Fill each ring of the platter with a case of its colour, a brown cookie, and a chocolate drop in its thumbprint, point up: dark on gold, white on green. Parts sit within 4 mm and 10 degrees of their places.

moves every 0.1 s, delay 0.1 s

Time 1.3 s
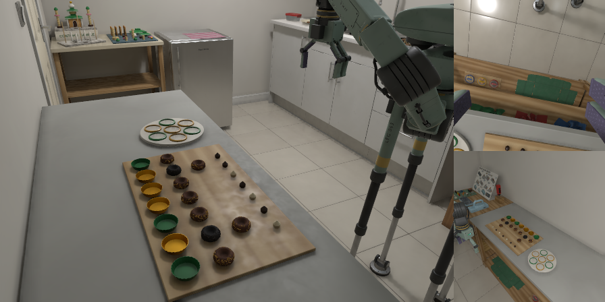C528 R568565498500600500558500419120e591548423

hold
B503498500
B511493500
B523486500
B534479500
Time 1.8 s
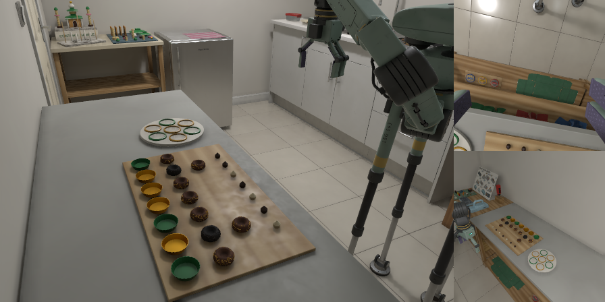C528 R565565498500600500558500419120e589548423

B543473500
B549469500
B553466500
B555465500
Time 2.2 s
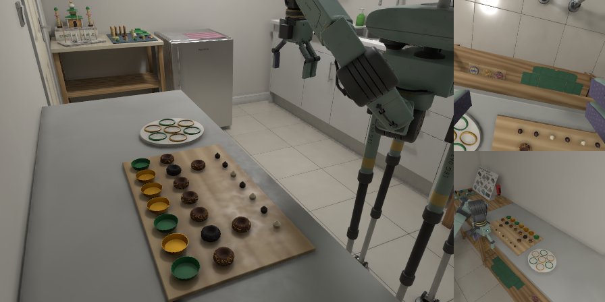C528 R543565497500600500558500419120e570548421

B553467500
B549469501
B543473501
B535478500
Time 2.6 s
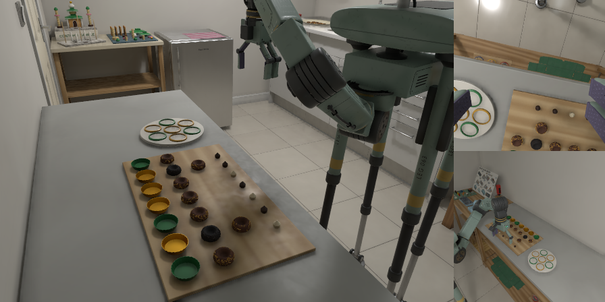C528 R516566495500600500559500419120e543548420

B524485500
B513492500
hold
hold
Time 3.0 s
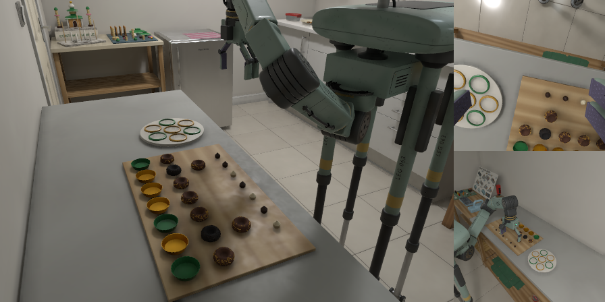C528 R506566494500600500559500419120e530548419

hold
hold
hold
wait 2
R496502496500496500460
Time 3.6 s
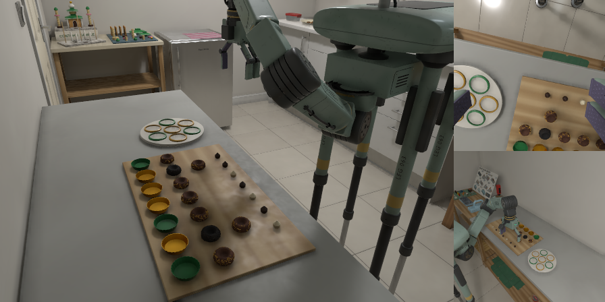C528 R506565494500600500559500419120e530548419

R490505491500491500460
R483508484500486500460
R478511479500483500460
R473513474500482500460
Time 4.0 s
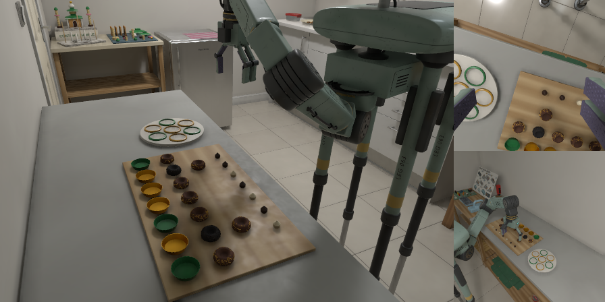C528 R502567491500600500568500426109e532549417

R470514472500482500463
R469515471500482500500
R468516470500482500500
R469517470500482501500
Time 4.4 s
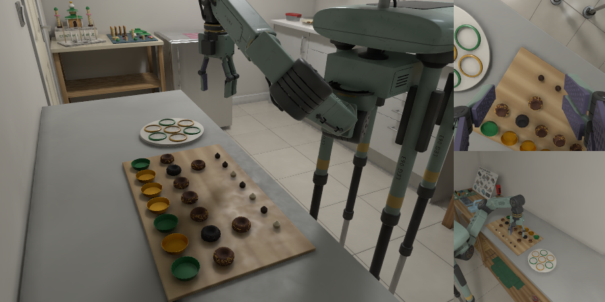C528 R490573479501600500585500447073e534552412

R469517471500482501500
R469517471499482501500
R469517471499482501500
R470518471500482501500
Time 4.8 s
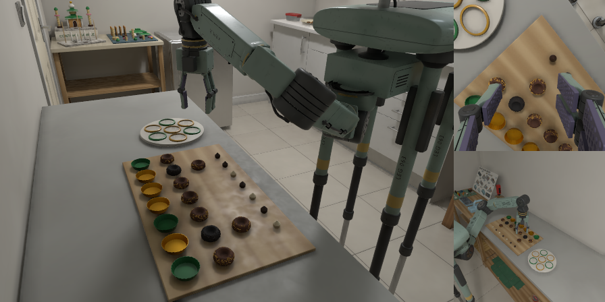C528 R477581467501600500596500471063e535556409

R470519471500482500500
R469520471500482500500
R470520472499482501500
R470521473499482501500
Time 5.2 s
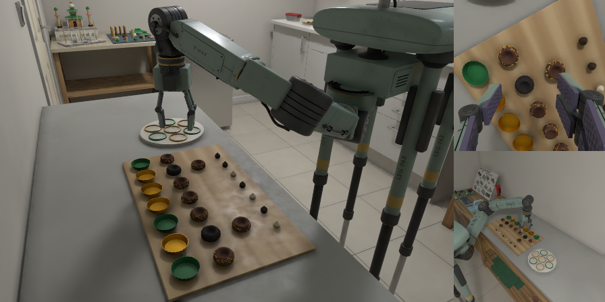C528 R464589455501600501600499497063e534559408

R472522474500482501500
R474522476500482501500
R477520479499483501500
R483515486499486501500
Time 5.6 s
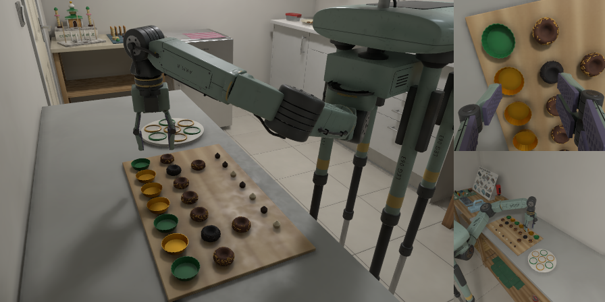C528 R452598443501600501597499524063e531563408

R489511491500489501500
R495505495500493500500
hold
hold
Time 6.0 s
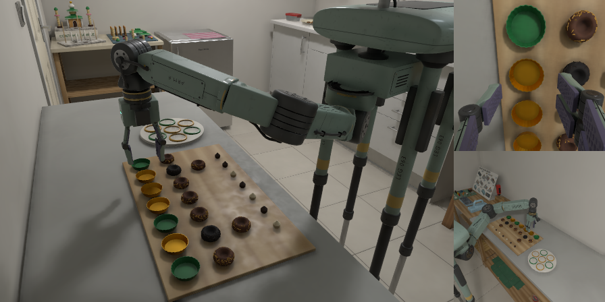C528 R447603438500600500592499540063e529565409

hold
R500500500
hold
R499504500
R498510501
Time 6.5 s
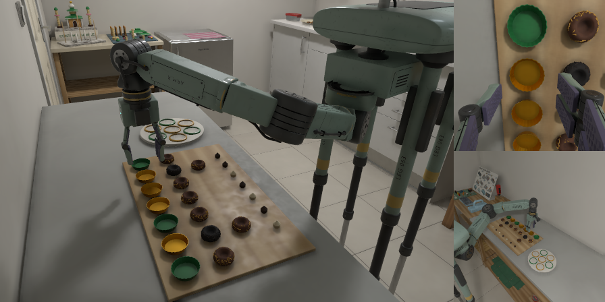C528 R447603439500600500592500540063e529565409

R498519501
R498526501
R498525500
R499519501
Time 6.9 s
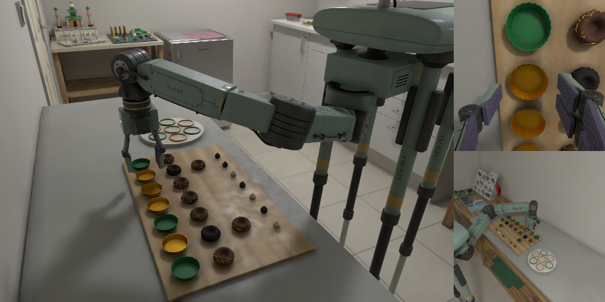C528 R446610439500600500592500540063e528568408

R500512501
hold
hold
R500500500500500501486
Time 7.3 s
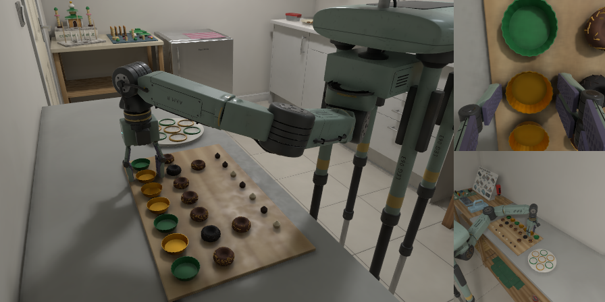C528 R446616439500600500592500540063e528571407

hold
R500500500500500500500
hold
hold
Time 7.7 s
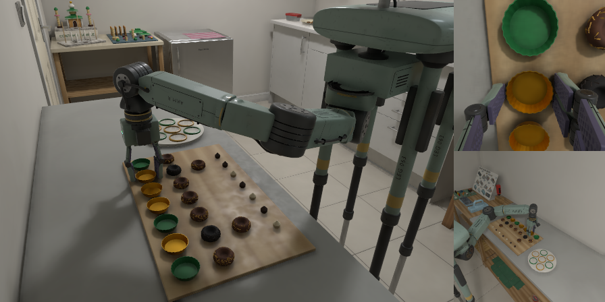C528 R445616439500600500592500540052e529571407

hold
hold
hold
R500491500
R500482502
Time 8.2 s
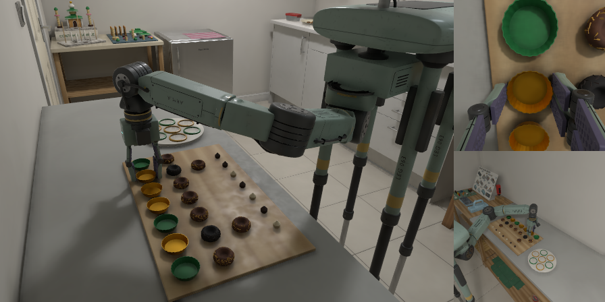C528 R446615439500600500592500540051e528571407

R498472511
R497470523
R495477539
R493489549
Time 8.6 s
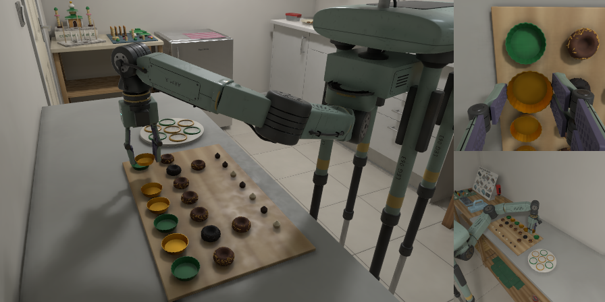C528 R445604446500600500592500540051e526566411

R492497553
R493500553
R493500555
R492500555
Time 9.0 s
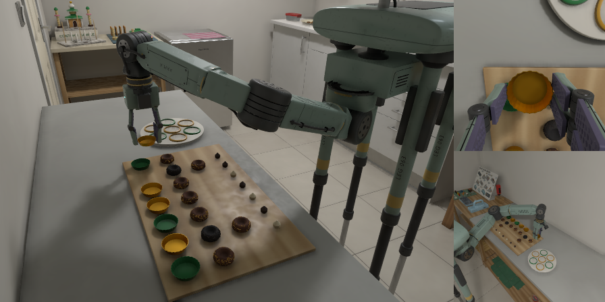C528 R442603468500600500592500540051e518563421

R492500553
R493500554
R493500554
R492501553
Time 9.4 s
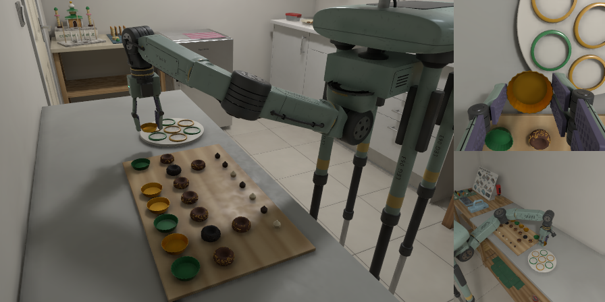C528 R439603491500600500592500540051e509562435

R492503552
R493505547
R495506536
R497505525
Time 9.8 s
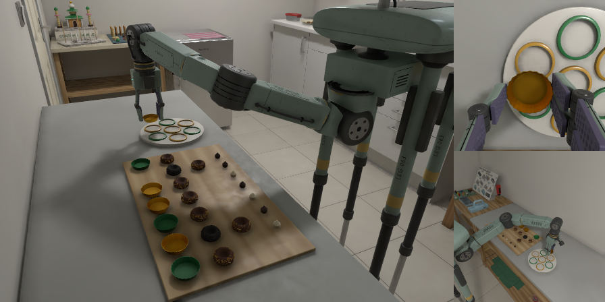C528 R436604512500600500592500540051e502563452

R498503511
hold
R500500500
hold
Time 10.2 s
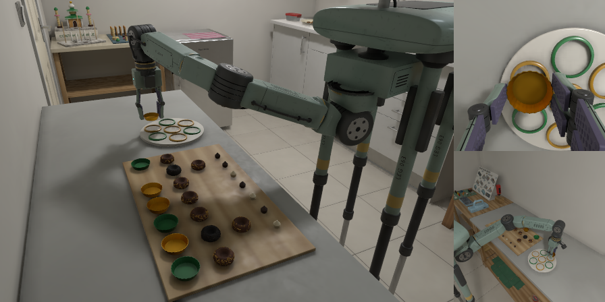C528 R435605517500600500592500540051e501564458

hold
hold
R500505499
R500511499
R500517498
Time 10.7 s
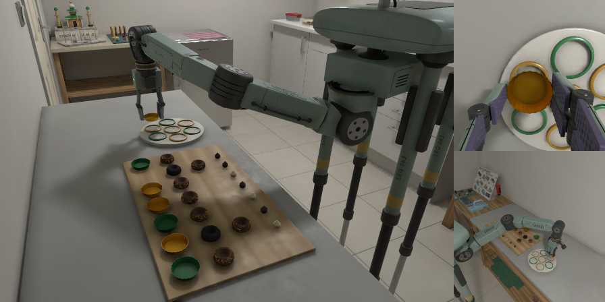C528 R435606517500600500592500540051e501564457

R501518498
R501515499
R500511501500500500507
R500506500
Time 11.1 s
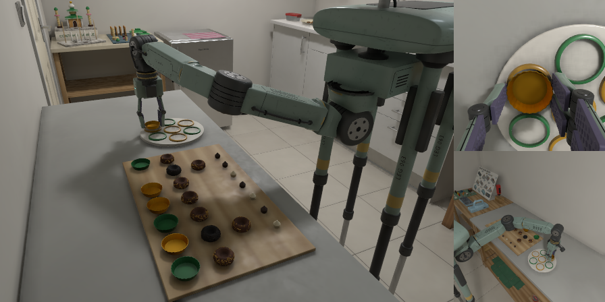C528 R435613516500600500592500540051e500567455

R500502500
hold
hold
hold
R500492500
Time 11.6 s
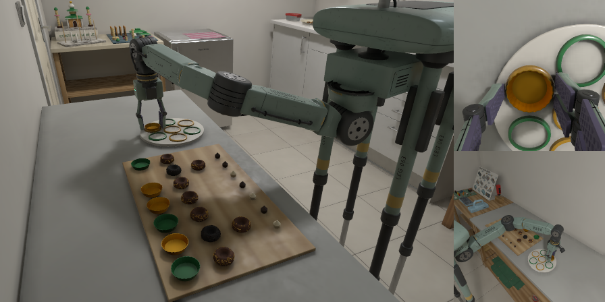C528 R435614516500600500592500540058e500568455

R500483499500500500505
R501474491
R502471480
R502478465
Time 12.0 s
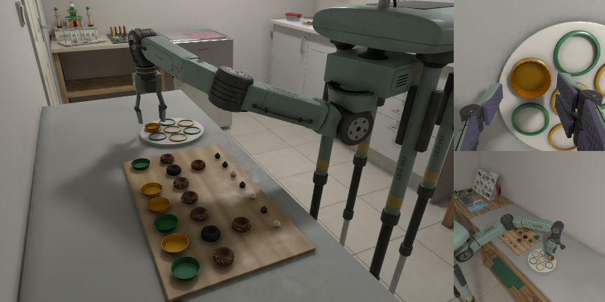C528 R435606514500600500592500540063e501565455

R502489454
R503497450
R503499449
R503500448
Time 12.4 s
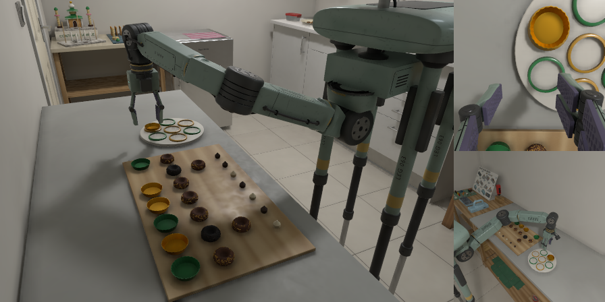C528 R437602495500600500592500540063e506562443

R503500449
R503500448
R503501450
R503504452
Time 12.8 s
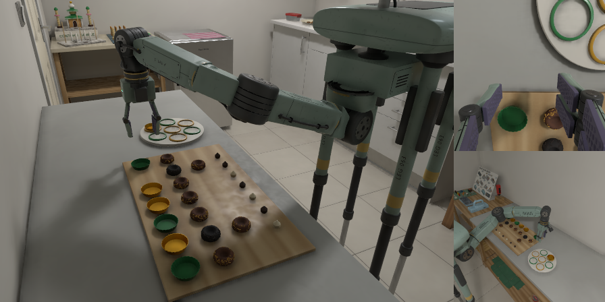C528 R438602473500600500592500540063e512562429

R503507458
R502508467
R501507478
R500503490
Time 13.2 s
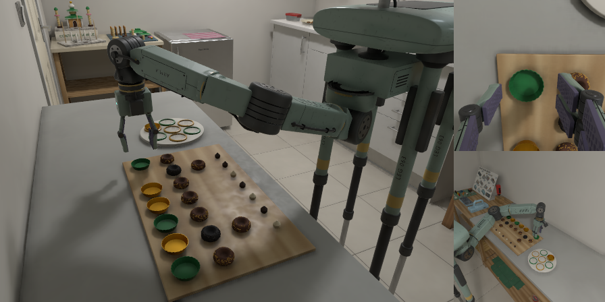C528 R439604457500600500592500540063e518564420

R500501497
hold
hold
R500505499
R500511499
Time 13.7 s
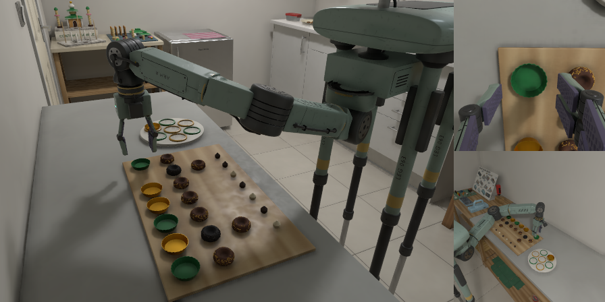C528 R439605455500600500592500540063e519565419

R500518499
R500521499
R500518499
R500512500
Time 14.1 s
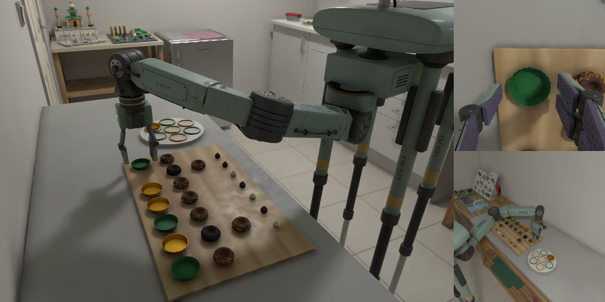C528 R439613454500600500592500540063e519568417

R500506501
hold
hold
R500500500500500500486
hold
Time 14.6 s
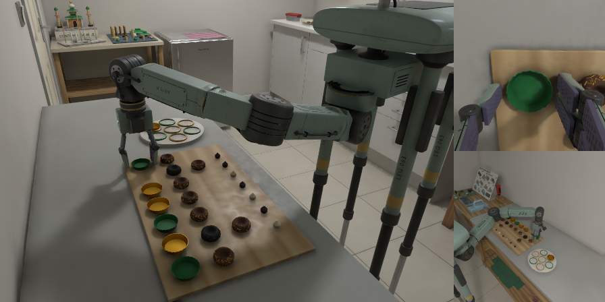C528 R439615455500600500592500540063e519569416

hold
hold
hold
hold
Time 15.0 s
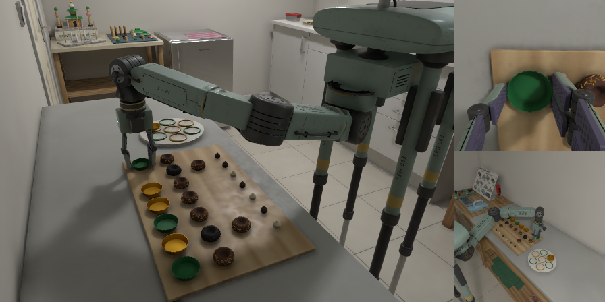C528 R439615455500600500592500540051e519569416

hold
hold
R500491500
R500481502
R501472513
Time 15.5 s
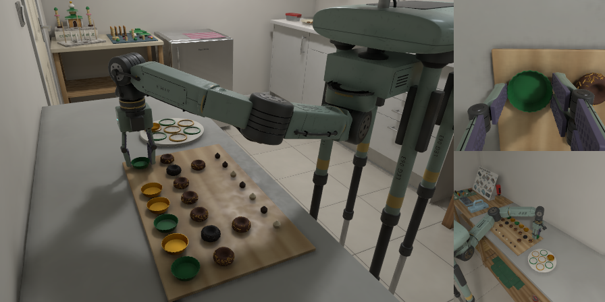C528 R439613455500600500592500540051e519569417

R502469527
R503478541
R504490552
R504498556
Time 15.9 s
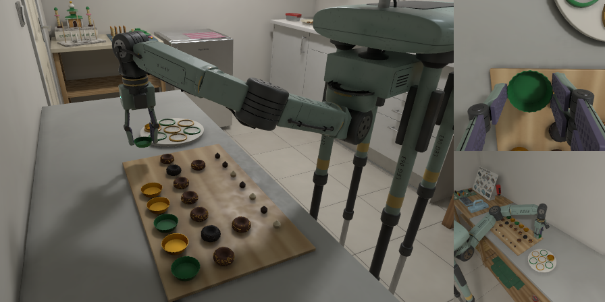C528 R440602468500600500592500540051e517563423

R504500556
R504502555
R504505549
R503506539
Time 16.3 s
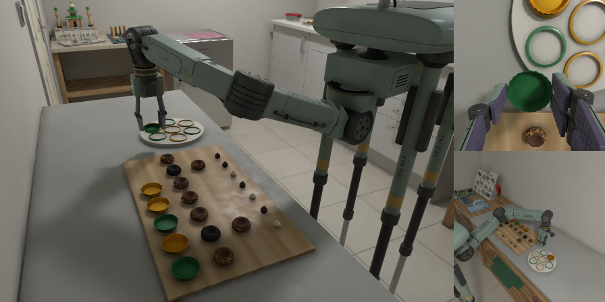C528 R442603491500600499592500540051e510562434

R502506525
R501503512
R501501504
hold
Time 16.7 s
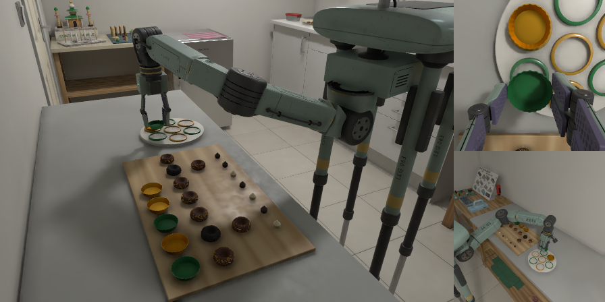C528 R442605500500600500592500540051e507562440

R500500500
R499501500
R499505500
R500511500
R500516500
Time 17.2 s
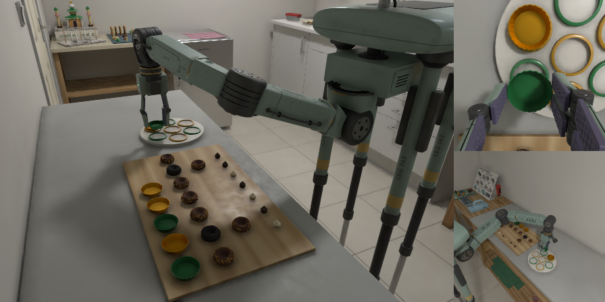C528 R442605500500600500592500540051e507562440

R499518500
R499516500
R500513500500500500507
hold
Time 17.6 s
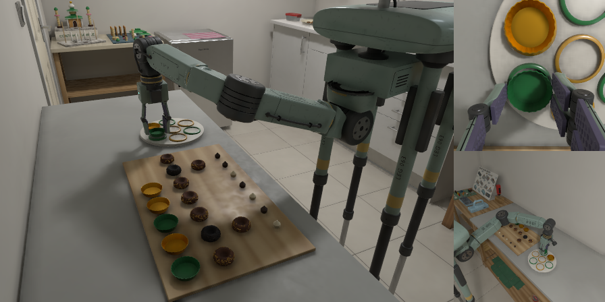C528 R442612500500600500592500540051e506566438

hold
R500500500
hold
hold
R500491500
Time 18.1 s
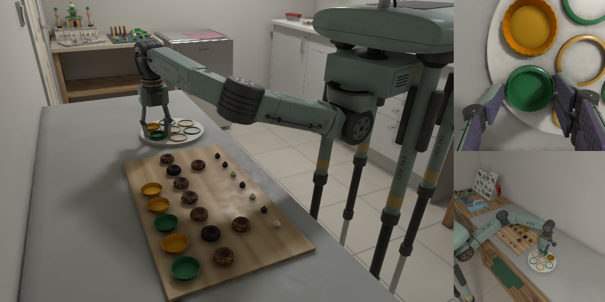C528 R442614500500600500592500540058e506566438

R500482498500500500505
R502473489
R505471477
R508479463
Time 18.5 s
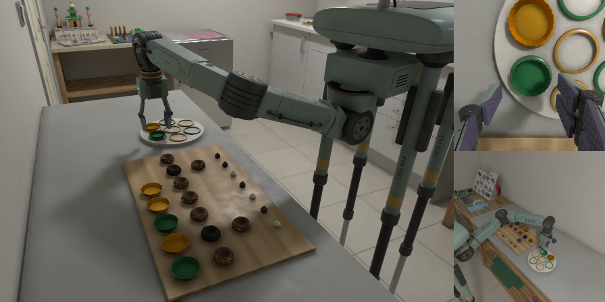C528 R443606497500600500592500540063e507563438

R511489453
R512497447
R512499447
R512501448
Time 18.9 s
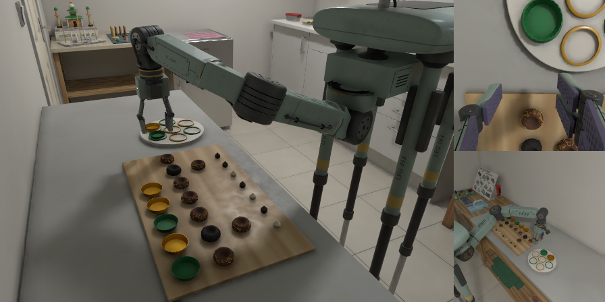C528 R447601478499600500592501540063e516561426

R512501447
R511500448
R511500447
R511500449
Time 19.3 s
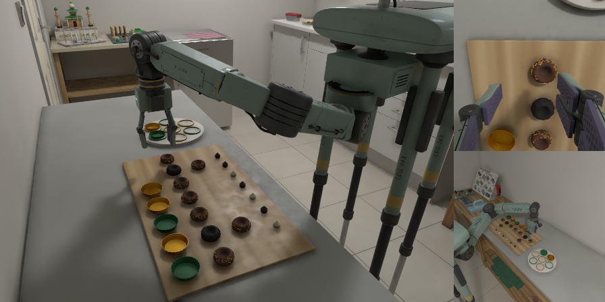C528 R452601455499600500592500540063e527562412

R512500448
R512500448
R512500448
R511500448
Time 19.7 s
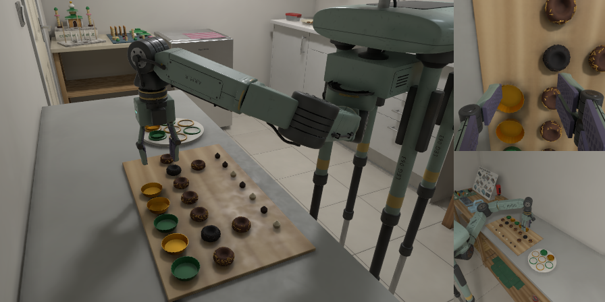C528 R457601433500600500592500540063e537564403

R511500448
R512501448
R512502448
R511504451
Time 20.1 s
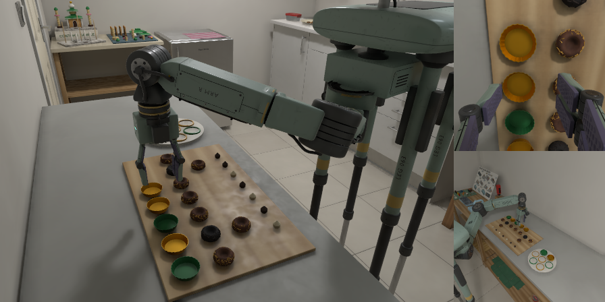C528 R462602411500600500592500540063e546565397

R510507455
R508508466
R505507477
R502504489
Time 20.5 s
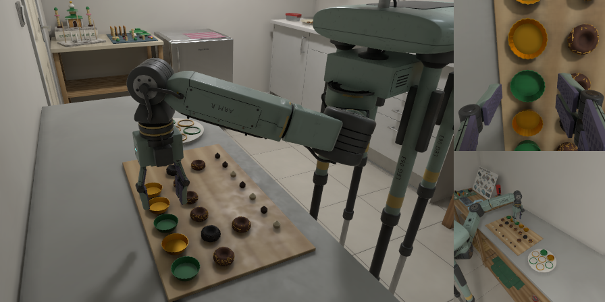C528 R465604394500600500592500540063e552568394

hold
hold
hold
hold
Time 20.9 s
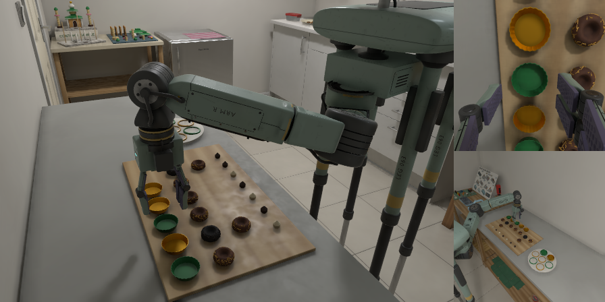C528 R466605392500600500592500540063e553568393

R500506500
R500512500
R500518499
R500520499
R500518500
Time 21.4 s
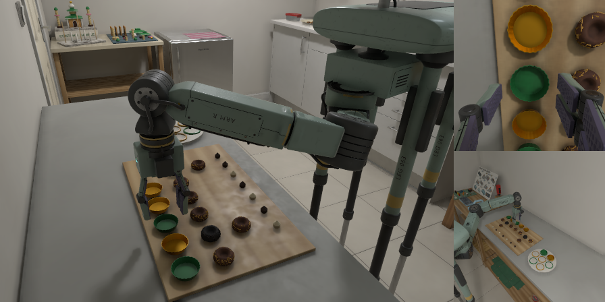C528 R466609392500600500592500540063e553570393

R500513500
R500506500
hold
hold
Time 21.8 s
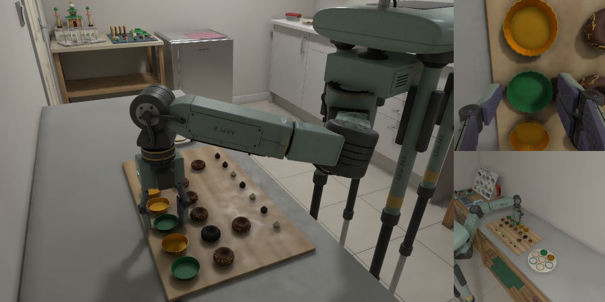C528 R466615392500600500592500540063e554573391

R500500500500500500486
hold
hold
hold
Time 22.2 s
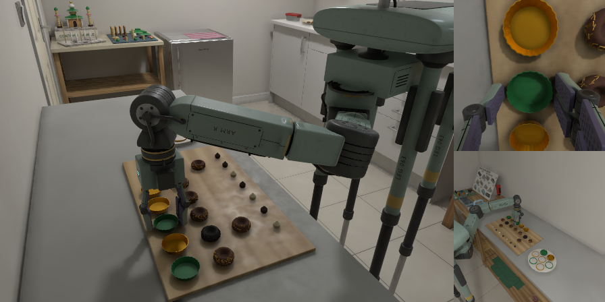C528 R466615392500600500592500540054e554573391

hold
hold
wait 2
R500491500
R500481502
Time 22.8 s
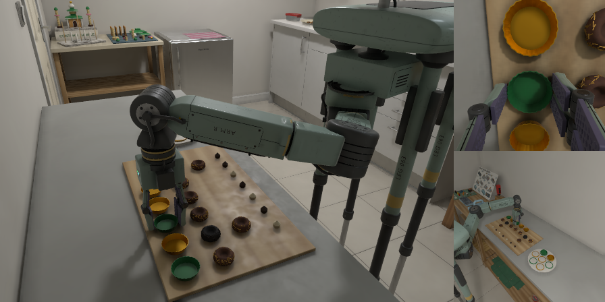C528 R466615392500600500592500540051e554573391

R498472513
R496470525
R494478539
R493489550
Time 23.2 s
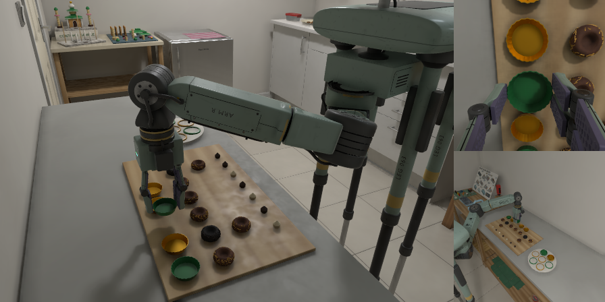C528 R465605397500600500592500540051e552568394

R492498554
R491500555
R492500555
R492500556
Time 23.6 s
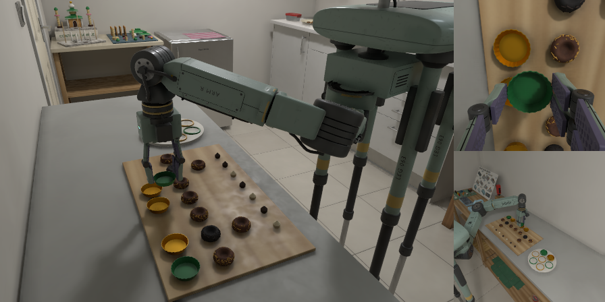C528 R462602419500600499592500540051e546565398

R492500554
R492500555
R492500556
R491500555
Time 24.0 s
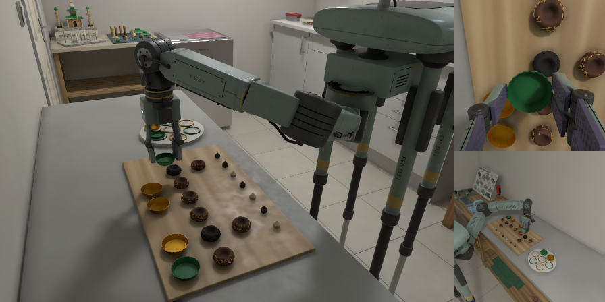C528 R459602443500600499592500540051e537563404

R492500554
R492500554
R492500556
R492500554
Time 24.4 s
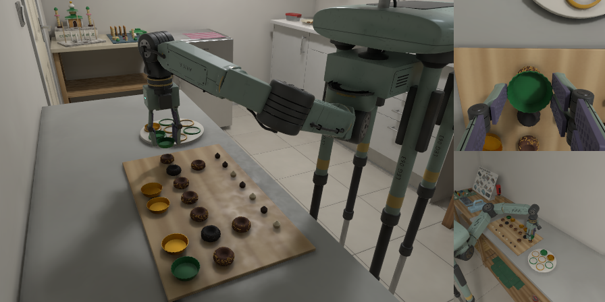C528 R455602466500600499592500540051e526561414

R492500554
R491500555
R491499554
R492499555
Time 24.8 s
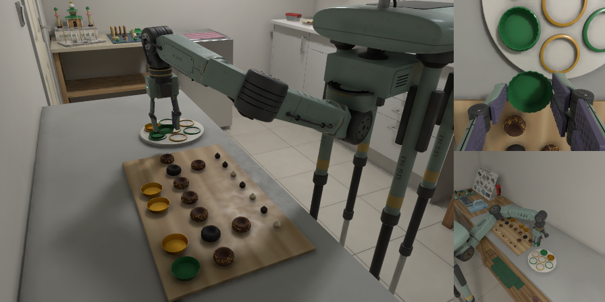C528 R452602489500600499592500540051e515559428

R492500555
R492501554
R492503552
R493505549
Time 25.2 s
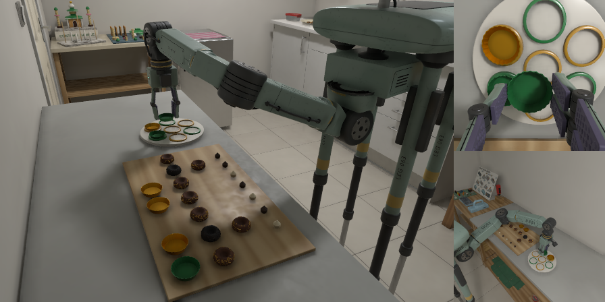C528 R448602512500600499592500540051e506559446

R494506536
R496505525
R498503512
hold
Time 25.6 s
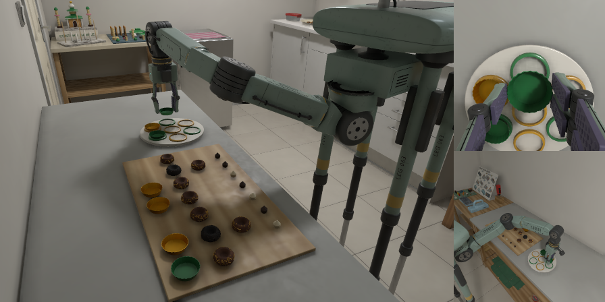C528 R446604529500600499592500540051e502561460

hold
hold
R499505500
R499511500
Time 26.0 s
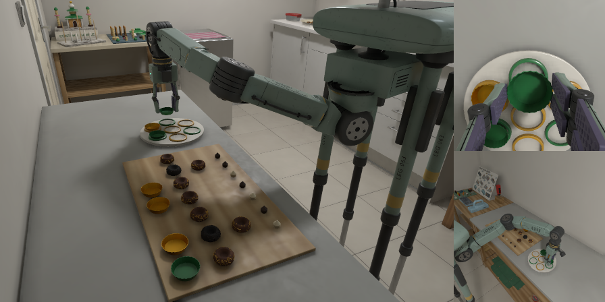C528 R446605530500600500592500540051e501561461

R499517499
R500519499
R500517500
R500512500500500500507
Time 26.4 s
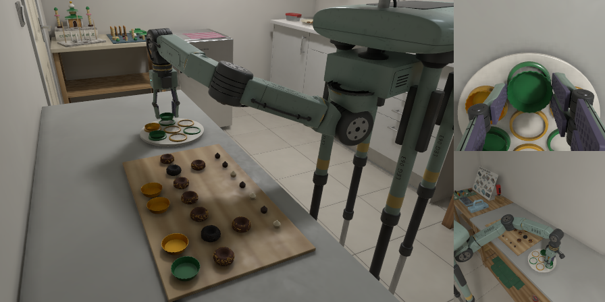C528 R446611530500600500592500540051e501563459

R500506500
hold
hold
hold
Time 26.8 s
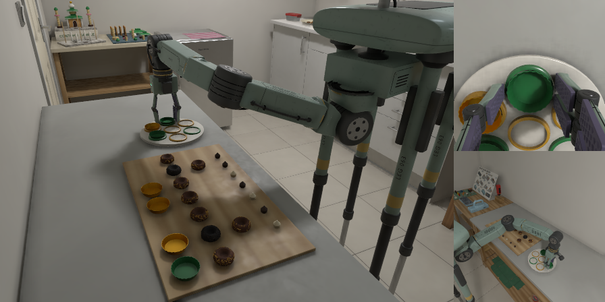C528 R446614530500600500592500540058e500565459

hold
R500491500
R500481498500500500505
R501472486
R502471472
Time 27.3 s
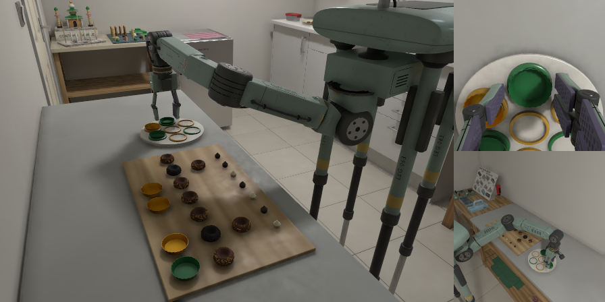C528 R446610529500600500592500540058e501563459

R502478457
R504491449
R504499444
R504500442
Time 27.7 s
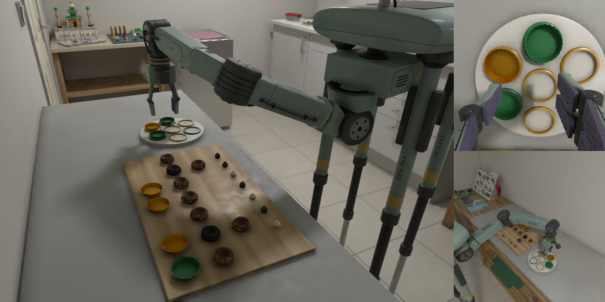C528 R447601514500600500592500540063e506559447

R503500443
R503500444
R504501443500500499500
R504500444
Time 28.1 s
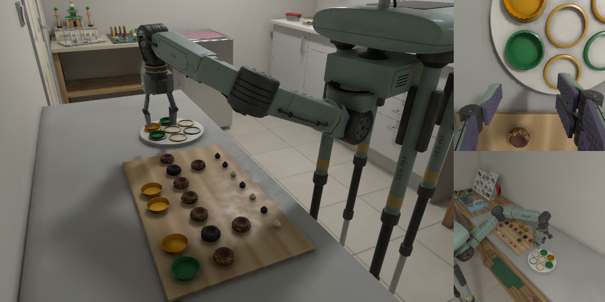C528 R448601489500600500592500540063e514559430

R504500443
R504500443
R504500444
R503501443
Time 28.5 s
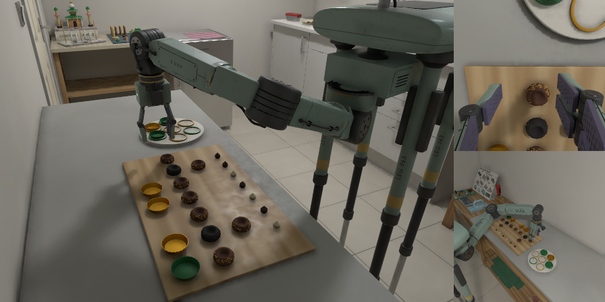C528 R450601465500600500592500540063e523561417

R503501443
R504501444
R504503447
R504506449
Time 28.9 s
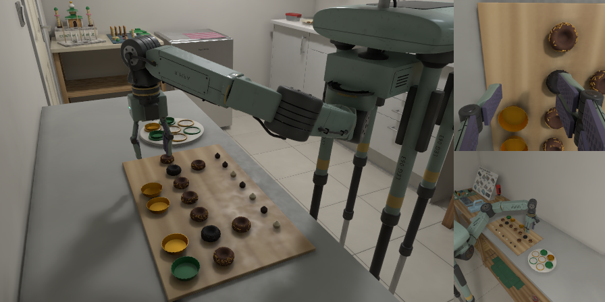C528 R451602441500600501592500540063e532563407

R503508461
R501508474
R500505488
hold
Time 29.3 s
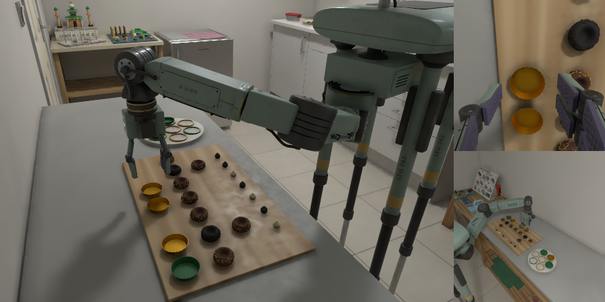C528 R452605424500600501592499540063e537565403

hold
hold
hold
R500505500
R500511501
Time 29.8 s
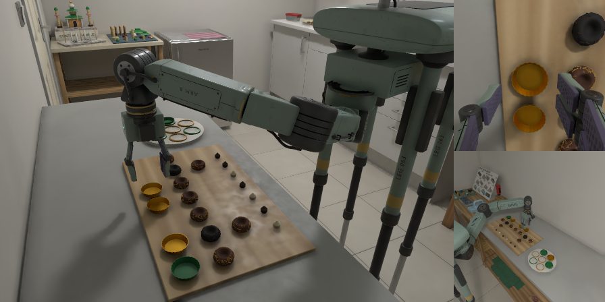C528 R452605423500600500592500540063e537565402

R501518500
R501520500
R500517500
R500512501
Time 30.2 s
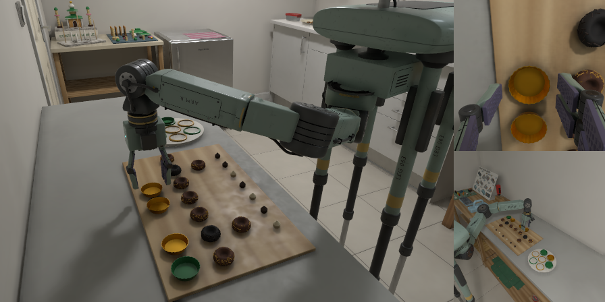C528 R452611423500600500592500540063e538568401

R500506501
R500502500
hold
R500500500500500500486
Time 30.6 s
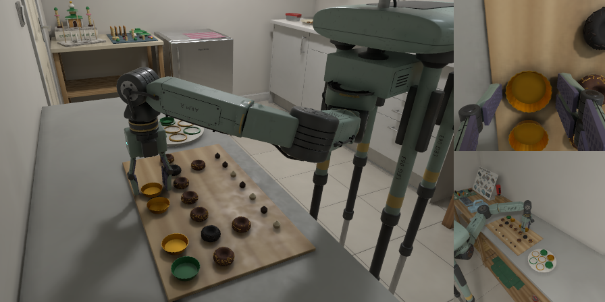C528 R452615424500600500592500540063e538570400

hold
hold
hold
hold
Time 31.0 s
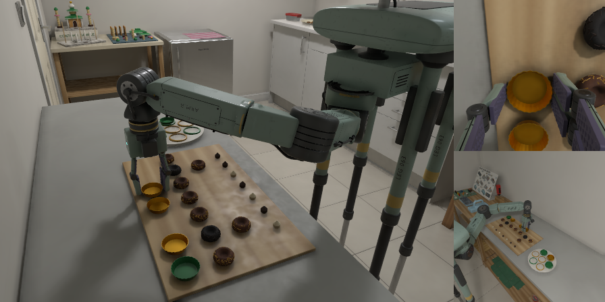C528 R452615424500600500592500540052e538570400

hold
hold
hold
R500491500
R500481502
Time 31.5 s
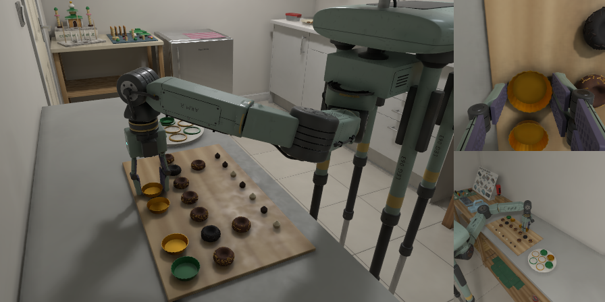C528 R452615424500600500592499540051e538570400

R499472512
R500471524
R500479538
R500489550
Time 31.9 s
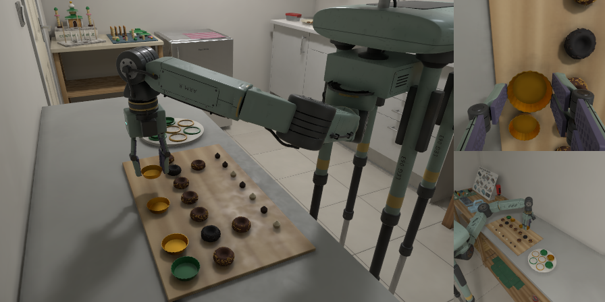C528 R452603430500600500592500540051e536565403

R500497554
R500500555
R500500556
R500500555
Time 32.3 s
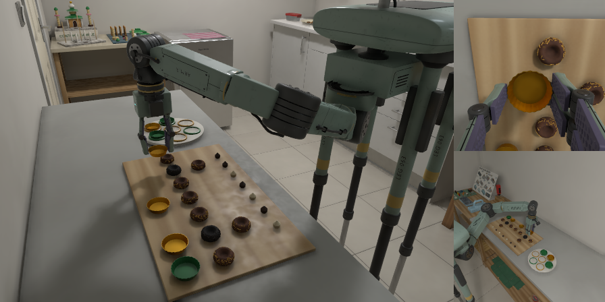C528 R452602453500600500592500540051e530562410

R500500555
R500500554
R500500554
R500500556
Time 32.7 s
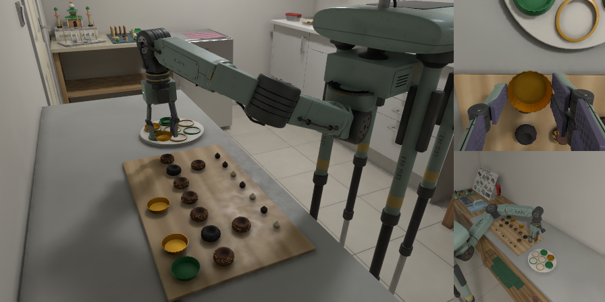C528 R453602476500600500592500540051e522560419

R500500555
R499501554
R499503552
R500504547
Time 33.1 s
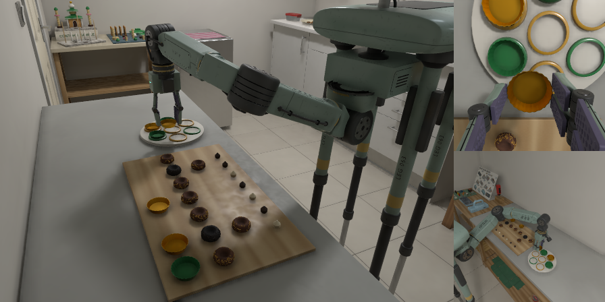C528 R452602500501600500592500540051e513558432

R500505536
R500505524
R500504513
hold
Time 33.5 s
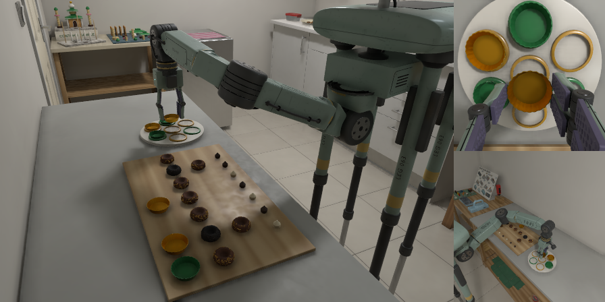C528 R453604514501600500592500540051e507559443

R500500500
hold
R500501500
R500505500
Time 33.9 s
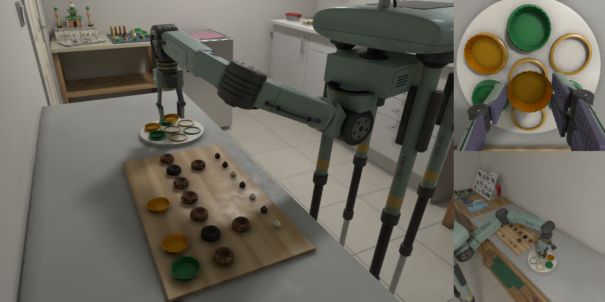C528 R453604514500600500592500540051e507559444

R499510500
R499516500
R499519500
R500516500
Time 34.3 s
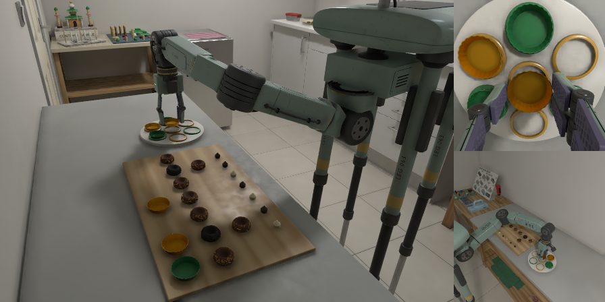C528 R452610514500600500592500540051e506561443

R500512500500500501507
R500506500
R500502499500500500500
hold
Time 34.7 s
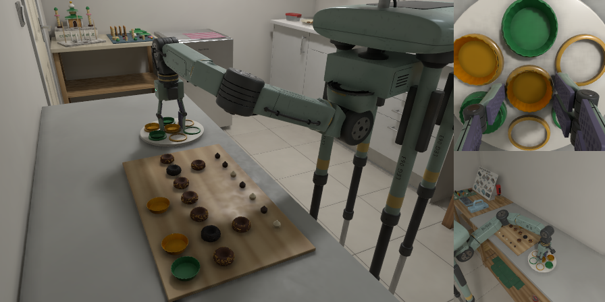C528 R452614514500600500592500540058e506563442

hold
hold
R500491500
R500481498500500500505
R501472487
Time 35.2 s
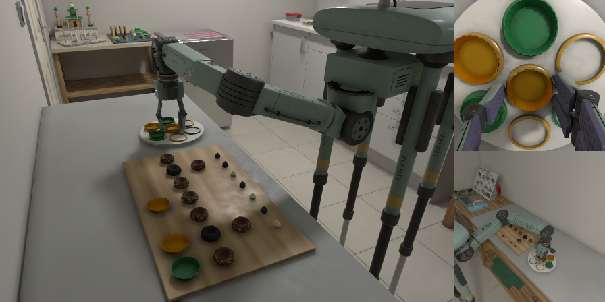C528 R452613514500600500592500540058e506562442

R502470473
R502479457
R503490448
R504499443
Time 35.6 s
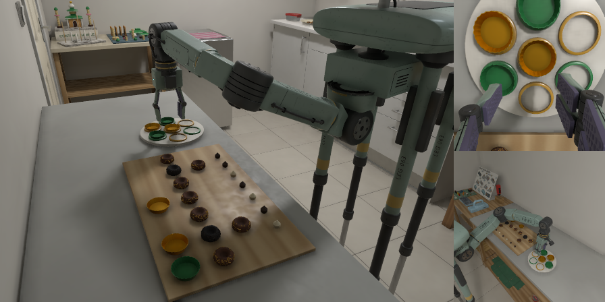C528 R453602504500600500592500540063e511558436

R504500442
R504501443
R504500445
R504500443
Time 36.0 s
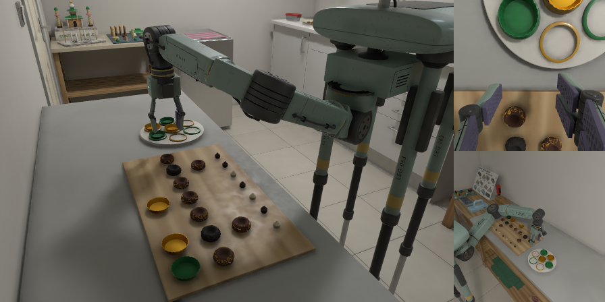C528 R454601480500600500592500540063e521559421

R504500442
R504500444
R503501443
R503500443
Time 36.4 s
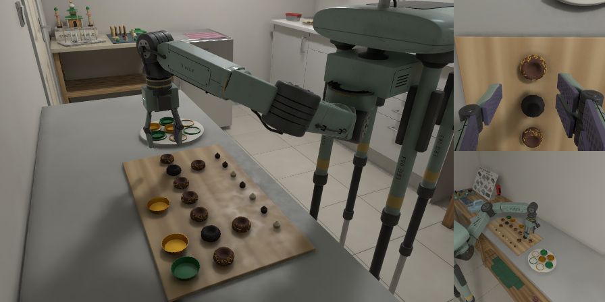C528 R456601455500600500592500540063e531561409

R504500444
R504500444
R504502444
R503504447
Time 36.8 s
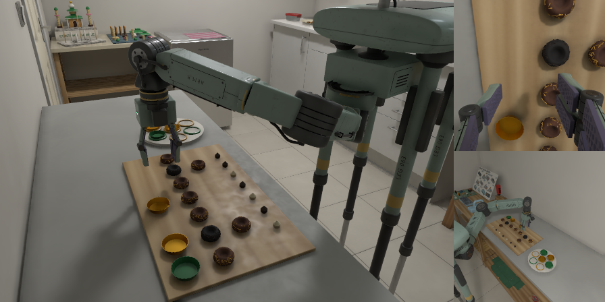C528 R457601431500600500592500540063e540563402

R503507451
R503508463
R502508474
R500505487
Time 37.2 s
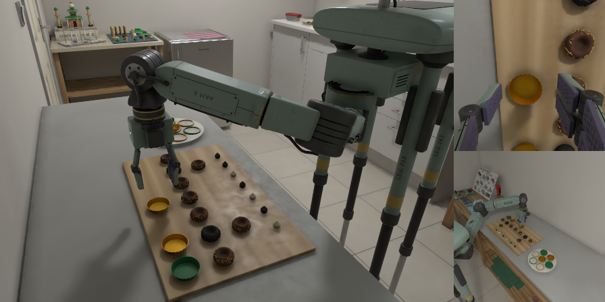C528 R459604411500600501592500540063e545566398

hold
hold
hold
hold
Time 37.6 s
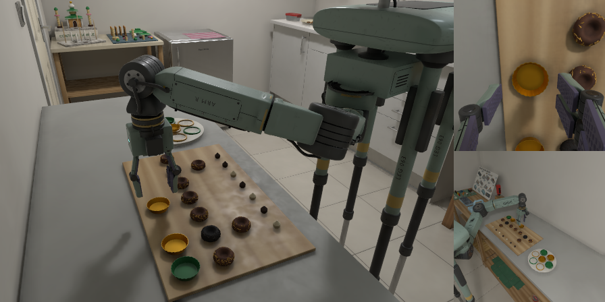C528 R459605408500600500592500540063e546567397

R501505501
R501511501
R501517500
R500520500
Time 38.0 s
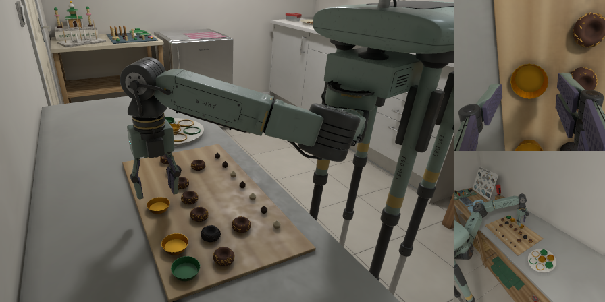C528 R459607408500600500592500540063e546568397

R500518500
R500512500
R501506500
hold
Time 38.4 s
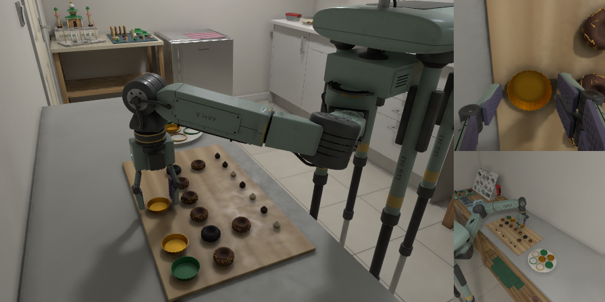C528 R459614408500600500592500540063e547571395

hold
R500500500500500500486
hold
hold
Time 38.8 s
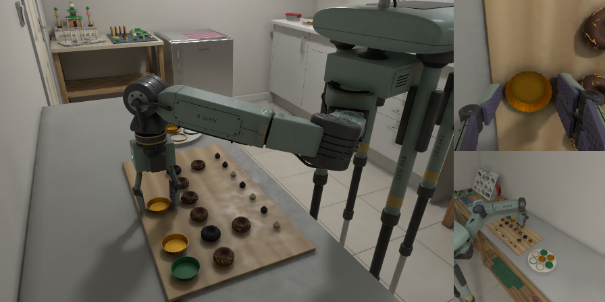C528 R459615408500600500592500540061e547571395

hold
hold
hold
hold
hold
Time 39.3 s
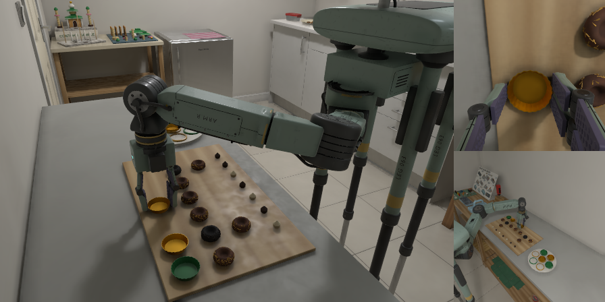C528 R459615408500600500592500540051e547571395

R499491500
R499481502
R500472512
R500470524
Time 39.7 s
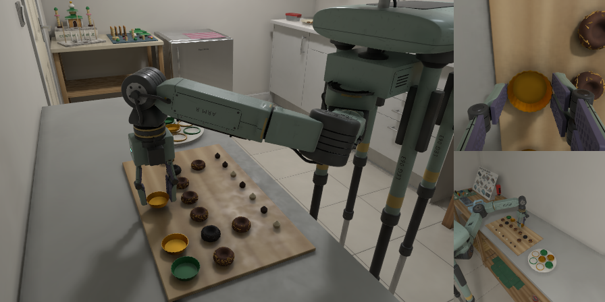C528 R459610409500600500592500540051e546570396

R500478539
R500489550
R500497554
R500499555e484498510
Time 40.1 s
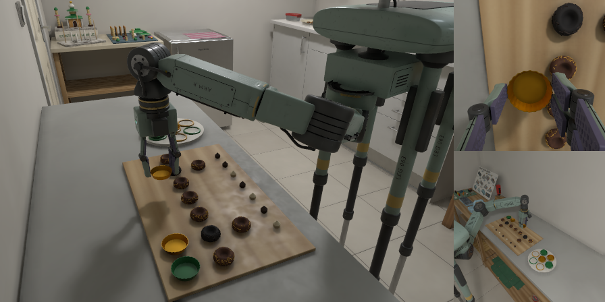C528 R459602426500600500592500540051e543564399

R500500554
R500501555
R500500555
R500500555
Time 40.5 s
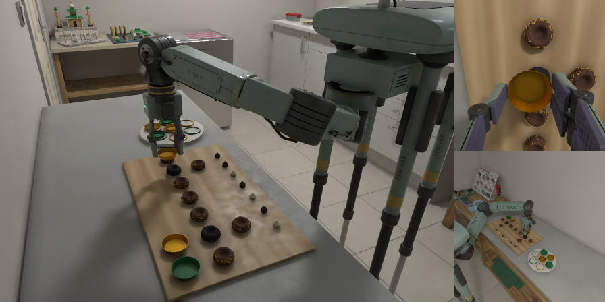C528 R459602449500600499592500540051e536562404

R499500555
R499500555
R500500555
R500501553
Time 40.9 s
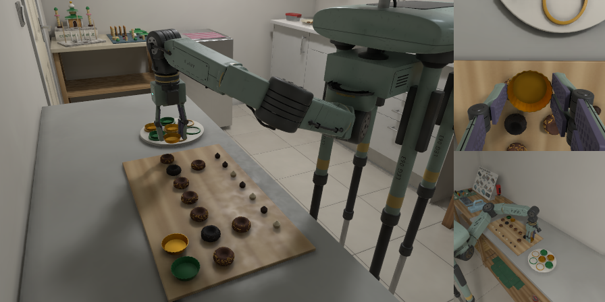C528 R459602473500600499592500540051e527560413

R500502551
R500504548
R500505537
R500505524
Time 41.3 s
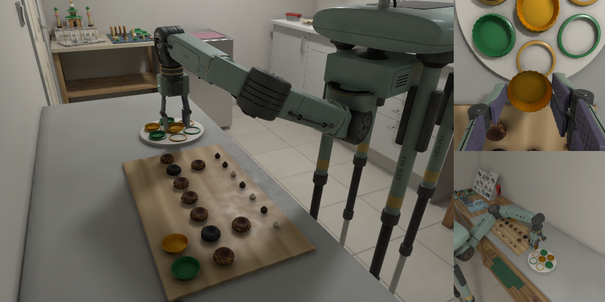C528 R459603494500600499592500540051e518558425

R500503511
R500501504
hold
hold
R499506500
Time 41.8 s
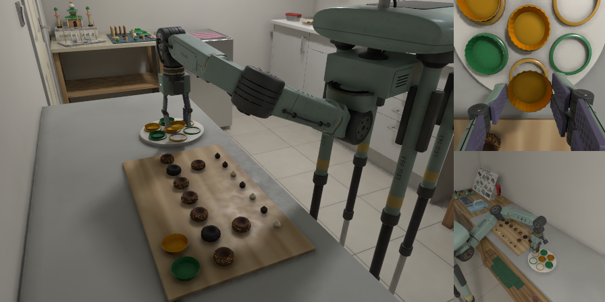C528 R459604499500600500592500540051e515558429

R499512500
R499517500
R499519499
R500516500
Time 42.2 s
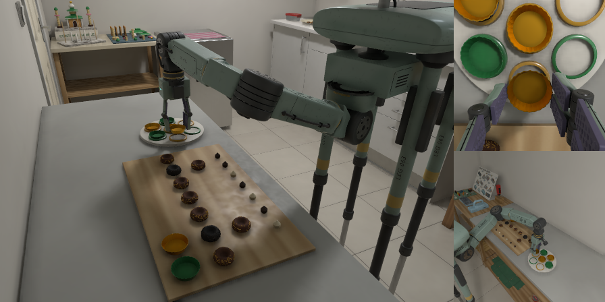C528 R459609499500600500592500540051e514560428

R500512500500500500507
R500506500
hold
hold
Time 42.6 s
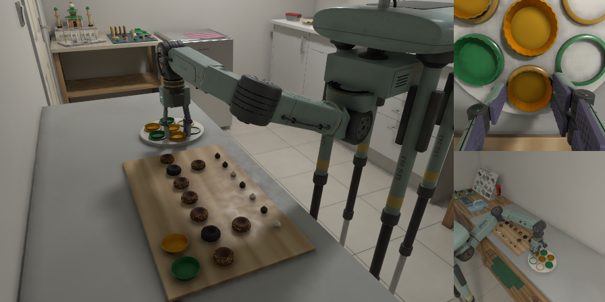C528 R459614499500600500592500540055e514562427

hold
hold
R500490500
R500480497500500500505
R502472485
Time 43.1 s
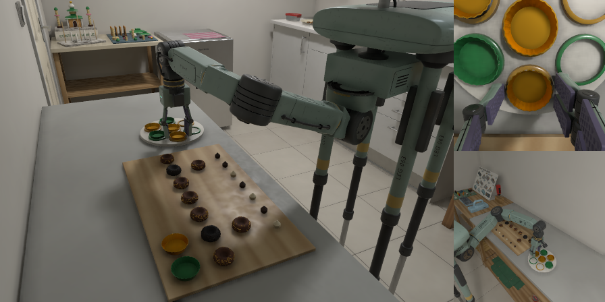C528 R459612498500600500592500540058e514562427

R504471470
R505480455
R506491446
R507499442
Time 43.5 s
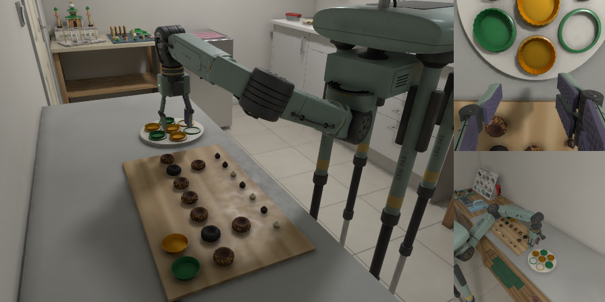C528 R460602487500600500592500540063e520558422

R507500441
R506500443
R506501442
R507501441
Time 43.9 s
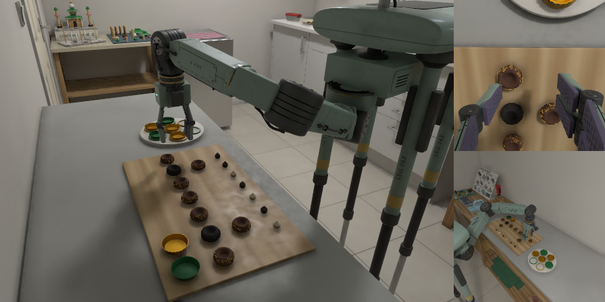C528 R463601463500600500592500540063e533560408

R507500441500500500500
R507500442
R506501443
R506500442
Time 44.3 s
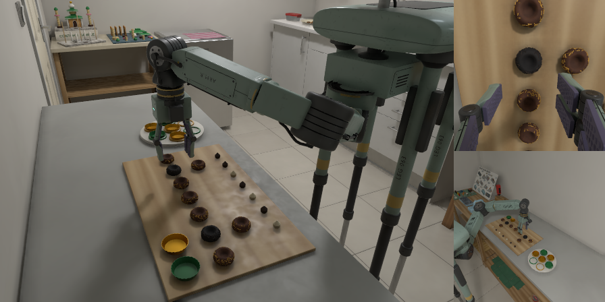C528 R466601438500600501592500540063e544564399

R507500443
R507500442
R507501443
R506501442
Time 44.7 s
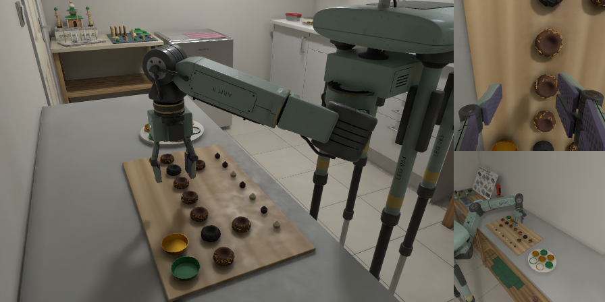C528 R468601413500600501592500540063e553566394

R506501443
R506503445
R506506449
R505509461
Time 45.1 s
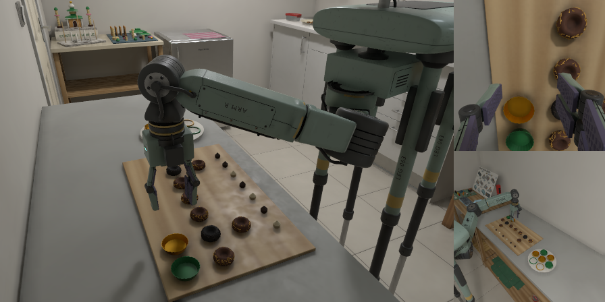C528 R471602389500600501592500540063e557568392

R503509474e502501499
R500505488e500498500
R500501496e500498500
Re500498500
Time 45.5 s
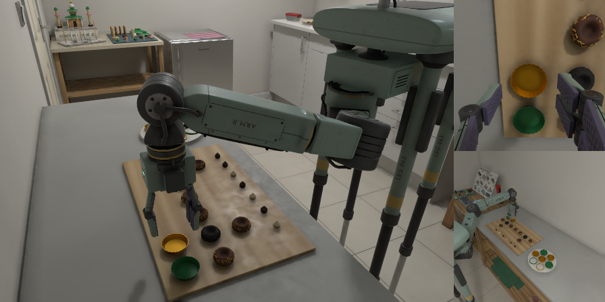C528 R473605377500600501592500540063e558569391

hold
hold
R500505500
R500511500
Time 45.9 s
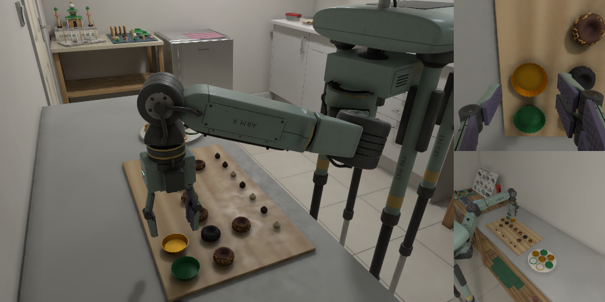C528 R473605377500600500592500540063e558569391

R500518500
R500520501
R500517501
R500512500
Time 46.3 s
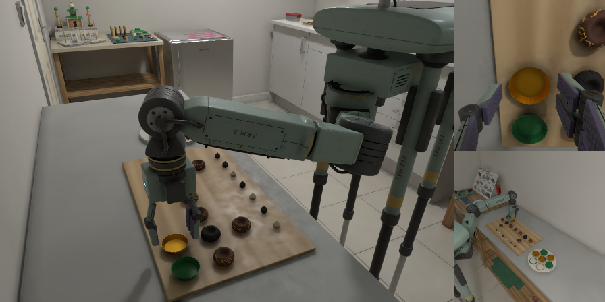C528 R473612377500600500592500540063e559572390

hold
R500502500
R500500500500500500486
hold
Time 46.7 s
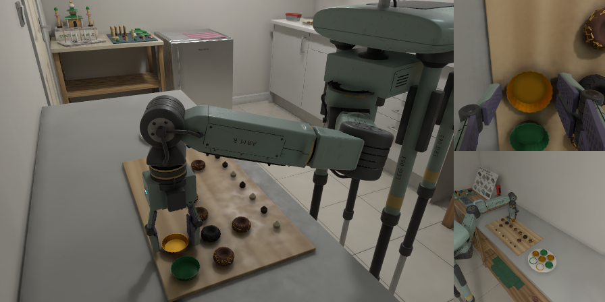C528 R473615377500600500592500540063e560573390

hold
hold
hold
hold
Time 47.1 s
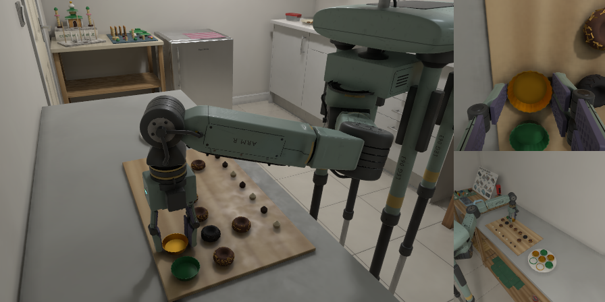C528 R473615377500600500592500540051e560573390

R500491500
R500481502
R499472513
R498470526
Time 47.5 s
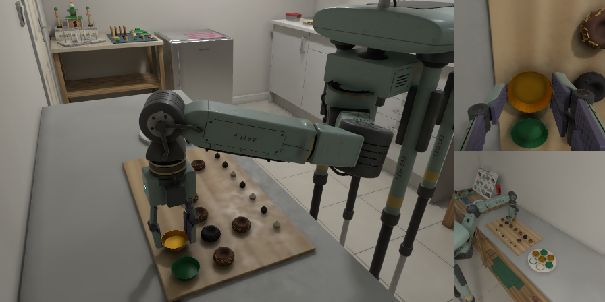C528 R473611377500600500592500540051e559571390

R497478540
R497489550
R496497555
R496500555
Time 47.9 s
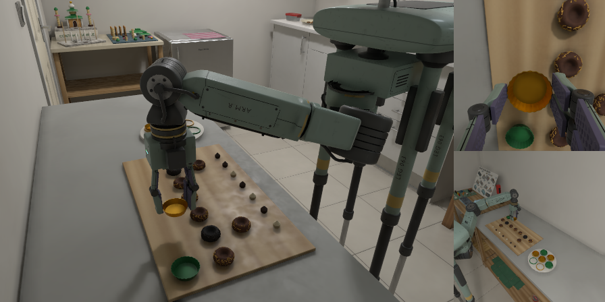C528 R472602393500600500592500540051e559566392

R496500557
R496500556
R496500556
R496500556
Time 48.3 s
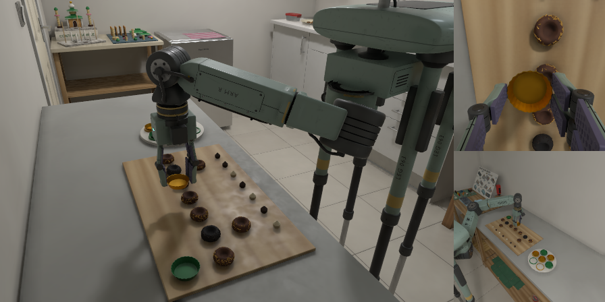C528 R470602416500600500592500540051e555564394

R496500556
R496500556
R496500555
R496500555
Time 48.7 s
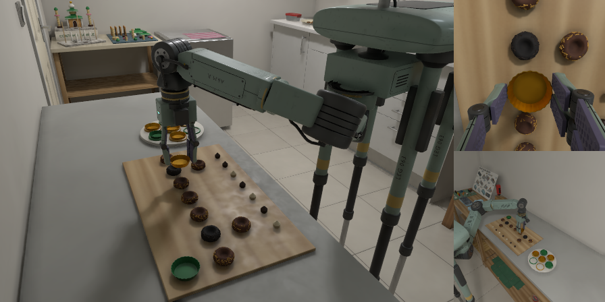C528 R468602440500600500592500540051e547561399

R496500556
R496500555
R496500555
R496500555
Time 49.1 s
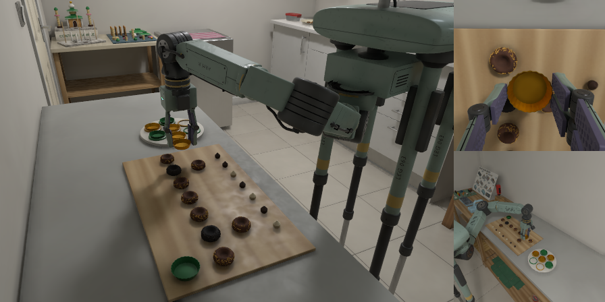C528 R467602463500600500592500540051e536558407

R496500556
R496500555e467508528
R496500556e465511532
R496501556
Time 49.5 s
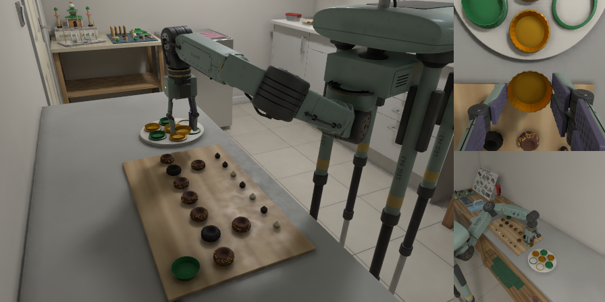C528 R466602487500600500592500540051e523557419

R496500555
R496500555
R496502553
R497504549
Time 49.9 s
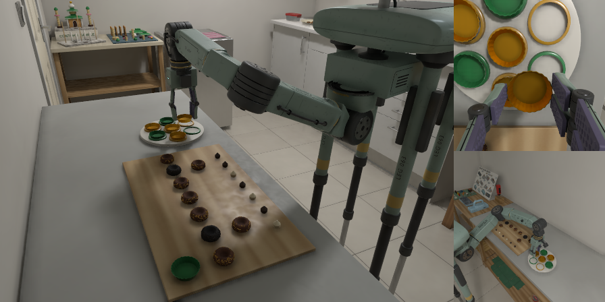C528 R464602510500600500592500540051e512557435

R498505537
R498506526
R499504512
hold
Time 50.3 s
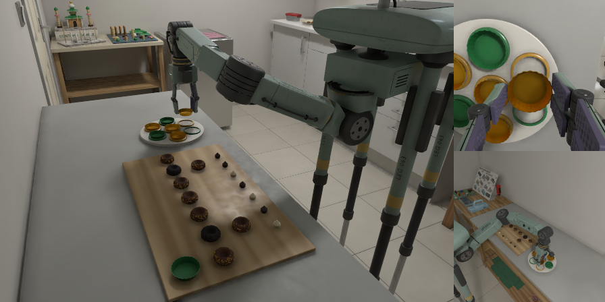C528 R463604527500600500592500540051e506557449

hold
hold
R499505500
R498511500
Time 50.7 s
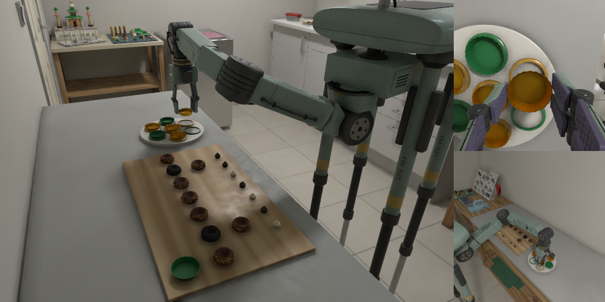C528 R463604528500600500592500540051e506558449

R498516500
R499518500
R500516500
R500512500500500500507
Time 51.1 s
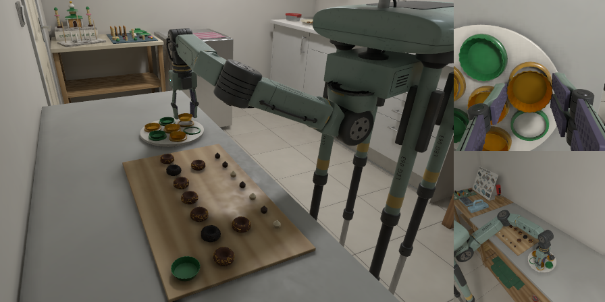C528 R462610528500600500592500540051e505560448

R500506500
hold
R500500500
hold
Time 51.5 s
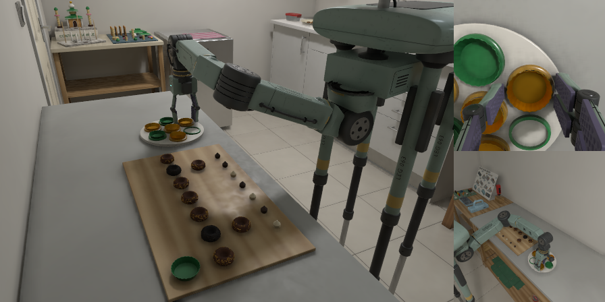C528 R462614528500600500592500540058e504562448

hold
R500491500
R500481498500500500505
R502472487
R503470472
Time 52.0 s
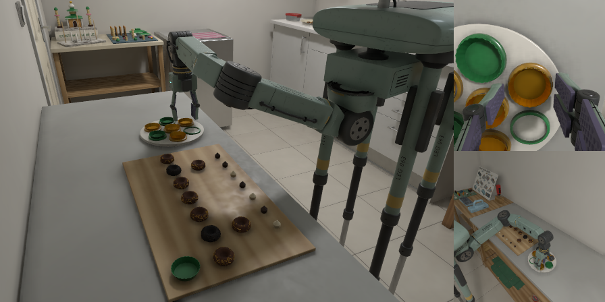C528 R462610528500600500592500540059e505560448

R505478456
R506491447
R506499444
R505500444
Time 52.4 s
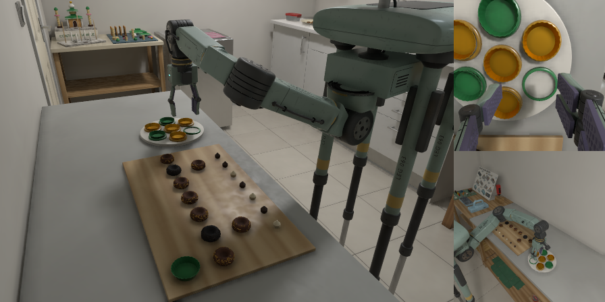C528 R464601511499600501592500540063e512556436

R506500443
R506501444
R506501443
R506500442
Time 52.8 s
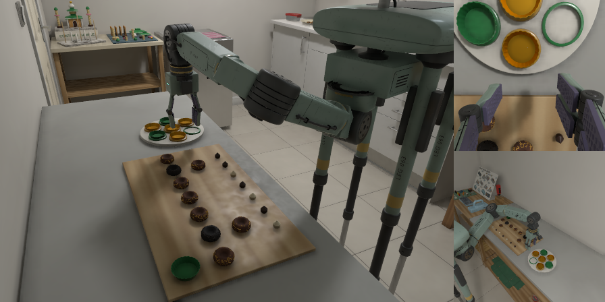C528 R466601487499600501592500540063e523558418

R506500444
R506500444
R506500443
R506500444
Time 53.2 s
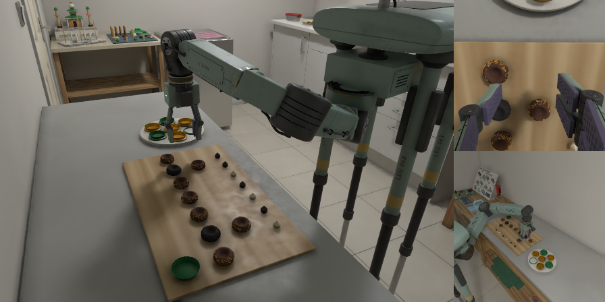C528 R469601463500600501592500540063e536562405

R506501443
R506500444
R505500444
R506500443e526500489
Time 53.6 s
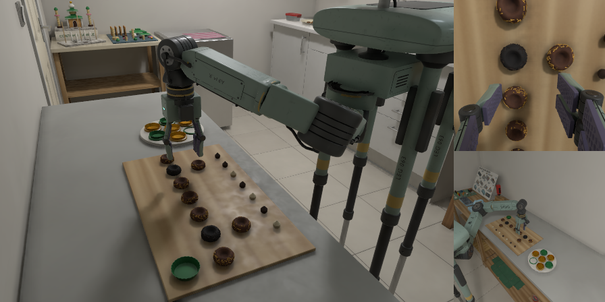C528 R471601439500600501592500540063e548565397

R506500443e526492493
R506500444
R506500444
R506501443
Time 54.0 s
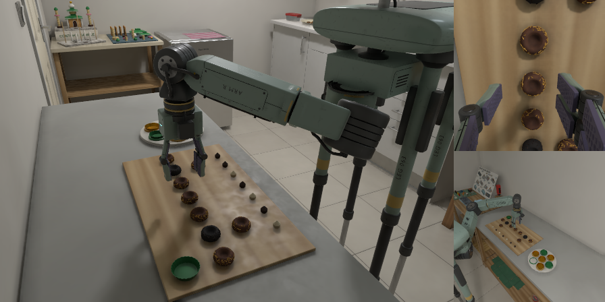C528 R474601415500600501592500540063e558565393

R506500444
R506500443
R506500443
R505501445
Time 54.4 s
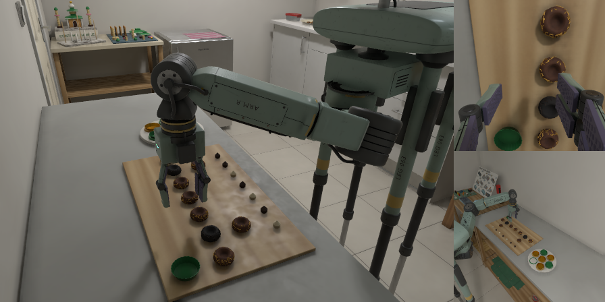C528 R476601391500600501592500540063e563567391

R505504448
R504507451
R503509462
R502508474
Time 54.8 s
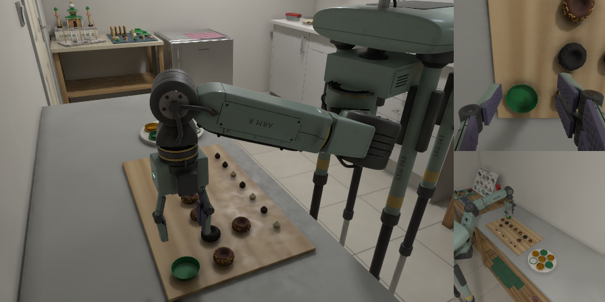C528 R479603368500600501592499540063e562568390

R500505488
hold
hold
hold
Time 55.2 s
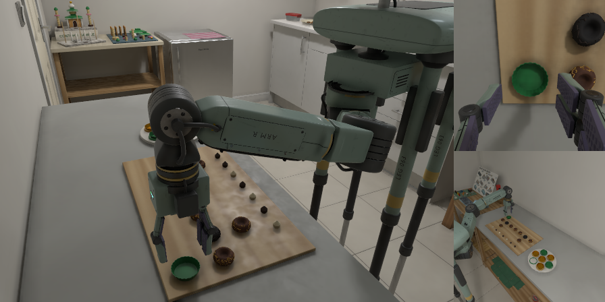C528 R479605361500600501592500540063e561570390

R500505500
R500511500
R501517500
R501520500
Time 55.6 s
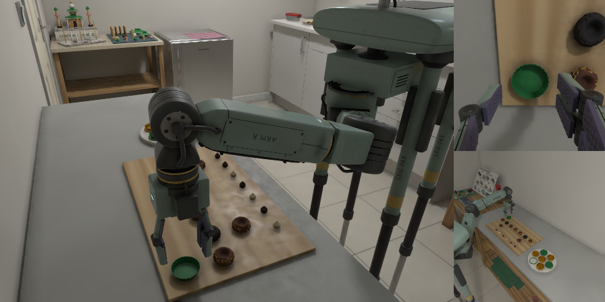C528 R479607361500600500592500540063e561571390

R500518500
R499513500
hold
hold
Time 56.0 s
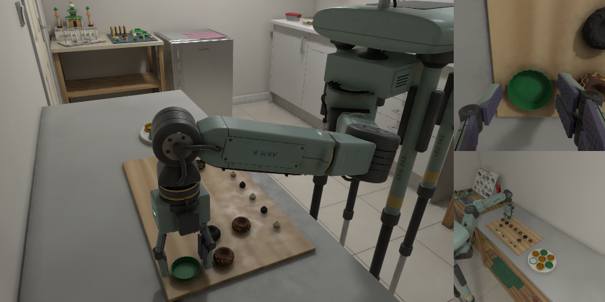C528 R479614361500600500592500540063e563574389

hold
R500500500500500500486
hold
hold
hold
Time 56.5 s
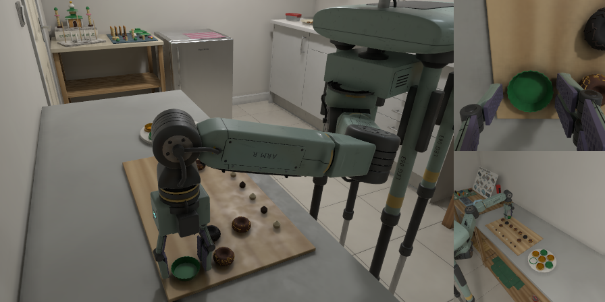C528 R479615361500600500592500540058e563574389

hold
hold
hold
hold
R500491500
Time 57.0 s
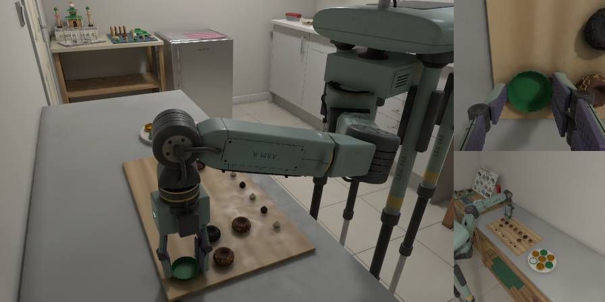C528 R479615361500600500592500540051e563574389

R500481502
R499472513
R498469525
R497478539
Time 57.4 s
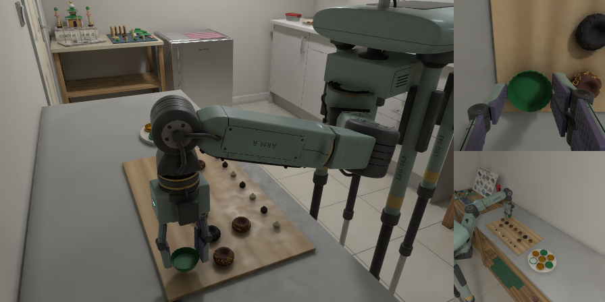C528 R479608363500600500592500540051e562571390

R497489550
R497498554
R496500557
R496500557
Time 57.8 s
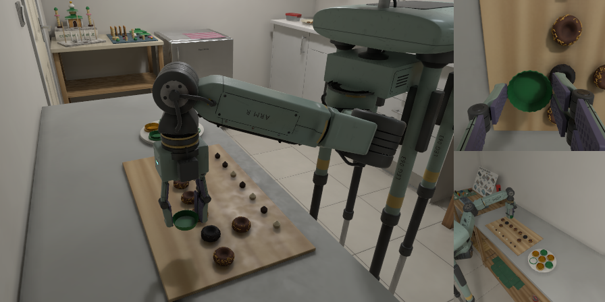C528 R478602382500600500592500540051e564567390

R496500556
R496500555
R496500556
R496500557
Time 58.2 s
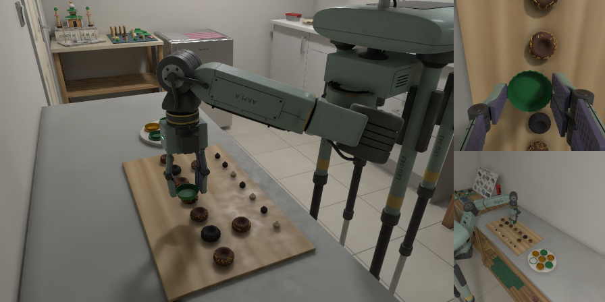C528 R476602406500600499592500540051e562565391

R496501556
R496501557
R496500556
R496499556
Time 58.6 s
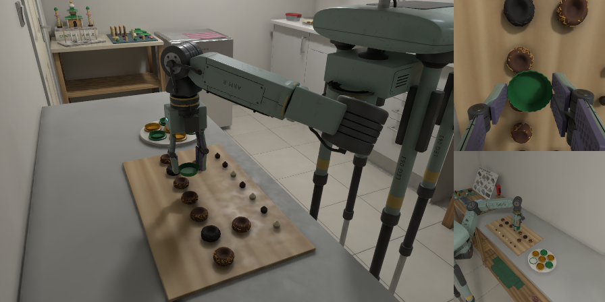C528 R475602430500600499592500540051e555562395

R495500555
R496500556
R496500555
R496500554
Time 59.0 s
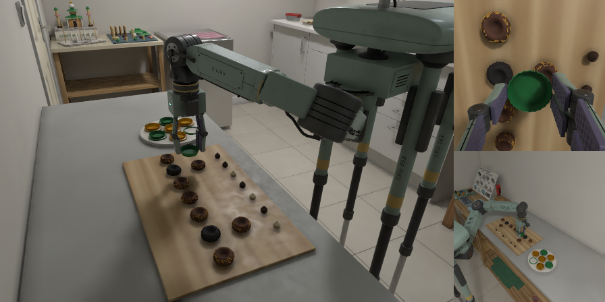C528 R473602454500600500592500540051e545559401

R496500555
R496500556e466501525
R496500554e463509526
R496500554e466505529
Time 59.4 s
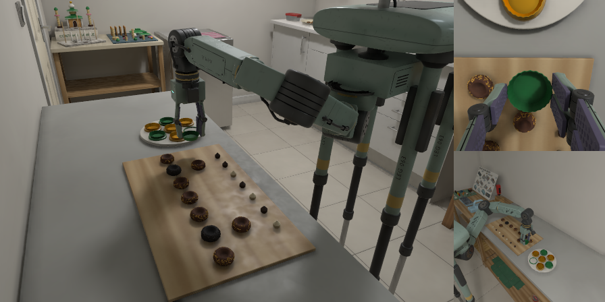C528 R472602477500600500592500540051e532556411

R496501555
R497502552
R497505549
R497506537
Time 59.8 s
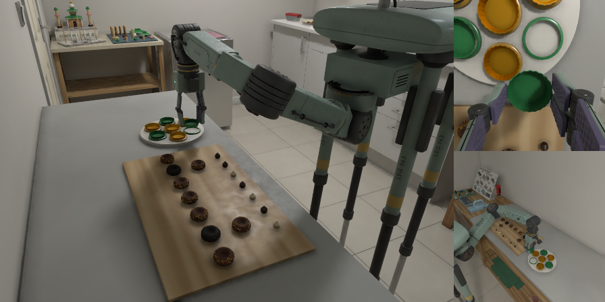C528 R470602500500600500592500540051e518556425

R498505525
R499503512
hold
hold
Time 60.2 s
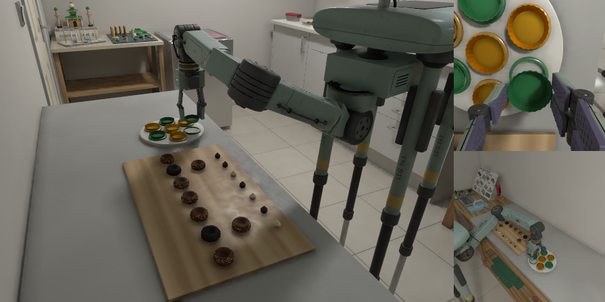C528 R470604512500600500592500540051e513556434

hold
hold
R499505500
R499511500
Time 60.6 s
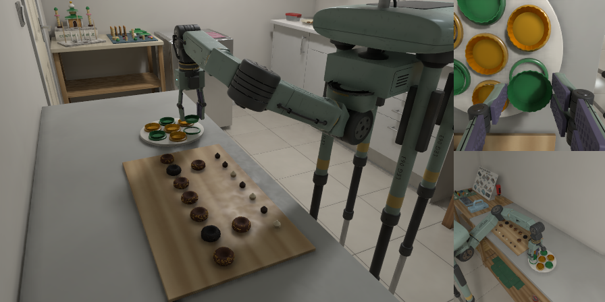C528 R470604512500600500592500540051e513556434

R499516500
R499518500
R500516500
R500512500500500500507
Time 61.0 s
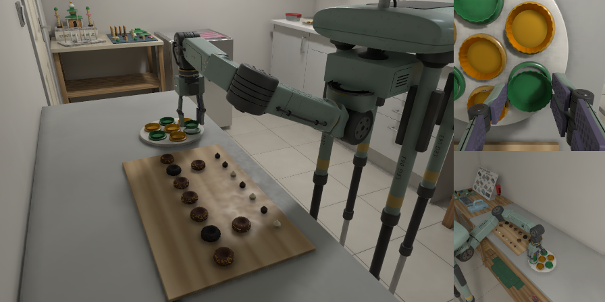C528 R469610512500600500592500540051e512559433

hold
R500502500
hold
hold
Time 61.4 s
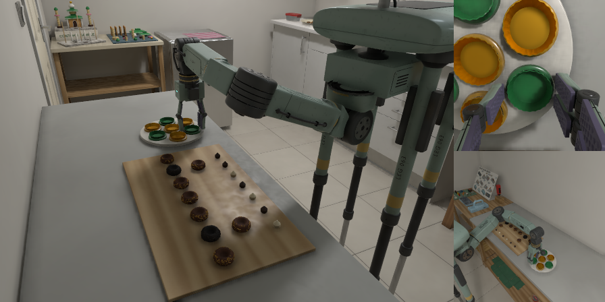C528 R469614512500600500592500540058e512560433

hold
R500492500
R500482498500500500492
R497473489
R494471478
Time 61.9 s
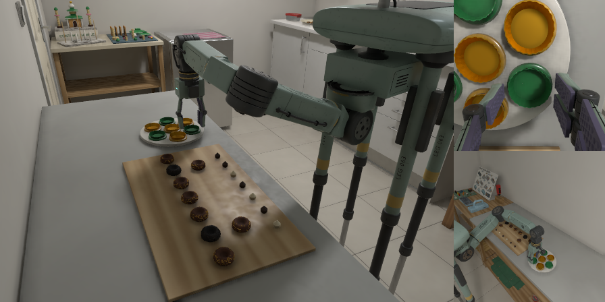C528 R469610512500600500592500540058e512559433

R491478465
R488489454
R487497449
R486500449
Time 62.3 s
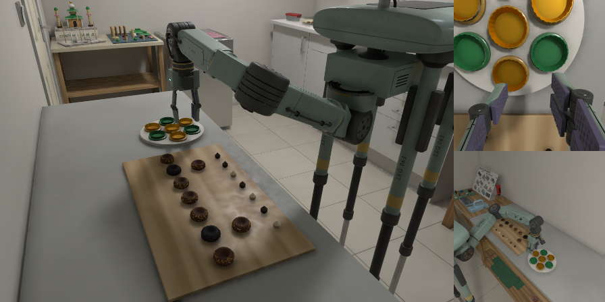C528 R466601498500600500592500540050e518556426

R487501450
R487502449
R488504452
R488506456
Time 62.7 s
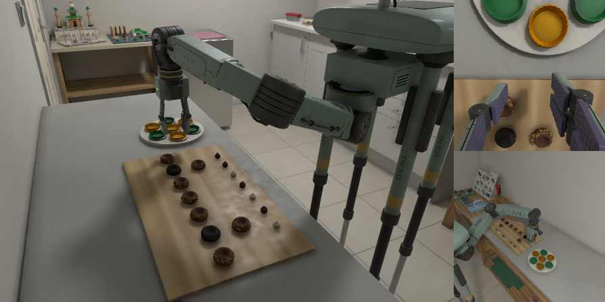C528 R460601477500600501592500540050e524559416

R491507466
R494507478
R497504489
hold
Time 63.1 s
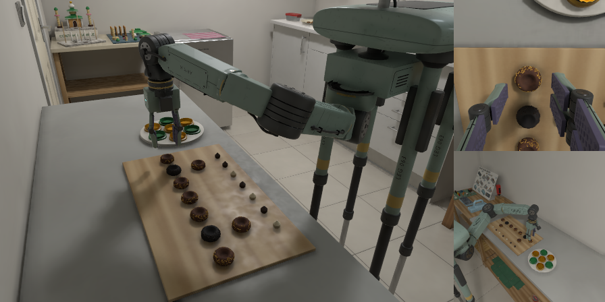C528 R456604462500600500592500540050e528562411

hold
hold
hold
R501506502
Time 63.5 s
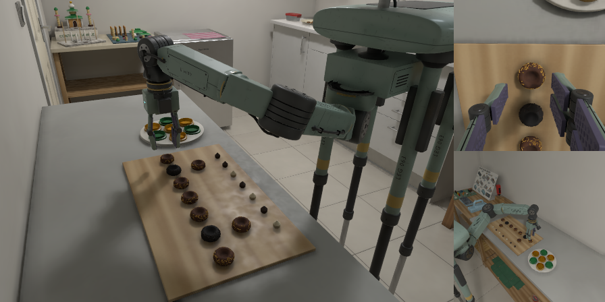C528 R456604461500600500592500540050e528563411

R501512503
R501518502
R501521502
R501519501
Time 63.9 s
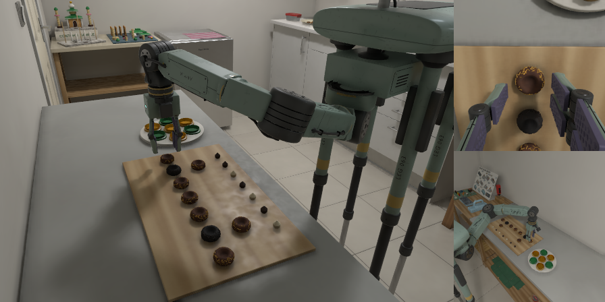C528 R456609462500600500592500540050e528564410

R500513500
R500506500
hold
R500500500
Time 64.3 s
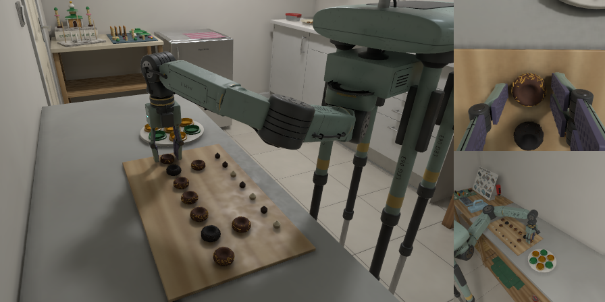C528 R456615462500600500592500540050e528567409

R500500500500500500486
hold
hold
hold
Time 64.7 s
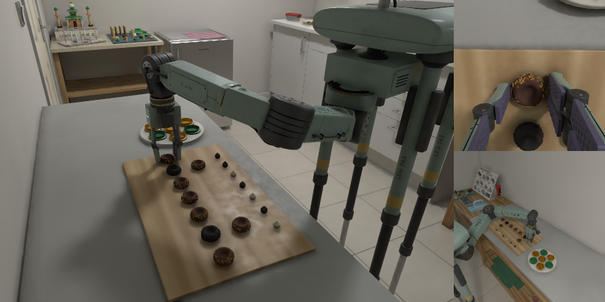C528 R456615462500600500592500540040e528567409

hold
hold
R500490500500500500497
R499480502
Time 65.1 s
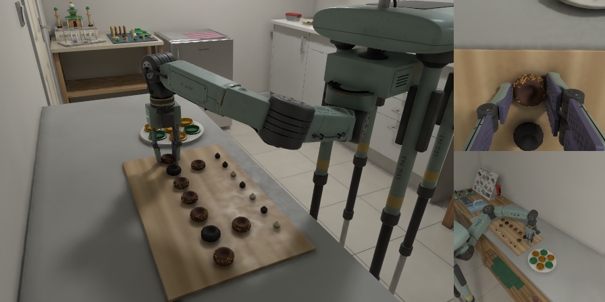C528 R456614462500600500592500540038e528567409

R496469511
R492467522
R486475536
R481488548
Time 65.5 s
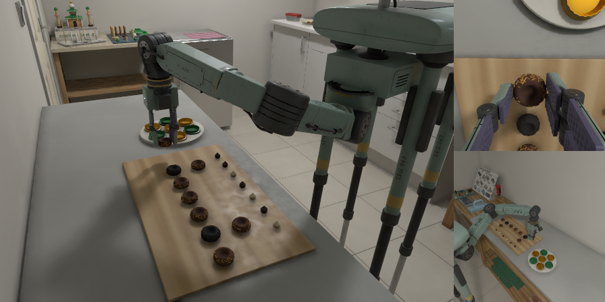C528 R454602468500600500592500540038e525562414

R479497553
R479500554
R479501554
R479501554
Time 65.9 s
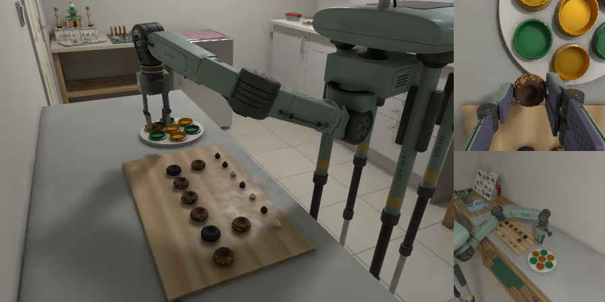C528 R445600490501600500592499540038e513560430

R480503552
R482505547
R486506537
R490506525
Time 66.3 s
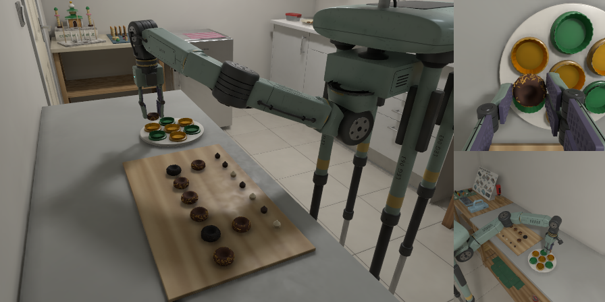C528 R437601512501600500592499540038e503561451

R495505511
hold
hold
hold
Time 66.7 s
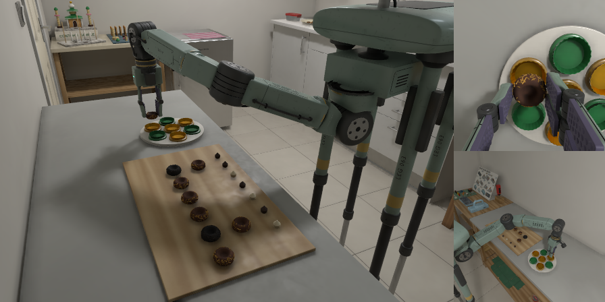C528 R436603516500600500592500540038e501562457

R499504500
R499510500
R500517500
R500518500
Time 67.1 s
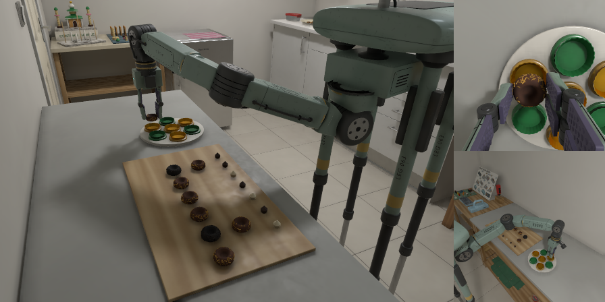C528 R435606516500600500592500540038e501563457

R500516500
R500511500500500500506
R500506500
hold
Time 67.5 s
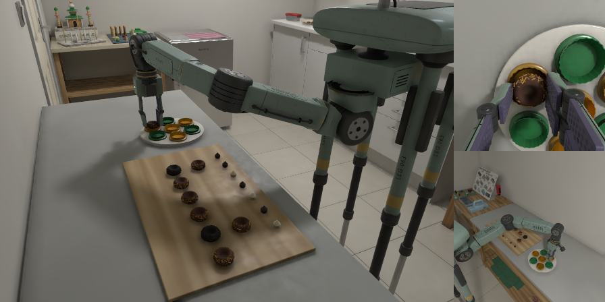C528 R435612516500600500592500540040e500566455

hold
hold
hold
R500491500
R501482498500500500506
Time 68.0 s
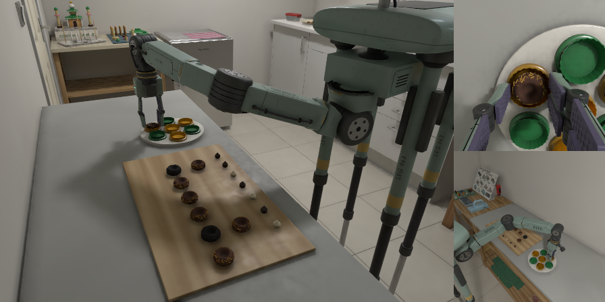C528 R435612516500600500592500540044e500566455

R507473491
R514471481
R522478469
R528490461
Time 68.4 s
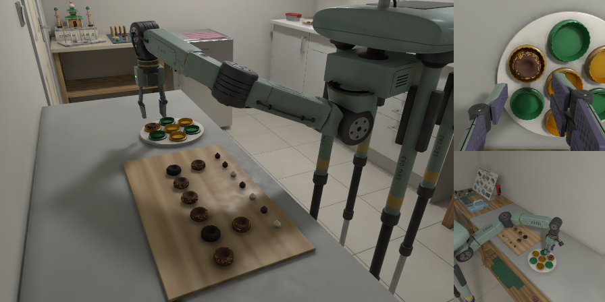C528 R439601511499600500592501540050e503561452

R531497456
R531499455
R532500455
R531501456
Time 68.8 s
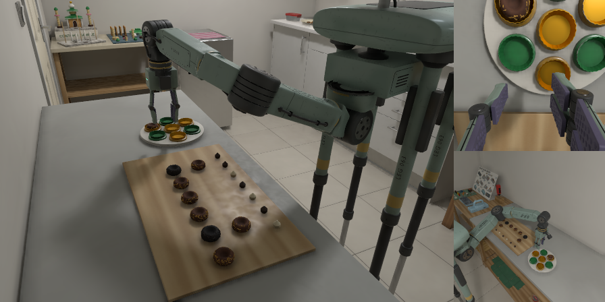C528 R452599492499600500592501540050e513558432

R532501456
R532501455
R532501455
R531502455
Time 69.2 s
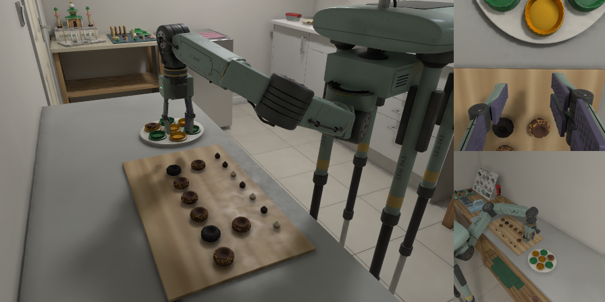C528 R465599474499600500592501540050e527558414

R529506458
R526510463
R520511472
R513510481
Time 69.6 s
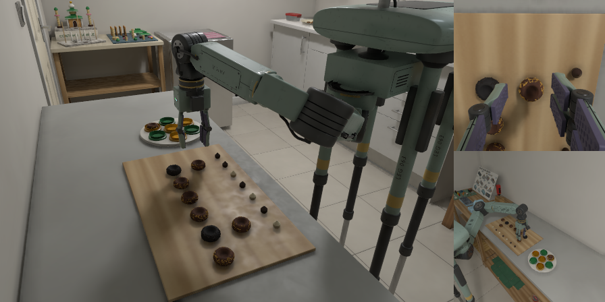C528 R477602457499600500592501540050e543561401

R506506491
hold
hold
R500506500
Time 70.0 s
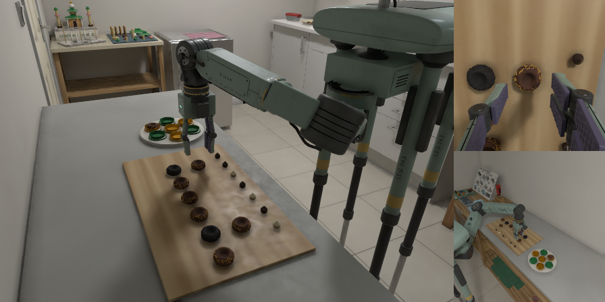C528 R479604454500600500592500540050e547564397

R499512499
R498518499
R499520500
R500518500e498512497
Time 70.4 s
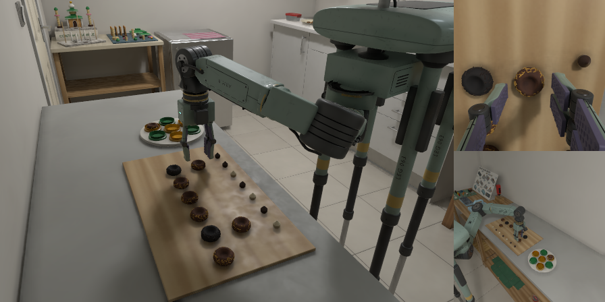C528 R479610453500600500592500540050e547566397

R500513500
hold
R500502500
hold
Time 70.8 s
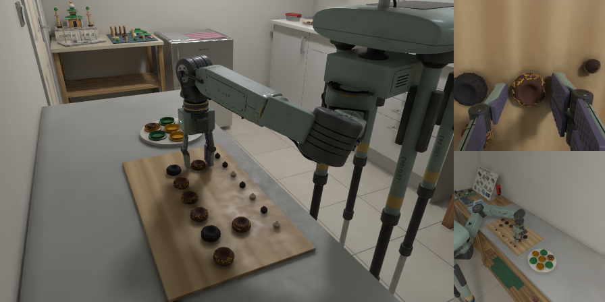C528 R479614453500600500592500540050e547569396

R500500500500500500486
hold
hold
hold
hold
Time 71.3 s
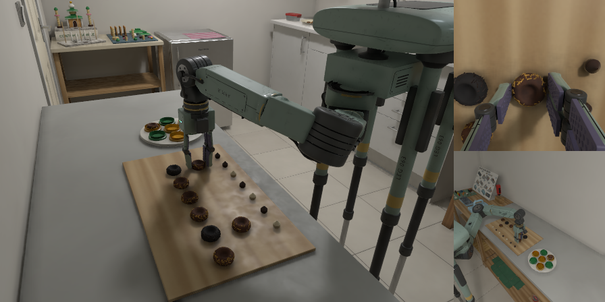C528 R479614453500600500592500540039e547569396

hold
R500500500500500500497
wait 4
R500492500
R499483500
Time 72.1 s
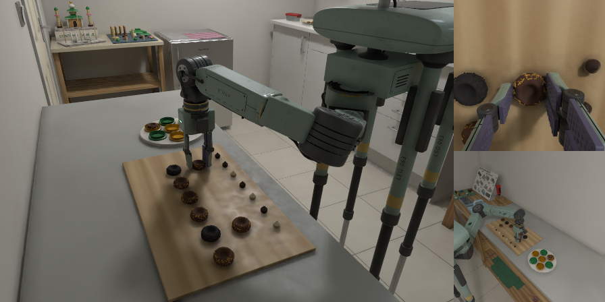C528 R479614453500600500592500540038e547569396

R496473505
R491468512
R482475524
R473485534
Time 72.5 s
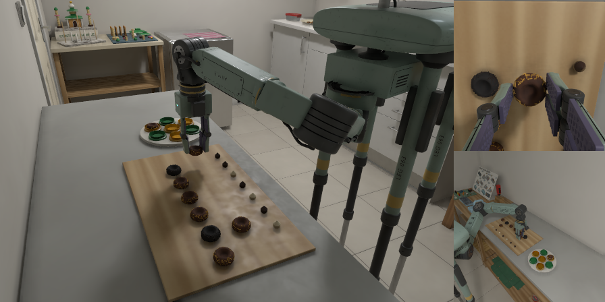C528 R476603457500600500592500540038e544564399

R469495539
R468499541
R468500541
R468500541
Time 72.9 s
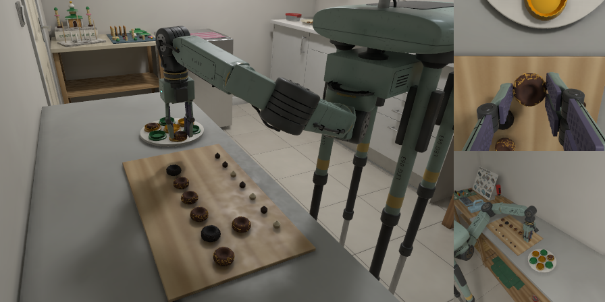C528 R463600473501600500592500540038e529560411

R468501540
R469502539
R470504538
R473505534
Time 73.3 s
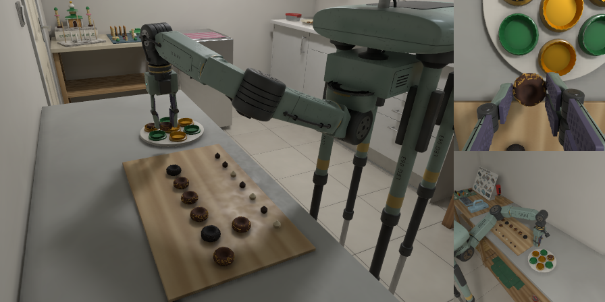C528 R450601490501600500592499540038e515559427

R479506526
R486506518
R492504508
R497501502
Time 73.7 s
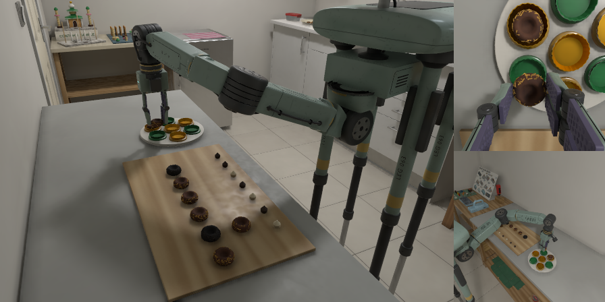C528 R443603500501600500592500540038e508561440

hold
hold
R501506500
R501511500
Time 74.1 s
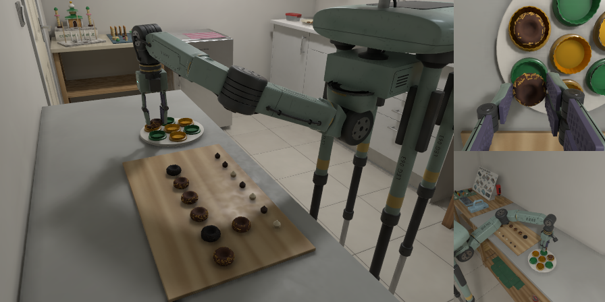C528 R442603500500600500592500540038e507561440

R500517499
R500519499
R500517499
R500511500500500500506
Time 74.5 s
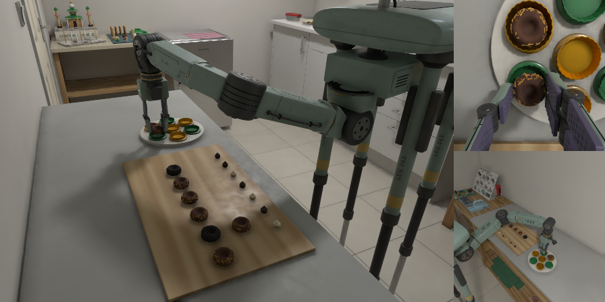C528 R442610500500600500592500540038e507564439

R500506500
hold
R500500500
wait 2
R500491500
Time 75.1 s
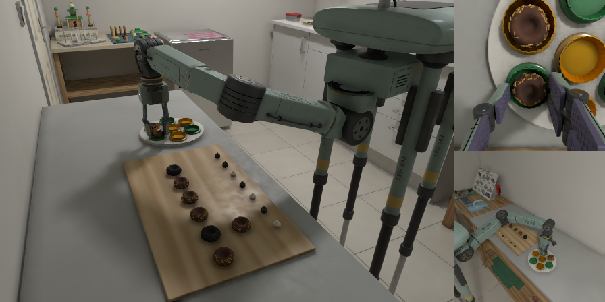C528 R442612500500600500592500540044e507565438

R501482498500500500506
R504473490
R508471479
R513478466
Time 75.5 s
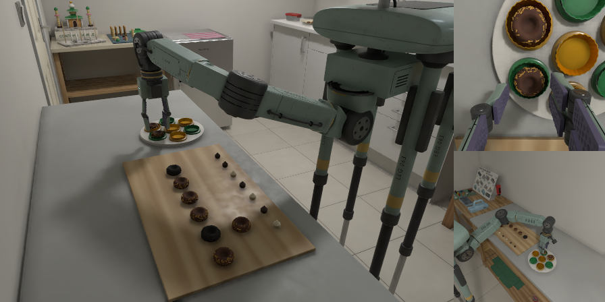C528 R443606499500600500592500540050e508562438

R517490457
R519497451
R519499452
R520500451
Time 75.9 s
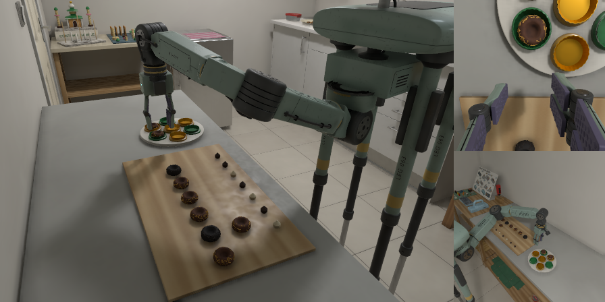C528 R450600482499600500592501540050e517559425

R520501450
R519500450
R519500451
R519501452
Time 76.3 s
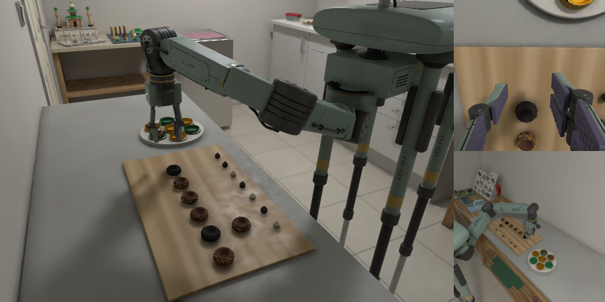C528 R458600461499600500592501540050e530560410

R519503452
R518505454
R517509459
R512511469
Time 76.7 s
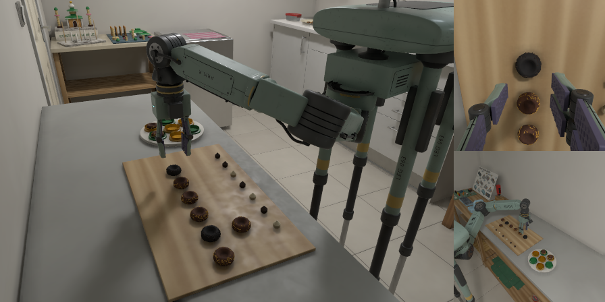C528 R466601441499600500592500540050e543563400

R508510480
R504506491
R501502496
hold
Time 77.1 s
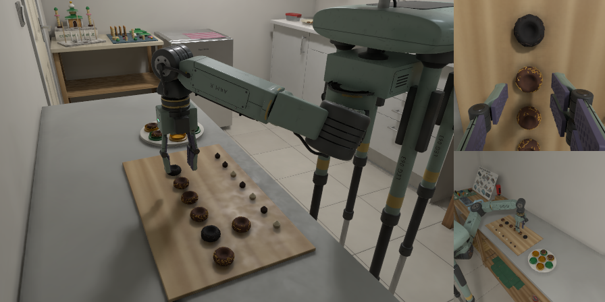C528 R470605431500600500592500540050e550566396

hold
R500505500
R501512500
R501518500
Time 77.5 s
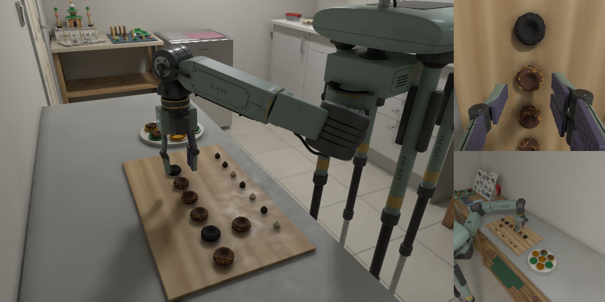C528 R469605431500600500592500540050e550566395

R500520501
R500517501
R500513500
R500506500
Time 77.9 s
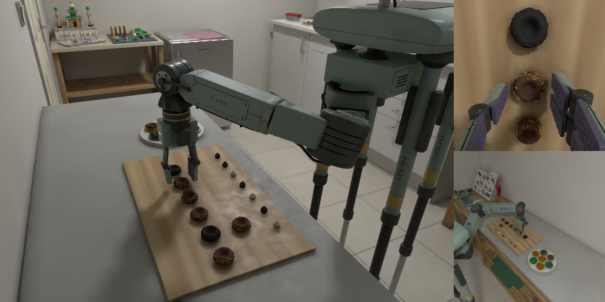C528 R470613431500600500592500540050e550570394

hold
R500500500
R500500500500500500486
hold
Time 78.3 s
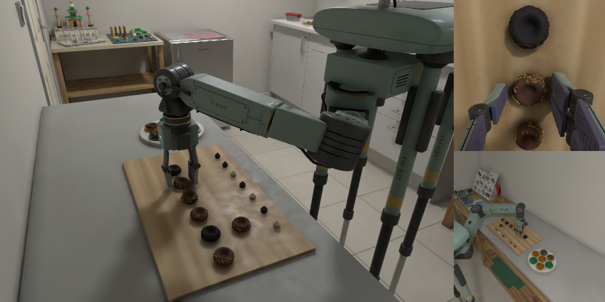C528 R470614431500600500592500540050e550570394

hold
hold
hold
hold
R500500500500500500497
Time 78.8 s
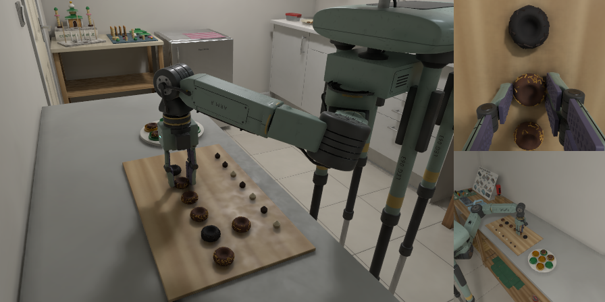C528 R470614431500600500592500540038e550570394

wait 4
R500491500
R499481501
R498471510
R495467520
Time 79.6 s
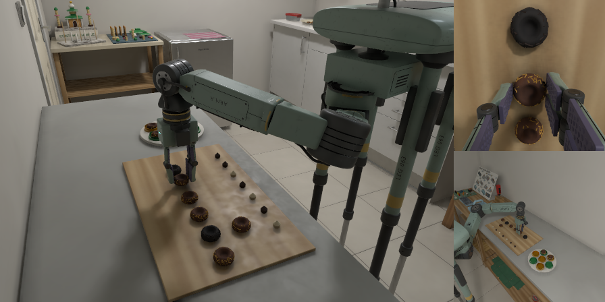C528 R469611431500600500592500540038e550569394

R491474535
R489487547
R487497553
R487500553
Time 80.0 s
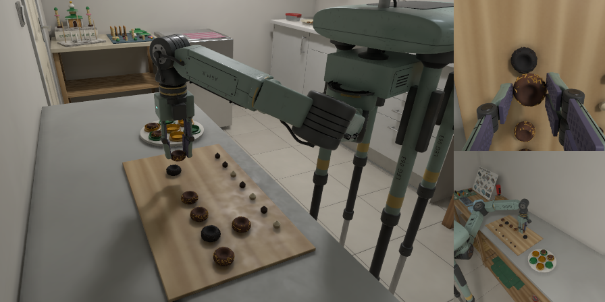C528 R466600445500600500592500540038e542562401

R487500553
R487500555
R487500553
R487500553
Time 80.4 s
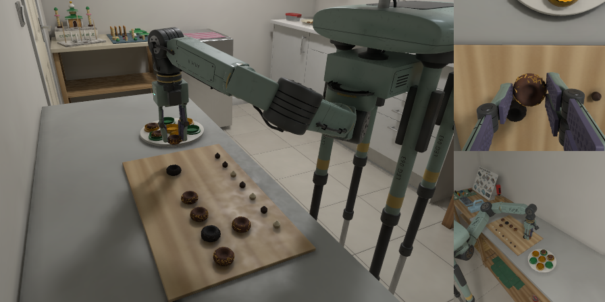C528 R461600468500600500592500540038e529559412

R487500553
R486500554
R486500554
R487500554
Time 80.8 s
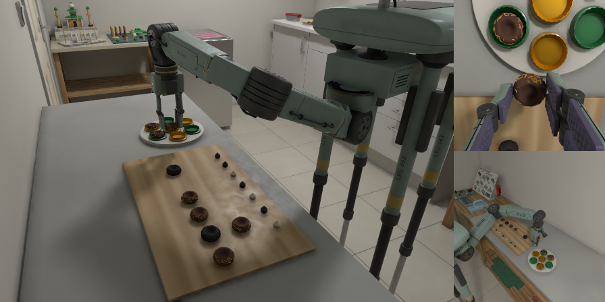C528 R455600490500600500592500540038e517558427

R487500553
R487501554
R487503550
R488504547
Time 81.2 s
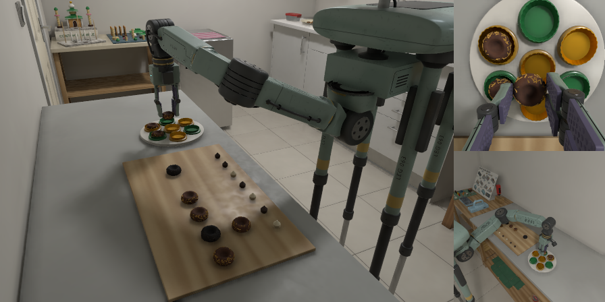C528 R450601513501600499592500540038e507558446

R491506537
R494506524
R497504510
hold
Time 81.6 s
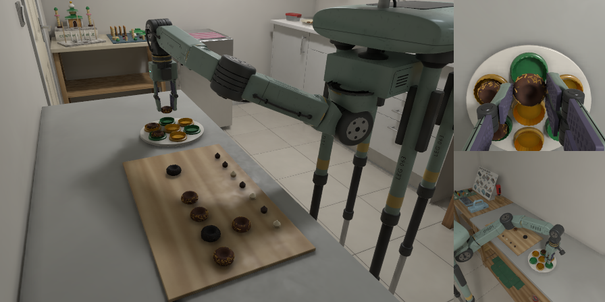C528 R446603529500600499592500540038e502560461

hold
hold
R499505500
R499510500
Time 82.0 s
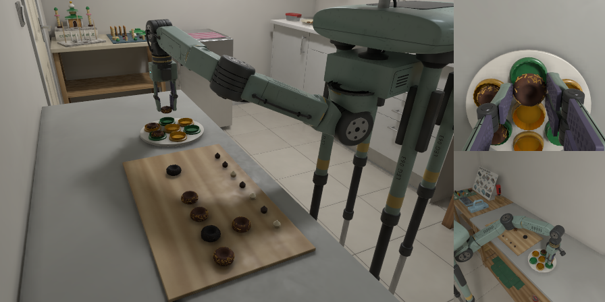C528 R446603530500600500592500540038e502560461

R499516499
R500518499
R500517499
R500512500500500500506
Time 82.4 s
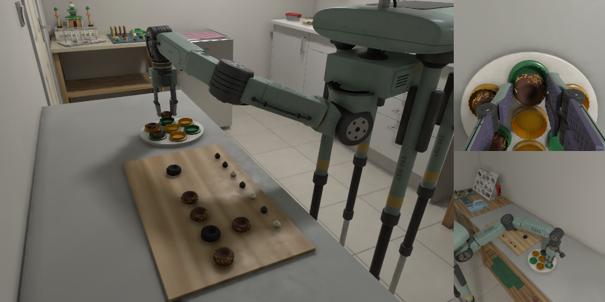C528 R446609530500600500592500540038e501562460

hold
R500501500
hold
hold
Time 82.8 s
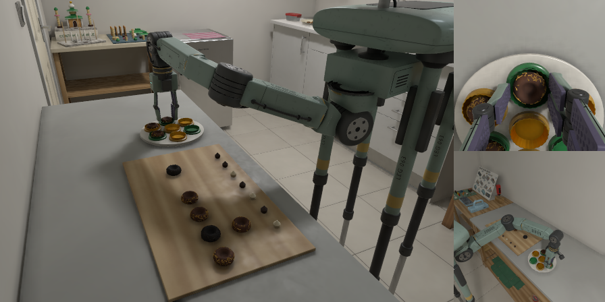C528 R446612530500600500592500540044e501564459

hold
R500491500
R501481498500500500506
R504471487
R507470472
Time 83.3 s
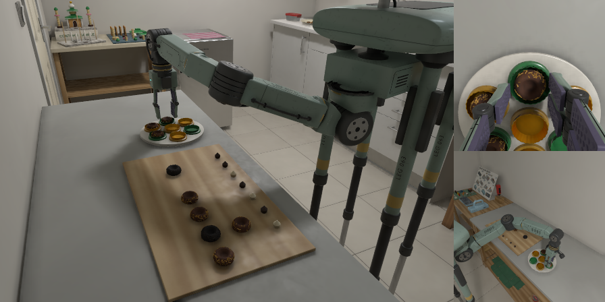C528 R446608529500600500592500540045e501562459

R511480459
R513491450
R514498446
R515500444
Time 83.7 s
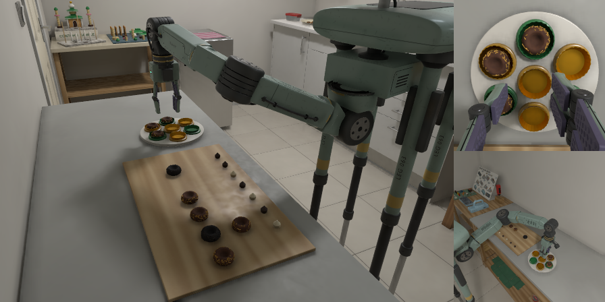C528 R450600514499600500592501540050e507557446

R516500444
R515500445
R515500445
R515501446
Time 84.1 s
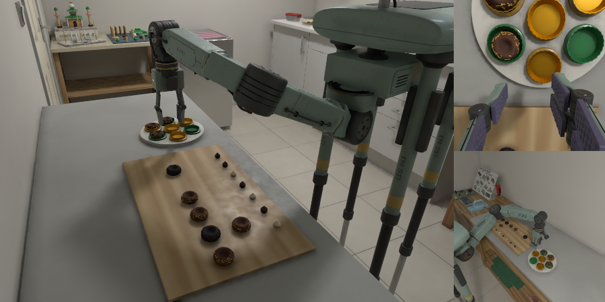C528 R456599490499600500592501540050e518557426

R515501445
R515500445
R515500444
R515500444
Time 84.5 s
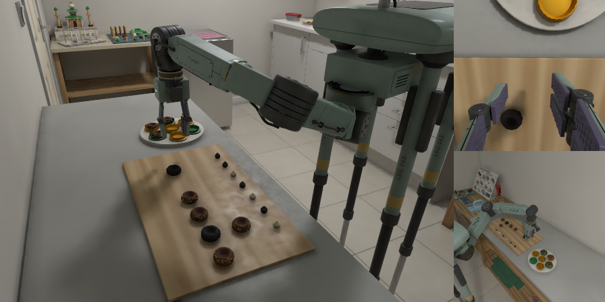C528 R462599467499600500592500540050e530559411

R514500445
R514500446
R515501445
R515502447
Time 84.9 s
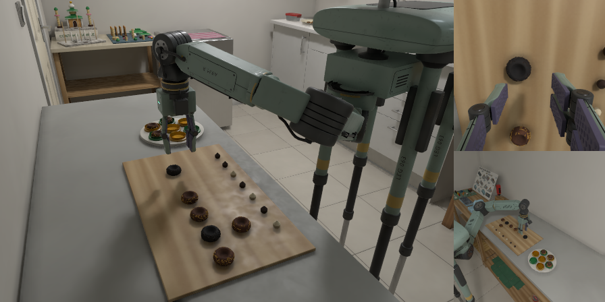C528 R468599443500600500592500540050e545562400

R514505448
R513509452
R510511463
R506511476
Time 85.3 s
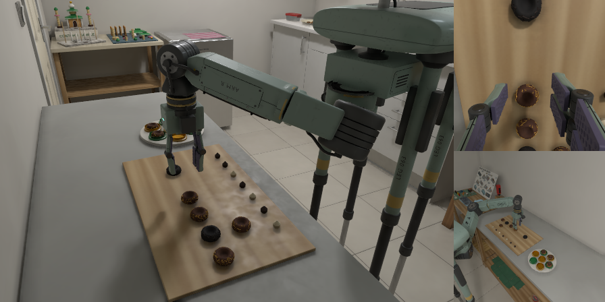C528 R474601422500600500592500540050e556566393

R503506489e507499498
R501502497
hold
hold
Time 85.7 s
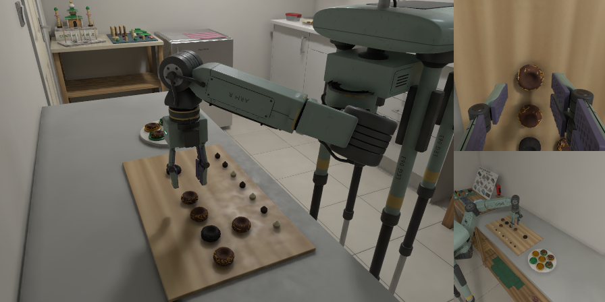C528 R476604415500600500592500540050e560567391

R500506501
R500512501
R500518500
R500521500
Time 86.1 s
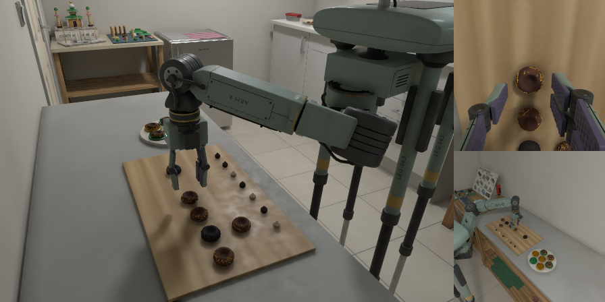C528 R476607415500600500592500540050e560568391

R500518501
R500513501
R500506500
hold
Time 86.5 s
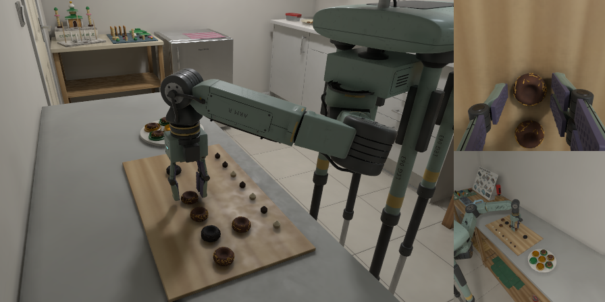C528 R476614416500600500592500540050e561571390

hold
R500500500500500500486
hold
hold
hold
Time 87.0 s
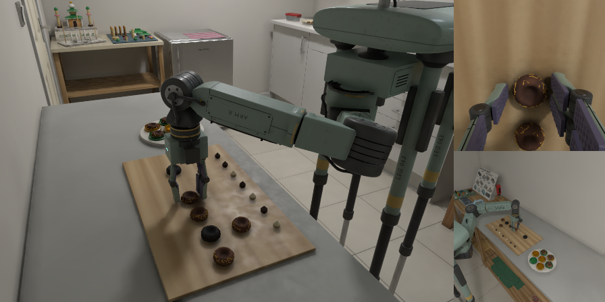C528 R476615416500600500592500540046e561571390

hold
hold
R500500500500500500497
hold
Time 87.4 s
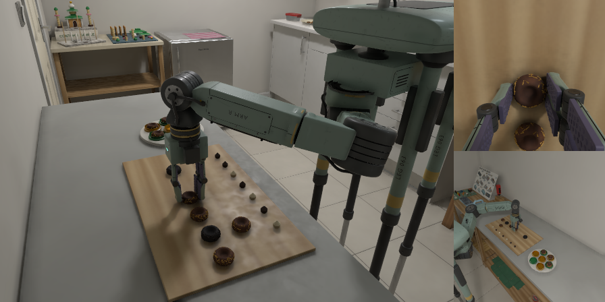C528 R476615416500600500592500540038e561571390

hold
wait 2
R500491500
R500481501
R498470509
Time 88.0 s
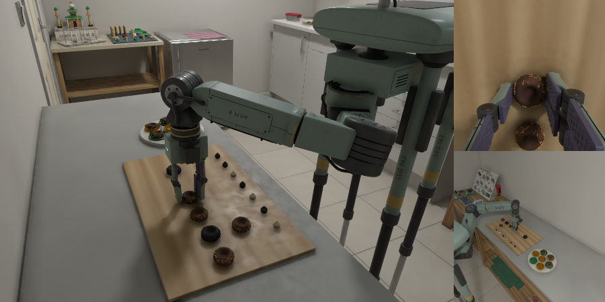C528 R476613415500600500592500540038e561571390

R495467520
R491475535
R489488546
R487496552
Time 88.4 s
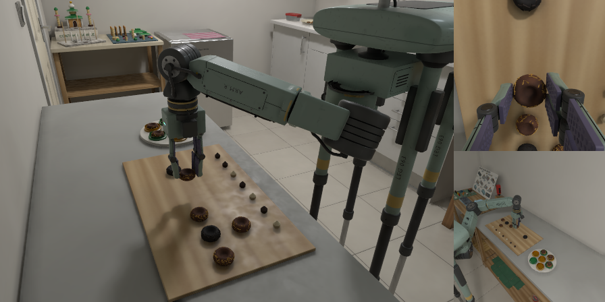C528 R474601424500600500592500540038e556564394

R487499554
R487500554
R487500554
R487500552
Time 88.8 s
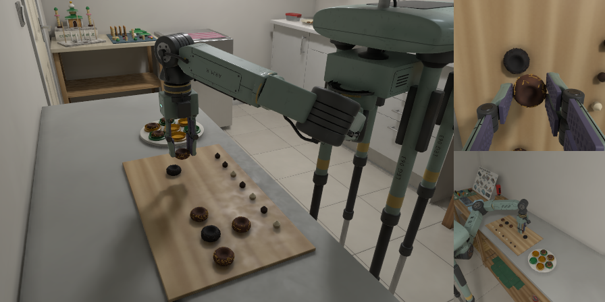C528 R469600446500600499592500540038e544560401

R486500554
R487500553
R487500554
R487500553
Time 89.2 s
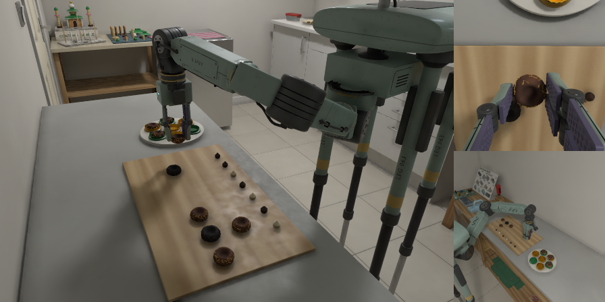C528 R463600469500600499592500540038e530557412

R487501553
R487501553
R486501554
R487502550
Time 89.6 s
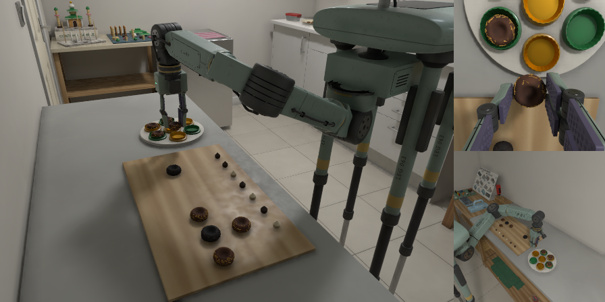C528 R458601492501600500592500540038e518556427

R488504547
R491505535
R495506524
R497504512
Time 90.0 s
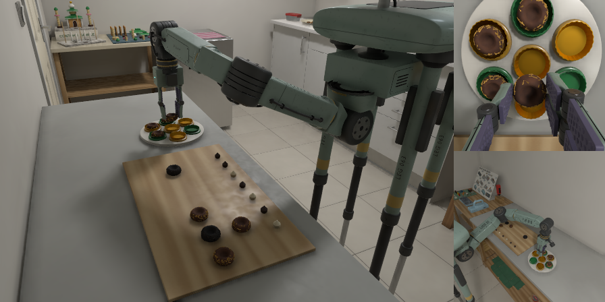C528 R453602511501600499592500540038e509556442

R499501503
hold
hold
R500505500
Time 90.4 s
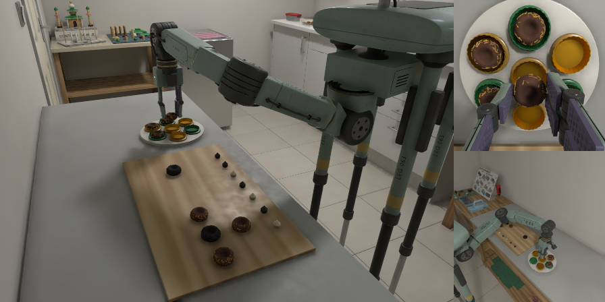C528 R452603514500600500592500540038e508557444

R499511500
R499516500
R500519500
R500516501
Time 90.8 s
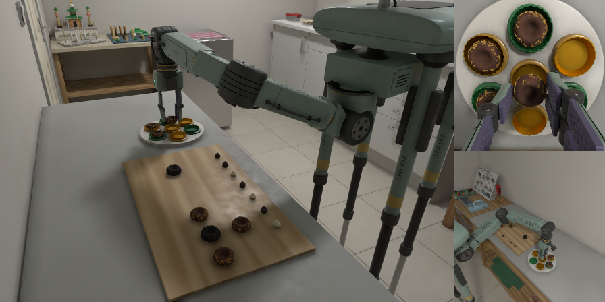C528 R452607514500600500592500540038e507559443

R500511500500500500506
R500506500
hold
R500500500
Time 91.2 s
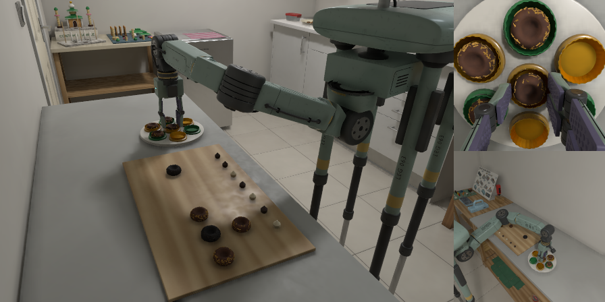C528 R452612514500600500592500540044e506561443

hold
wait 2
R500491500
R501481498500500500506
R504472487
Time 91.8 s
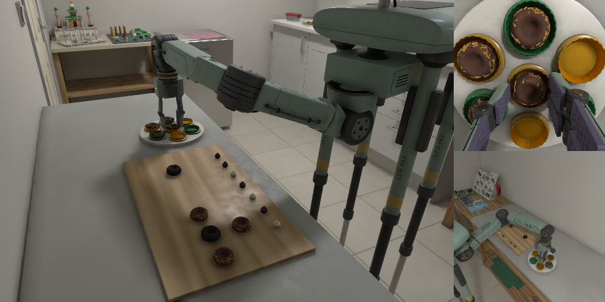C528 R452611514500600500592500540044e507560443

R507470473
R511479458
R514491450
R515498444
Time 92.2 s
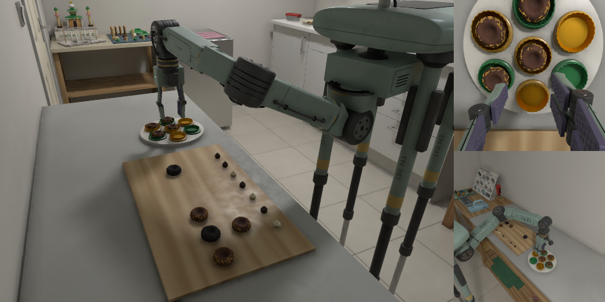C528 R455600504500600500592500540050e512555436

R515500444
R515501446
R515501445
R515500444
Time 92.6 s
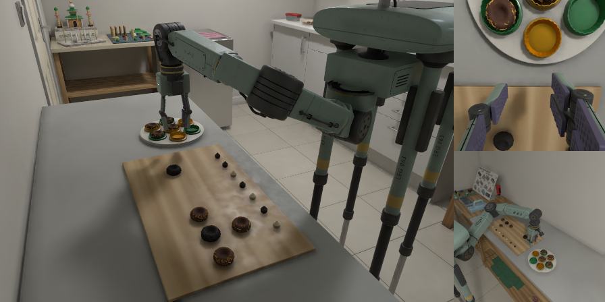C528 R461600481499600500592500540050e524556418

R515500445
R514500446
R514500445
R515500445
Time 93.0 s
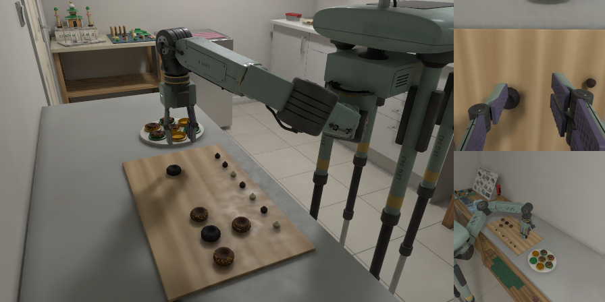C528 R467600457500600500592500540050e539559405

R516500445
R515500445
R515500445
R515501445
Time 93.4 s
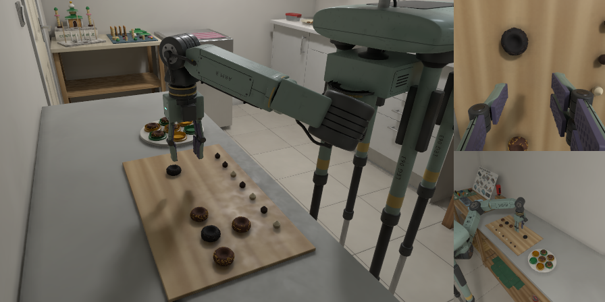C528 R474599434500600500592500540050e552562396

R514502447
R514505448
R512509454500500500500
R509511463e518502496
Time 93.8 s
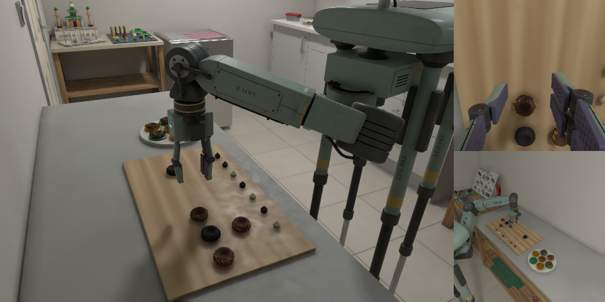C528 R480600411500600500592500540050e564566391

R506511476e515493500
R503506489e508492501
hold
hold
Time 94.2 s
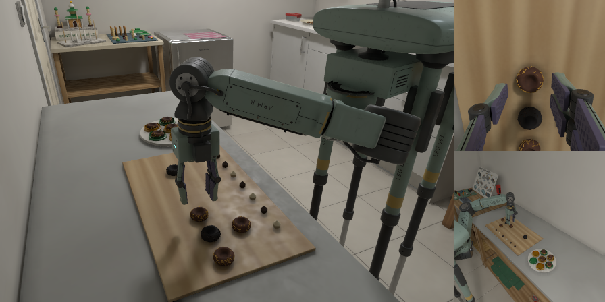C528 R483604400500600500592500540050e570565390

hold
R501506500
R501512500
R501518499
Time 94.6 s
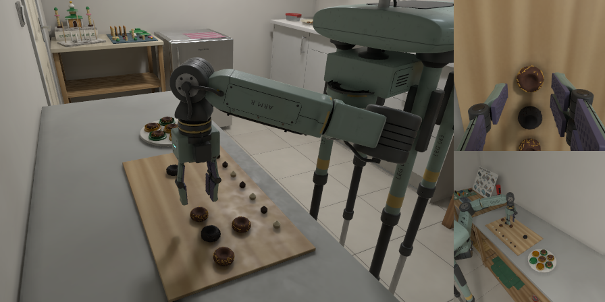C528 R483605400500600500592500540050e570565390

R500520500
R500517500
R500512500
R500506500
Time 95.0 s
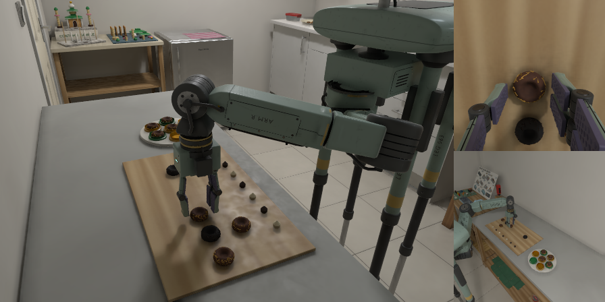C528 R483613400500600500592500540050e571569388

hold
R500500500
R500500500500500500486
hold
hold
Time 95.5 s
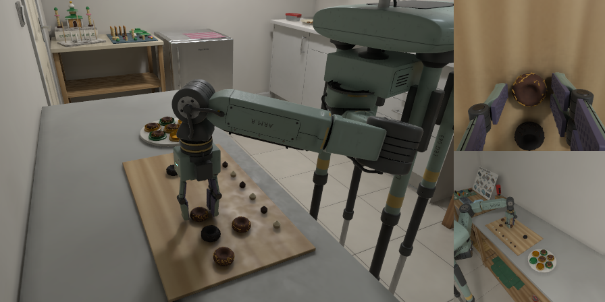C528 R483615400500600500592500540050e571570388

hold
hold
hold
R500500500500500500497
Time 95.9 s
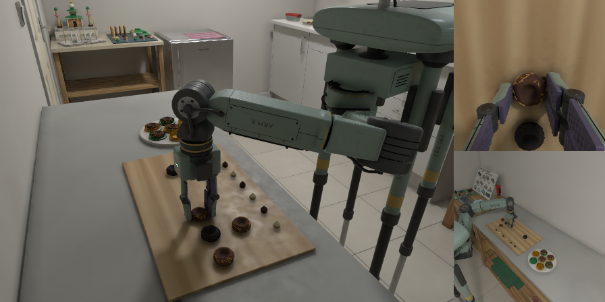C528 R483615400500600500592500540038e571570388

hold
hold
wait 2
R500491500
R500481502
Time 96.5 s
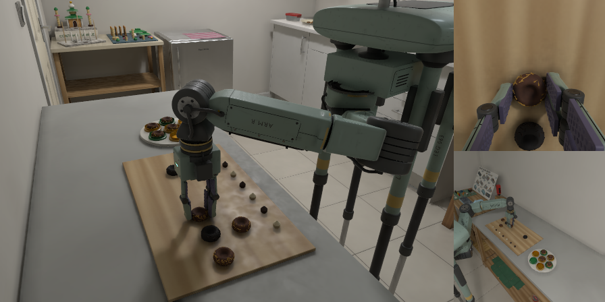C528 R483614400500600500592500540038e571570388

R498470509
R495467520
R491475535
R488488546
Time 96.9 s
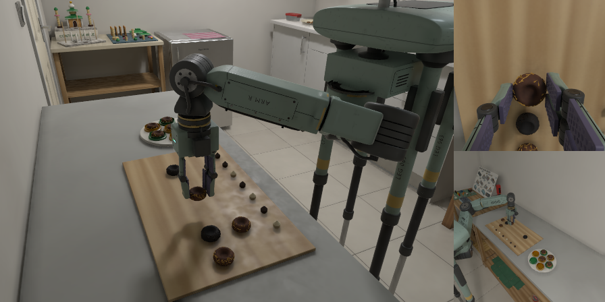C528 R482602405500600500592500540038e569564390

R487496553
R487499554
R487500554
R487500554
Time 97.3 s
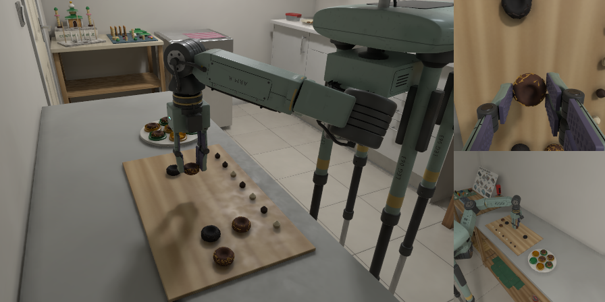C528 R476600427500600500592500540038e560560394

R487500554
R486500553
R486500554
R487500553e463505519
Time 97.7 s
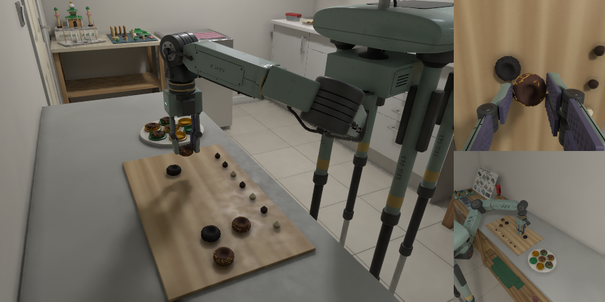C528 R471600451500600500592500540038e547556401

R487500553e462508521
R487501553
R487500554
R488500552
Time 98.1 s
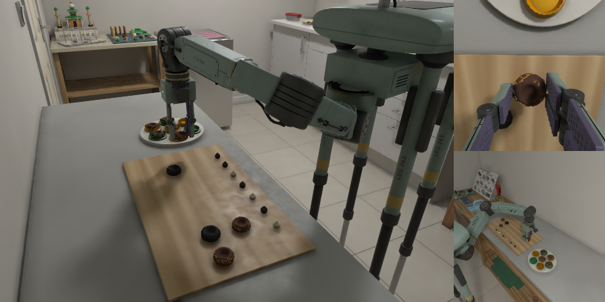C528 R465600473500600500592500540038e531557411

R487502551
R488505547
R491506536
R494505524
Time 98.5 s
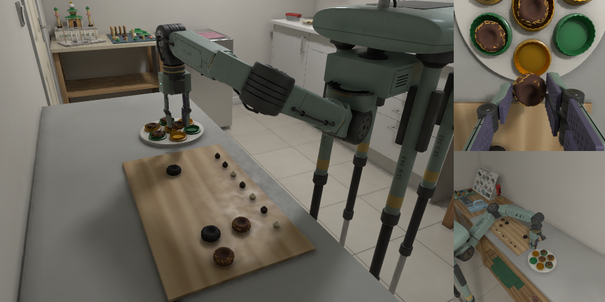C528 R460602494500600500592500540038e519555425

R497503511
hold
R500500500
hold
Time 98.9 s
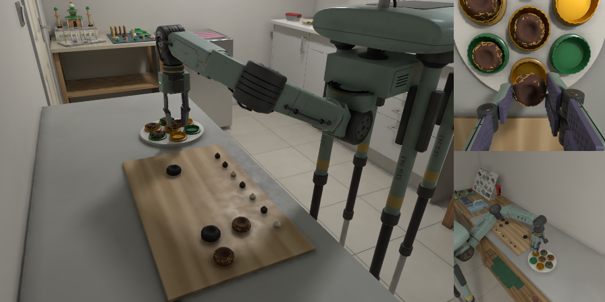C528 R459603498500600500592500540038e516556429

R500501500
R500505499
R500511499
R500516499
R500518499
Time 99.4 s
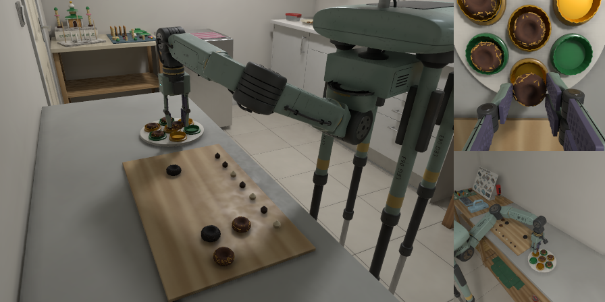C528 R459605498500600500592500540038e516557429

R500516500
R500512500500500500506
R500506500
hold
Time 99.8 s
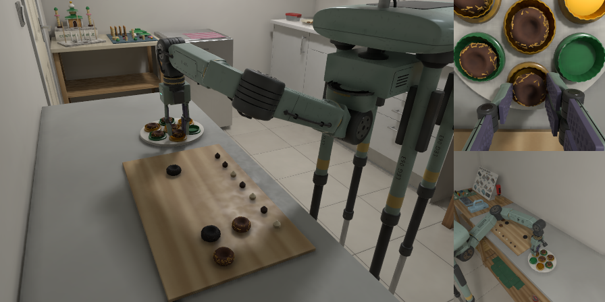C528 R459612498500600500592500540039e515559427

hold
hold
hold
R500490500
R501481498500500500506
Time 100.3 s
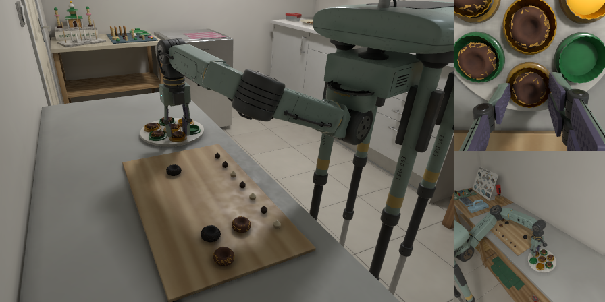C528 R459612498500600500592500540044e515560427

R505473488
R511471475
R517478461
R521490453
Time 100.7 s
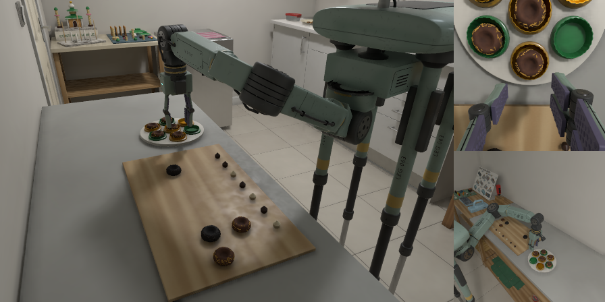C528 R462601491499600500592500540050e519555425

R522499449
R523501448
R523500449
R523500449
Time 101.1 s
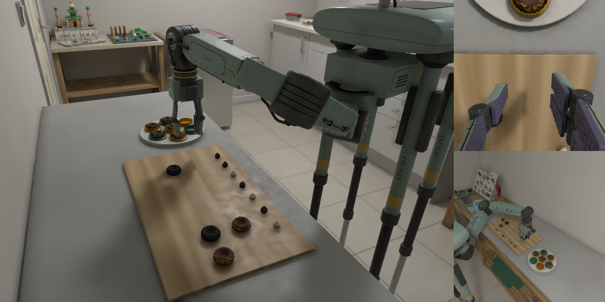C528 R472600470499600500592501540050e534556410

R522501449
R522501448
R523500447
R523500449
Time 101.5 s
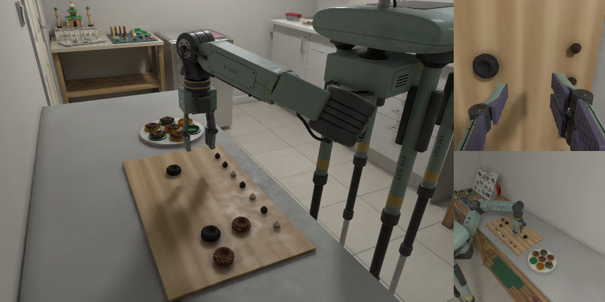C528 R481600448499600500592500540050e551560398

R523500448
R522500449
R522500449e540503492
R523501448e541496496
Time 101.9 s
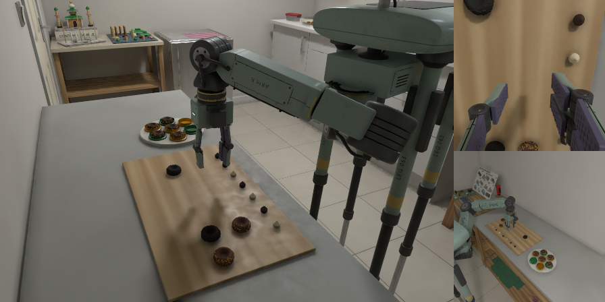C528 R491599426499600501592500540050e568565390

R523500448e538499497
R522501450e532503498
R521506452e532497502
R519509456e528498502
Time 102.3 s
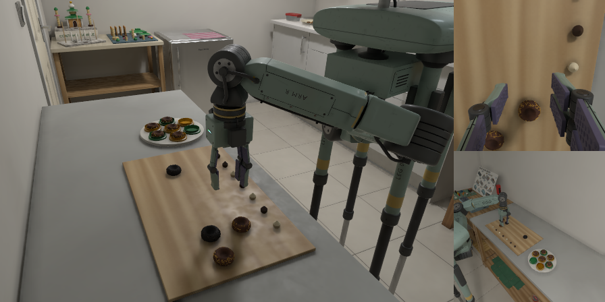C528 R500600404500600501592500540050e584565389

R515510467e519503500
R510511478
R504507490
R501502496
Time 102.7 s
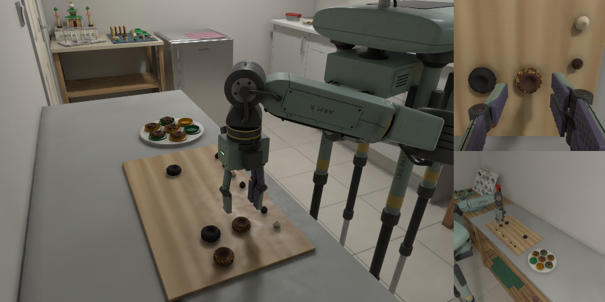C528 R506604391500600501592500540050e593566389

hold
hold
R500505501
R500511501
R500518500
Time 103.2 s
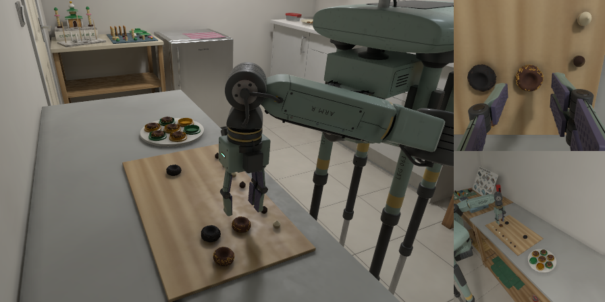C528 R506605391500600500592500540050e594566389

R500521500
R500518500
R500512500
R500506500
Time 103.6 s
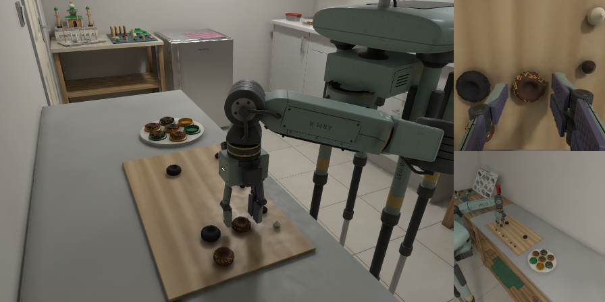C528 R506613391500600500592500540050e594570388

hold
hold
R500500500500500500486
hold
hold
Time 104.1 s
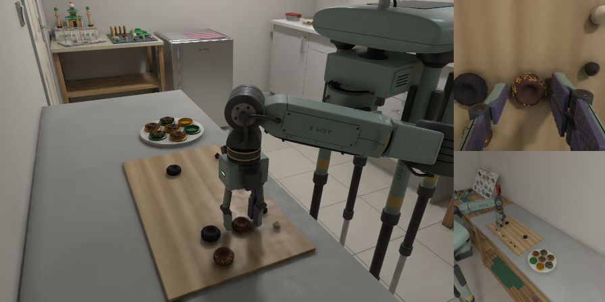C528 R506614391500600500592500540050e595571387

hold
hold
hold
R500500500500500500497
hold
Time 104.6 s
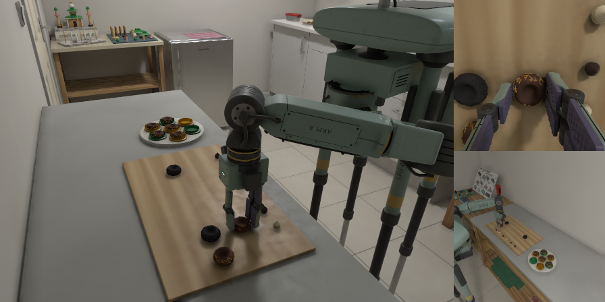C528 R506614391500600500592500540038e595571387

hold
hold
hold
R500490500
R499480502
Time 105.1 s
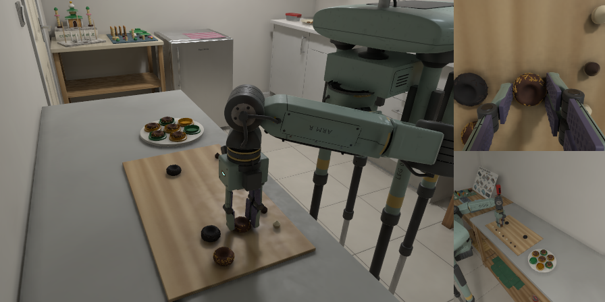C528 R506614391500600500592500540038e595571387

R496470511
R493467523
R488475537
R484488549
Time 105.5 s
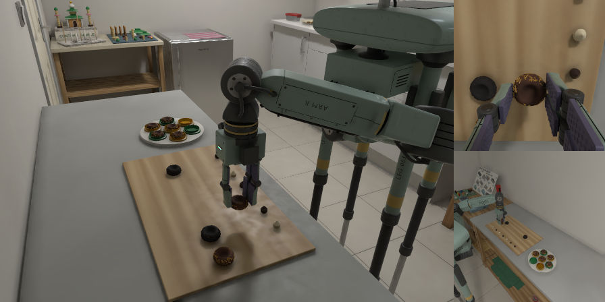C528 R504602398500600500592500540038e592565389

R482498554
R483500554
R482500555
R482500555
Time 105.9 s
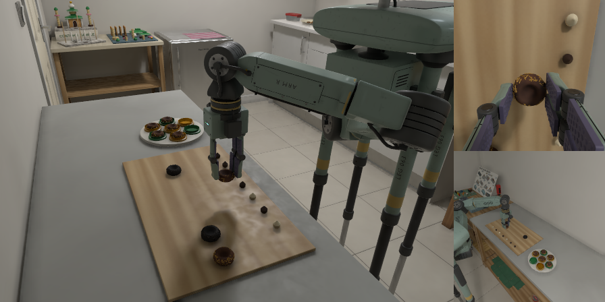C528 R497600420500600499592500540038e582559391

R482500555e462494508
R483500554e458502507
R483500554
R482500555e455500514
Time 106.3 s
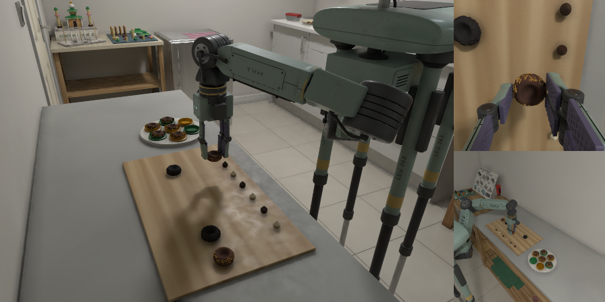C528 R489600444500600500592500540038e566556394

R482500555e452504516
R482500554e454501520
R483500554e457496525
R482500555e453504527
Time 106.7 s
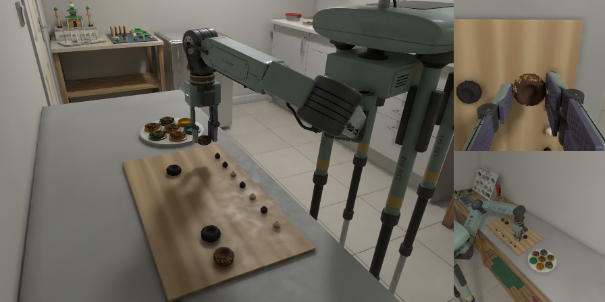C528 R482600467500600500592500540038e546556402

R482500554e454506530
R482501554
R483500554
R482500555
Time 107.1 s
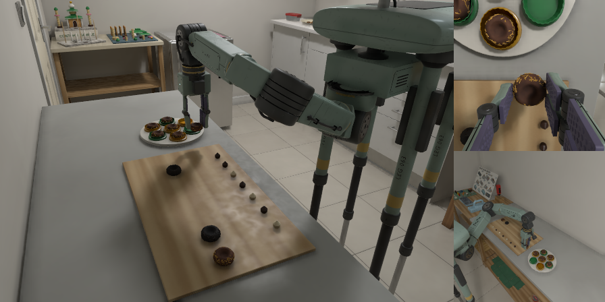C528 R475600490501600500592500540037e527556415

R482500555e465504543
R482500555e464512545
R483503551e471510543
R484505548
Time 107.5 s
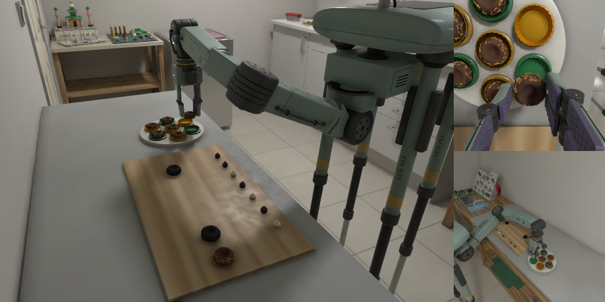C528 R467600513501600500592499540037e512557434

R488506537
R491505525
R495504512
R498501504
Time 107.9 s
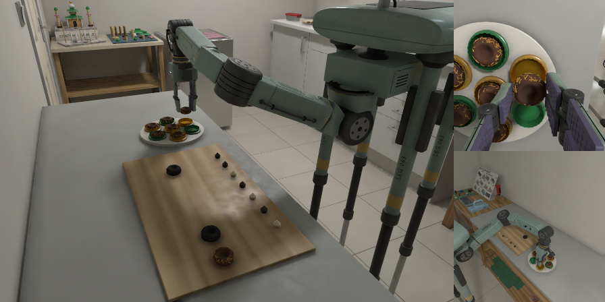C528 R463603528500600500592500540037e505559449

hold
hold
R500505499
R500511498
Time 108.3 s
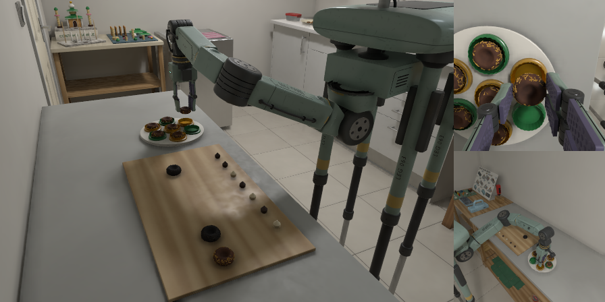C528 R463603528500600500592500540037e505559450

R500517498
R499519499
R499517500
R500511500500500500507
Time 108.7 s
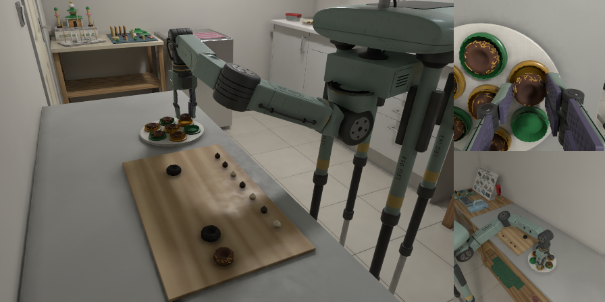C528 R462610527500600500592500540037e504562448

R501506500
hold
R500500500
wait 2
R500491500
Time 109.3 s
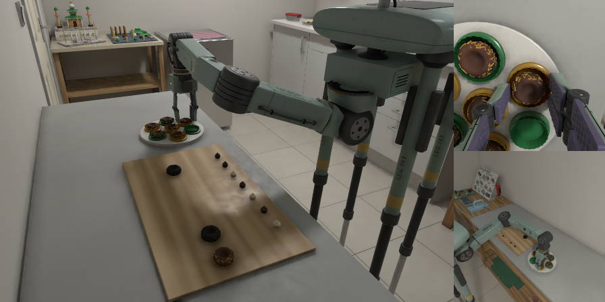C528 R462612527500600500592500540045e504563448

R500481498500500500506
R503472488
R506470474
R509479460
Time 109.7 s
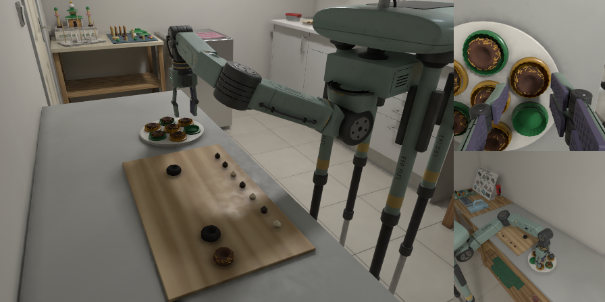C528 R463605526500600500592500540051e505560447

R511490451
R511498446
R511500445
R512501445
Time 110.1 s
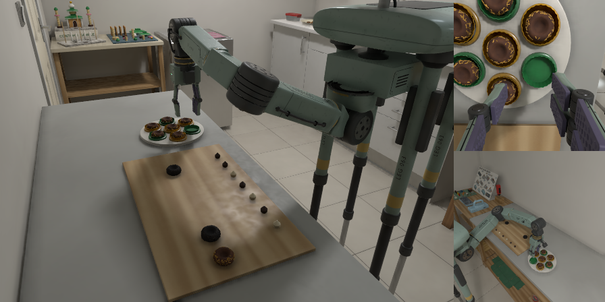C528 R467599506499600500592500540051e514558431

R512500445
R512500446
R512500446
R512500445
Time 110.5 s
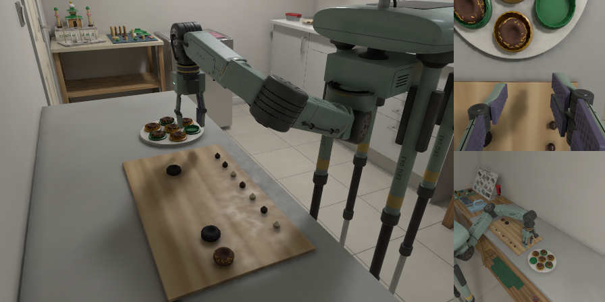C528 R472599483499600501592500540051e526560414

R512500446
R512501447
R511501446e536504478
R512500445e540497481
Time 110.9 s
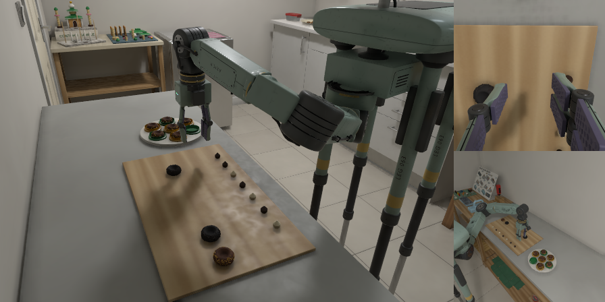C528 R477600460499600501592500540051e541564401

R512499445e537499484
R512500446e535502486
R511501446e536496490
R512500444e535493493
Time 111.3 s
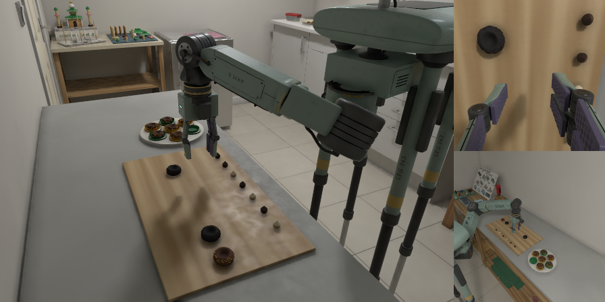C528 R482600437500600501592500540051e557565393

R512499447
R512500445
R511500447
R512500445e523494499
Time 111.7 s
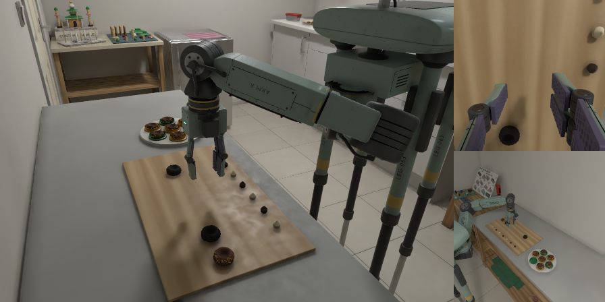C528 R487600414500600501592500540051e570565390

R511500446e521491501
R511500447
R511502447
R511506449
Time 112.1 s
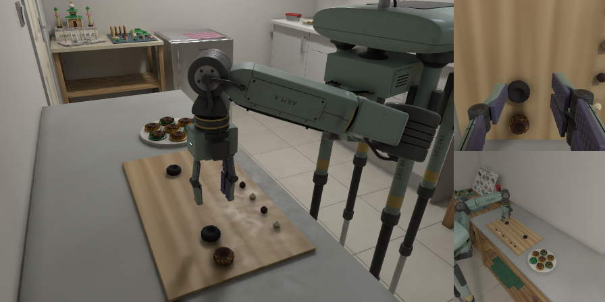C528 R492599390500600501592500540051e578564389

R510509454
R508511465
R505510477
R502506489
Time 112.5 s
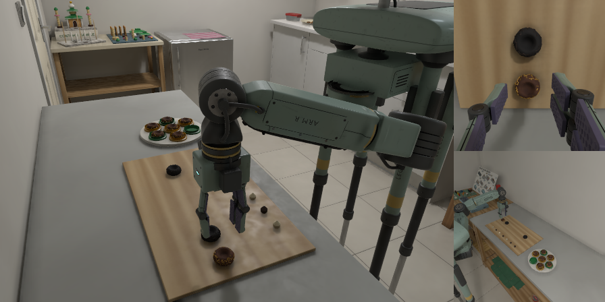C528 R496603371500600501592500540051e581568388

hold
hold
hold
hold
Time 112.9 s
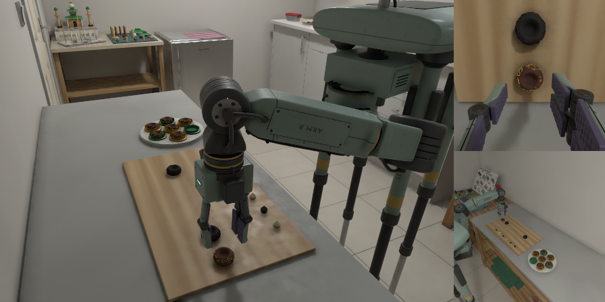C528 R497604368500600500592500540051e581568388

R500506500
R500512501
R500518501
R500520501
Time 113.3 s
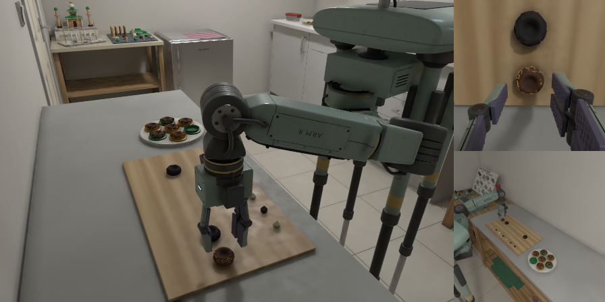C528 R497608369500600500592500540051e582570387

R500518500
R500513500
R500506500
hold
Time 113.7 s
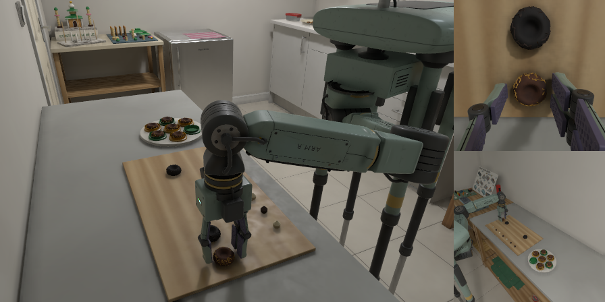C528 R496614369500600500592500540051e583573386

hold
R500500500500500500485
hold
hold
hold
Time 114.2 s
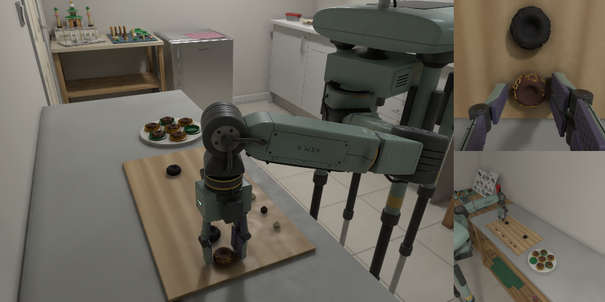C528 R496615369500600500592500540047e583573386

hold
hold
hold
hold
R500490500
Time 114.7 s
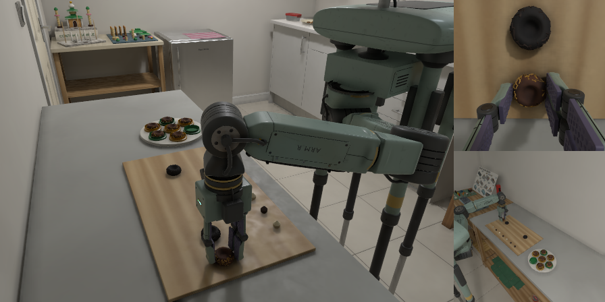C528 R496615369500600500592500540038e583573386

R499479502
R498469512
R495467524
R492475540
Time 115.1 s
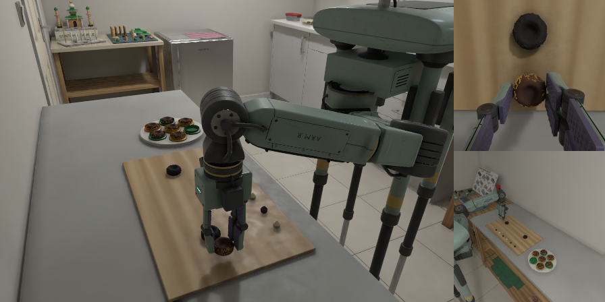C528 R496607370500600500592500540038e582570387

R490489551
R489497557
R489500557
R488500559
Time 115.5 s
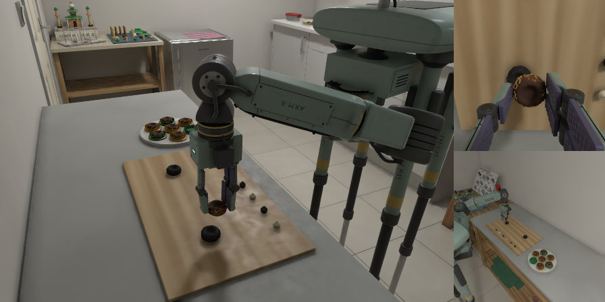C528 R492600390500600499592500540038e579564389

R489500557
R489500557
R489501557
R489500557
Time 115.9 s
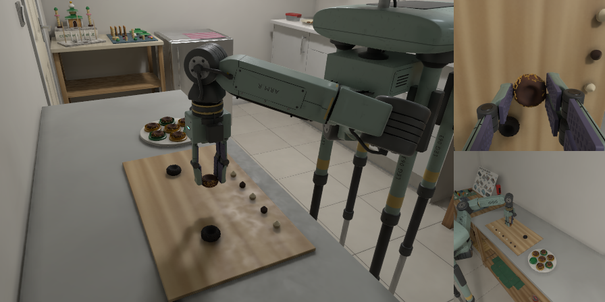C528 R488600415500600499592500540038e572561391

R488500558
R489500558
R489500557
R489500556e462502513
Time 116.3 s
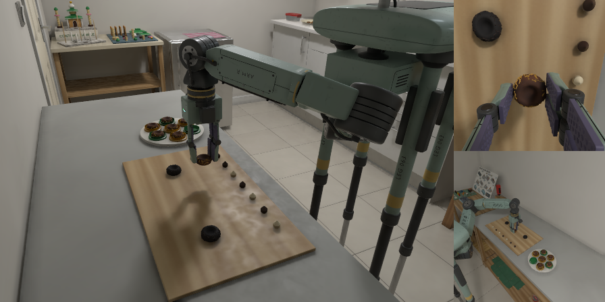C528 R483600439500600499592500540038e560557396

R489500556e460504515
R488501558e460498521
R489500557e459500524
R489500558e456506526
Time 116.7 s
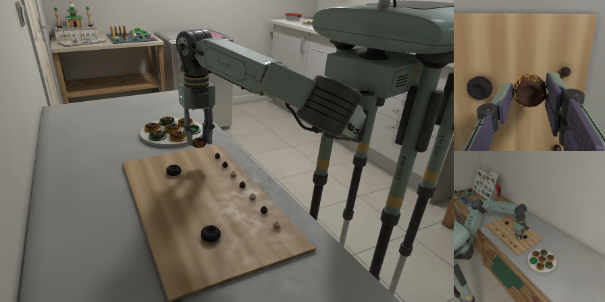C528 R479600463500600500592500540038e544556403

R488500556e460503529
R489500557
R489500556
R489502556e463507538
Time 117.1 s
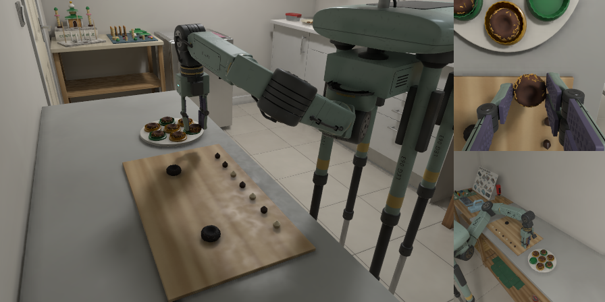C528 R474600488500600500592500540038e526556416

R490505551e465513536
R492507539e476508529
R495505526e487502519
R497503513
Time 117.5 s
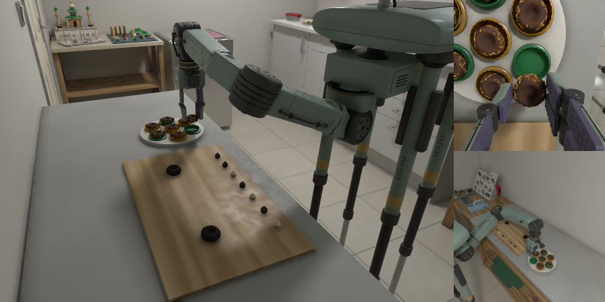C528 R470602509501600500592500540038e513558432

hold
hold
hold
R500505499
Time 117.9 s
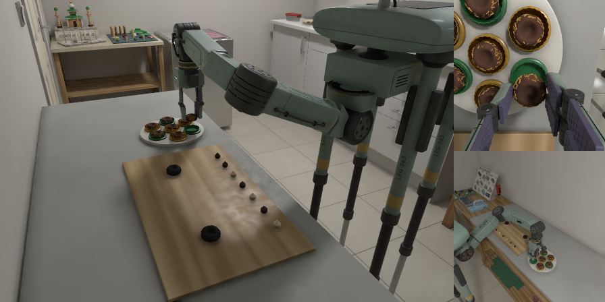C528 R469603512500600500592500540038e511559434

R500510499
R500516500
R500518500
R500516500
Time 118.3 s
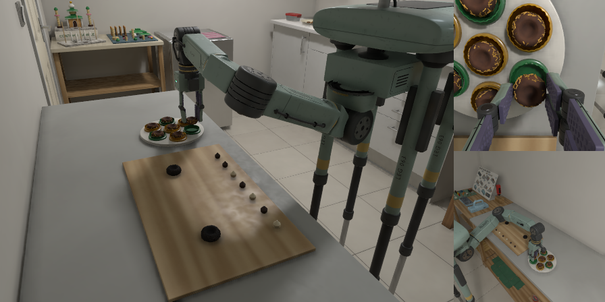C528 R469607512500600500592500540038e511560433

R500511500500500500506
R500506500
hold
hold
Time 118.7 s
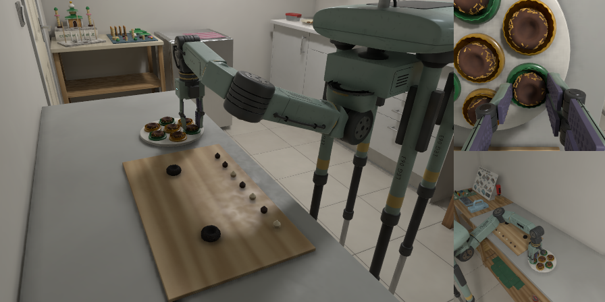C528 R469612512500600500592500540043e511562433

hold
hold
R500492500
R501483498500500500484
R505474491
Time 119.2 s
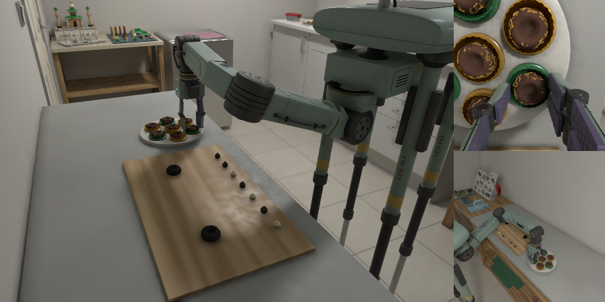C528 R469611512500600500592500540044e511562433

R509470481
R516477468
R521489460
R523497455
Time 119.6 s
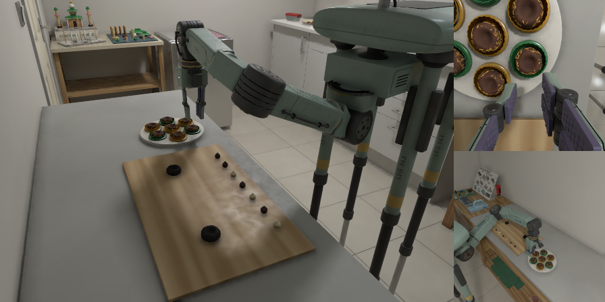C528 R473600504500600500592500540028e517557427

R524500453
R524501454
R524503454
R522507458
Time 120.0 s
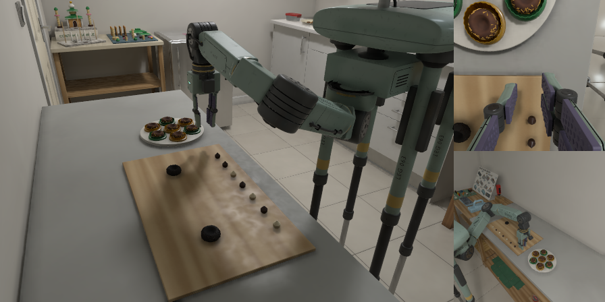C528 R483599485499600500592501540028e530559410

R519511462
R514512472
R509511481
R504507491
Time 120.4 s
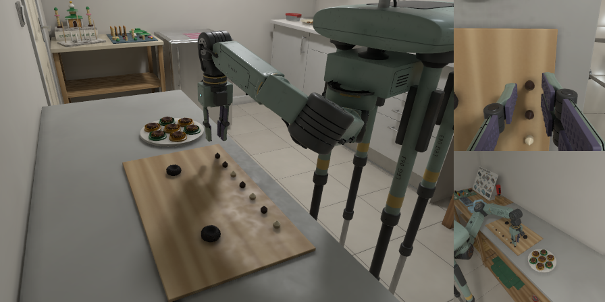C528 R491603469499600500592500540028e543565399

hold
hold
R500500500
R500501500
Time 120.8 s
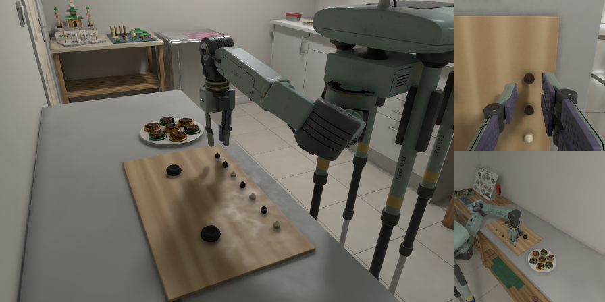C528 R492605467500600500592500540028e545566397

R500506500
R500511500
R500517500
R500520500
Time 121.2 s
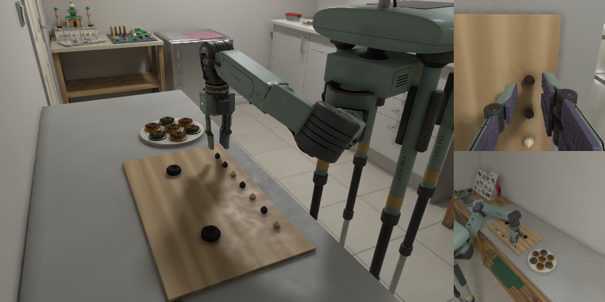C528 R492608467500600500592500540028e545567397

R500518500e498513497
R500512500e499509498
R500506500e500504499
R500502500
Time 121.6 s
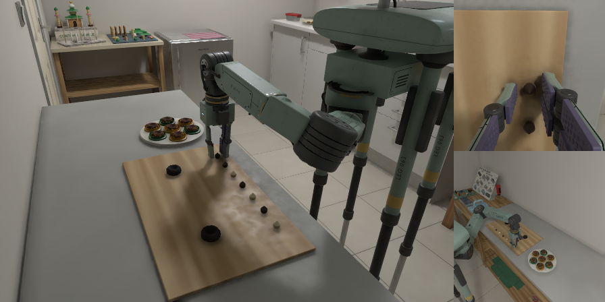C528 R492615467500600500592500540028e545572396

hold
R500500500500500500484
hold
hold
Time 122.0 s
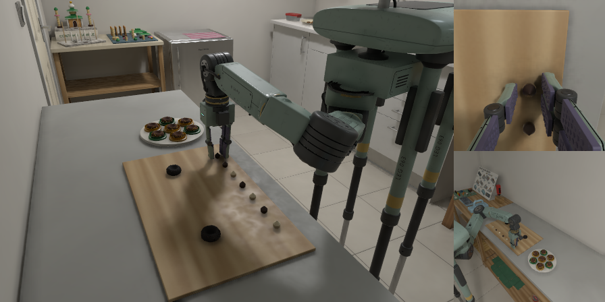C528 R492615467500600500592500540026e545572396

hold
hold
hold
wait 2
R500491500
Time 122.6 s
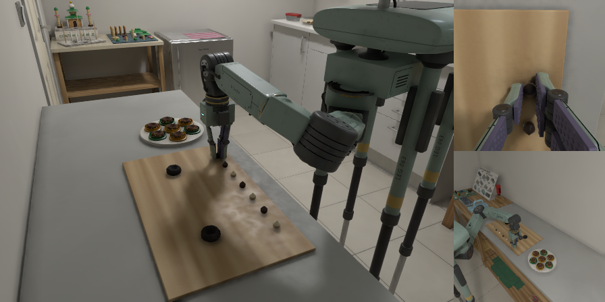C528 R492615467500600500592500540014e545572396

R499481501
R496470504
R490463509
R478471519
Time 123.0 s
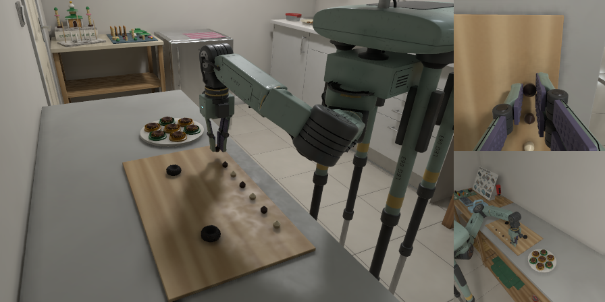C528 R491608468500600500592500540014e544568397

R466482529
R460494534
R458498536
R458501536
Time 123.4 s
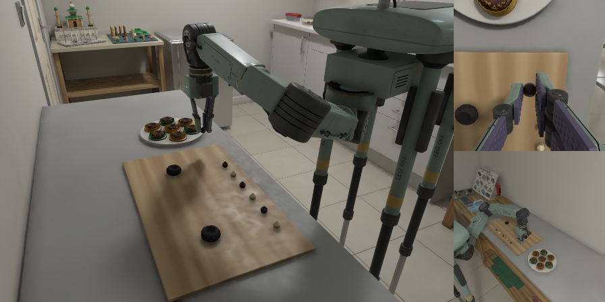C528 R479599478501600500592499540014e531561409

R459501536
R458501536
R458501536
R458502535
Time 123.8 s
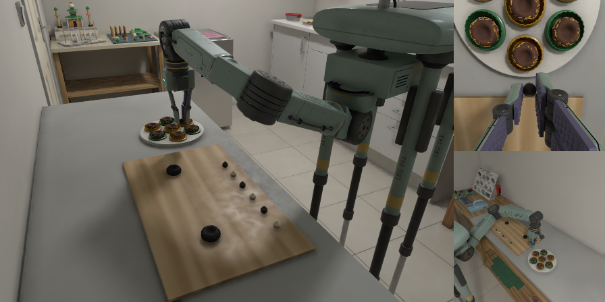C528 R462599494501600500592499540014e516560426

R458502535
R459504534
R464506531
R472507524
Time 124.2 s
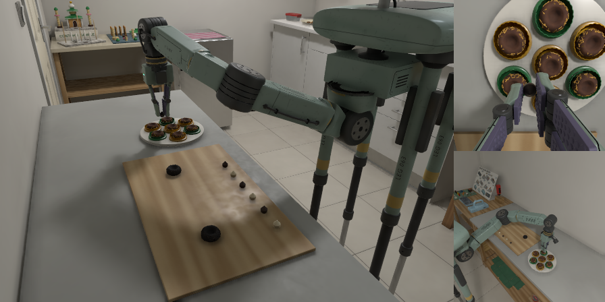C528 R444599508501600500592499540014e505561446

R481506516
R489504508
R496502502
hold
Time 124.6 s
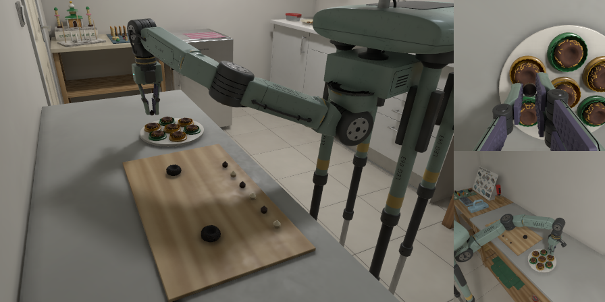C528 R436601516501600500592499540014e501563458

hold
R500506500
R500511500
R500517499
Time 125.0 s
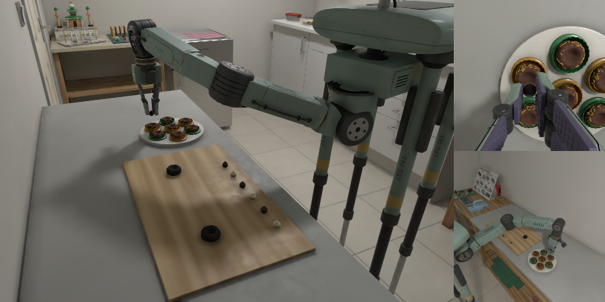C528 R436602516500600500592500540014e501563458

R500519499
R500517499
R499511500500500500506
R500506500
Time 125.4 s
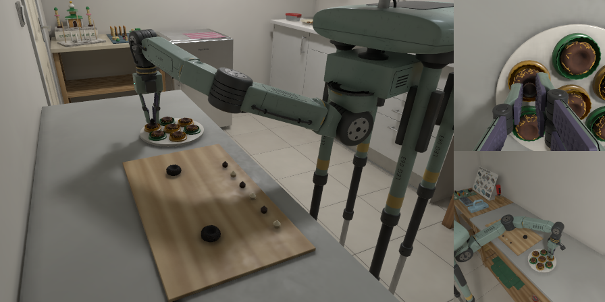C528 R436609516500600500592500540014e500566455

hold
hold
hold
hold
R500491500
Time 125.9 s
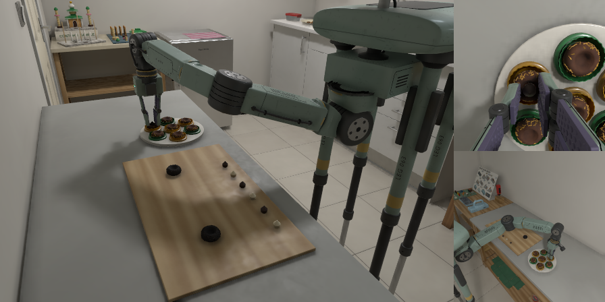C528 R436611516500600500592500540020e500567455

R501482499500500500508
R508473492
R517470482
R526478470
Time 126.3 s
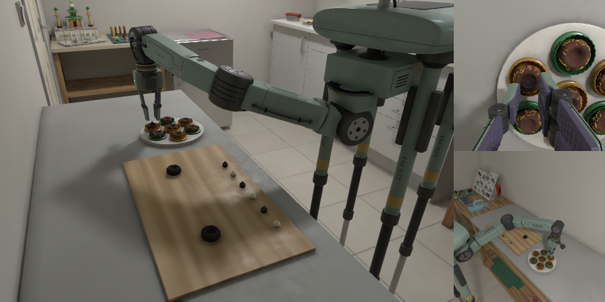C528 R437604515500600500592500540024e501564455

R533490463
R536498460
R538499459
R538500459
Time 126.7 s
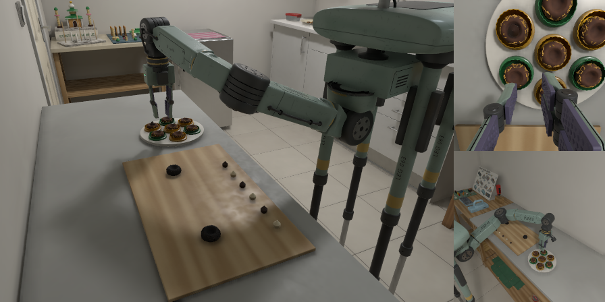C528 R449598501499600500592501540028e510560437

R537500460e529505456
R537501460e531507458
R537501459e535505460
R537500459
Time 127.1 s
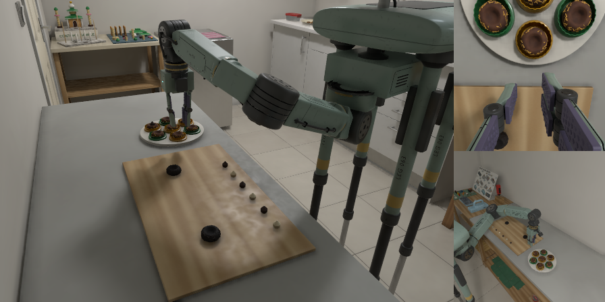C528 R465598483499600500592501540028e523560417

R537500459
R538501459
R537501460
R537501459e550503474
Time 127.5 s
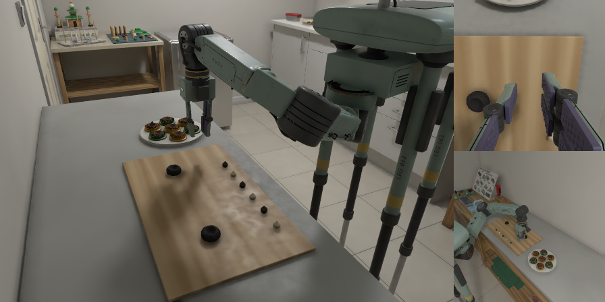C528 R481598466499600500592501540028e540563402

R537503459e555498478
R535508461e552504481
R532513466e549505485
R523516475e540500492
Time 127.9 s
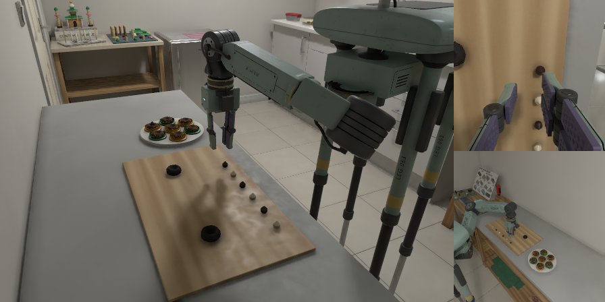C528 R496600449499600500592501540028e561564392

R514513485e526498496
R506508493
hold
hold
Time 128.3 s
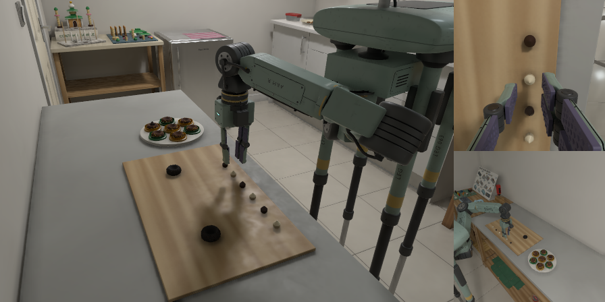C528 R503605442500600500592500540028e573565389

hold
R500505500
R501512500
R501518500
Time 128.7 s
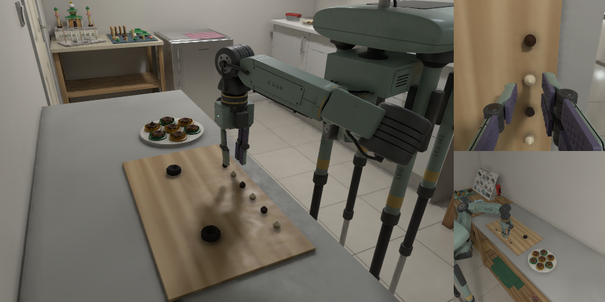C528 R503607442500600500592500540028e573565389

R500520500
R500517500
R500512500
R500506500
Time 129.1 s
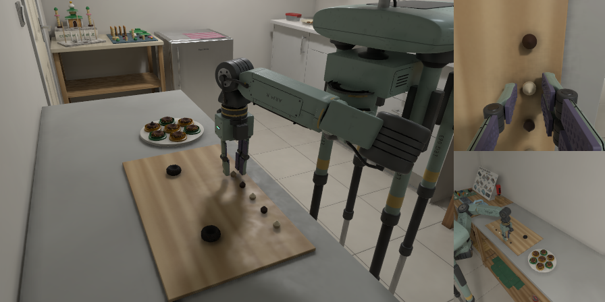C528 R503614442500600500592500540028e574569388

hold
hold
R500500500500500500484
hold
hold
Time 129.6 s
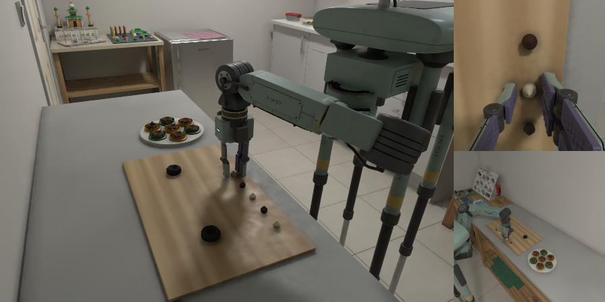C528 R503615442500600500592500540028e574569388

hold
hold
hold
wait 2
R500492500
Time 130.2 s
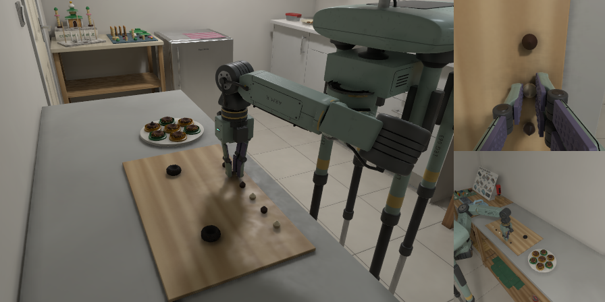C528 R503615442500600500592500540014e574569388

R499482501
R496469504
R491463508
R480470519
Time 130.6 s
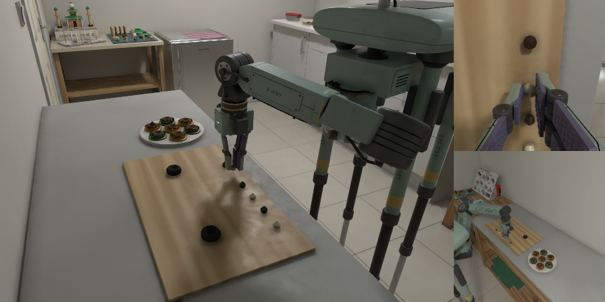C528 R502608443500600500592500540014e573566389

R469482530
R463493536
R461497537
R461500537
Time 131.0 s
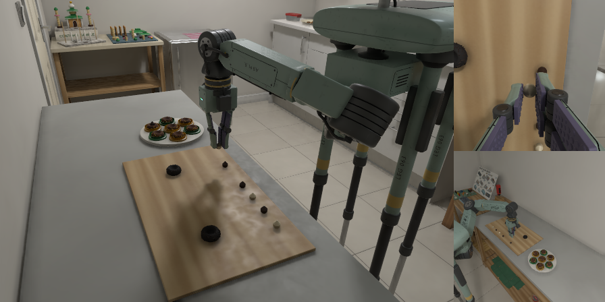C528 R491599454501600500592500540014e557557396

R461501537
R461501537e453503527
R461500536e452512527
R461501537
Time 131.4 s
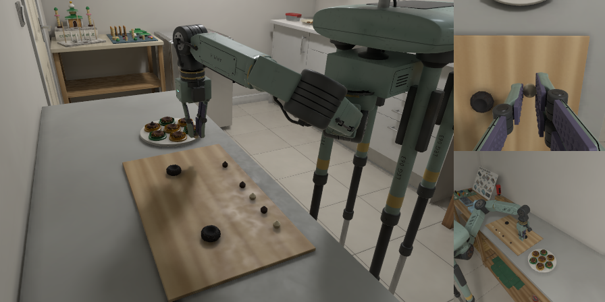C528 R475599469501600500592499540014e537555407

R461501537
R462501537
R461502537
R463504534
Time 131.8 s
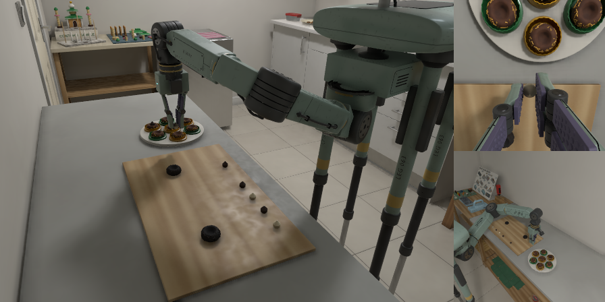C528 R458599485501600500592499540014e520557423

R466506531
R474507524
R482506516
R490504507
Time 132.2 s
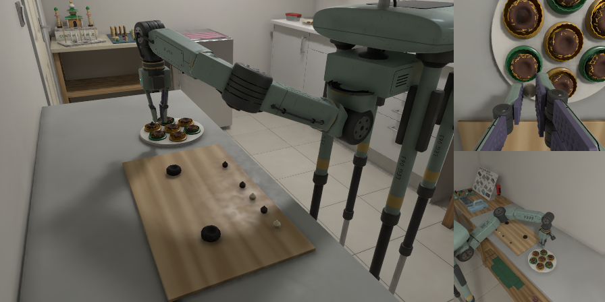C528 R445600499501600500592499540014e509559439

hold
hold
hold
hold
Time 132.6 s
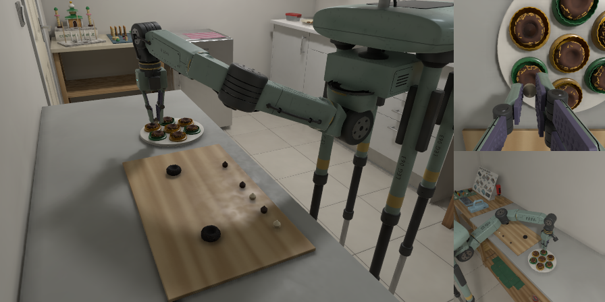C528 R442601500500600500592500540014e507560441

R500505500
R500511500
R500517500
R500519500
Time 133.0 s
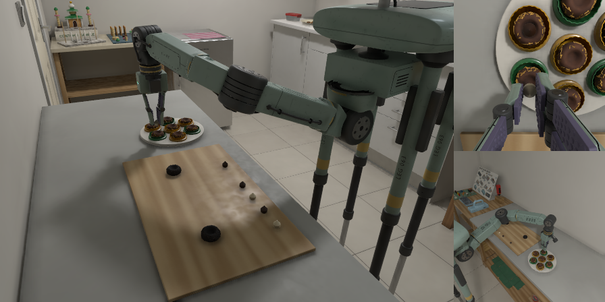C528 R442604500500600500592500540014e507561440

R500516500
R500511500500500500506
R500506500
hold
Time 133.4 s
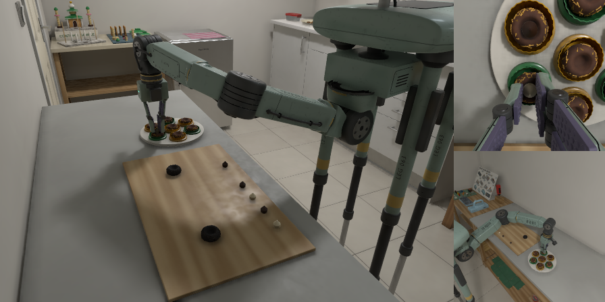C528 R442611500500600500592500540017e507563439

hold
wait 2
R500491500
R501482498500500500508
R508473492
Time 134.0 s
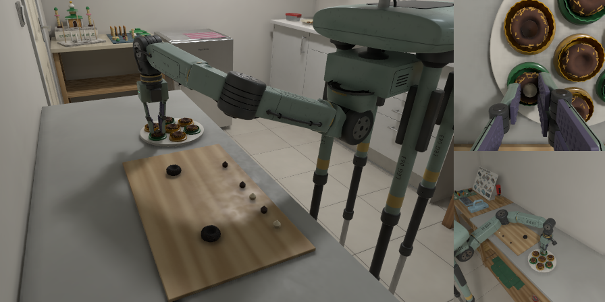C528 R442610500500600500592500540020e507563439

R516470482
R524479471
R531490463
R535497459
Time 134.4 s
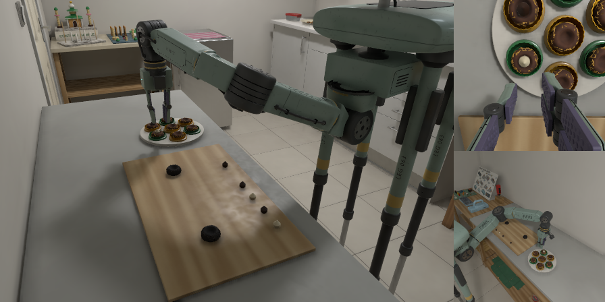C528 R448599494500600500592501540028e512558433

R536499459
R536500458
R536501458
R536501459
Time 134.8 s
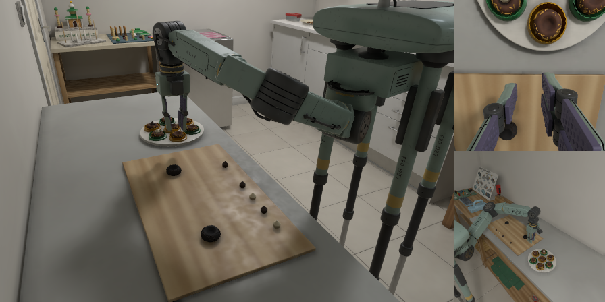C528 R463598476499600500592501540028e527557415

R536501458
R536500458
R536500458
R536501459
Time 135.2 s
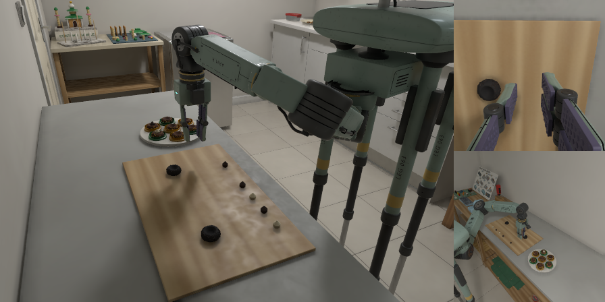C528 R478598459499600500592501540028e544559401

R536501459
R535500459
R535500459e553502488
R535502459e554500492
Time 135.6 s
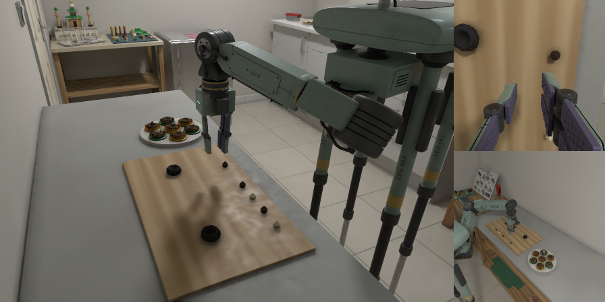C528 R493598441499600500592501540028e564563392

R536503459e553504494
R532508462e551502498
R528514467e546504500
R521515475e532508500
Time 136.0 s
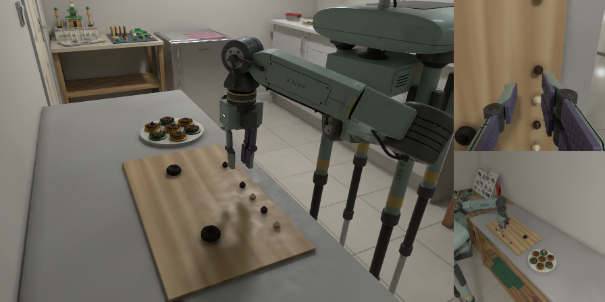C528 R507600424499600500592501540028e587564389

R513513484
R506508493
R502503498500500500500
hold
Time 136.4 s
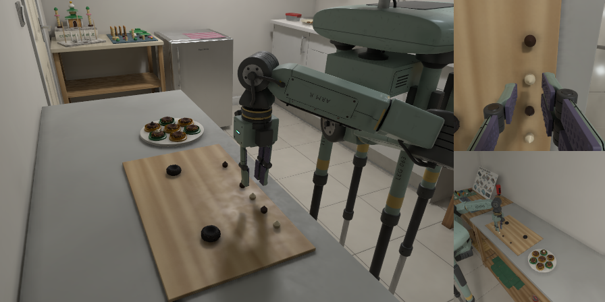C528 R514605417500600500592500540028e597568389

hold
R500505500
R500512500
R500518500
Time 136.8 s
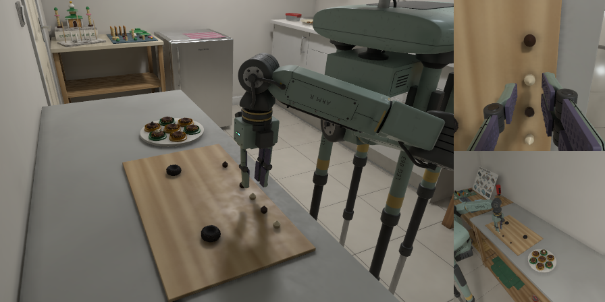C528 R514607417500600500592500540028e597568389

R500520500
R500518500
R500512500
R500506500
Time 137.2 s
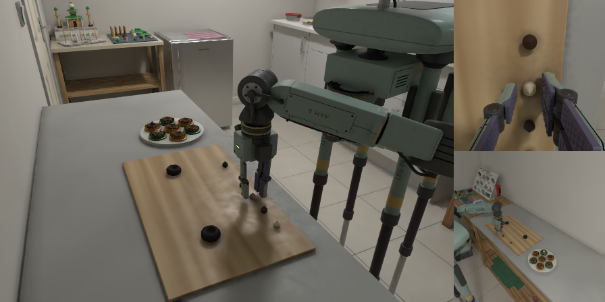C528 R514614417500600500592500540028e597572388

hold
R500500500
R500500500500500500484
hold
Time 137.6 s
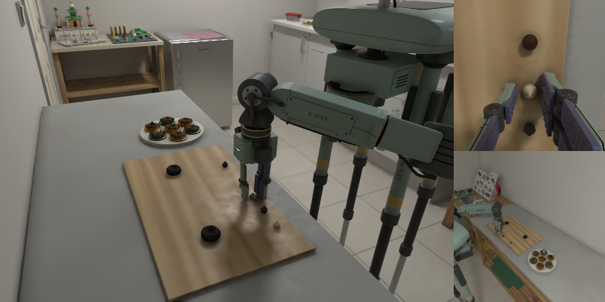C528 R514615417500600500592500540028e597573387

hold
hold
hold
hold
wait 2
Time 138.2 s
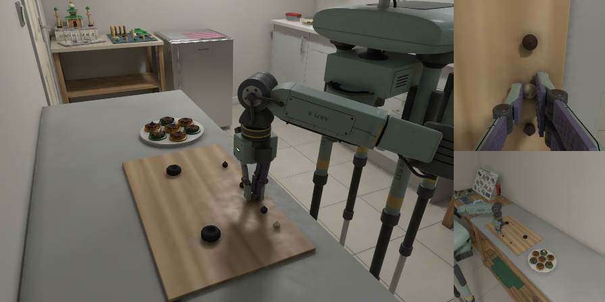C528 R514615417500600500592500540014e597573387

R500491500
R499481501
R497469505
R493463511
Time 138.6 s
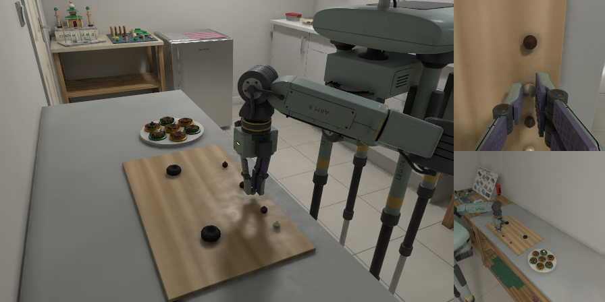C528 R514610417500600500592500540014e597571388

R485469525
R477482537
R472493544
R472499546
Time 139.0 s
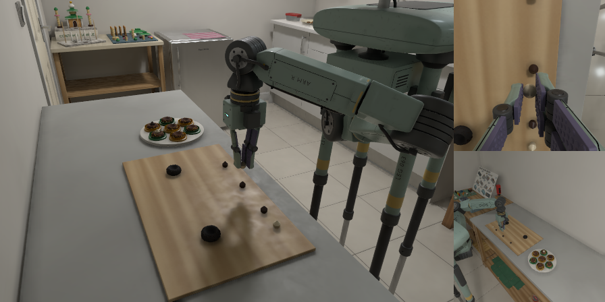C528 R506599429500600500592500540014e587562390

R472501546
R472500546e452492510
R472500546e448500511
R472501546e450498515
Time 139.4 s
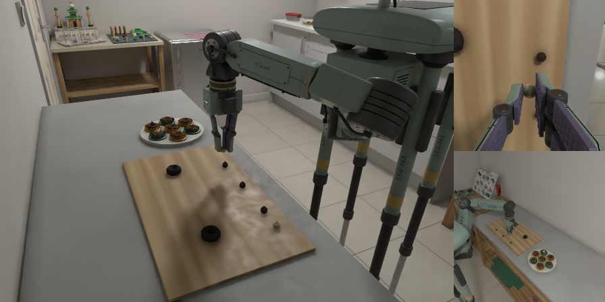C528 R494599449500600499592500540014e567555394

R471501547e448502519
R472500546e448505521
R472500546e452502525
R472500545
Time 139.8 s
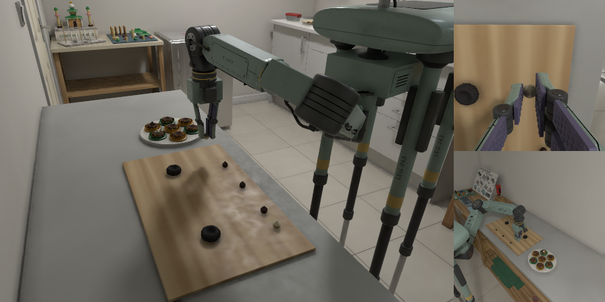C528 R482599469500600500592500540014e545556402

R472500546
R472500546e456509533
R471500547e456512536
R471501546
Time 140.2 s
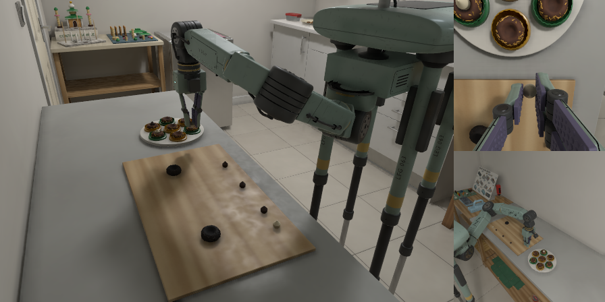C528 R471599488500600500592500540014e527556416

R472500545
R472500545
R471500545
R471500546
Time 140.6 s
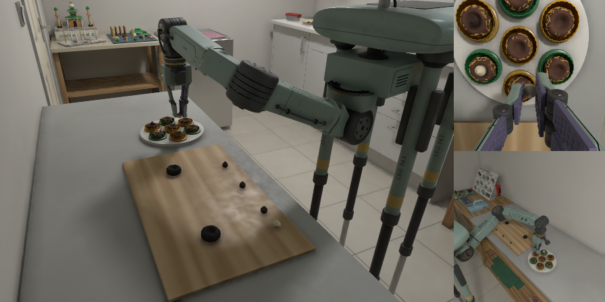C528 R459599508501600500592500540014e512557434

R473502544
R475505540
R480506531
R486505520
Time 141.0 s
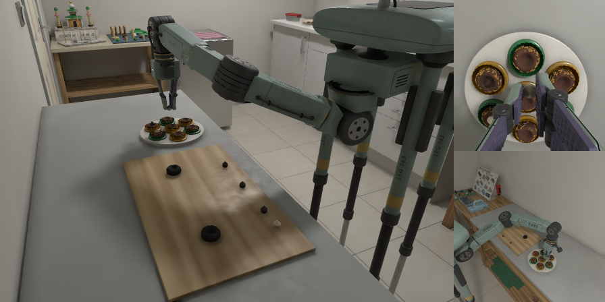C528 R448600526501600500592499540014e503559455

R493503509
R497501502
hold
hold
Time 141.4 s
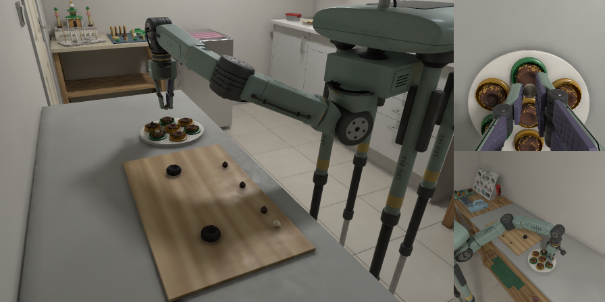C528 R446601530500600500592500540014e502560462

R500505499
R500511499
R500517499
R500519500
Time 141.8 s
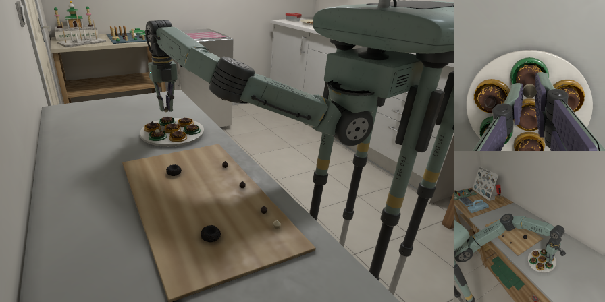C528 R446604529500600500592500540014e501561461

R500517500
R500512500500500500506
R500506500
hold
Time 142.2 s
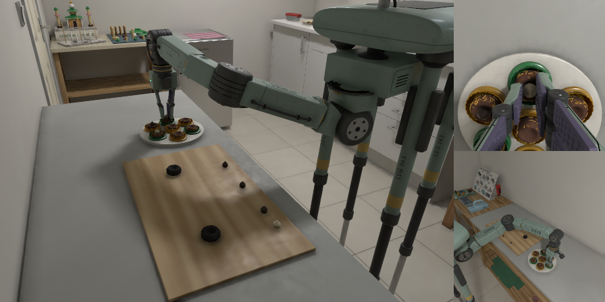C528 R446611530500600500592500540017e500564459

hold
hold
hold
R500491500
R501481498500500500508
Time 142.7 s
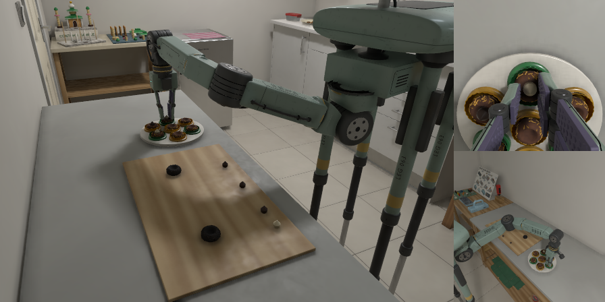C528 R446611529500600500592500540020e500564459

R507472490
R515470478
R523479466
R529490458
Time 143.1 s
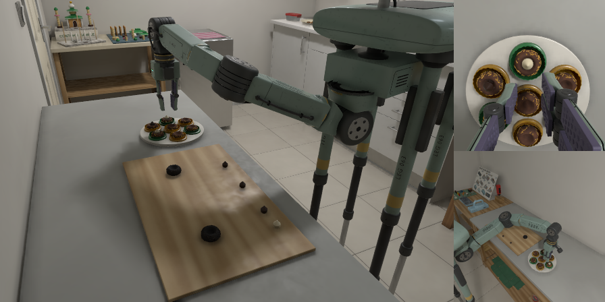C528 R450599523499600500592501540028e503559455

R532498454
R533499453
R532500454
R533501453
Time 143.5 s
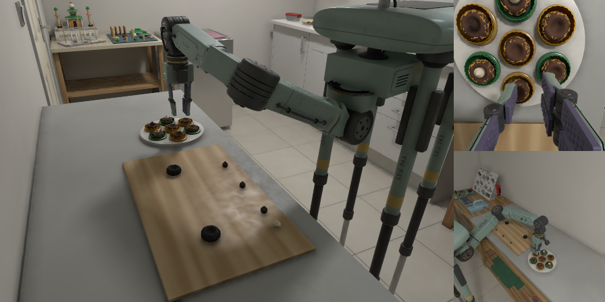C528 R463598504499600500592501540028e513556434

R533501453
R532500454
R532500454
R532501453
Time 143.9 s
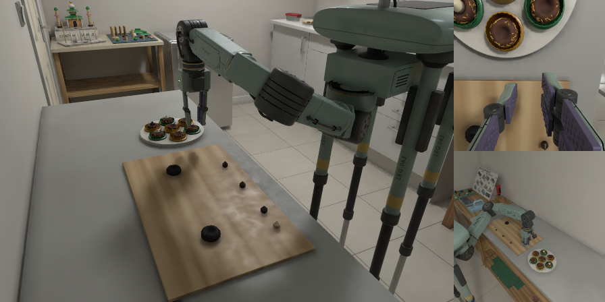C528 R476598485499600500592501540028e527556415

R532502454
R532503454
R531508457
R527513461e537521475
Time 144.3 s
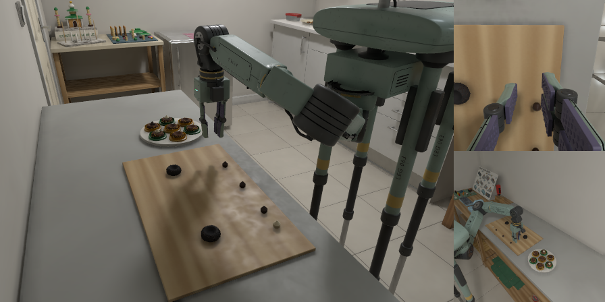C528 R490599466499600500592501540028e545560400

R520516471e528519482
R512514482e521507490
R506509492500500499500e512498497
R502503497
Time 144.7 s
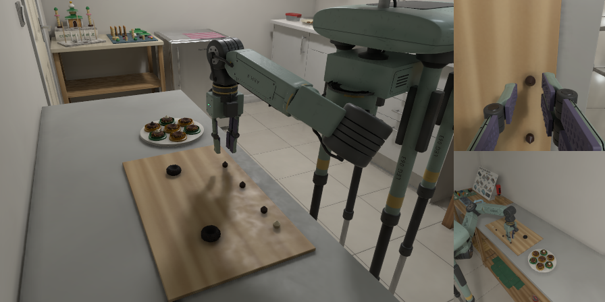C528 R497605455499600500592501540028e558567392

hold
hold
R500506500
R500512500
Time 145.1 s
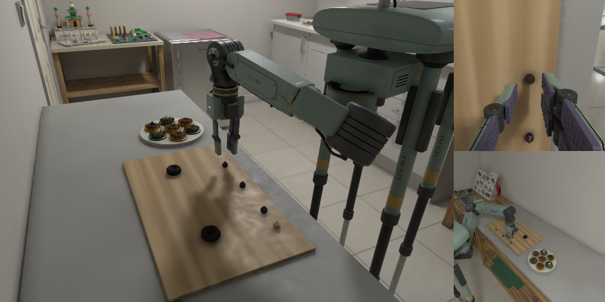C528 R497605455500600500592500540028e559566392

R500517500
R500520500
R500517500
R500513500
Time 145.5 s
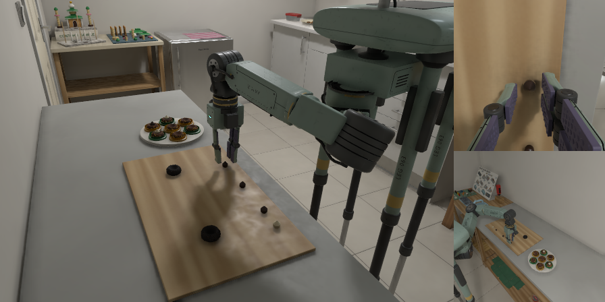C528 R497613455500600500592500540028e559569391

R500506500
hold
hold
R500500499500500500484
hold
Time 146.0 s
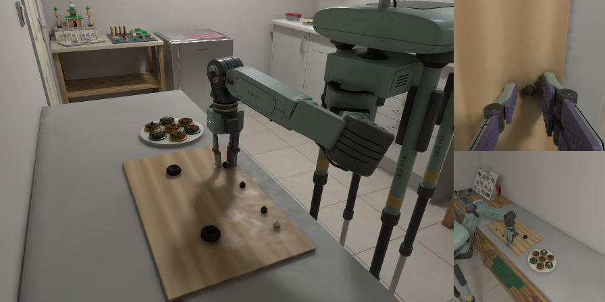C528 R497615455500600500592500540028e559571391

hold
hold
hold
hold
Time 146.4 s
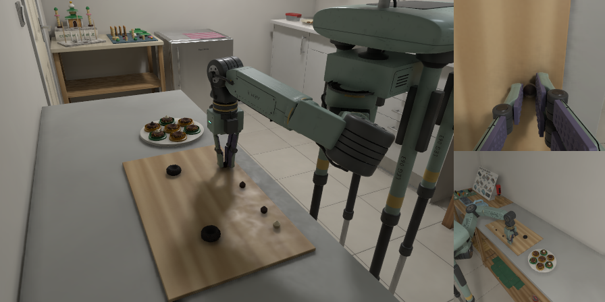C528 R497615454500600500592500540014e559571390

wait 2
R500491500
R499481501
R496469505
R492463511
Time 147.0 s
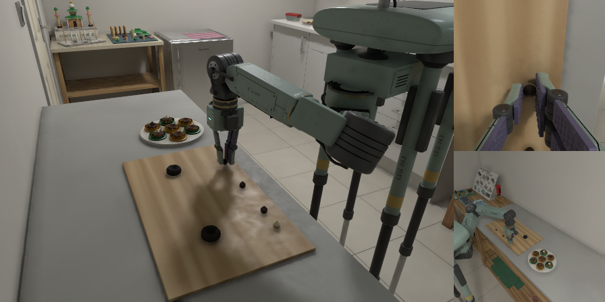C528 R497611454500600500592500540014e559569391

R482469524
R473482536
R468493543
R467499543
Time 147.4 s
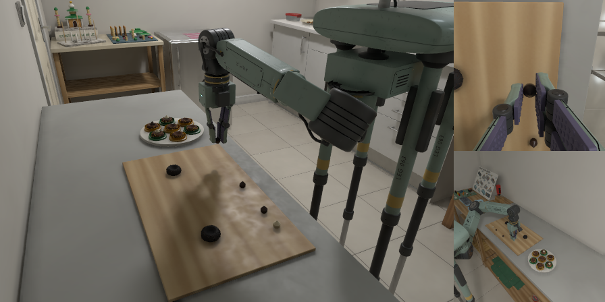C528 R490599464500600500592500540014e549560398

R466500544
R466501544
R466501545
R467501543
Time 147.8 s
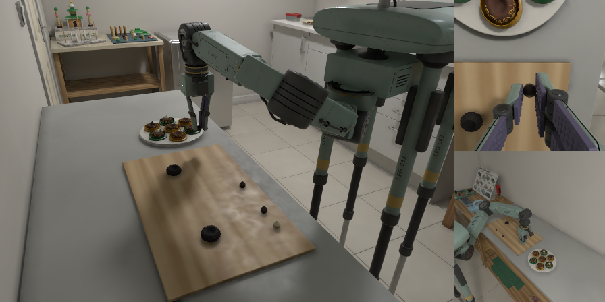C528 R476599482501600500592499540014e531556412

R467501543
R466501544
R468503542
R471506538
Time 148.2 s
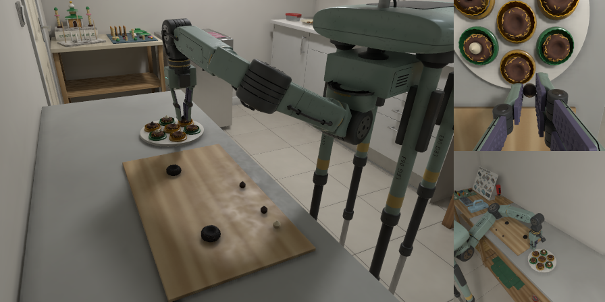C528 R463599500501600500592499540014e516555430

R478507529
R484507520
R492504509
hold
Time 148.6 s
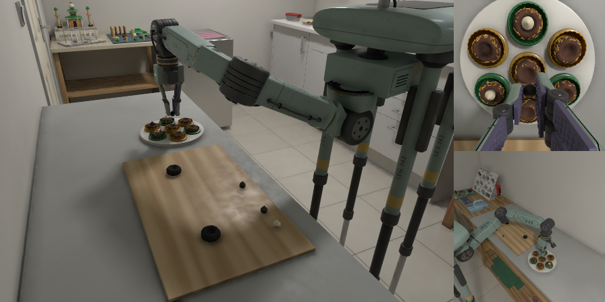C528 R453601513501600500592500540014e508557444

hold
hold
R499506500
R499512500
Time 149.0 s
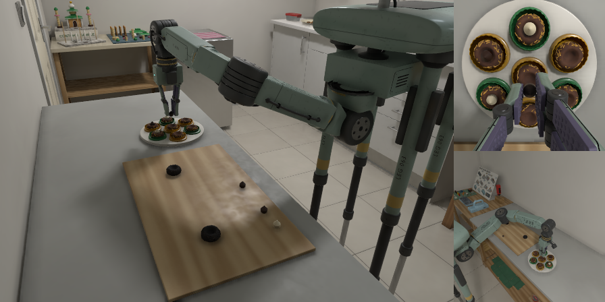C528 R452601514500600500592500540014e508557444

R500517499
R500519499
R500517500
R500512500500500500506
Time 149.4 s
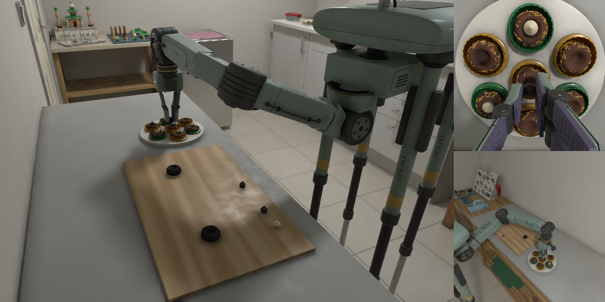C528 R452608514500600500592500540014e507560443

R500506500
hold
hold
hold
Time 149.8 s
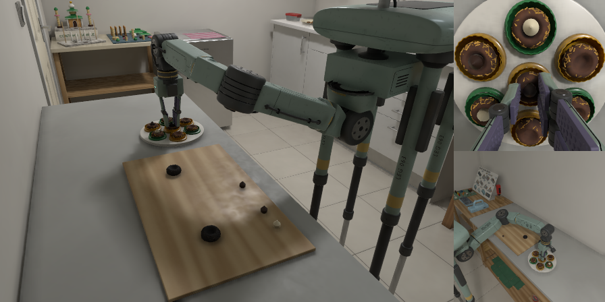C528 R452611514500600500592500540020e506561442

hold
R500491500
R501481498500500500508
R507472490
R514470479
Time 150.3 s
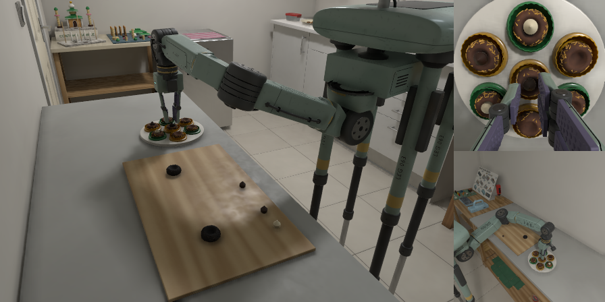C528 R453606513500600500592500540022e507559443

R522479467
R528490458
R531498454
R531500454
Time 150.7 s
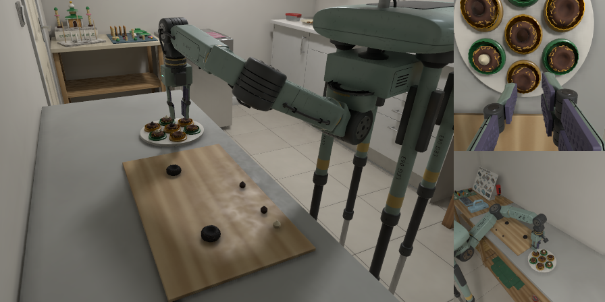C528 R462598498499600500592501540028e516555431

R530501455
R530501454
R531501454
R531500454
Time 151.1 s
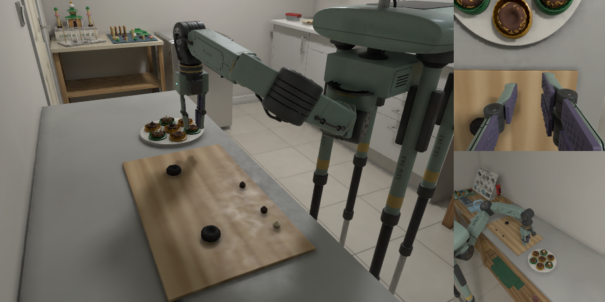C528 R475598479499600500592501540028e530555413

R531500454
R531501454
R531501454
R530501454
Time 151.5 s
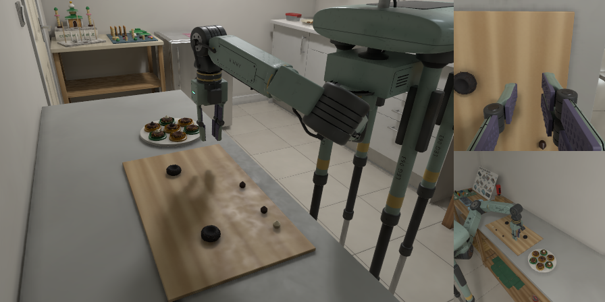C528 R488598460499600500592501540028e549559399

R531501453
R531503453e553505486
R529508456e552504490
R526513461e549503494
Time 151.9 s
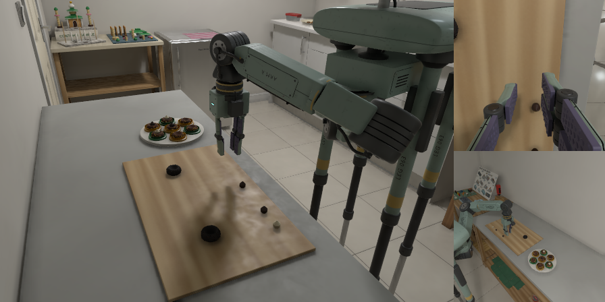C528 R501599440499600500592501540028e569564390

R519515472e538499499
R512514482e525499500
R505508492e510501500
hold
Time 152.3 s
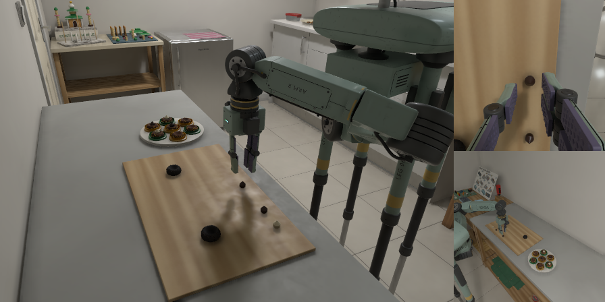C528 R508605430500600500592500540028e586565389

hold
hold
R501505500
R501512499
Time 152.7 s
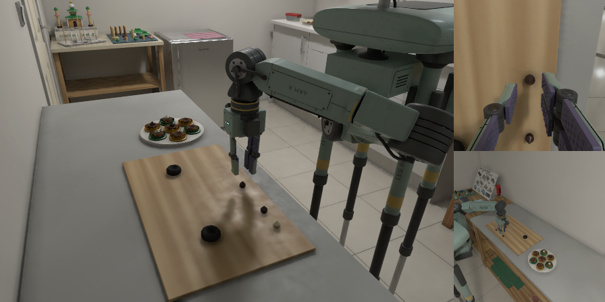C528 R508605429500600500592500540028e586565389

R501518499
R500520500
R500518500
R500512500
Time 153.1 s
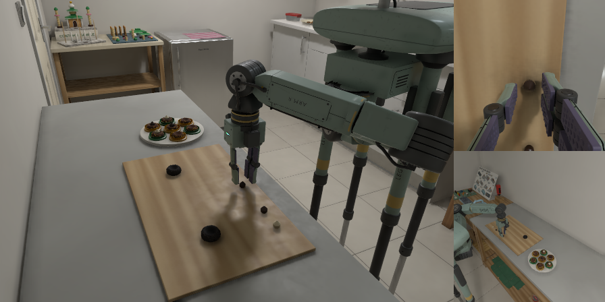C528 R508613429500600500592500540028e587568388

R500506500
hold
hold
R500500500500500500484
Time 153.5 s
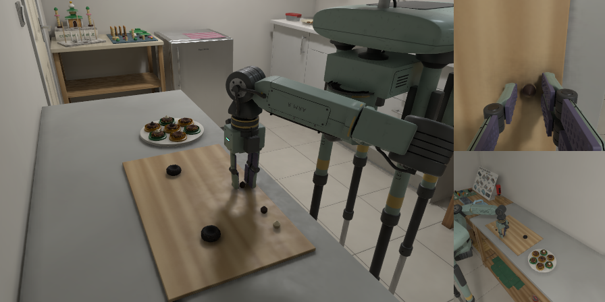C528 R508615429500600500592500540028e587570387

hold
hold
hold
hold
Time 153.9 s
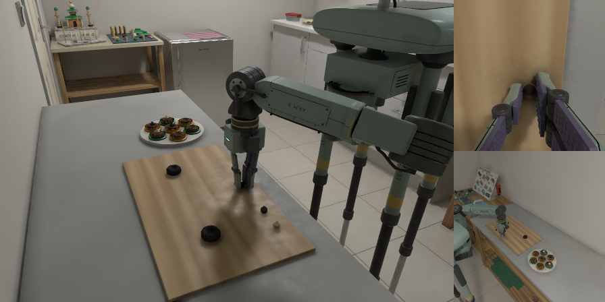C528 R508615429500600500592500540015e587570387

hold
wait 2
R500491500
R500481501
R497470504
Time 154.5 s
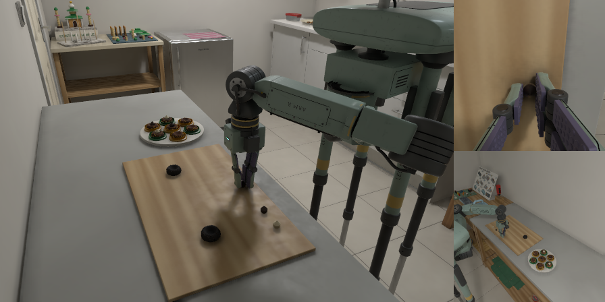C528 R508614429500600500592500540014e587569387

R492464510
R483470523
R475482535
R469493542
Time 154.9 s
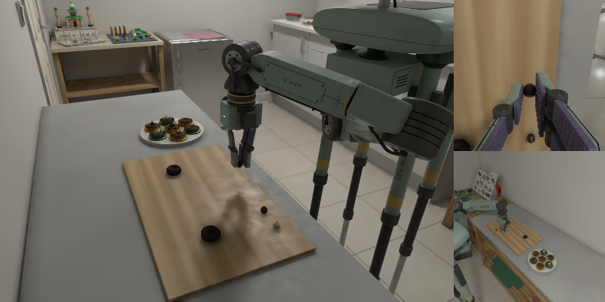C528 R505601434500600500592500540014e581561390

R468498544
R469500544e447498513
R469500544e446503515
R468501544
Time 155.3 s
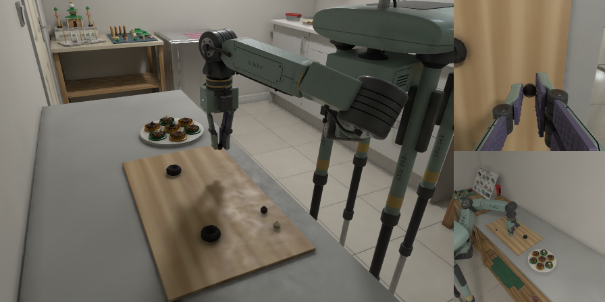C528 R492599452500600500592500540014e560555396

R468501543
R469500543e451506525
R469500543e451510527
R469501543
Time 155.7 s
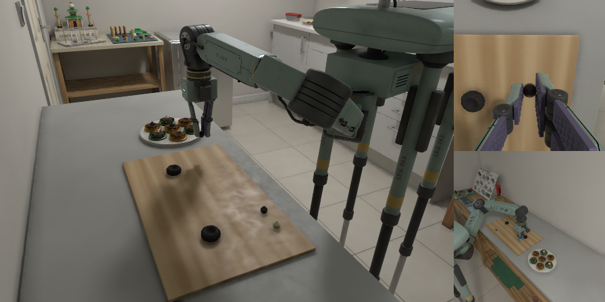C528 R479599471500600500592500540014e539555406

R468501544
R469503542
R473505537
R479505528
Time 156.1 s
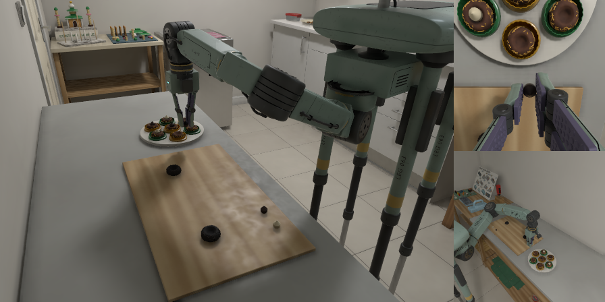C528 R466599490501600500592499540014e522556421

R485505520
R492504509
hold
hold
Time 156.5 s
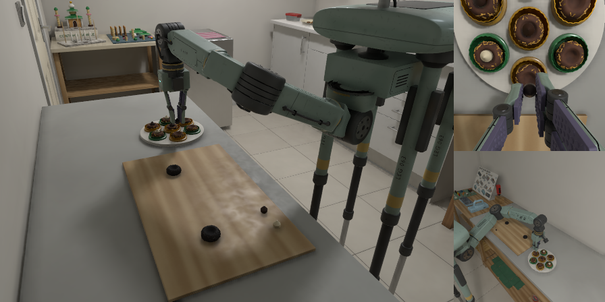C528 R459602499500600500592500540014e515557430

hold
R500505500
R500511500
R500516499
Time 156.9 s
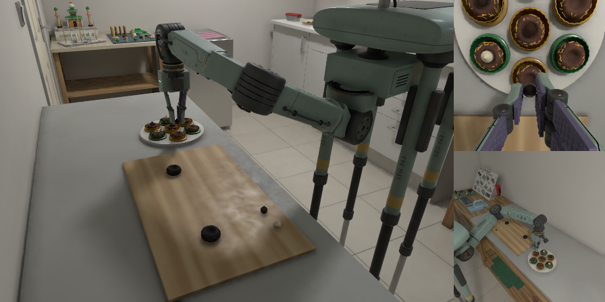C528 R459602499500600500592500540014e515557429

R500518499
R500516499
R500512500500500500506
hold
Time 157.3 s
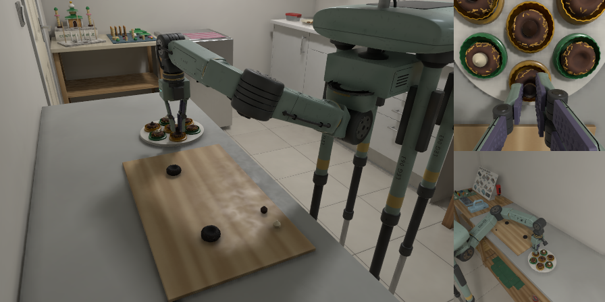C528 R459609498500600500592500540014e515560428

hold
R500500500
hold
hold
R500491500
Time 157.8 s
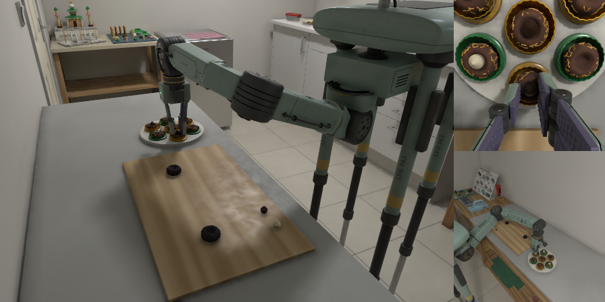C528 R459611498500600500592500540020e514560428

R501482498500500500508
R507473490
R514471479
R521479468
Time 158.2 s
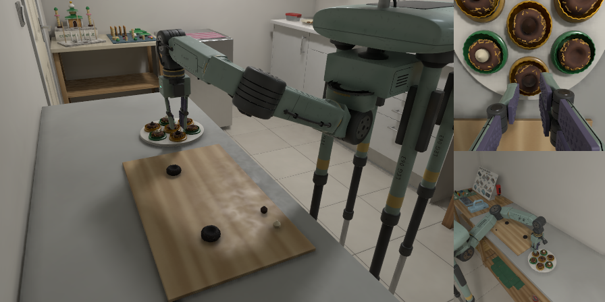C528 R460604497500600500592500540027e516558427

R526490459
R529497454
R530500453
R530501455
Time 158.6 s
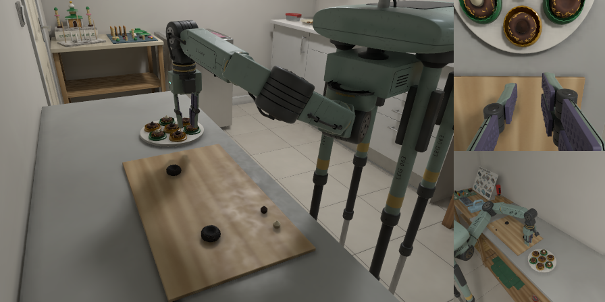C528 R471598480499600500592501540028e529556414

R530501454
R530500454
R530500453
R530501453
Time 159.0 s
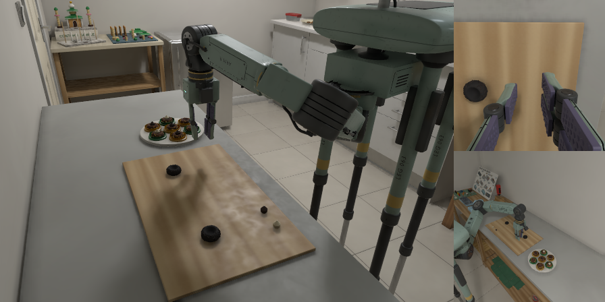C528 R483598461499600500592501540028e546559400

R530501454
R530500454e548507485
R530500453e553500490
R530500454e551501493
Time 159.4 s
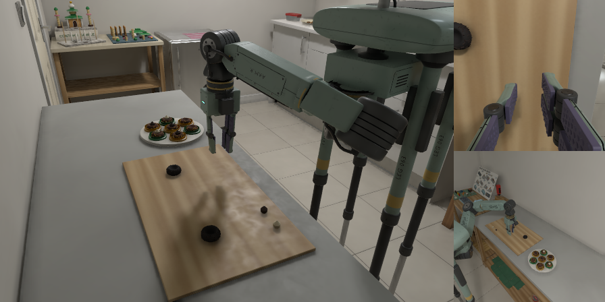C528 R496598442499600500592501540028e566564391

R529500455e552497498
R529501454e549500500
R530503454e548498504
R528509458e544500505
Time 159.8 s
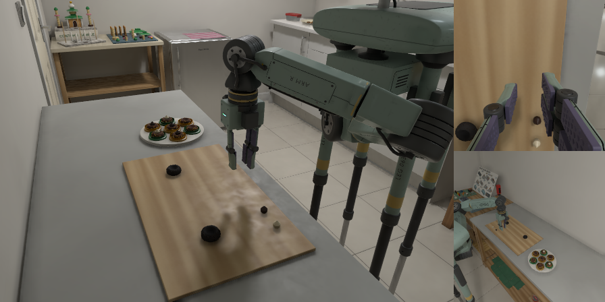C528 R508598422500600500592500540028e589563389

R524514463e536506504
R517515472
R511513482
R506508492
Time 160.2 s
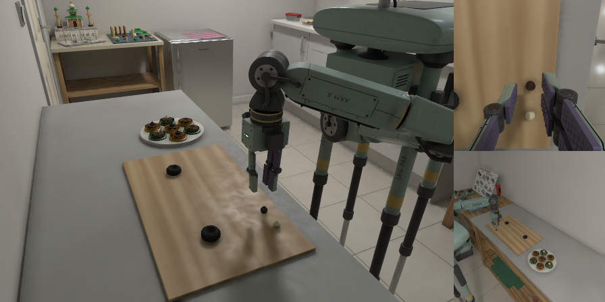C528 R518603406500600500592500540028e604566391

R502503498
hold
hold
R499505500
R499512500
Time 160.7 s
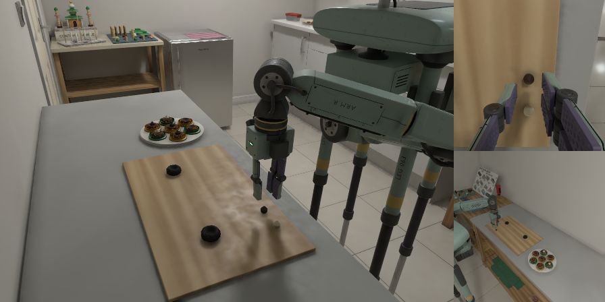C528 R520605404500600500592500540028e606568391

R499518500
R500520500
R500517500
R500512500
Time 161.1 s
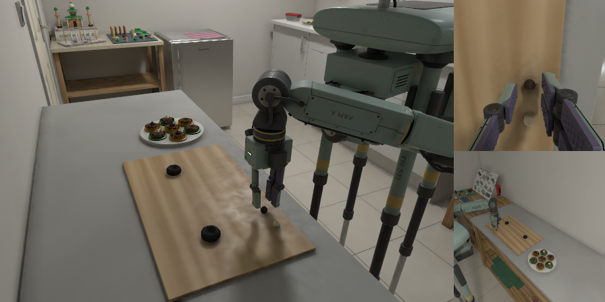C528 R519612404500600500592500540028e606571390

R500506500
R500502500
hold
R500500500500500500484
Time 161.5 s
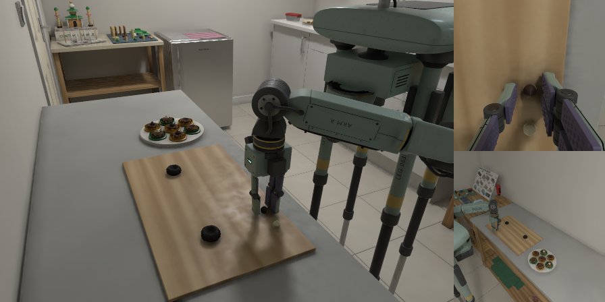C528 R519615404500600500592500540028e606573389

hold
hold
hold
hold
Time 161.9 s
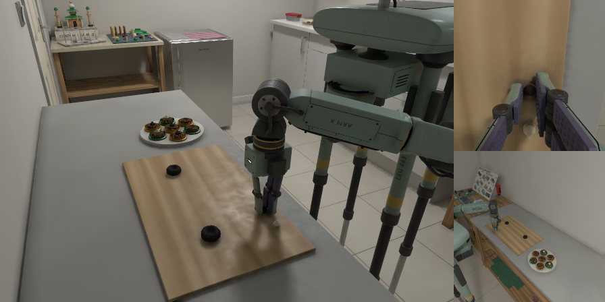C528 R519615404500600500592500540014e606573389

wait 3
R500491500
R500480501
R497468506
R494463513
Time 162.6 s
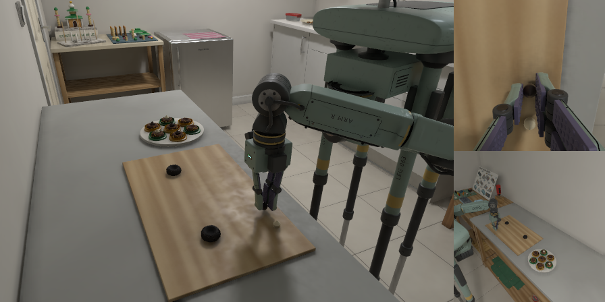C528 R519611404500600500592500540014e606571390

R487471528
R480484542
R477494549
R477499550
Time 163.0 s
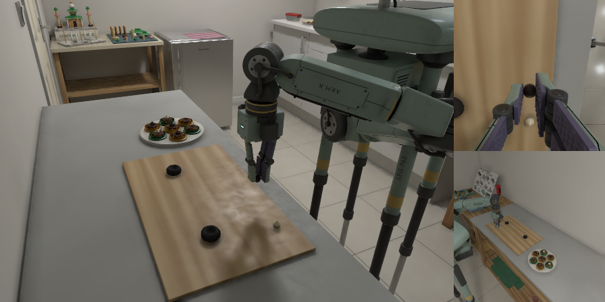C528 R514599415500600500592500540014e598562391

R477501550
R476501551e456490504
R476500550e452496504
R477500550e447503505
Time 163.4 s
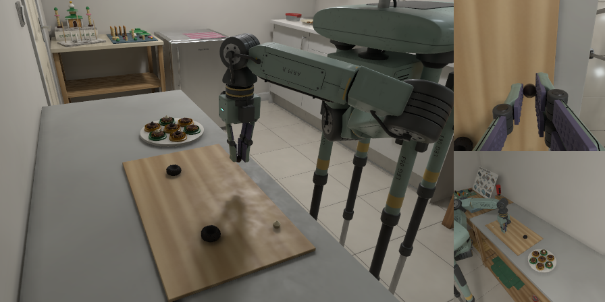C528 R504599437500600499592500540014e581555393

R476500551e445504508
R476500550e448500514
R476500551e445503517
R477500551e447502522
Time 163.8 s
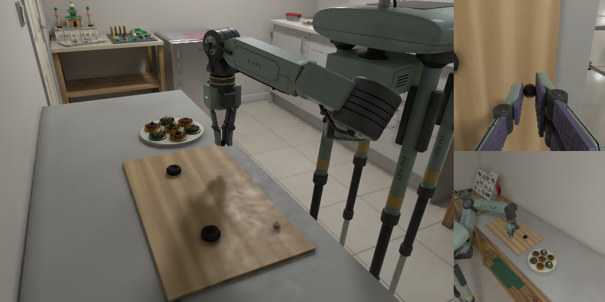C528 R494599458500600500592500540014e558555397

R477500549e453498526
R477500549e451504529
R476500551e452505532
R476501550
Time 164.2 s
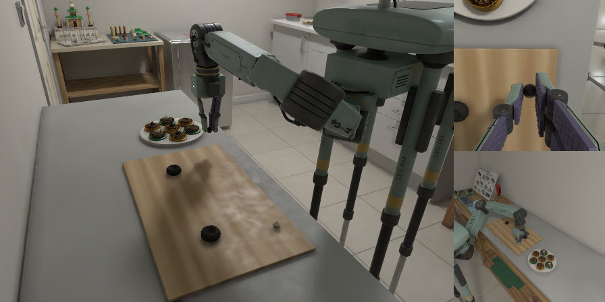C528 R485599480500600499592500540014e536556408

R476500551
R477500550
R477500549
R476501550e467507544
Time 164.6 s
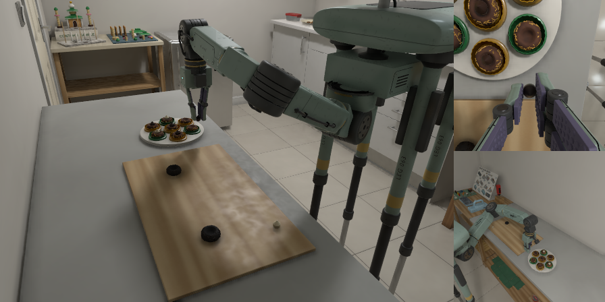C528 R475599501501600499592500540014e520554425

R477503547e468516543
R478505544e474514541
R483506534
R489505522
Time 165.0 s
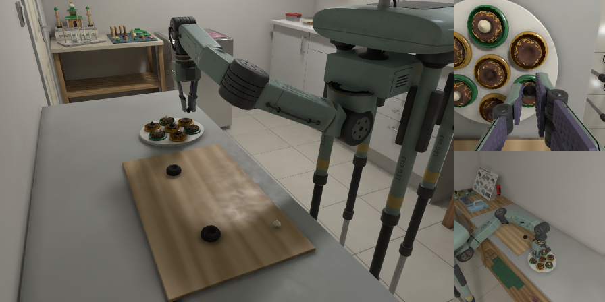C528 R465600522501600500592499540014e507558444

R494504511
hold
hold
hold
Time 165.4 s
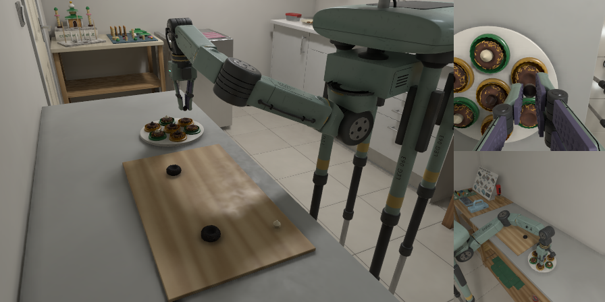C528 R462602528500600500592500540014e504559450

R500505499
R500510499
R500516499
R500519500
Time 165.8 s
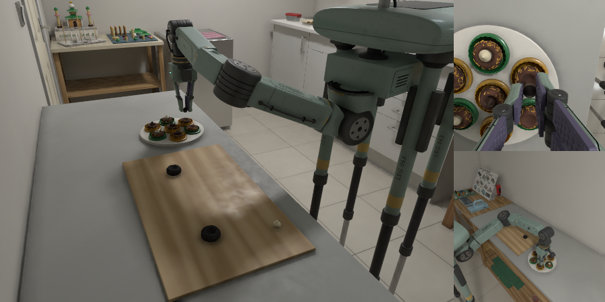C528 R462604528500600500592500540014e504560449

R500517500
R500512500500500500506
R500505500
hold
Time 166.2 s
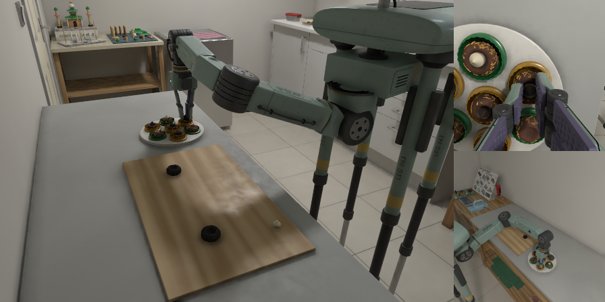C528 R462610528500600500592500540015e503563448

hold
R500500500
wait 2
R500491500
R501481498500500500508
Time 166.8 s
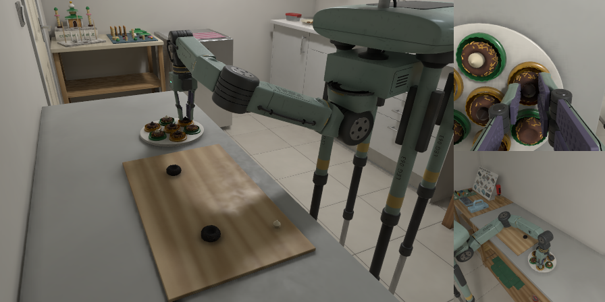C528 R462610528500600500592500540020e503563448

R506472489
R511470476
R517480463
R521491454
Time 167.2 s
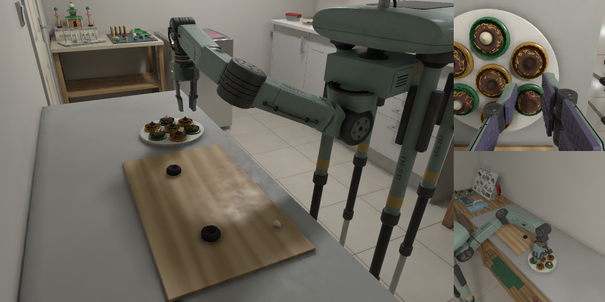C528 R466599521499600500592500540028e507558445

R523498449
R524500448
R524501450
R524500450
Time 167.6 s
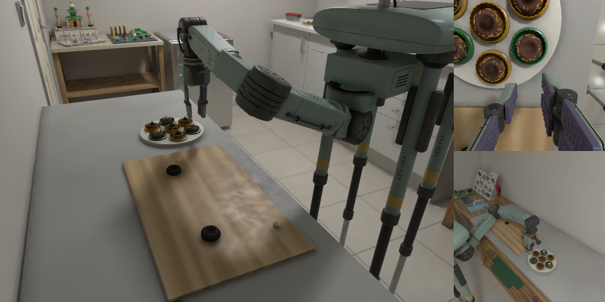C528 R475598500499600500592501540028e517558425

R523500449
R523500449
R524501449
R524501450
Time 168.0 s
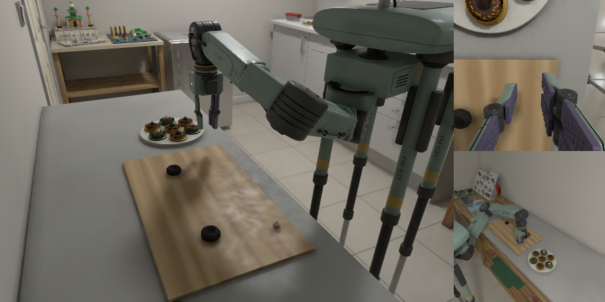C528 R485598478499600500592501540028e532561408

R523501449e548503472
R523500449e551501475
R524499448e555498479
R524500449e554499484
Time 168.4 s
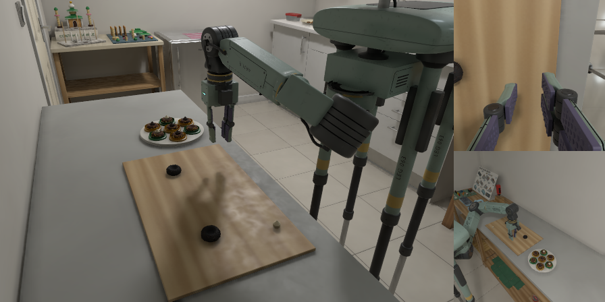C528 R495598457499600500592501540028e552564395

R524501449e554502487
R524500450e554499492
R523500450e552498496
R524500449e553494501
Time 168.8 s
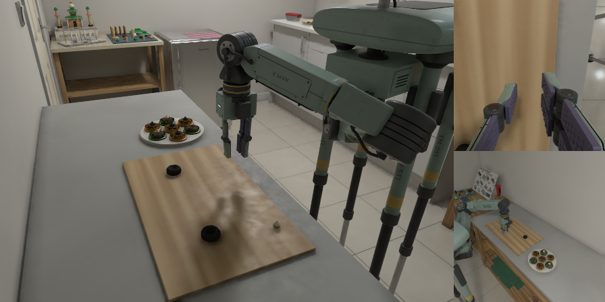C528 R505598435500600500592500540028e575564389

R523500450e546501501
R523500450e543500504
R523501450e540498507
R523502451e535500507
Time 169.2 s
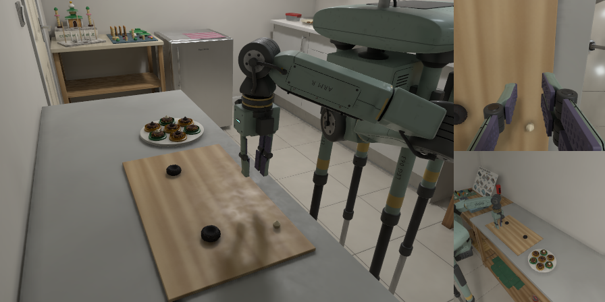C528 R515598414500600500592500540028e596564390

R522508452e532498509
R519514458e526501507
R514515469e518505504
R509514480e510509500
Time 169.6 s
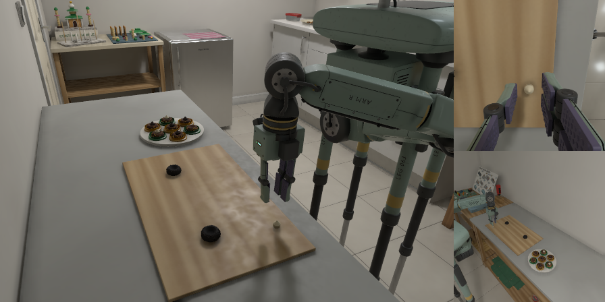C528 R523602395500600500592500540028e610564393

R504509491
hold
hold
hold
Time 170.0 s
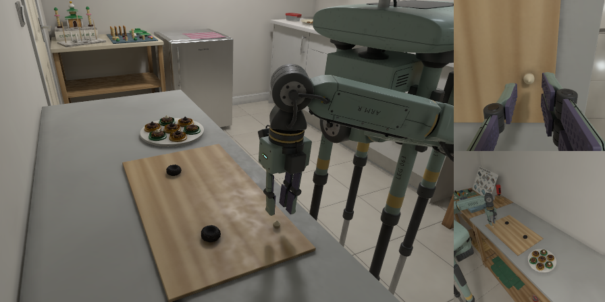C528 R525605391500600500592500540028e613567393

R499505500
R499511501
R500518501
R500521500
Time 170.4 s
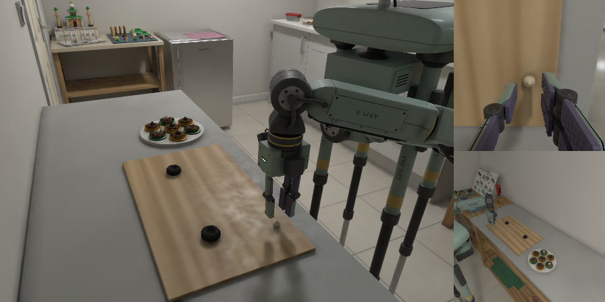C528 R525608392500600500592500540028e613567393

R500517500
R500512500
R500506500
hold
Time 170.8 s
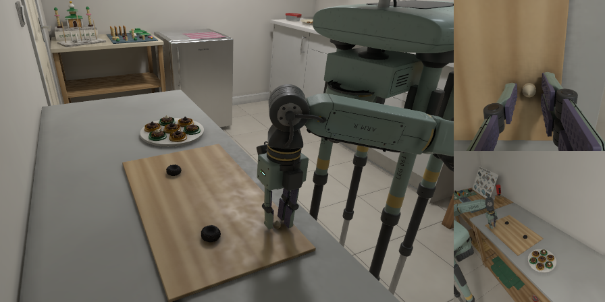C528 R525615392500600500592500540028e614571392

hold
R500500500500500500484
hold
hold
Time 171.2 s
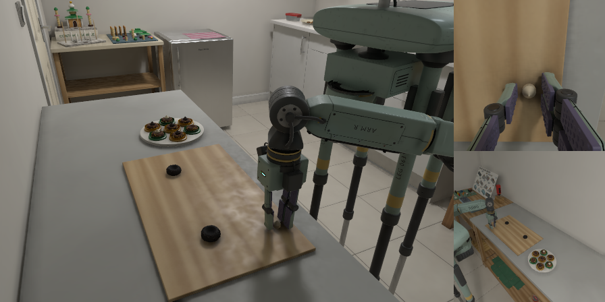C528 R525615392500600500592500540025e614571392

hold
hold
hold
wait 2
R500491500
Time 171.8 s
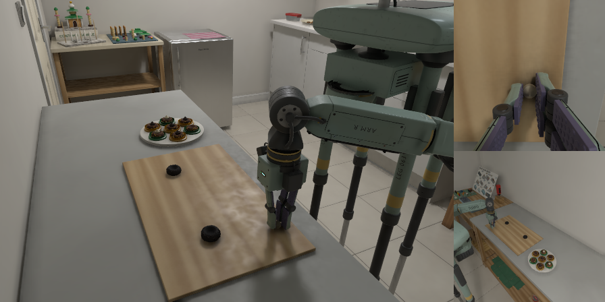C528 R525615392500600500592500540014e614571392

R499481501
R497469505
R494463512
R488470527
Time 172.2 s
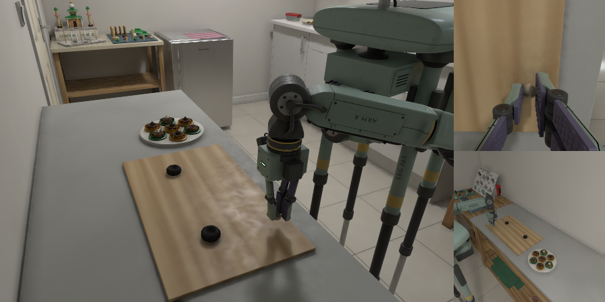C528 R524608392500600500592500540014e612568393

R481483541
R477493548
R477498549
R477500550
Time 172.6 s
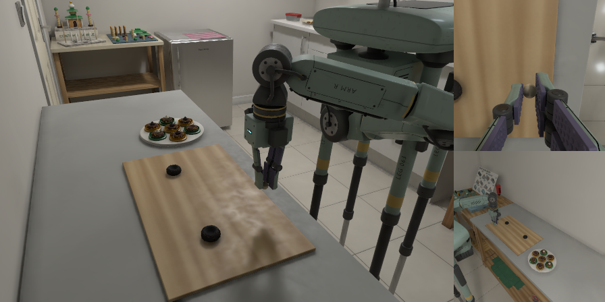C528 R517599407500600499592500540014e604560393

R477501549e465492499
R477501549e459498497
R477501549e456498499
R477500549e451502500
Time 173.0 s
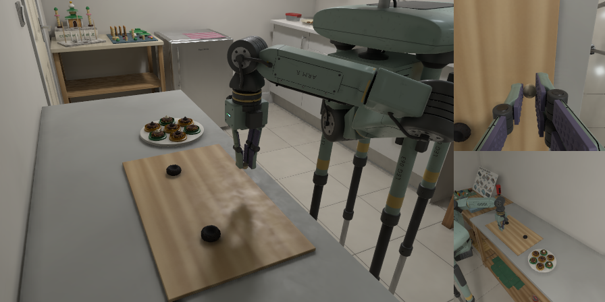C528 R508599428500600499592500540014e589555393

R477500550e451499504
R476500549e449500507
R477499549e447502510
R477500549e449500515
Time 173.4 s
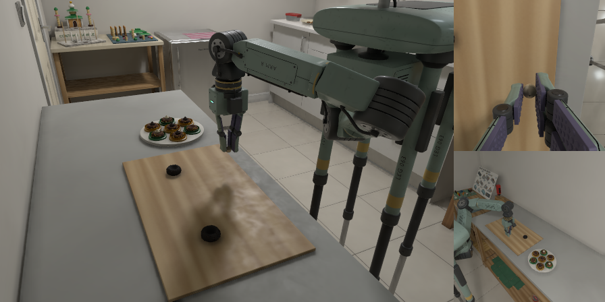C528 R498599449500600499592500540014e567555395

R477500549e447504518
R476500550e448502523
R476501549e453499527
R477500548e453505528
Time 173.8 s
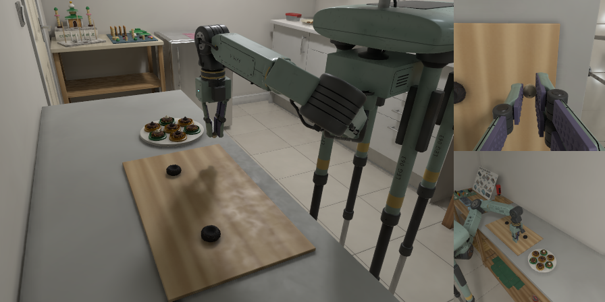C528 R488599471500600500592500540014e545555403

R477500549e454506532
R477501549e461500535
R477501548
R478502547
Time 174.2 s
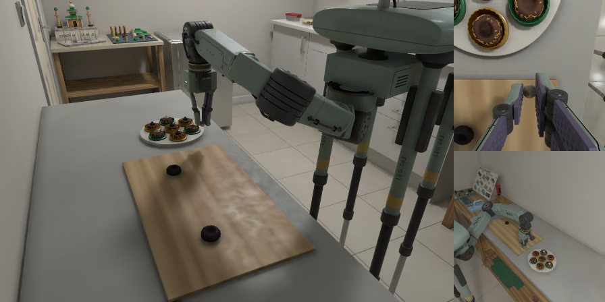C528 R479599492501600499592500540014e526556417

R479504543
R484506533
R489505521
R494503510
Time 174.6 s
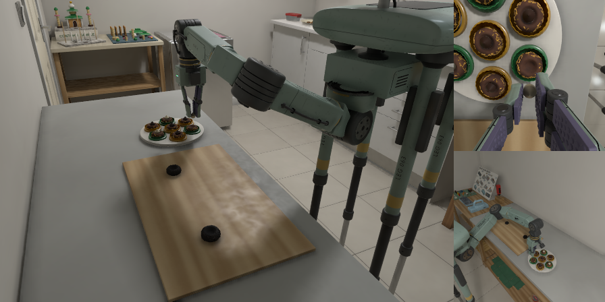C528 R470601509501600499592500540014e514555433

R498501503
hold
hold
R500505499
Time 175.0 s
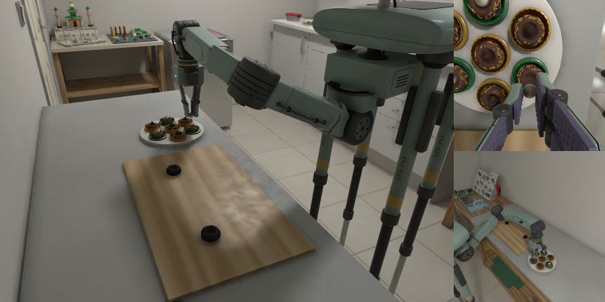C528 R469601512500600500592500540014e513555435

R501511500
R501517500
R500519500
R500516499
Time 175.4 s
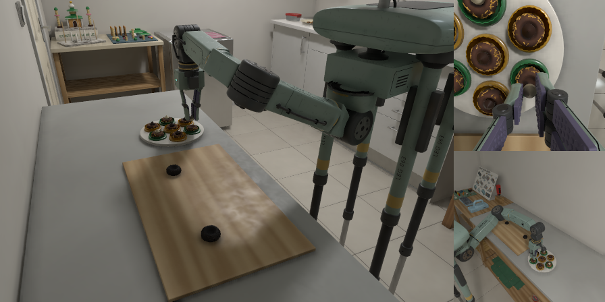C528 R469606512500600500592500540014e512557434

R500512499500500500506
R500506500
hold
hold
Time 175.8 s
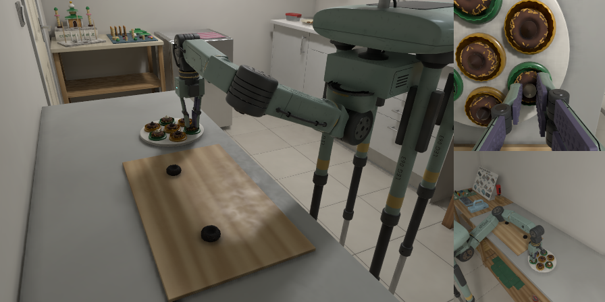C528 R469611512500600500592500540019e512559433

hold
hold
R500492500
R500483500500500500540
R499472502500500500540
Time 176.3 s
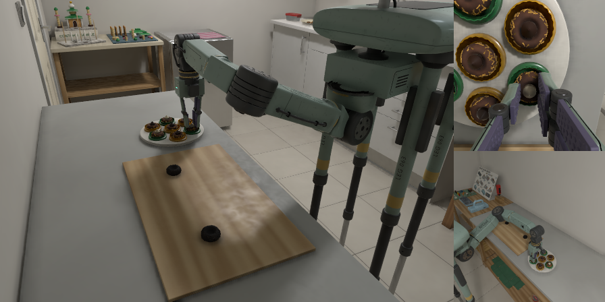C528 R469610512500600500592500540020e512559433

R496466504500500500540
R490464508500500500540
R485466513500500500540
R480468517500500500540
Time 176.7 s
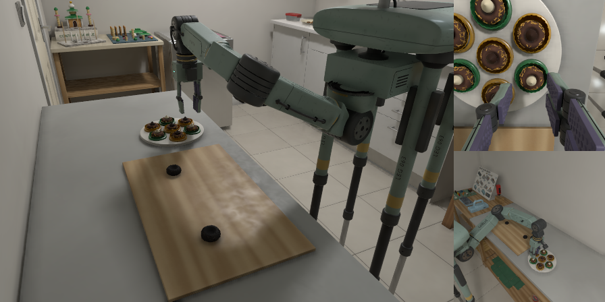C528 R467596514500600500592500540044e512553438

R478471518500500500540
R477474519500500500538
R478476519
R482481516
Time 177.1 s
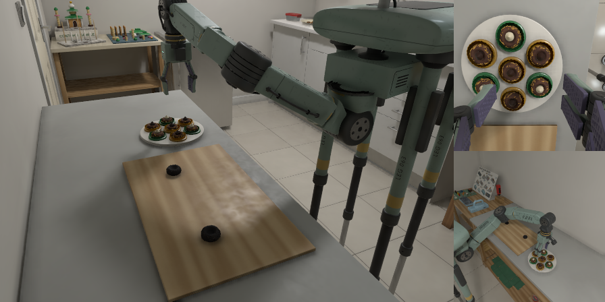C528 R458584521501600500592499540080e509550452

R487487510
R493493505
hold
hold
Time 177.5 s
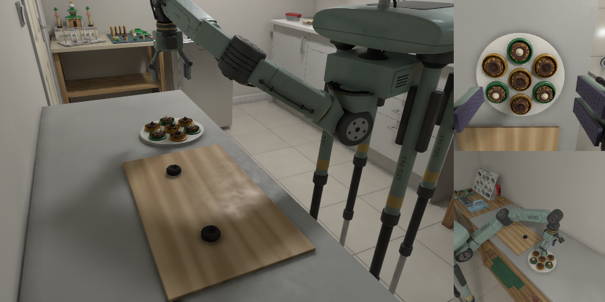C528 R453577526501600500592499540100e507548462

hold
hold
hold
hold
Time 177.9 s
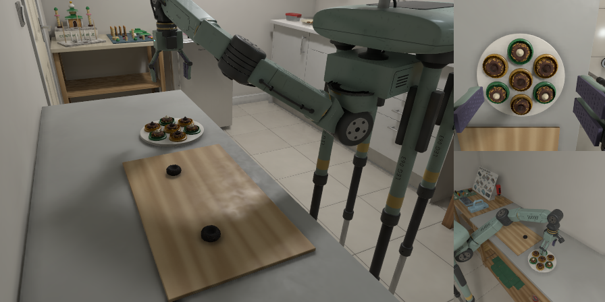C528 R453577526500600500592500540100e507548462

hold
hold
hold
hold
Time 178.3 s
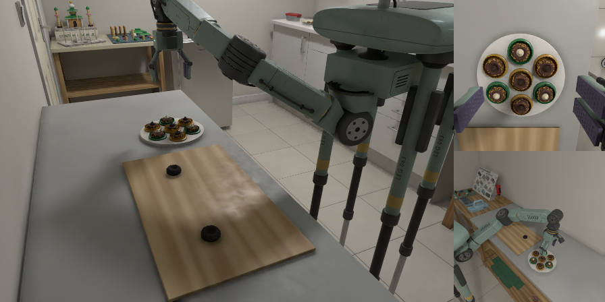C528 R453577526500600500592500540100e507548462

hold
hold
hold
hold
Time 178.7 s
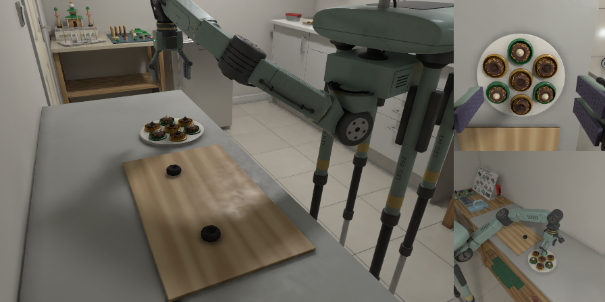C528 R453577526500600500592500540100e507548462

done
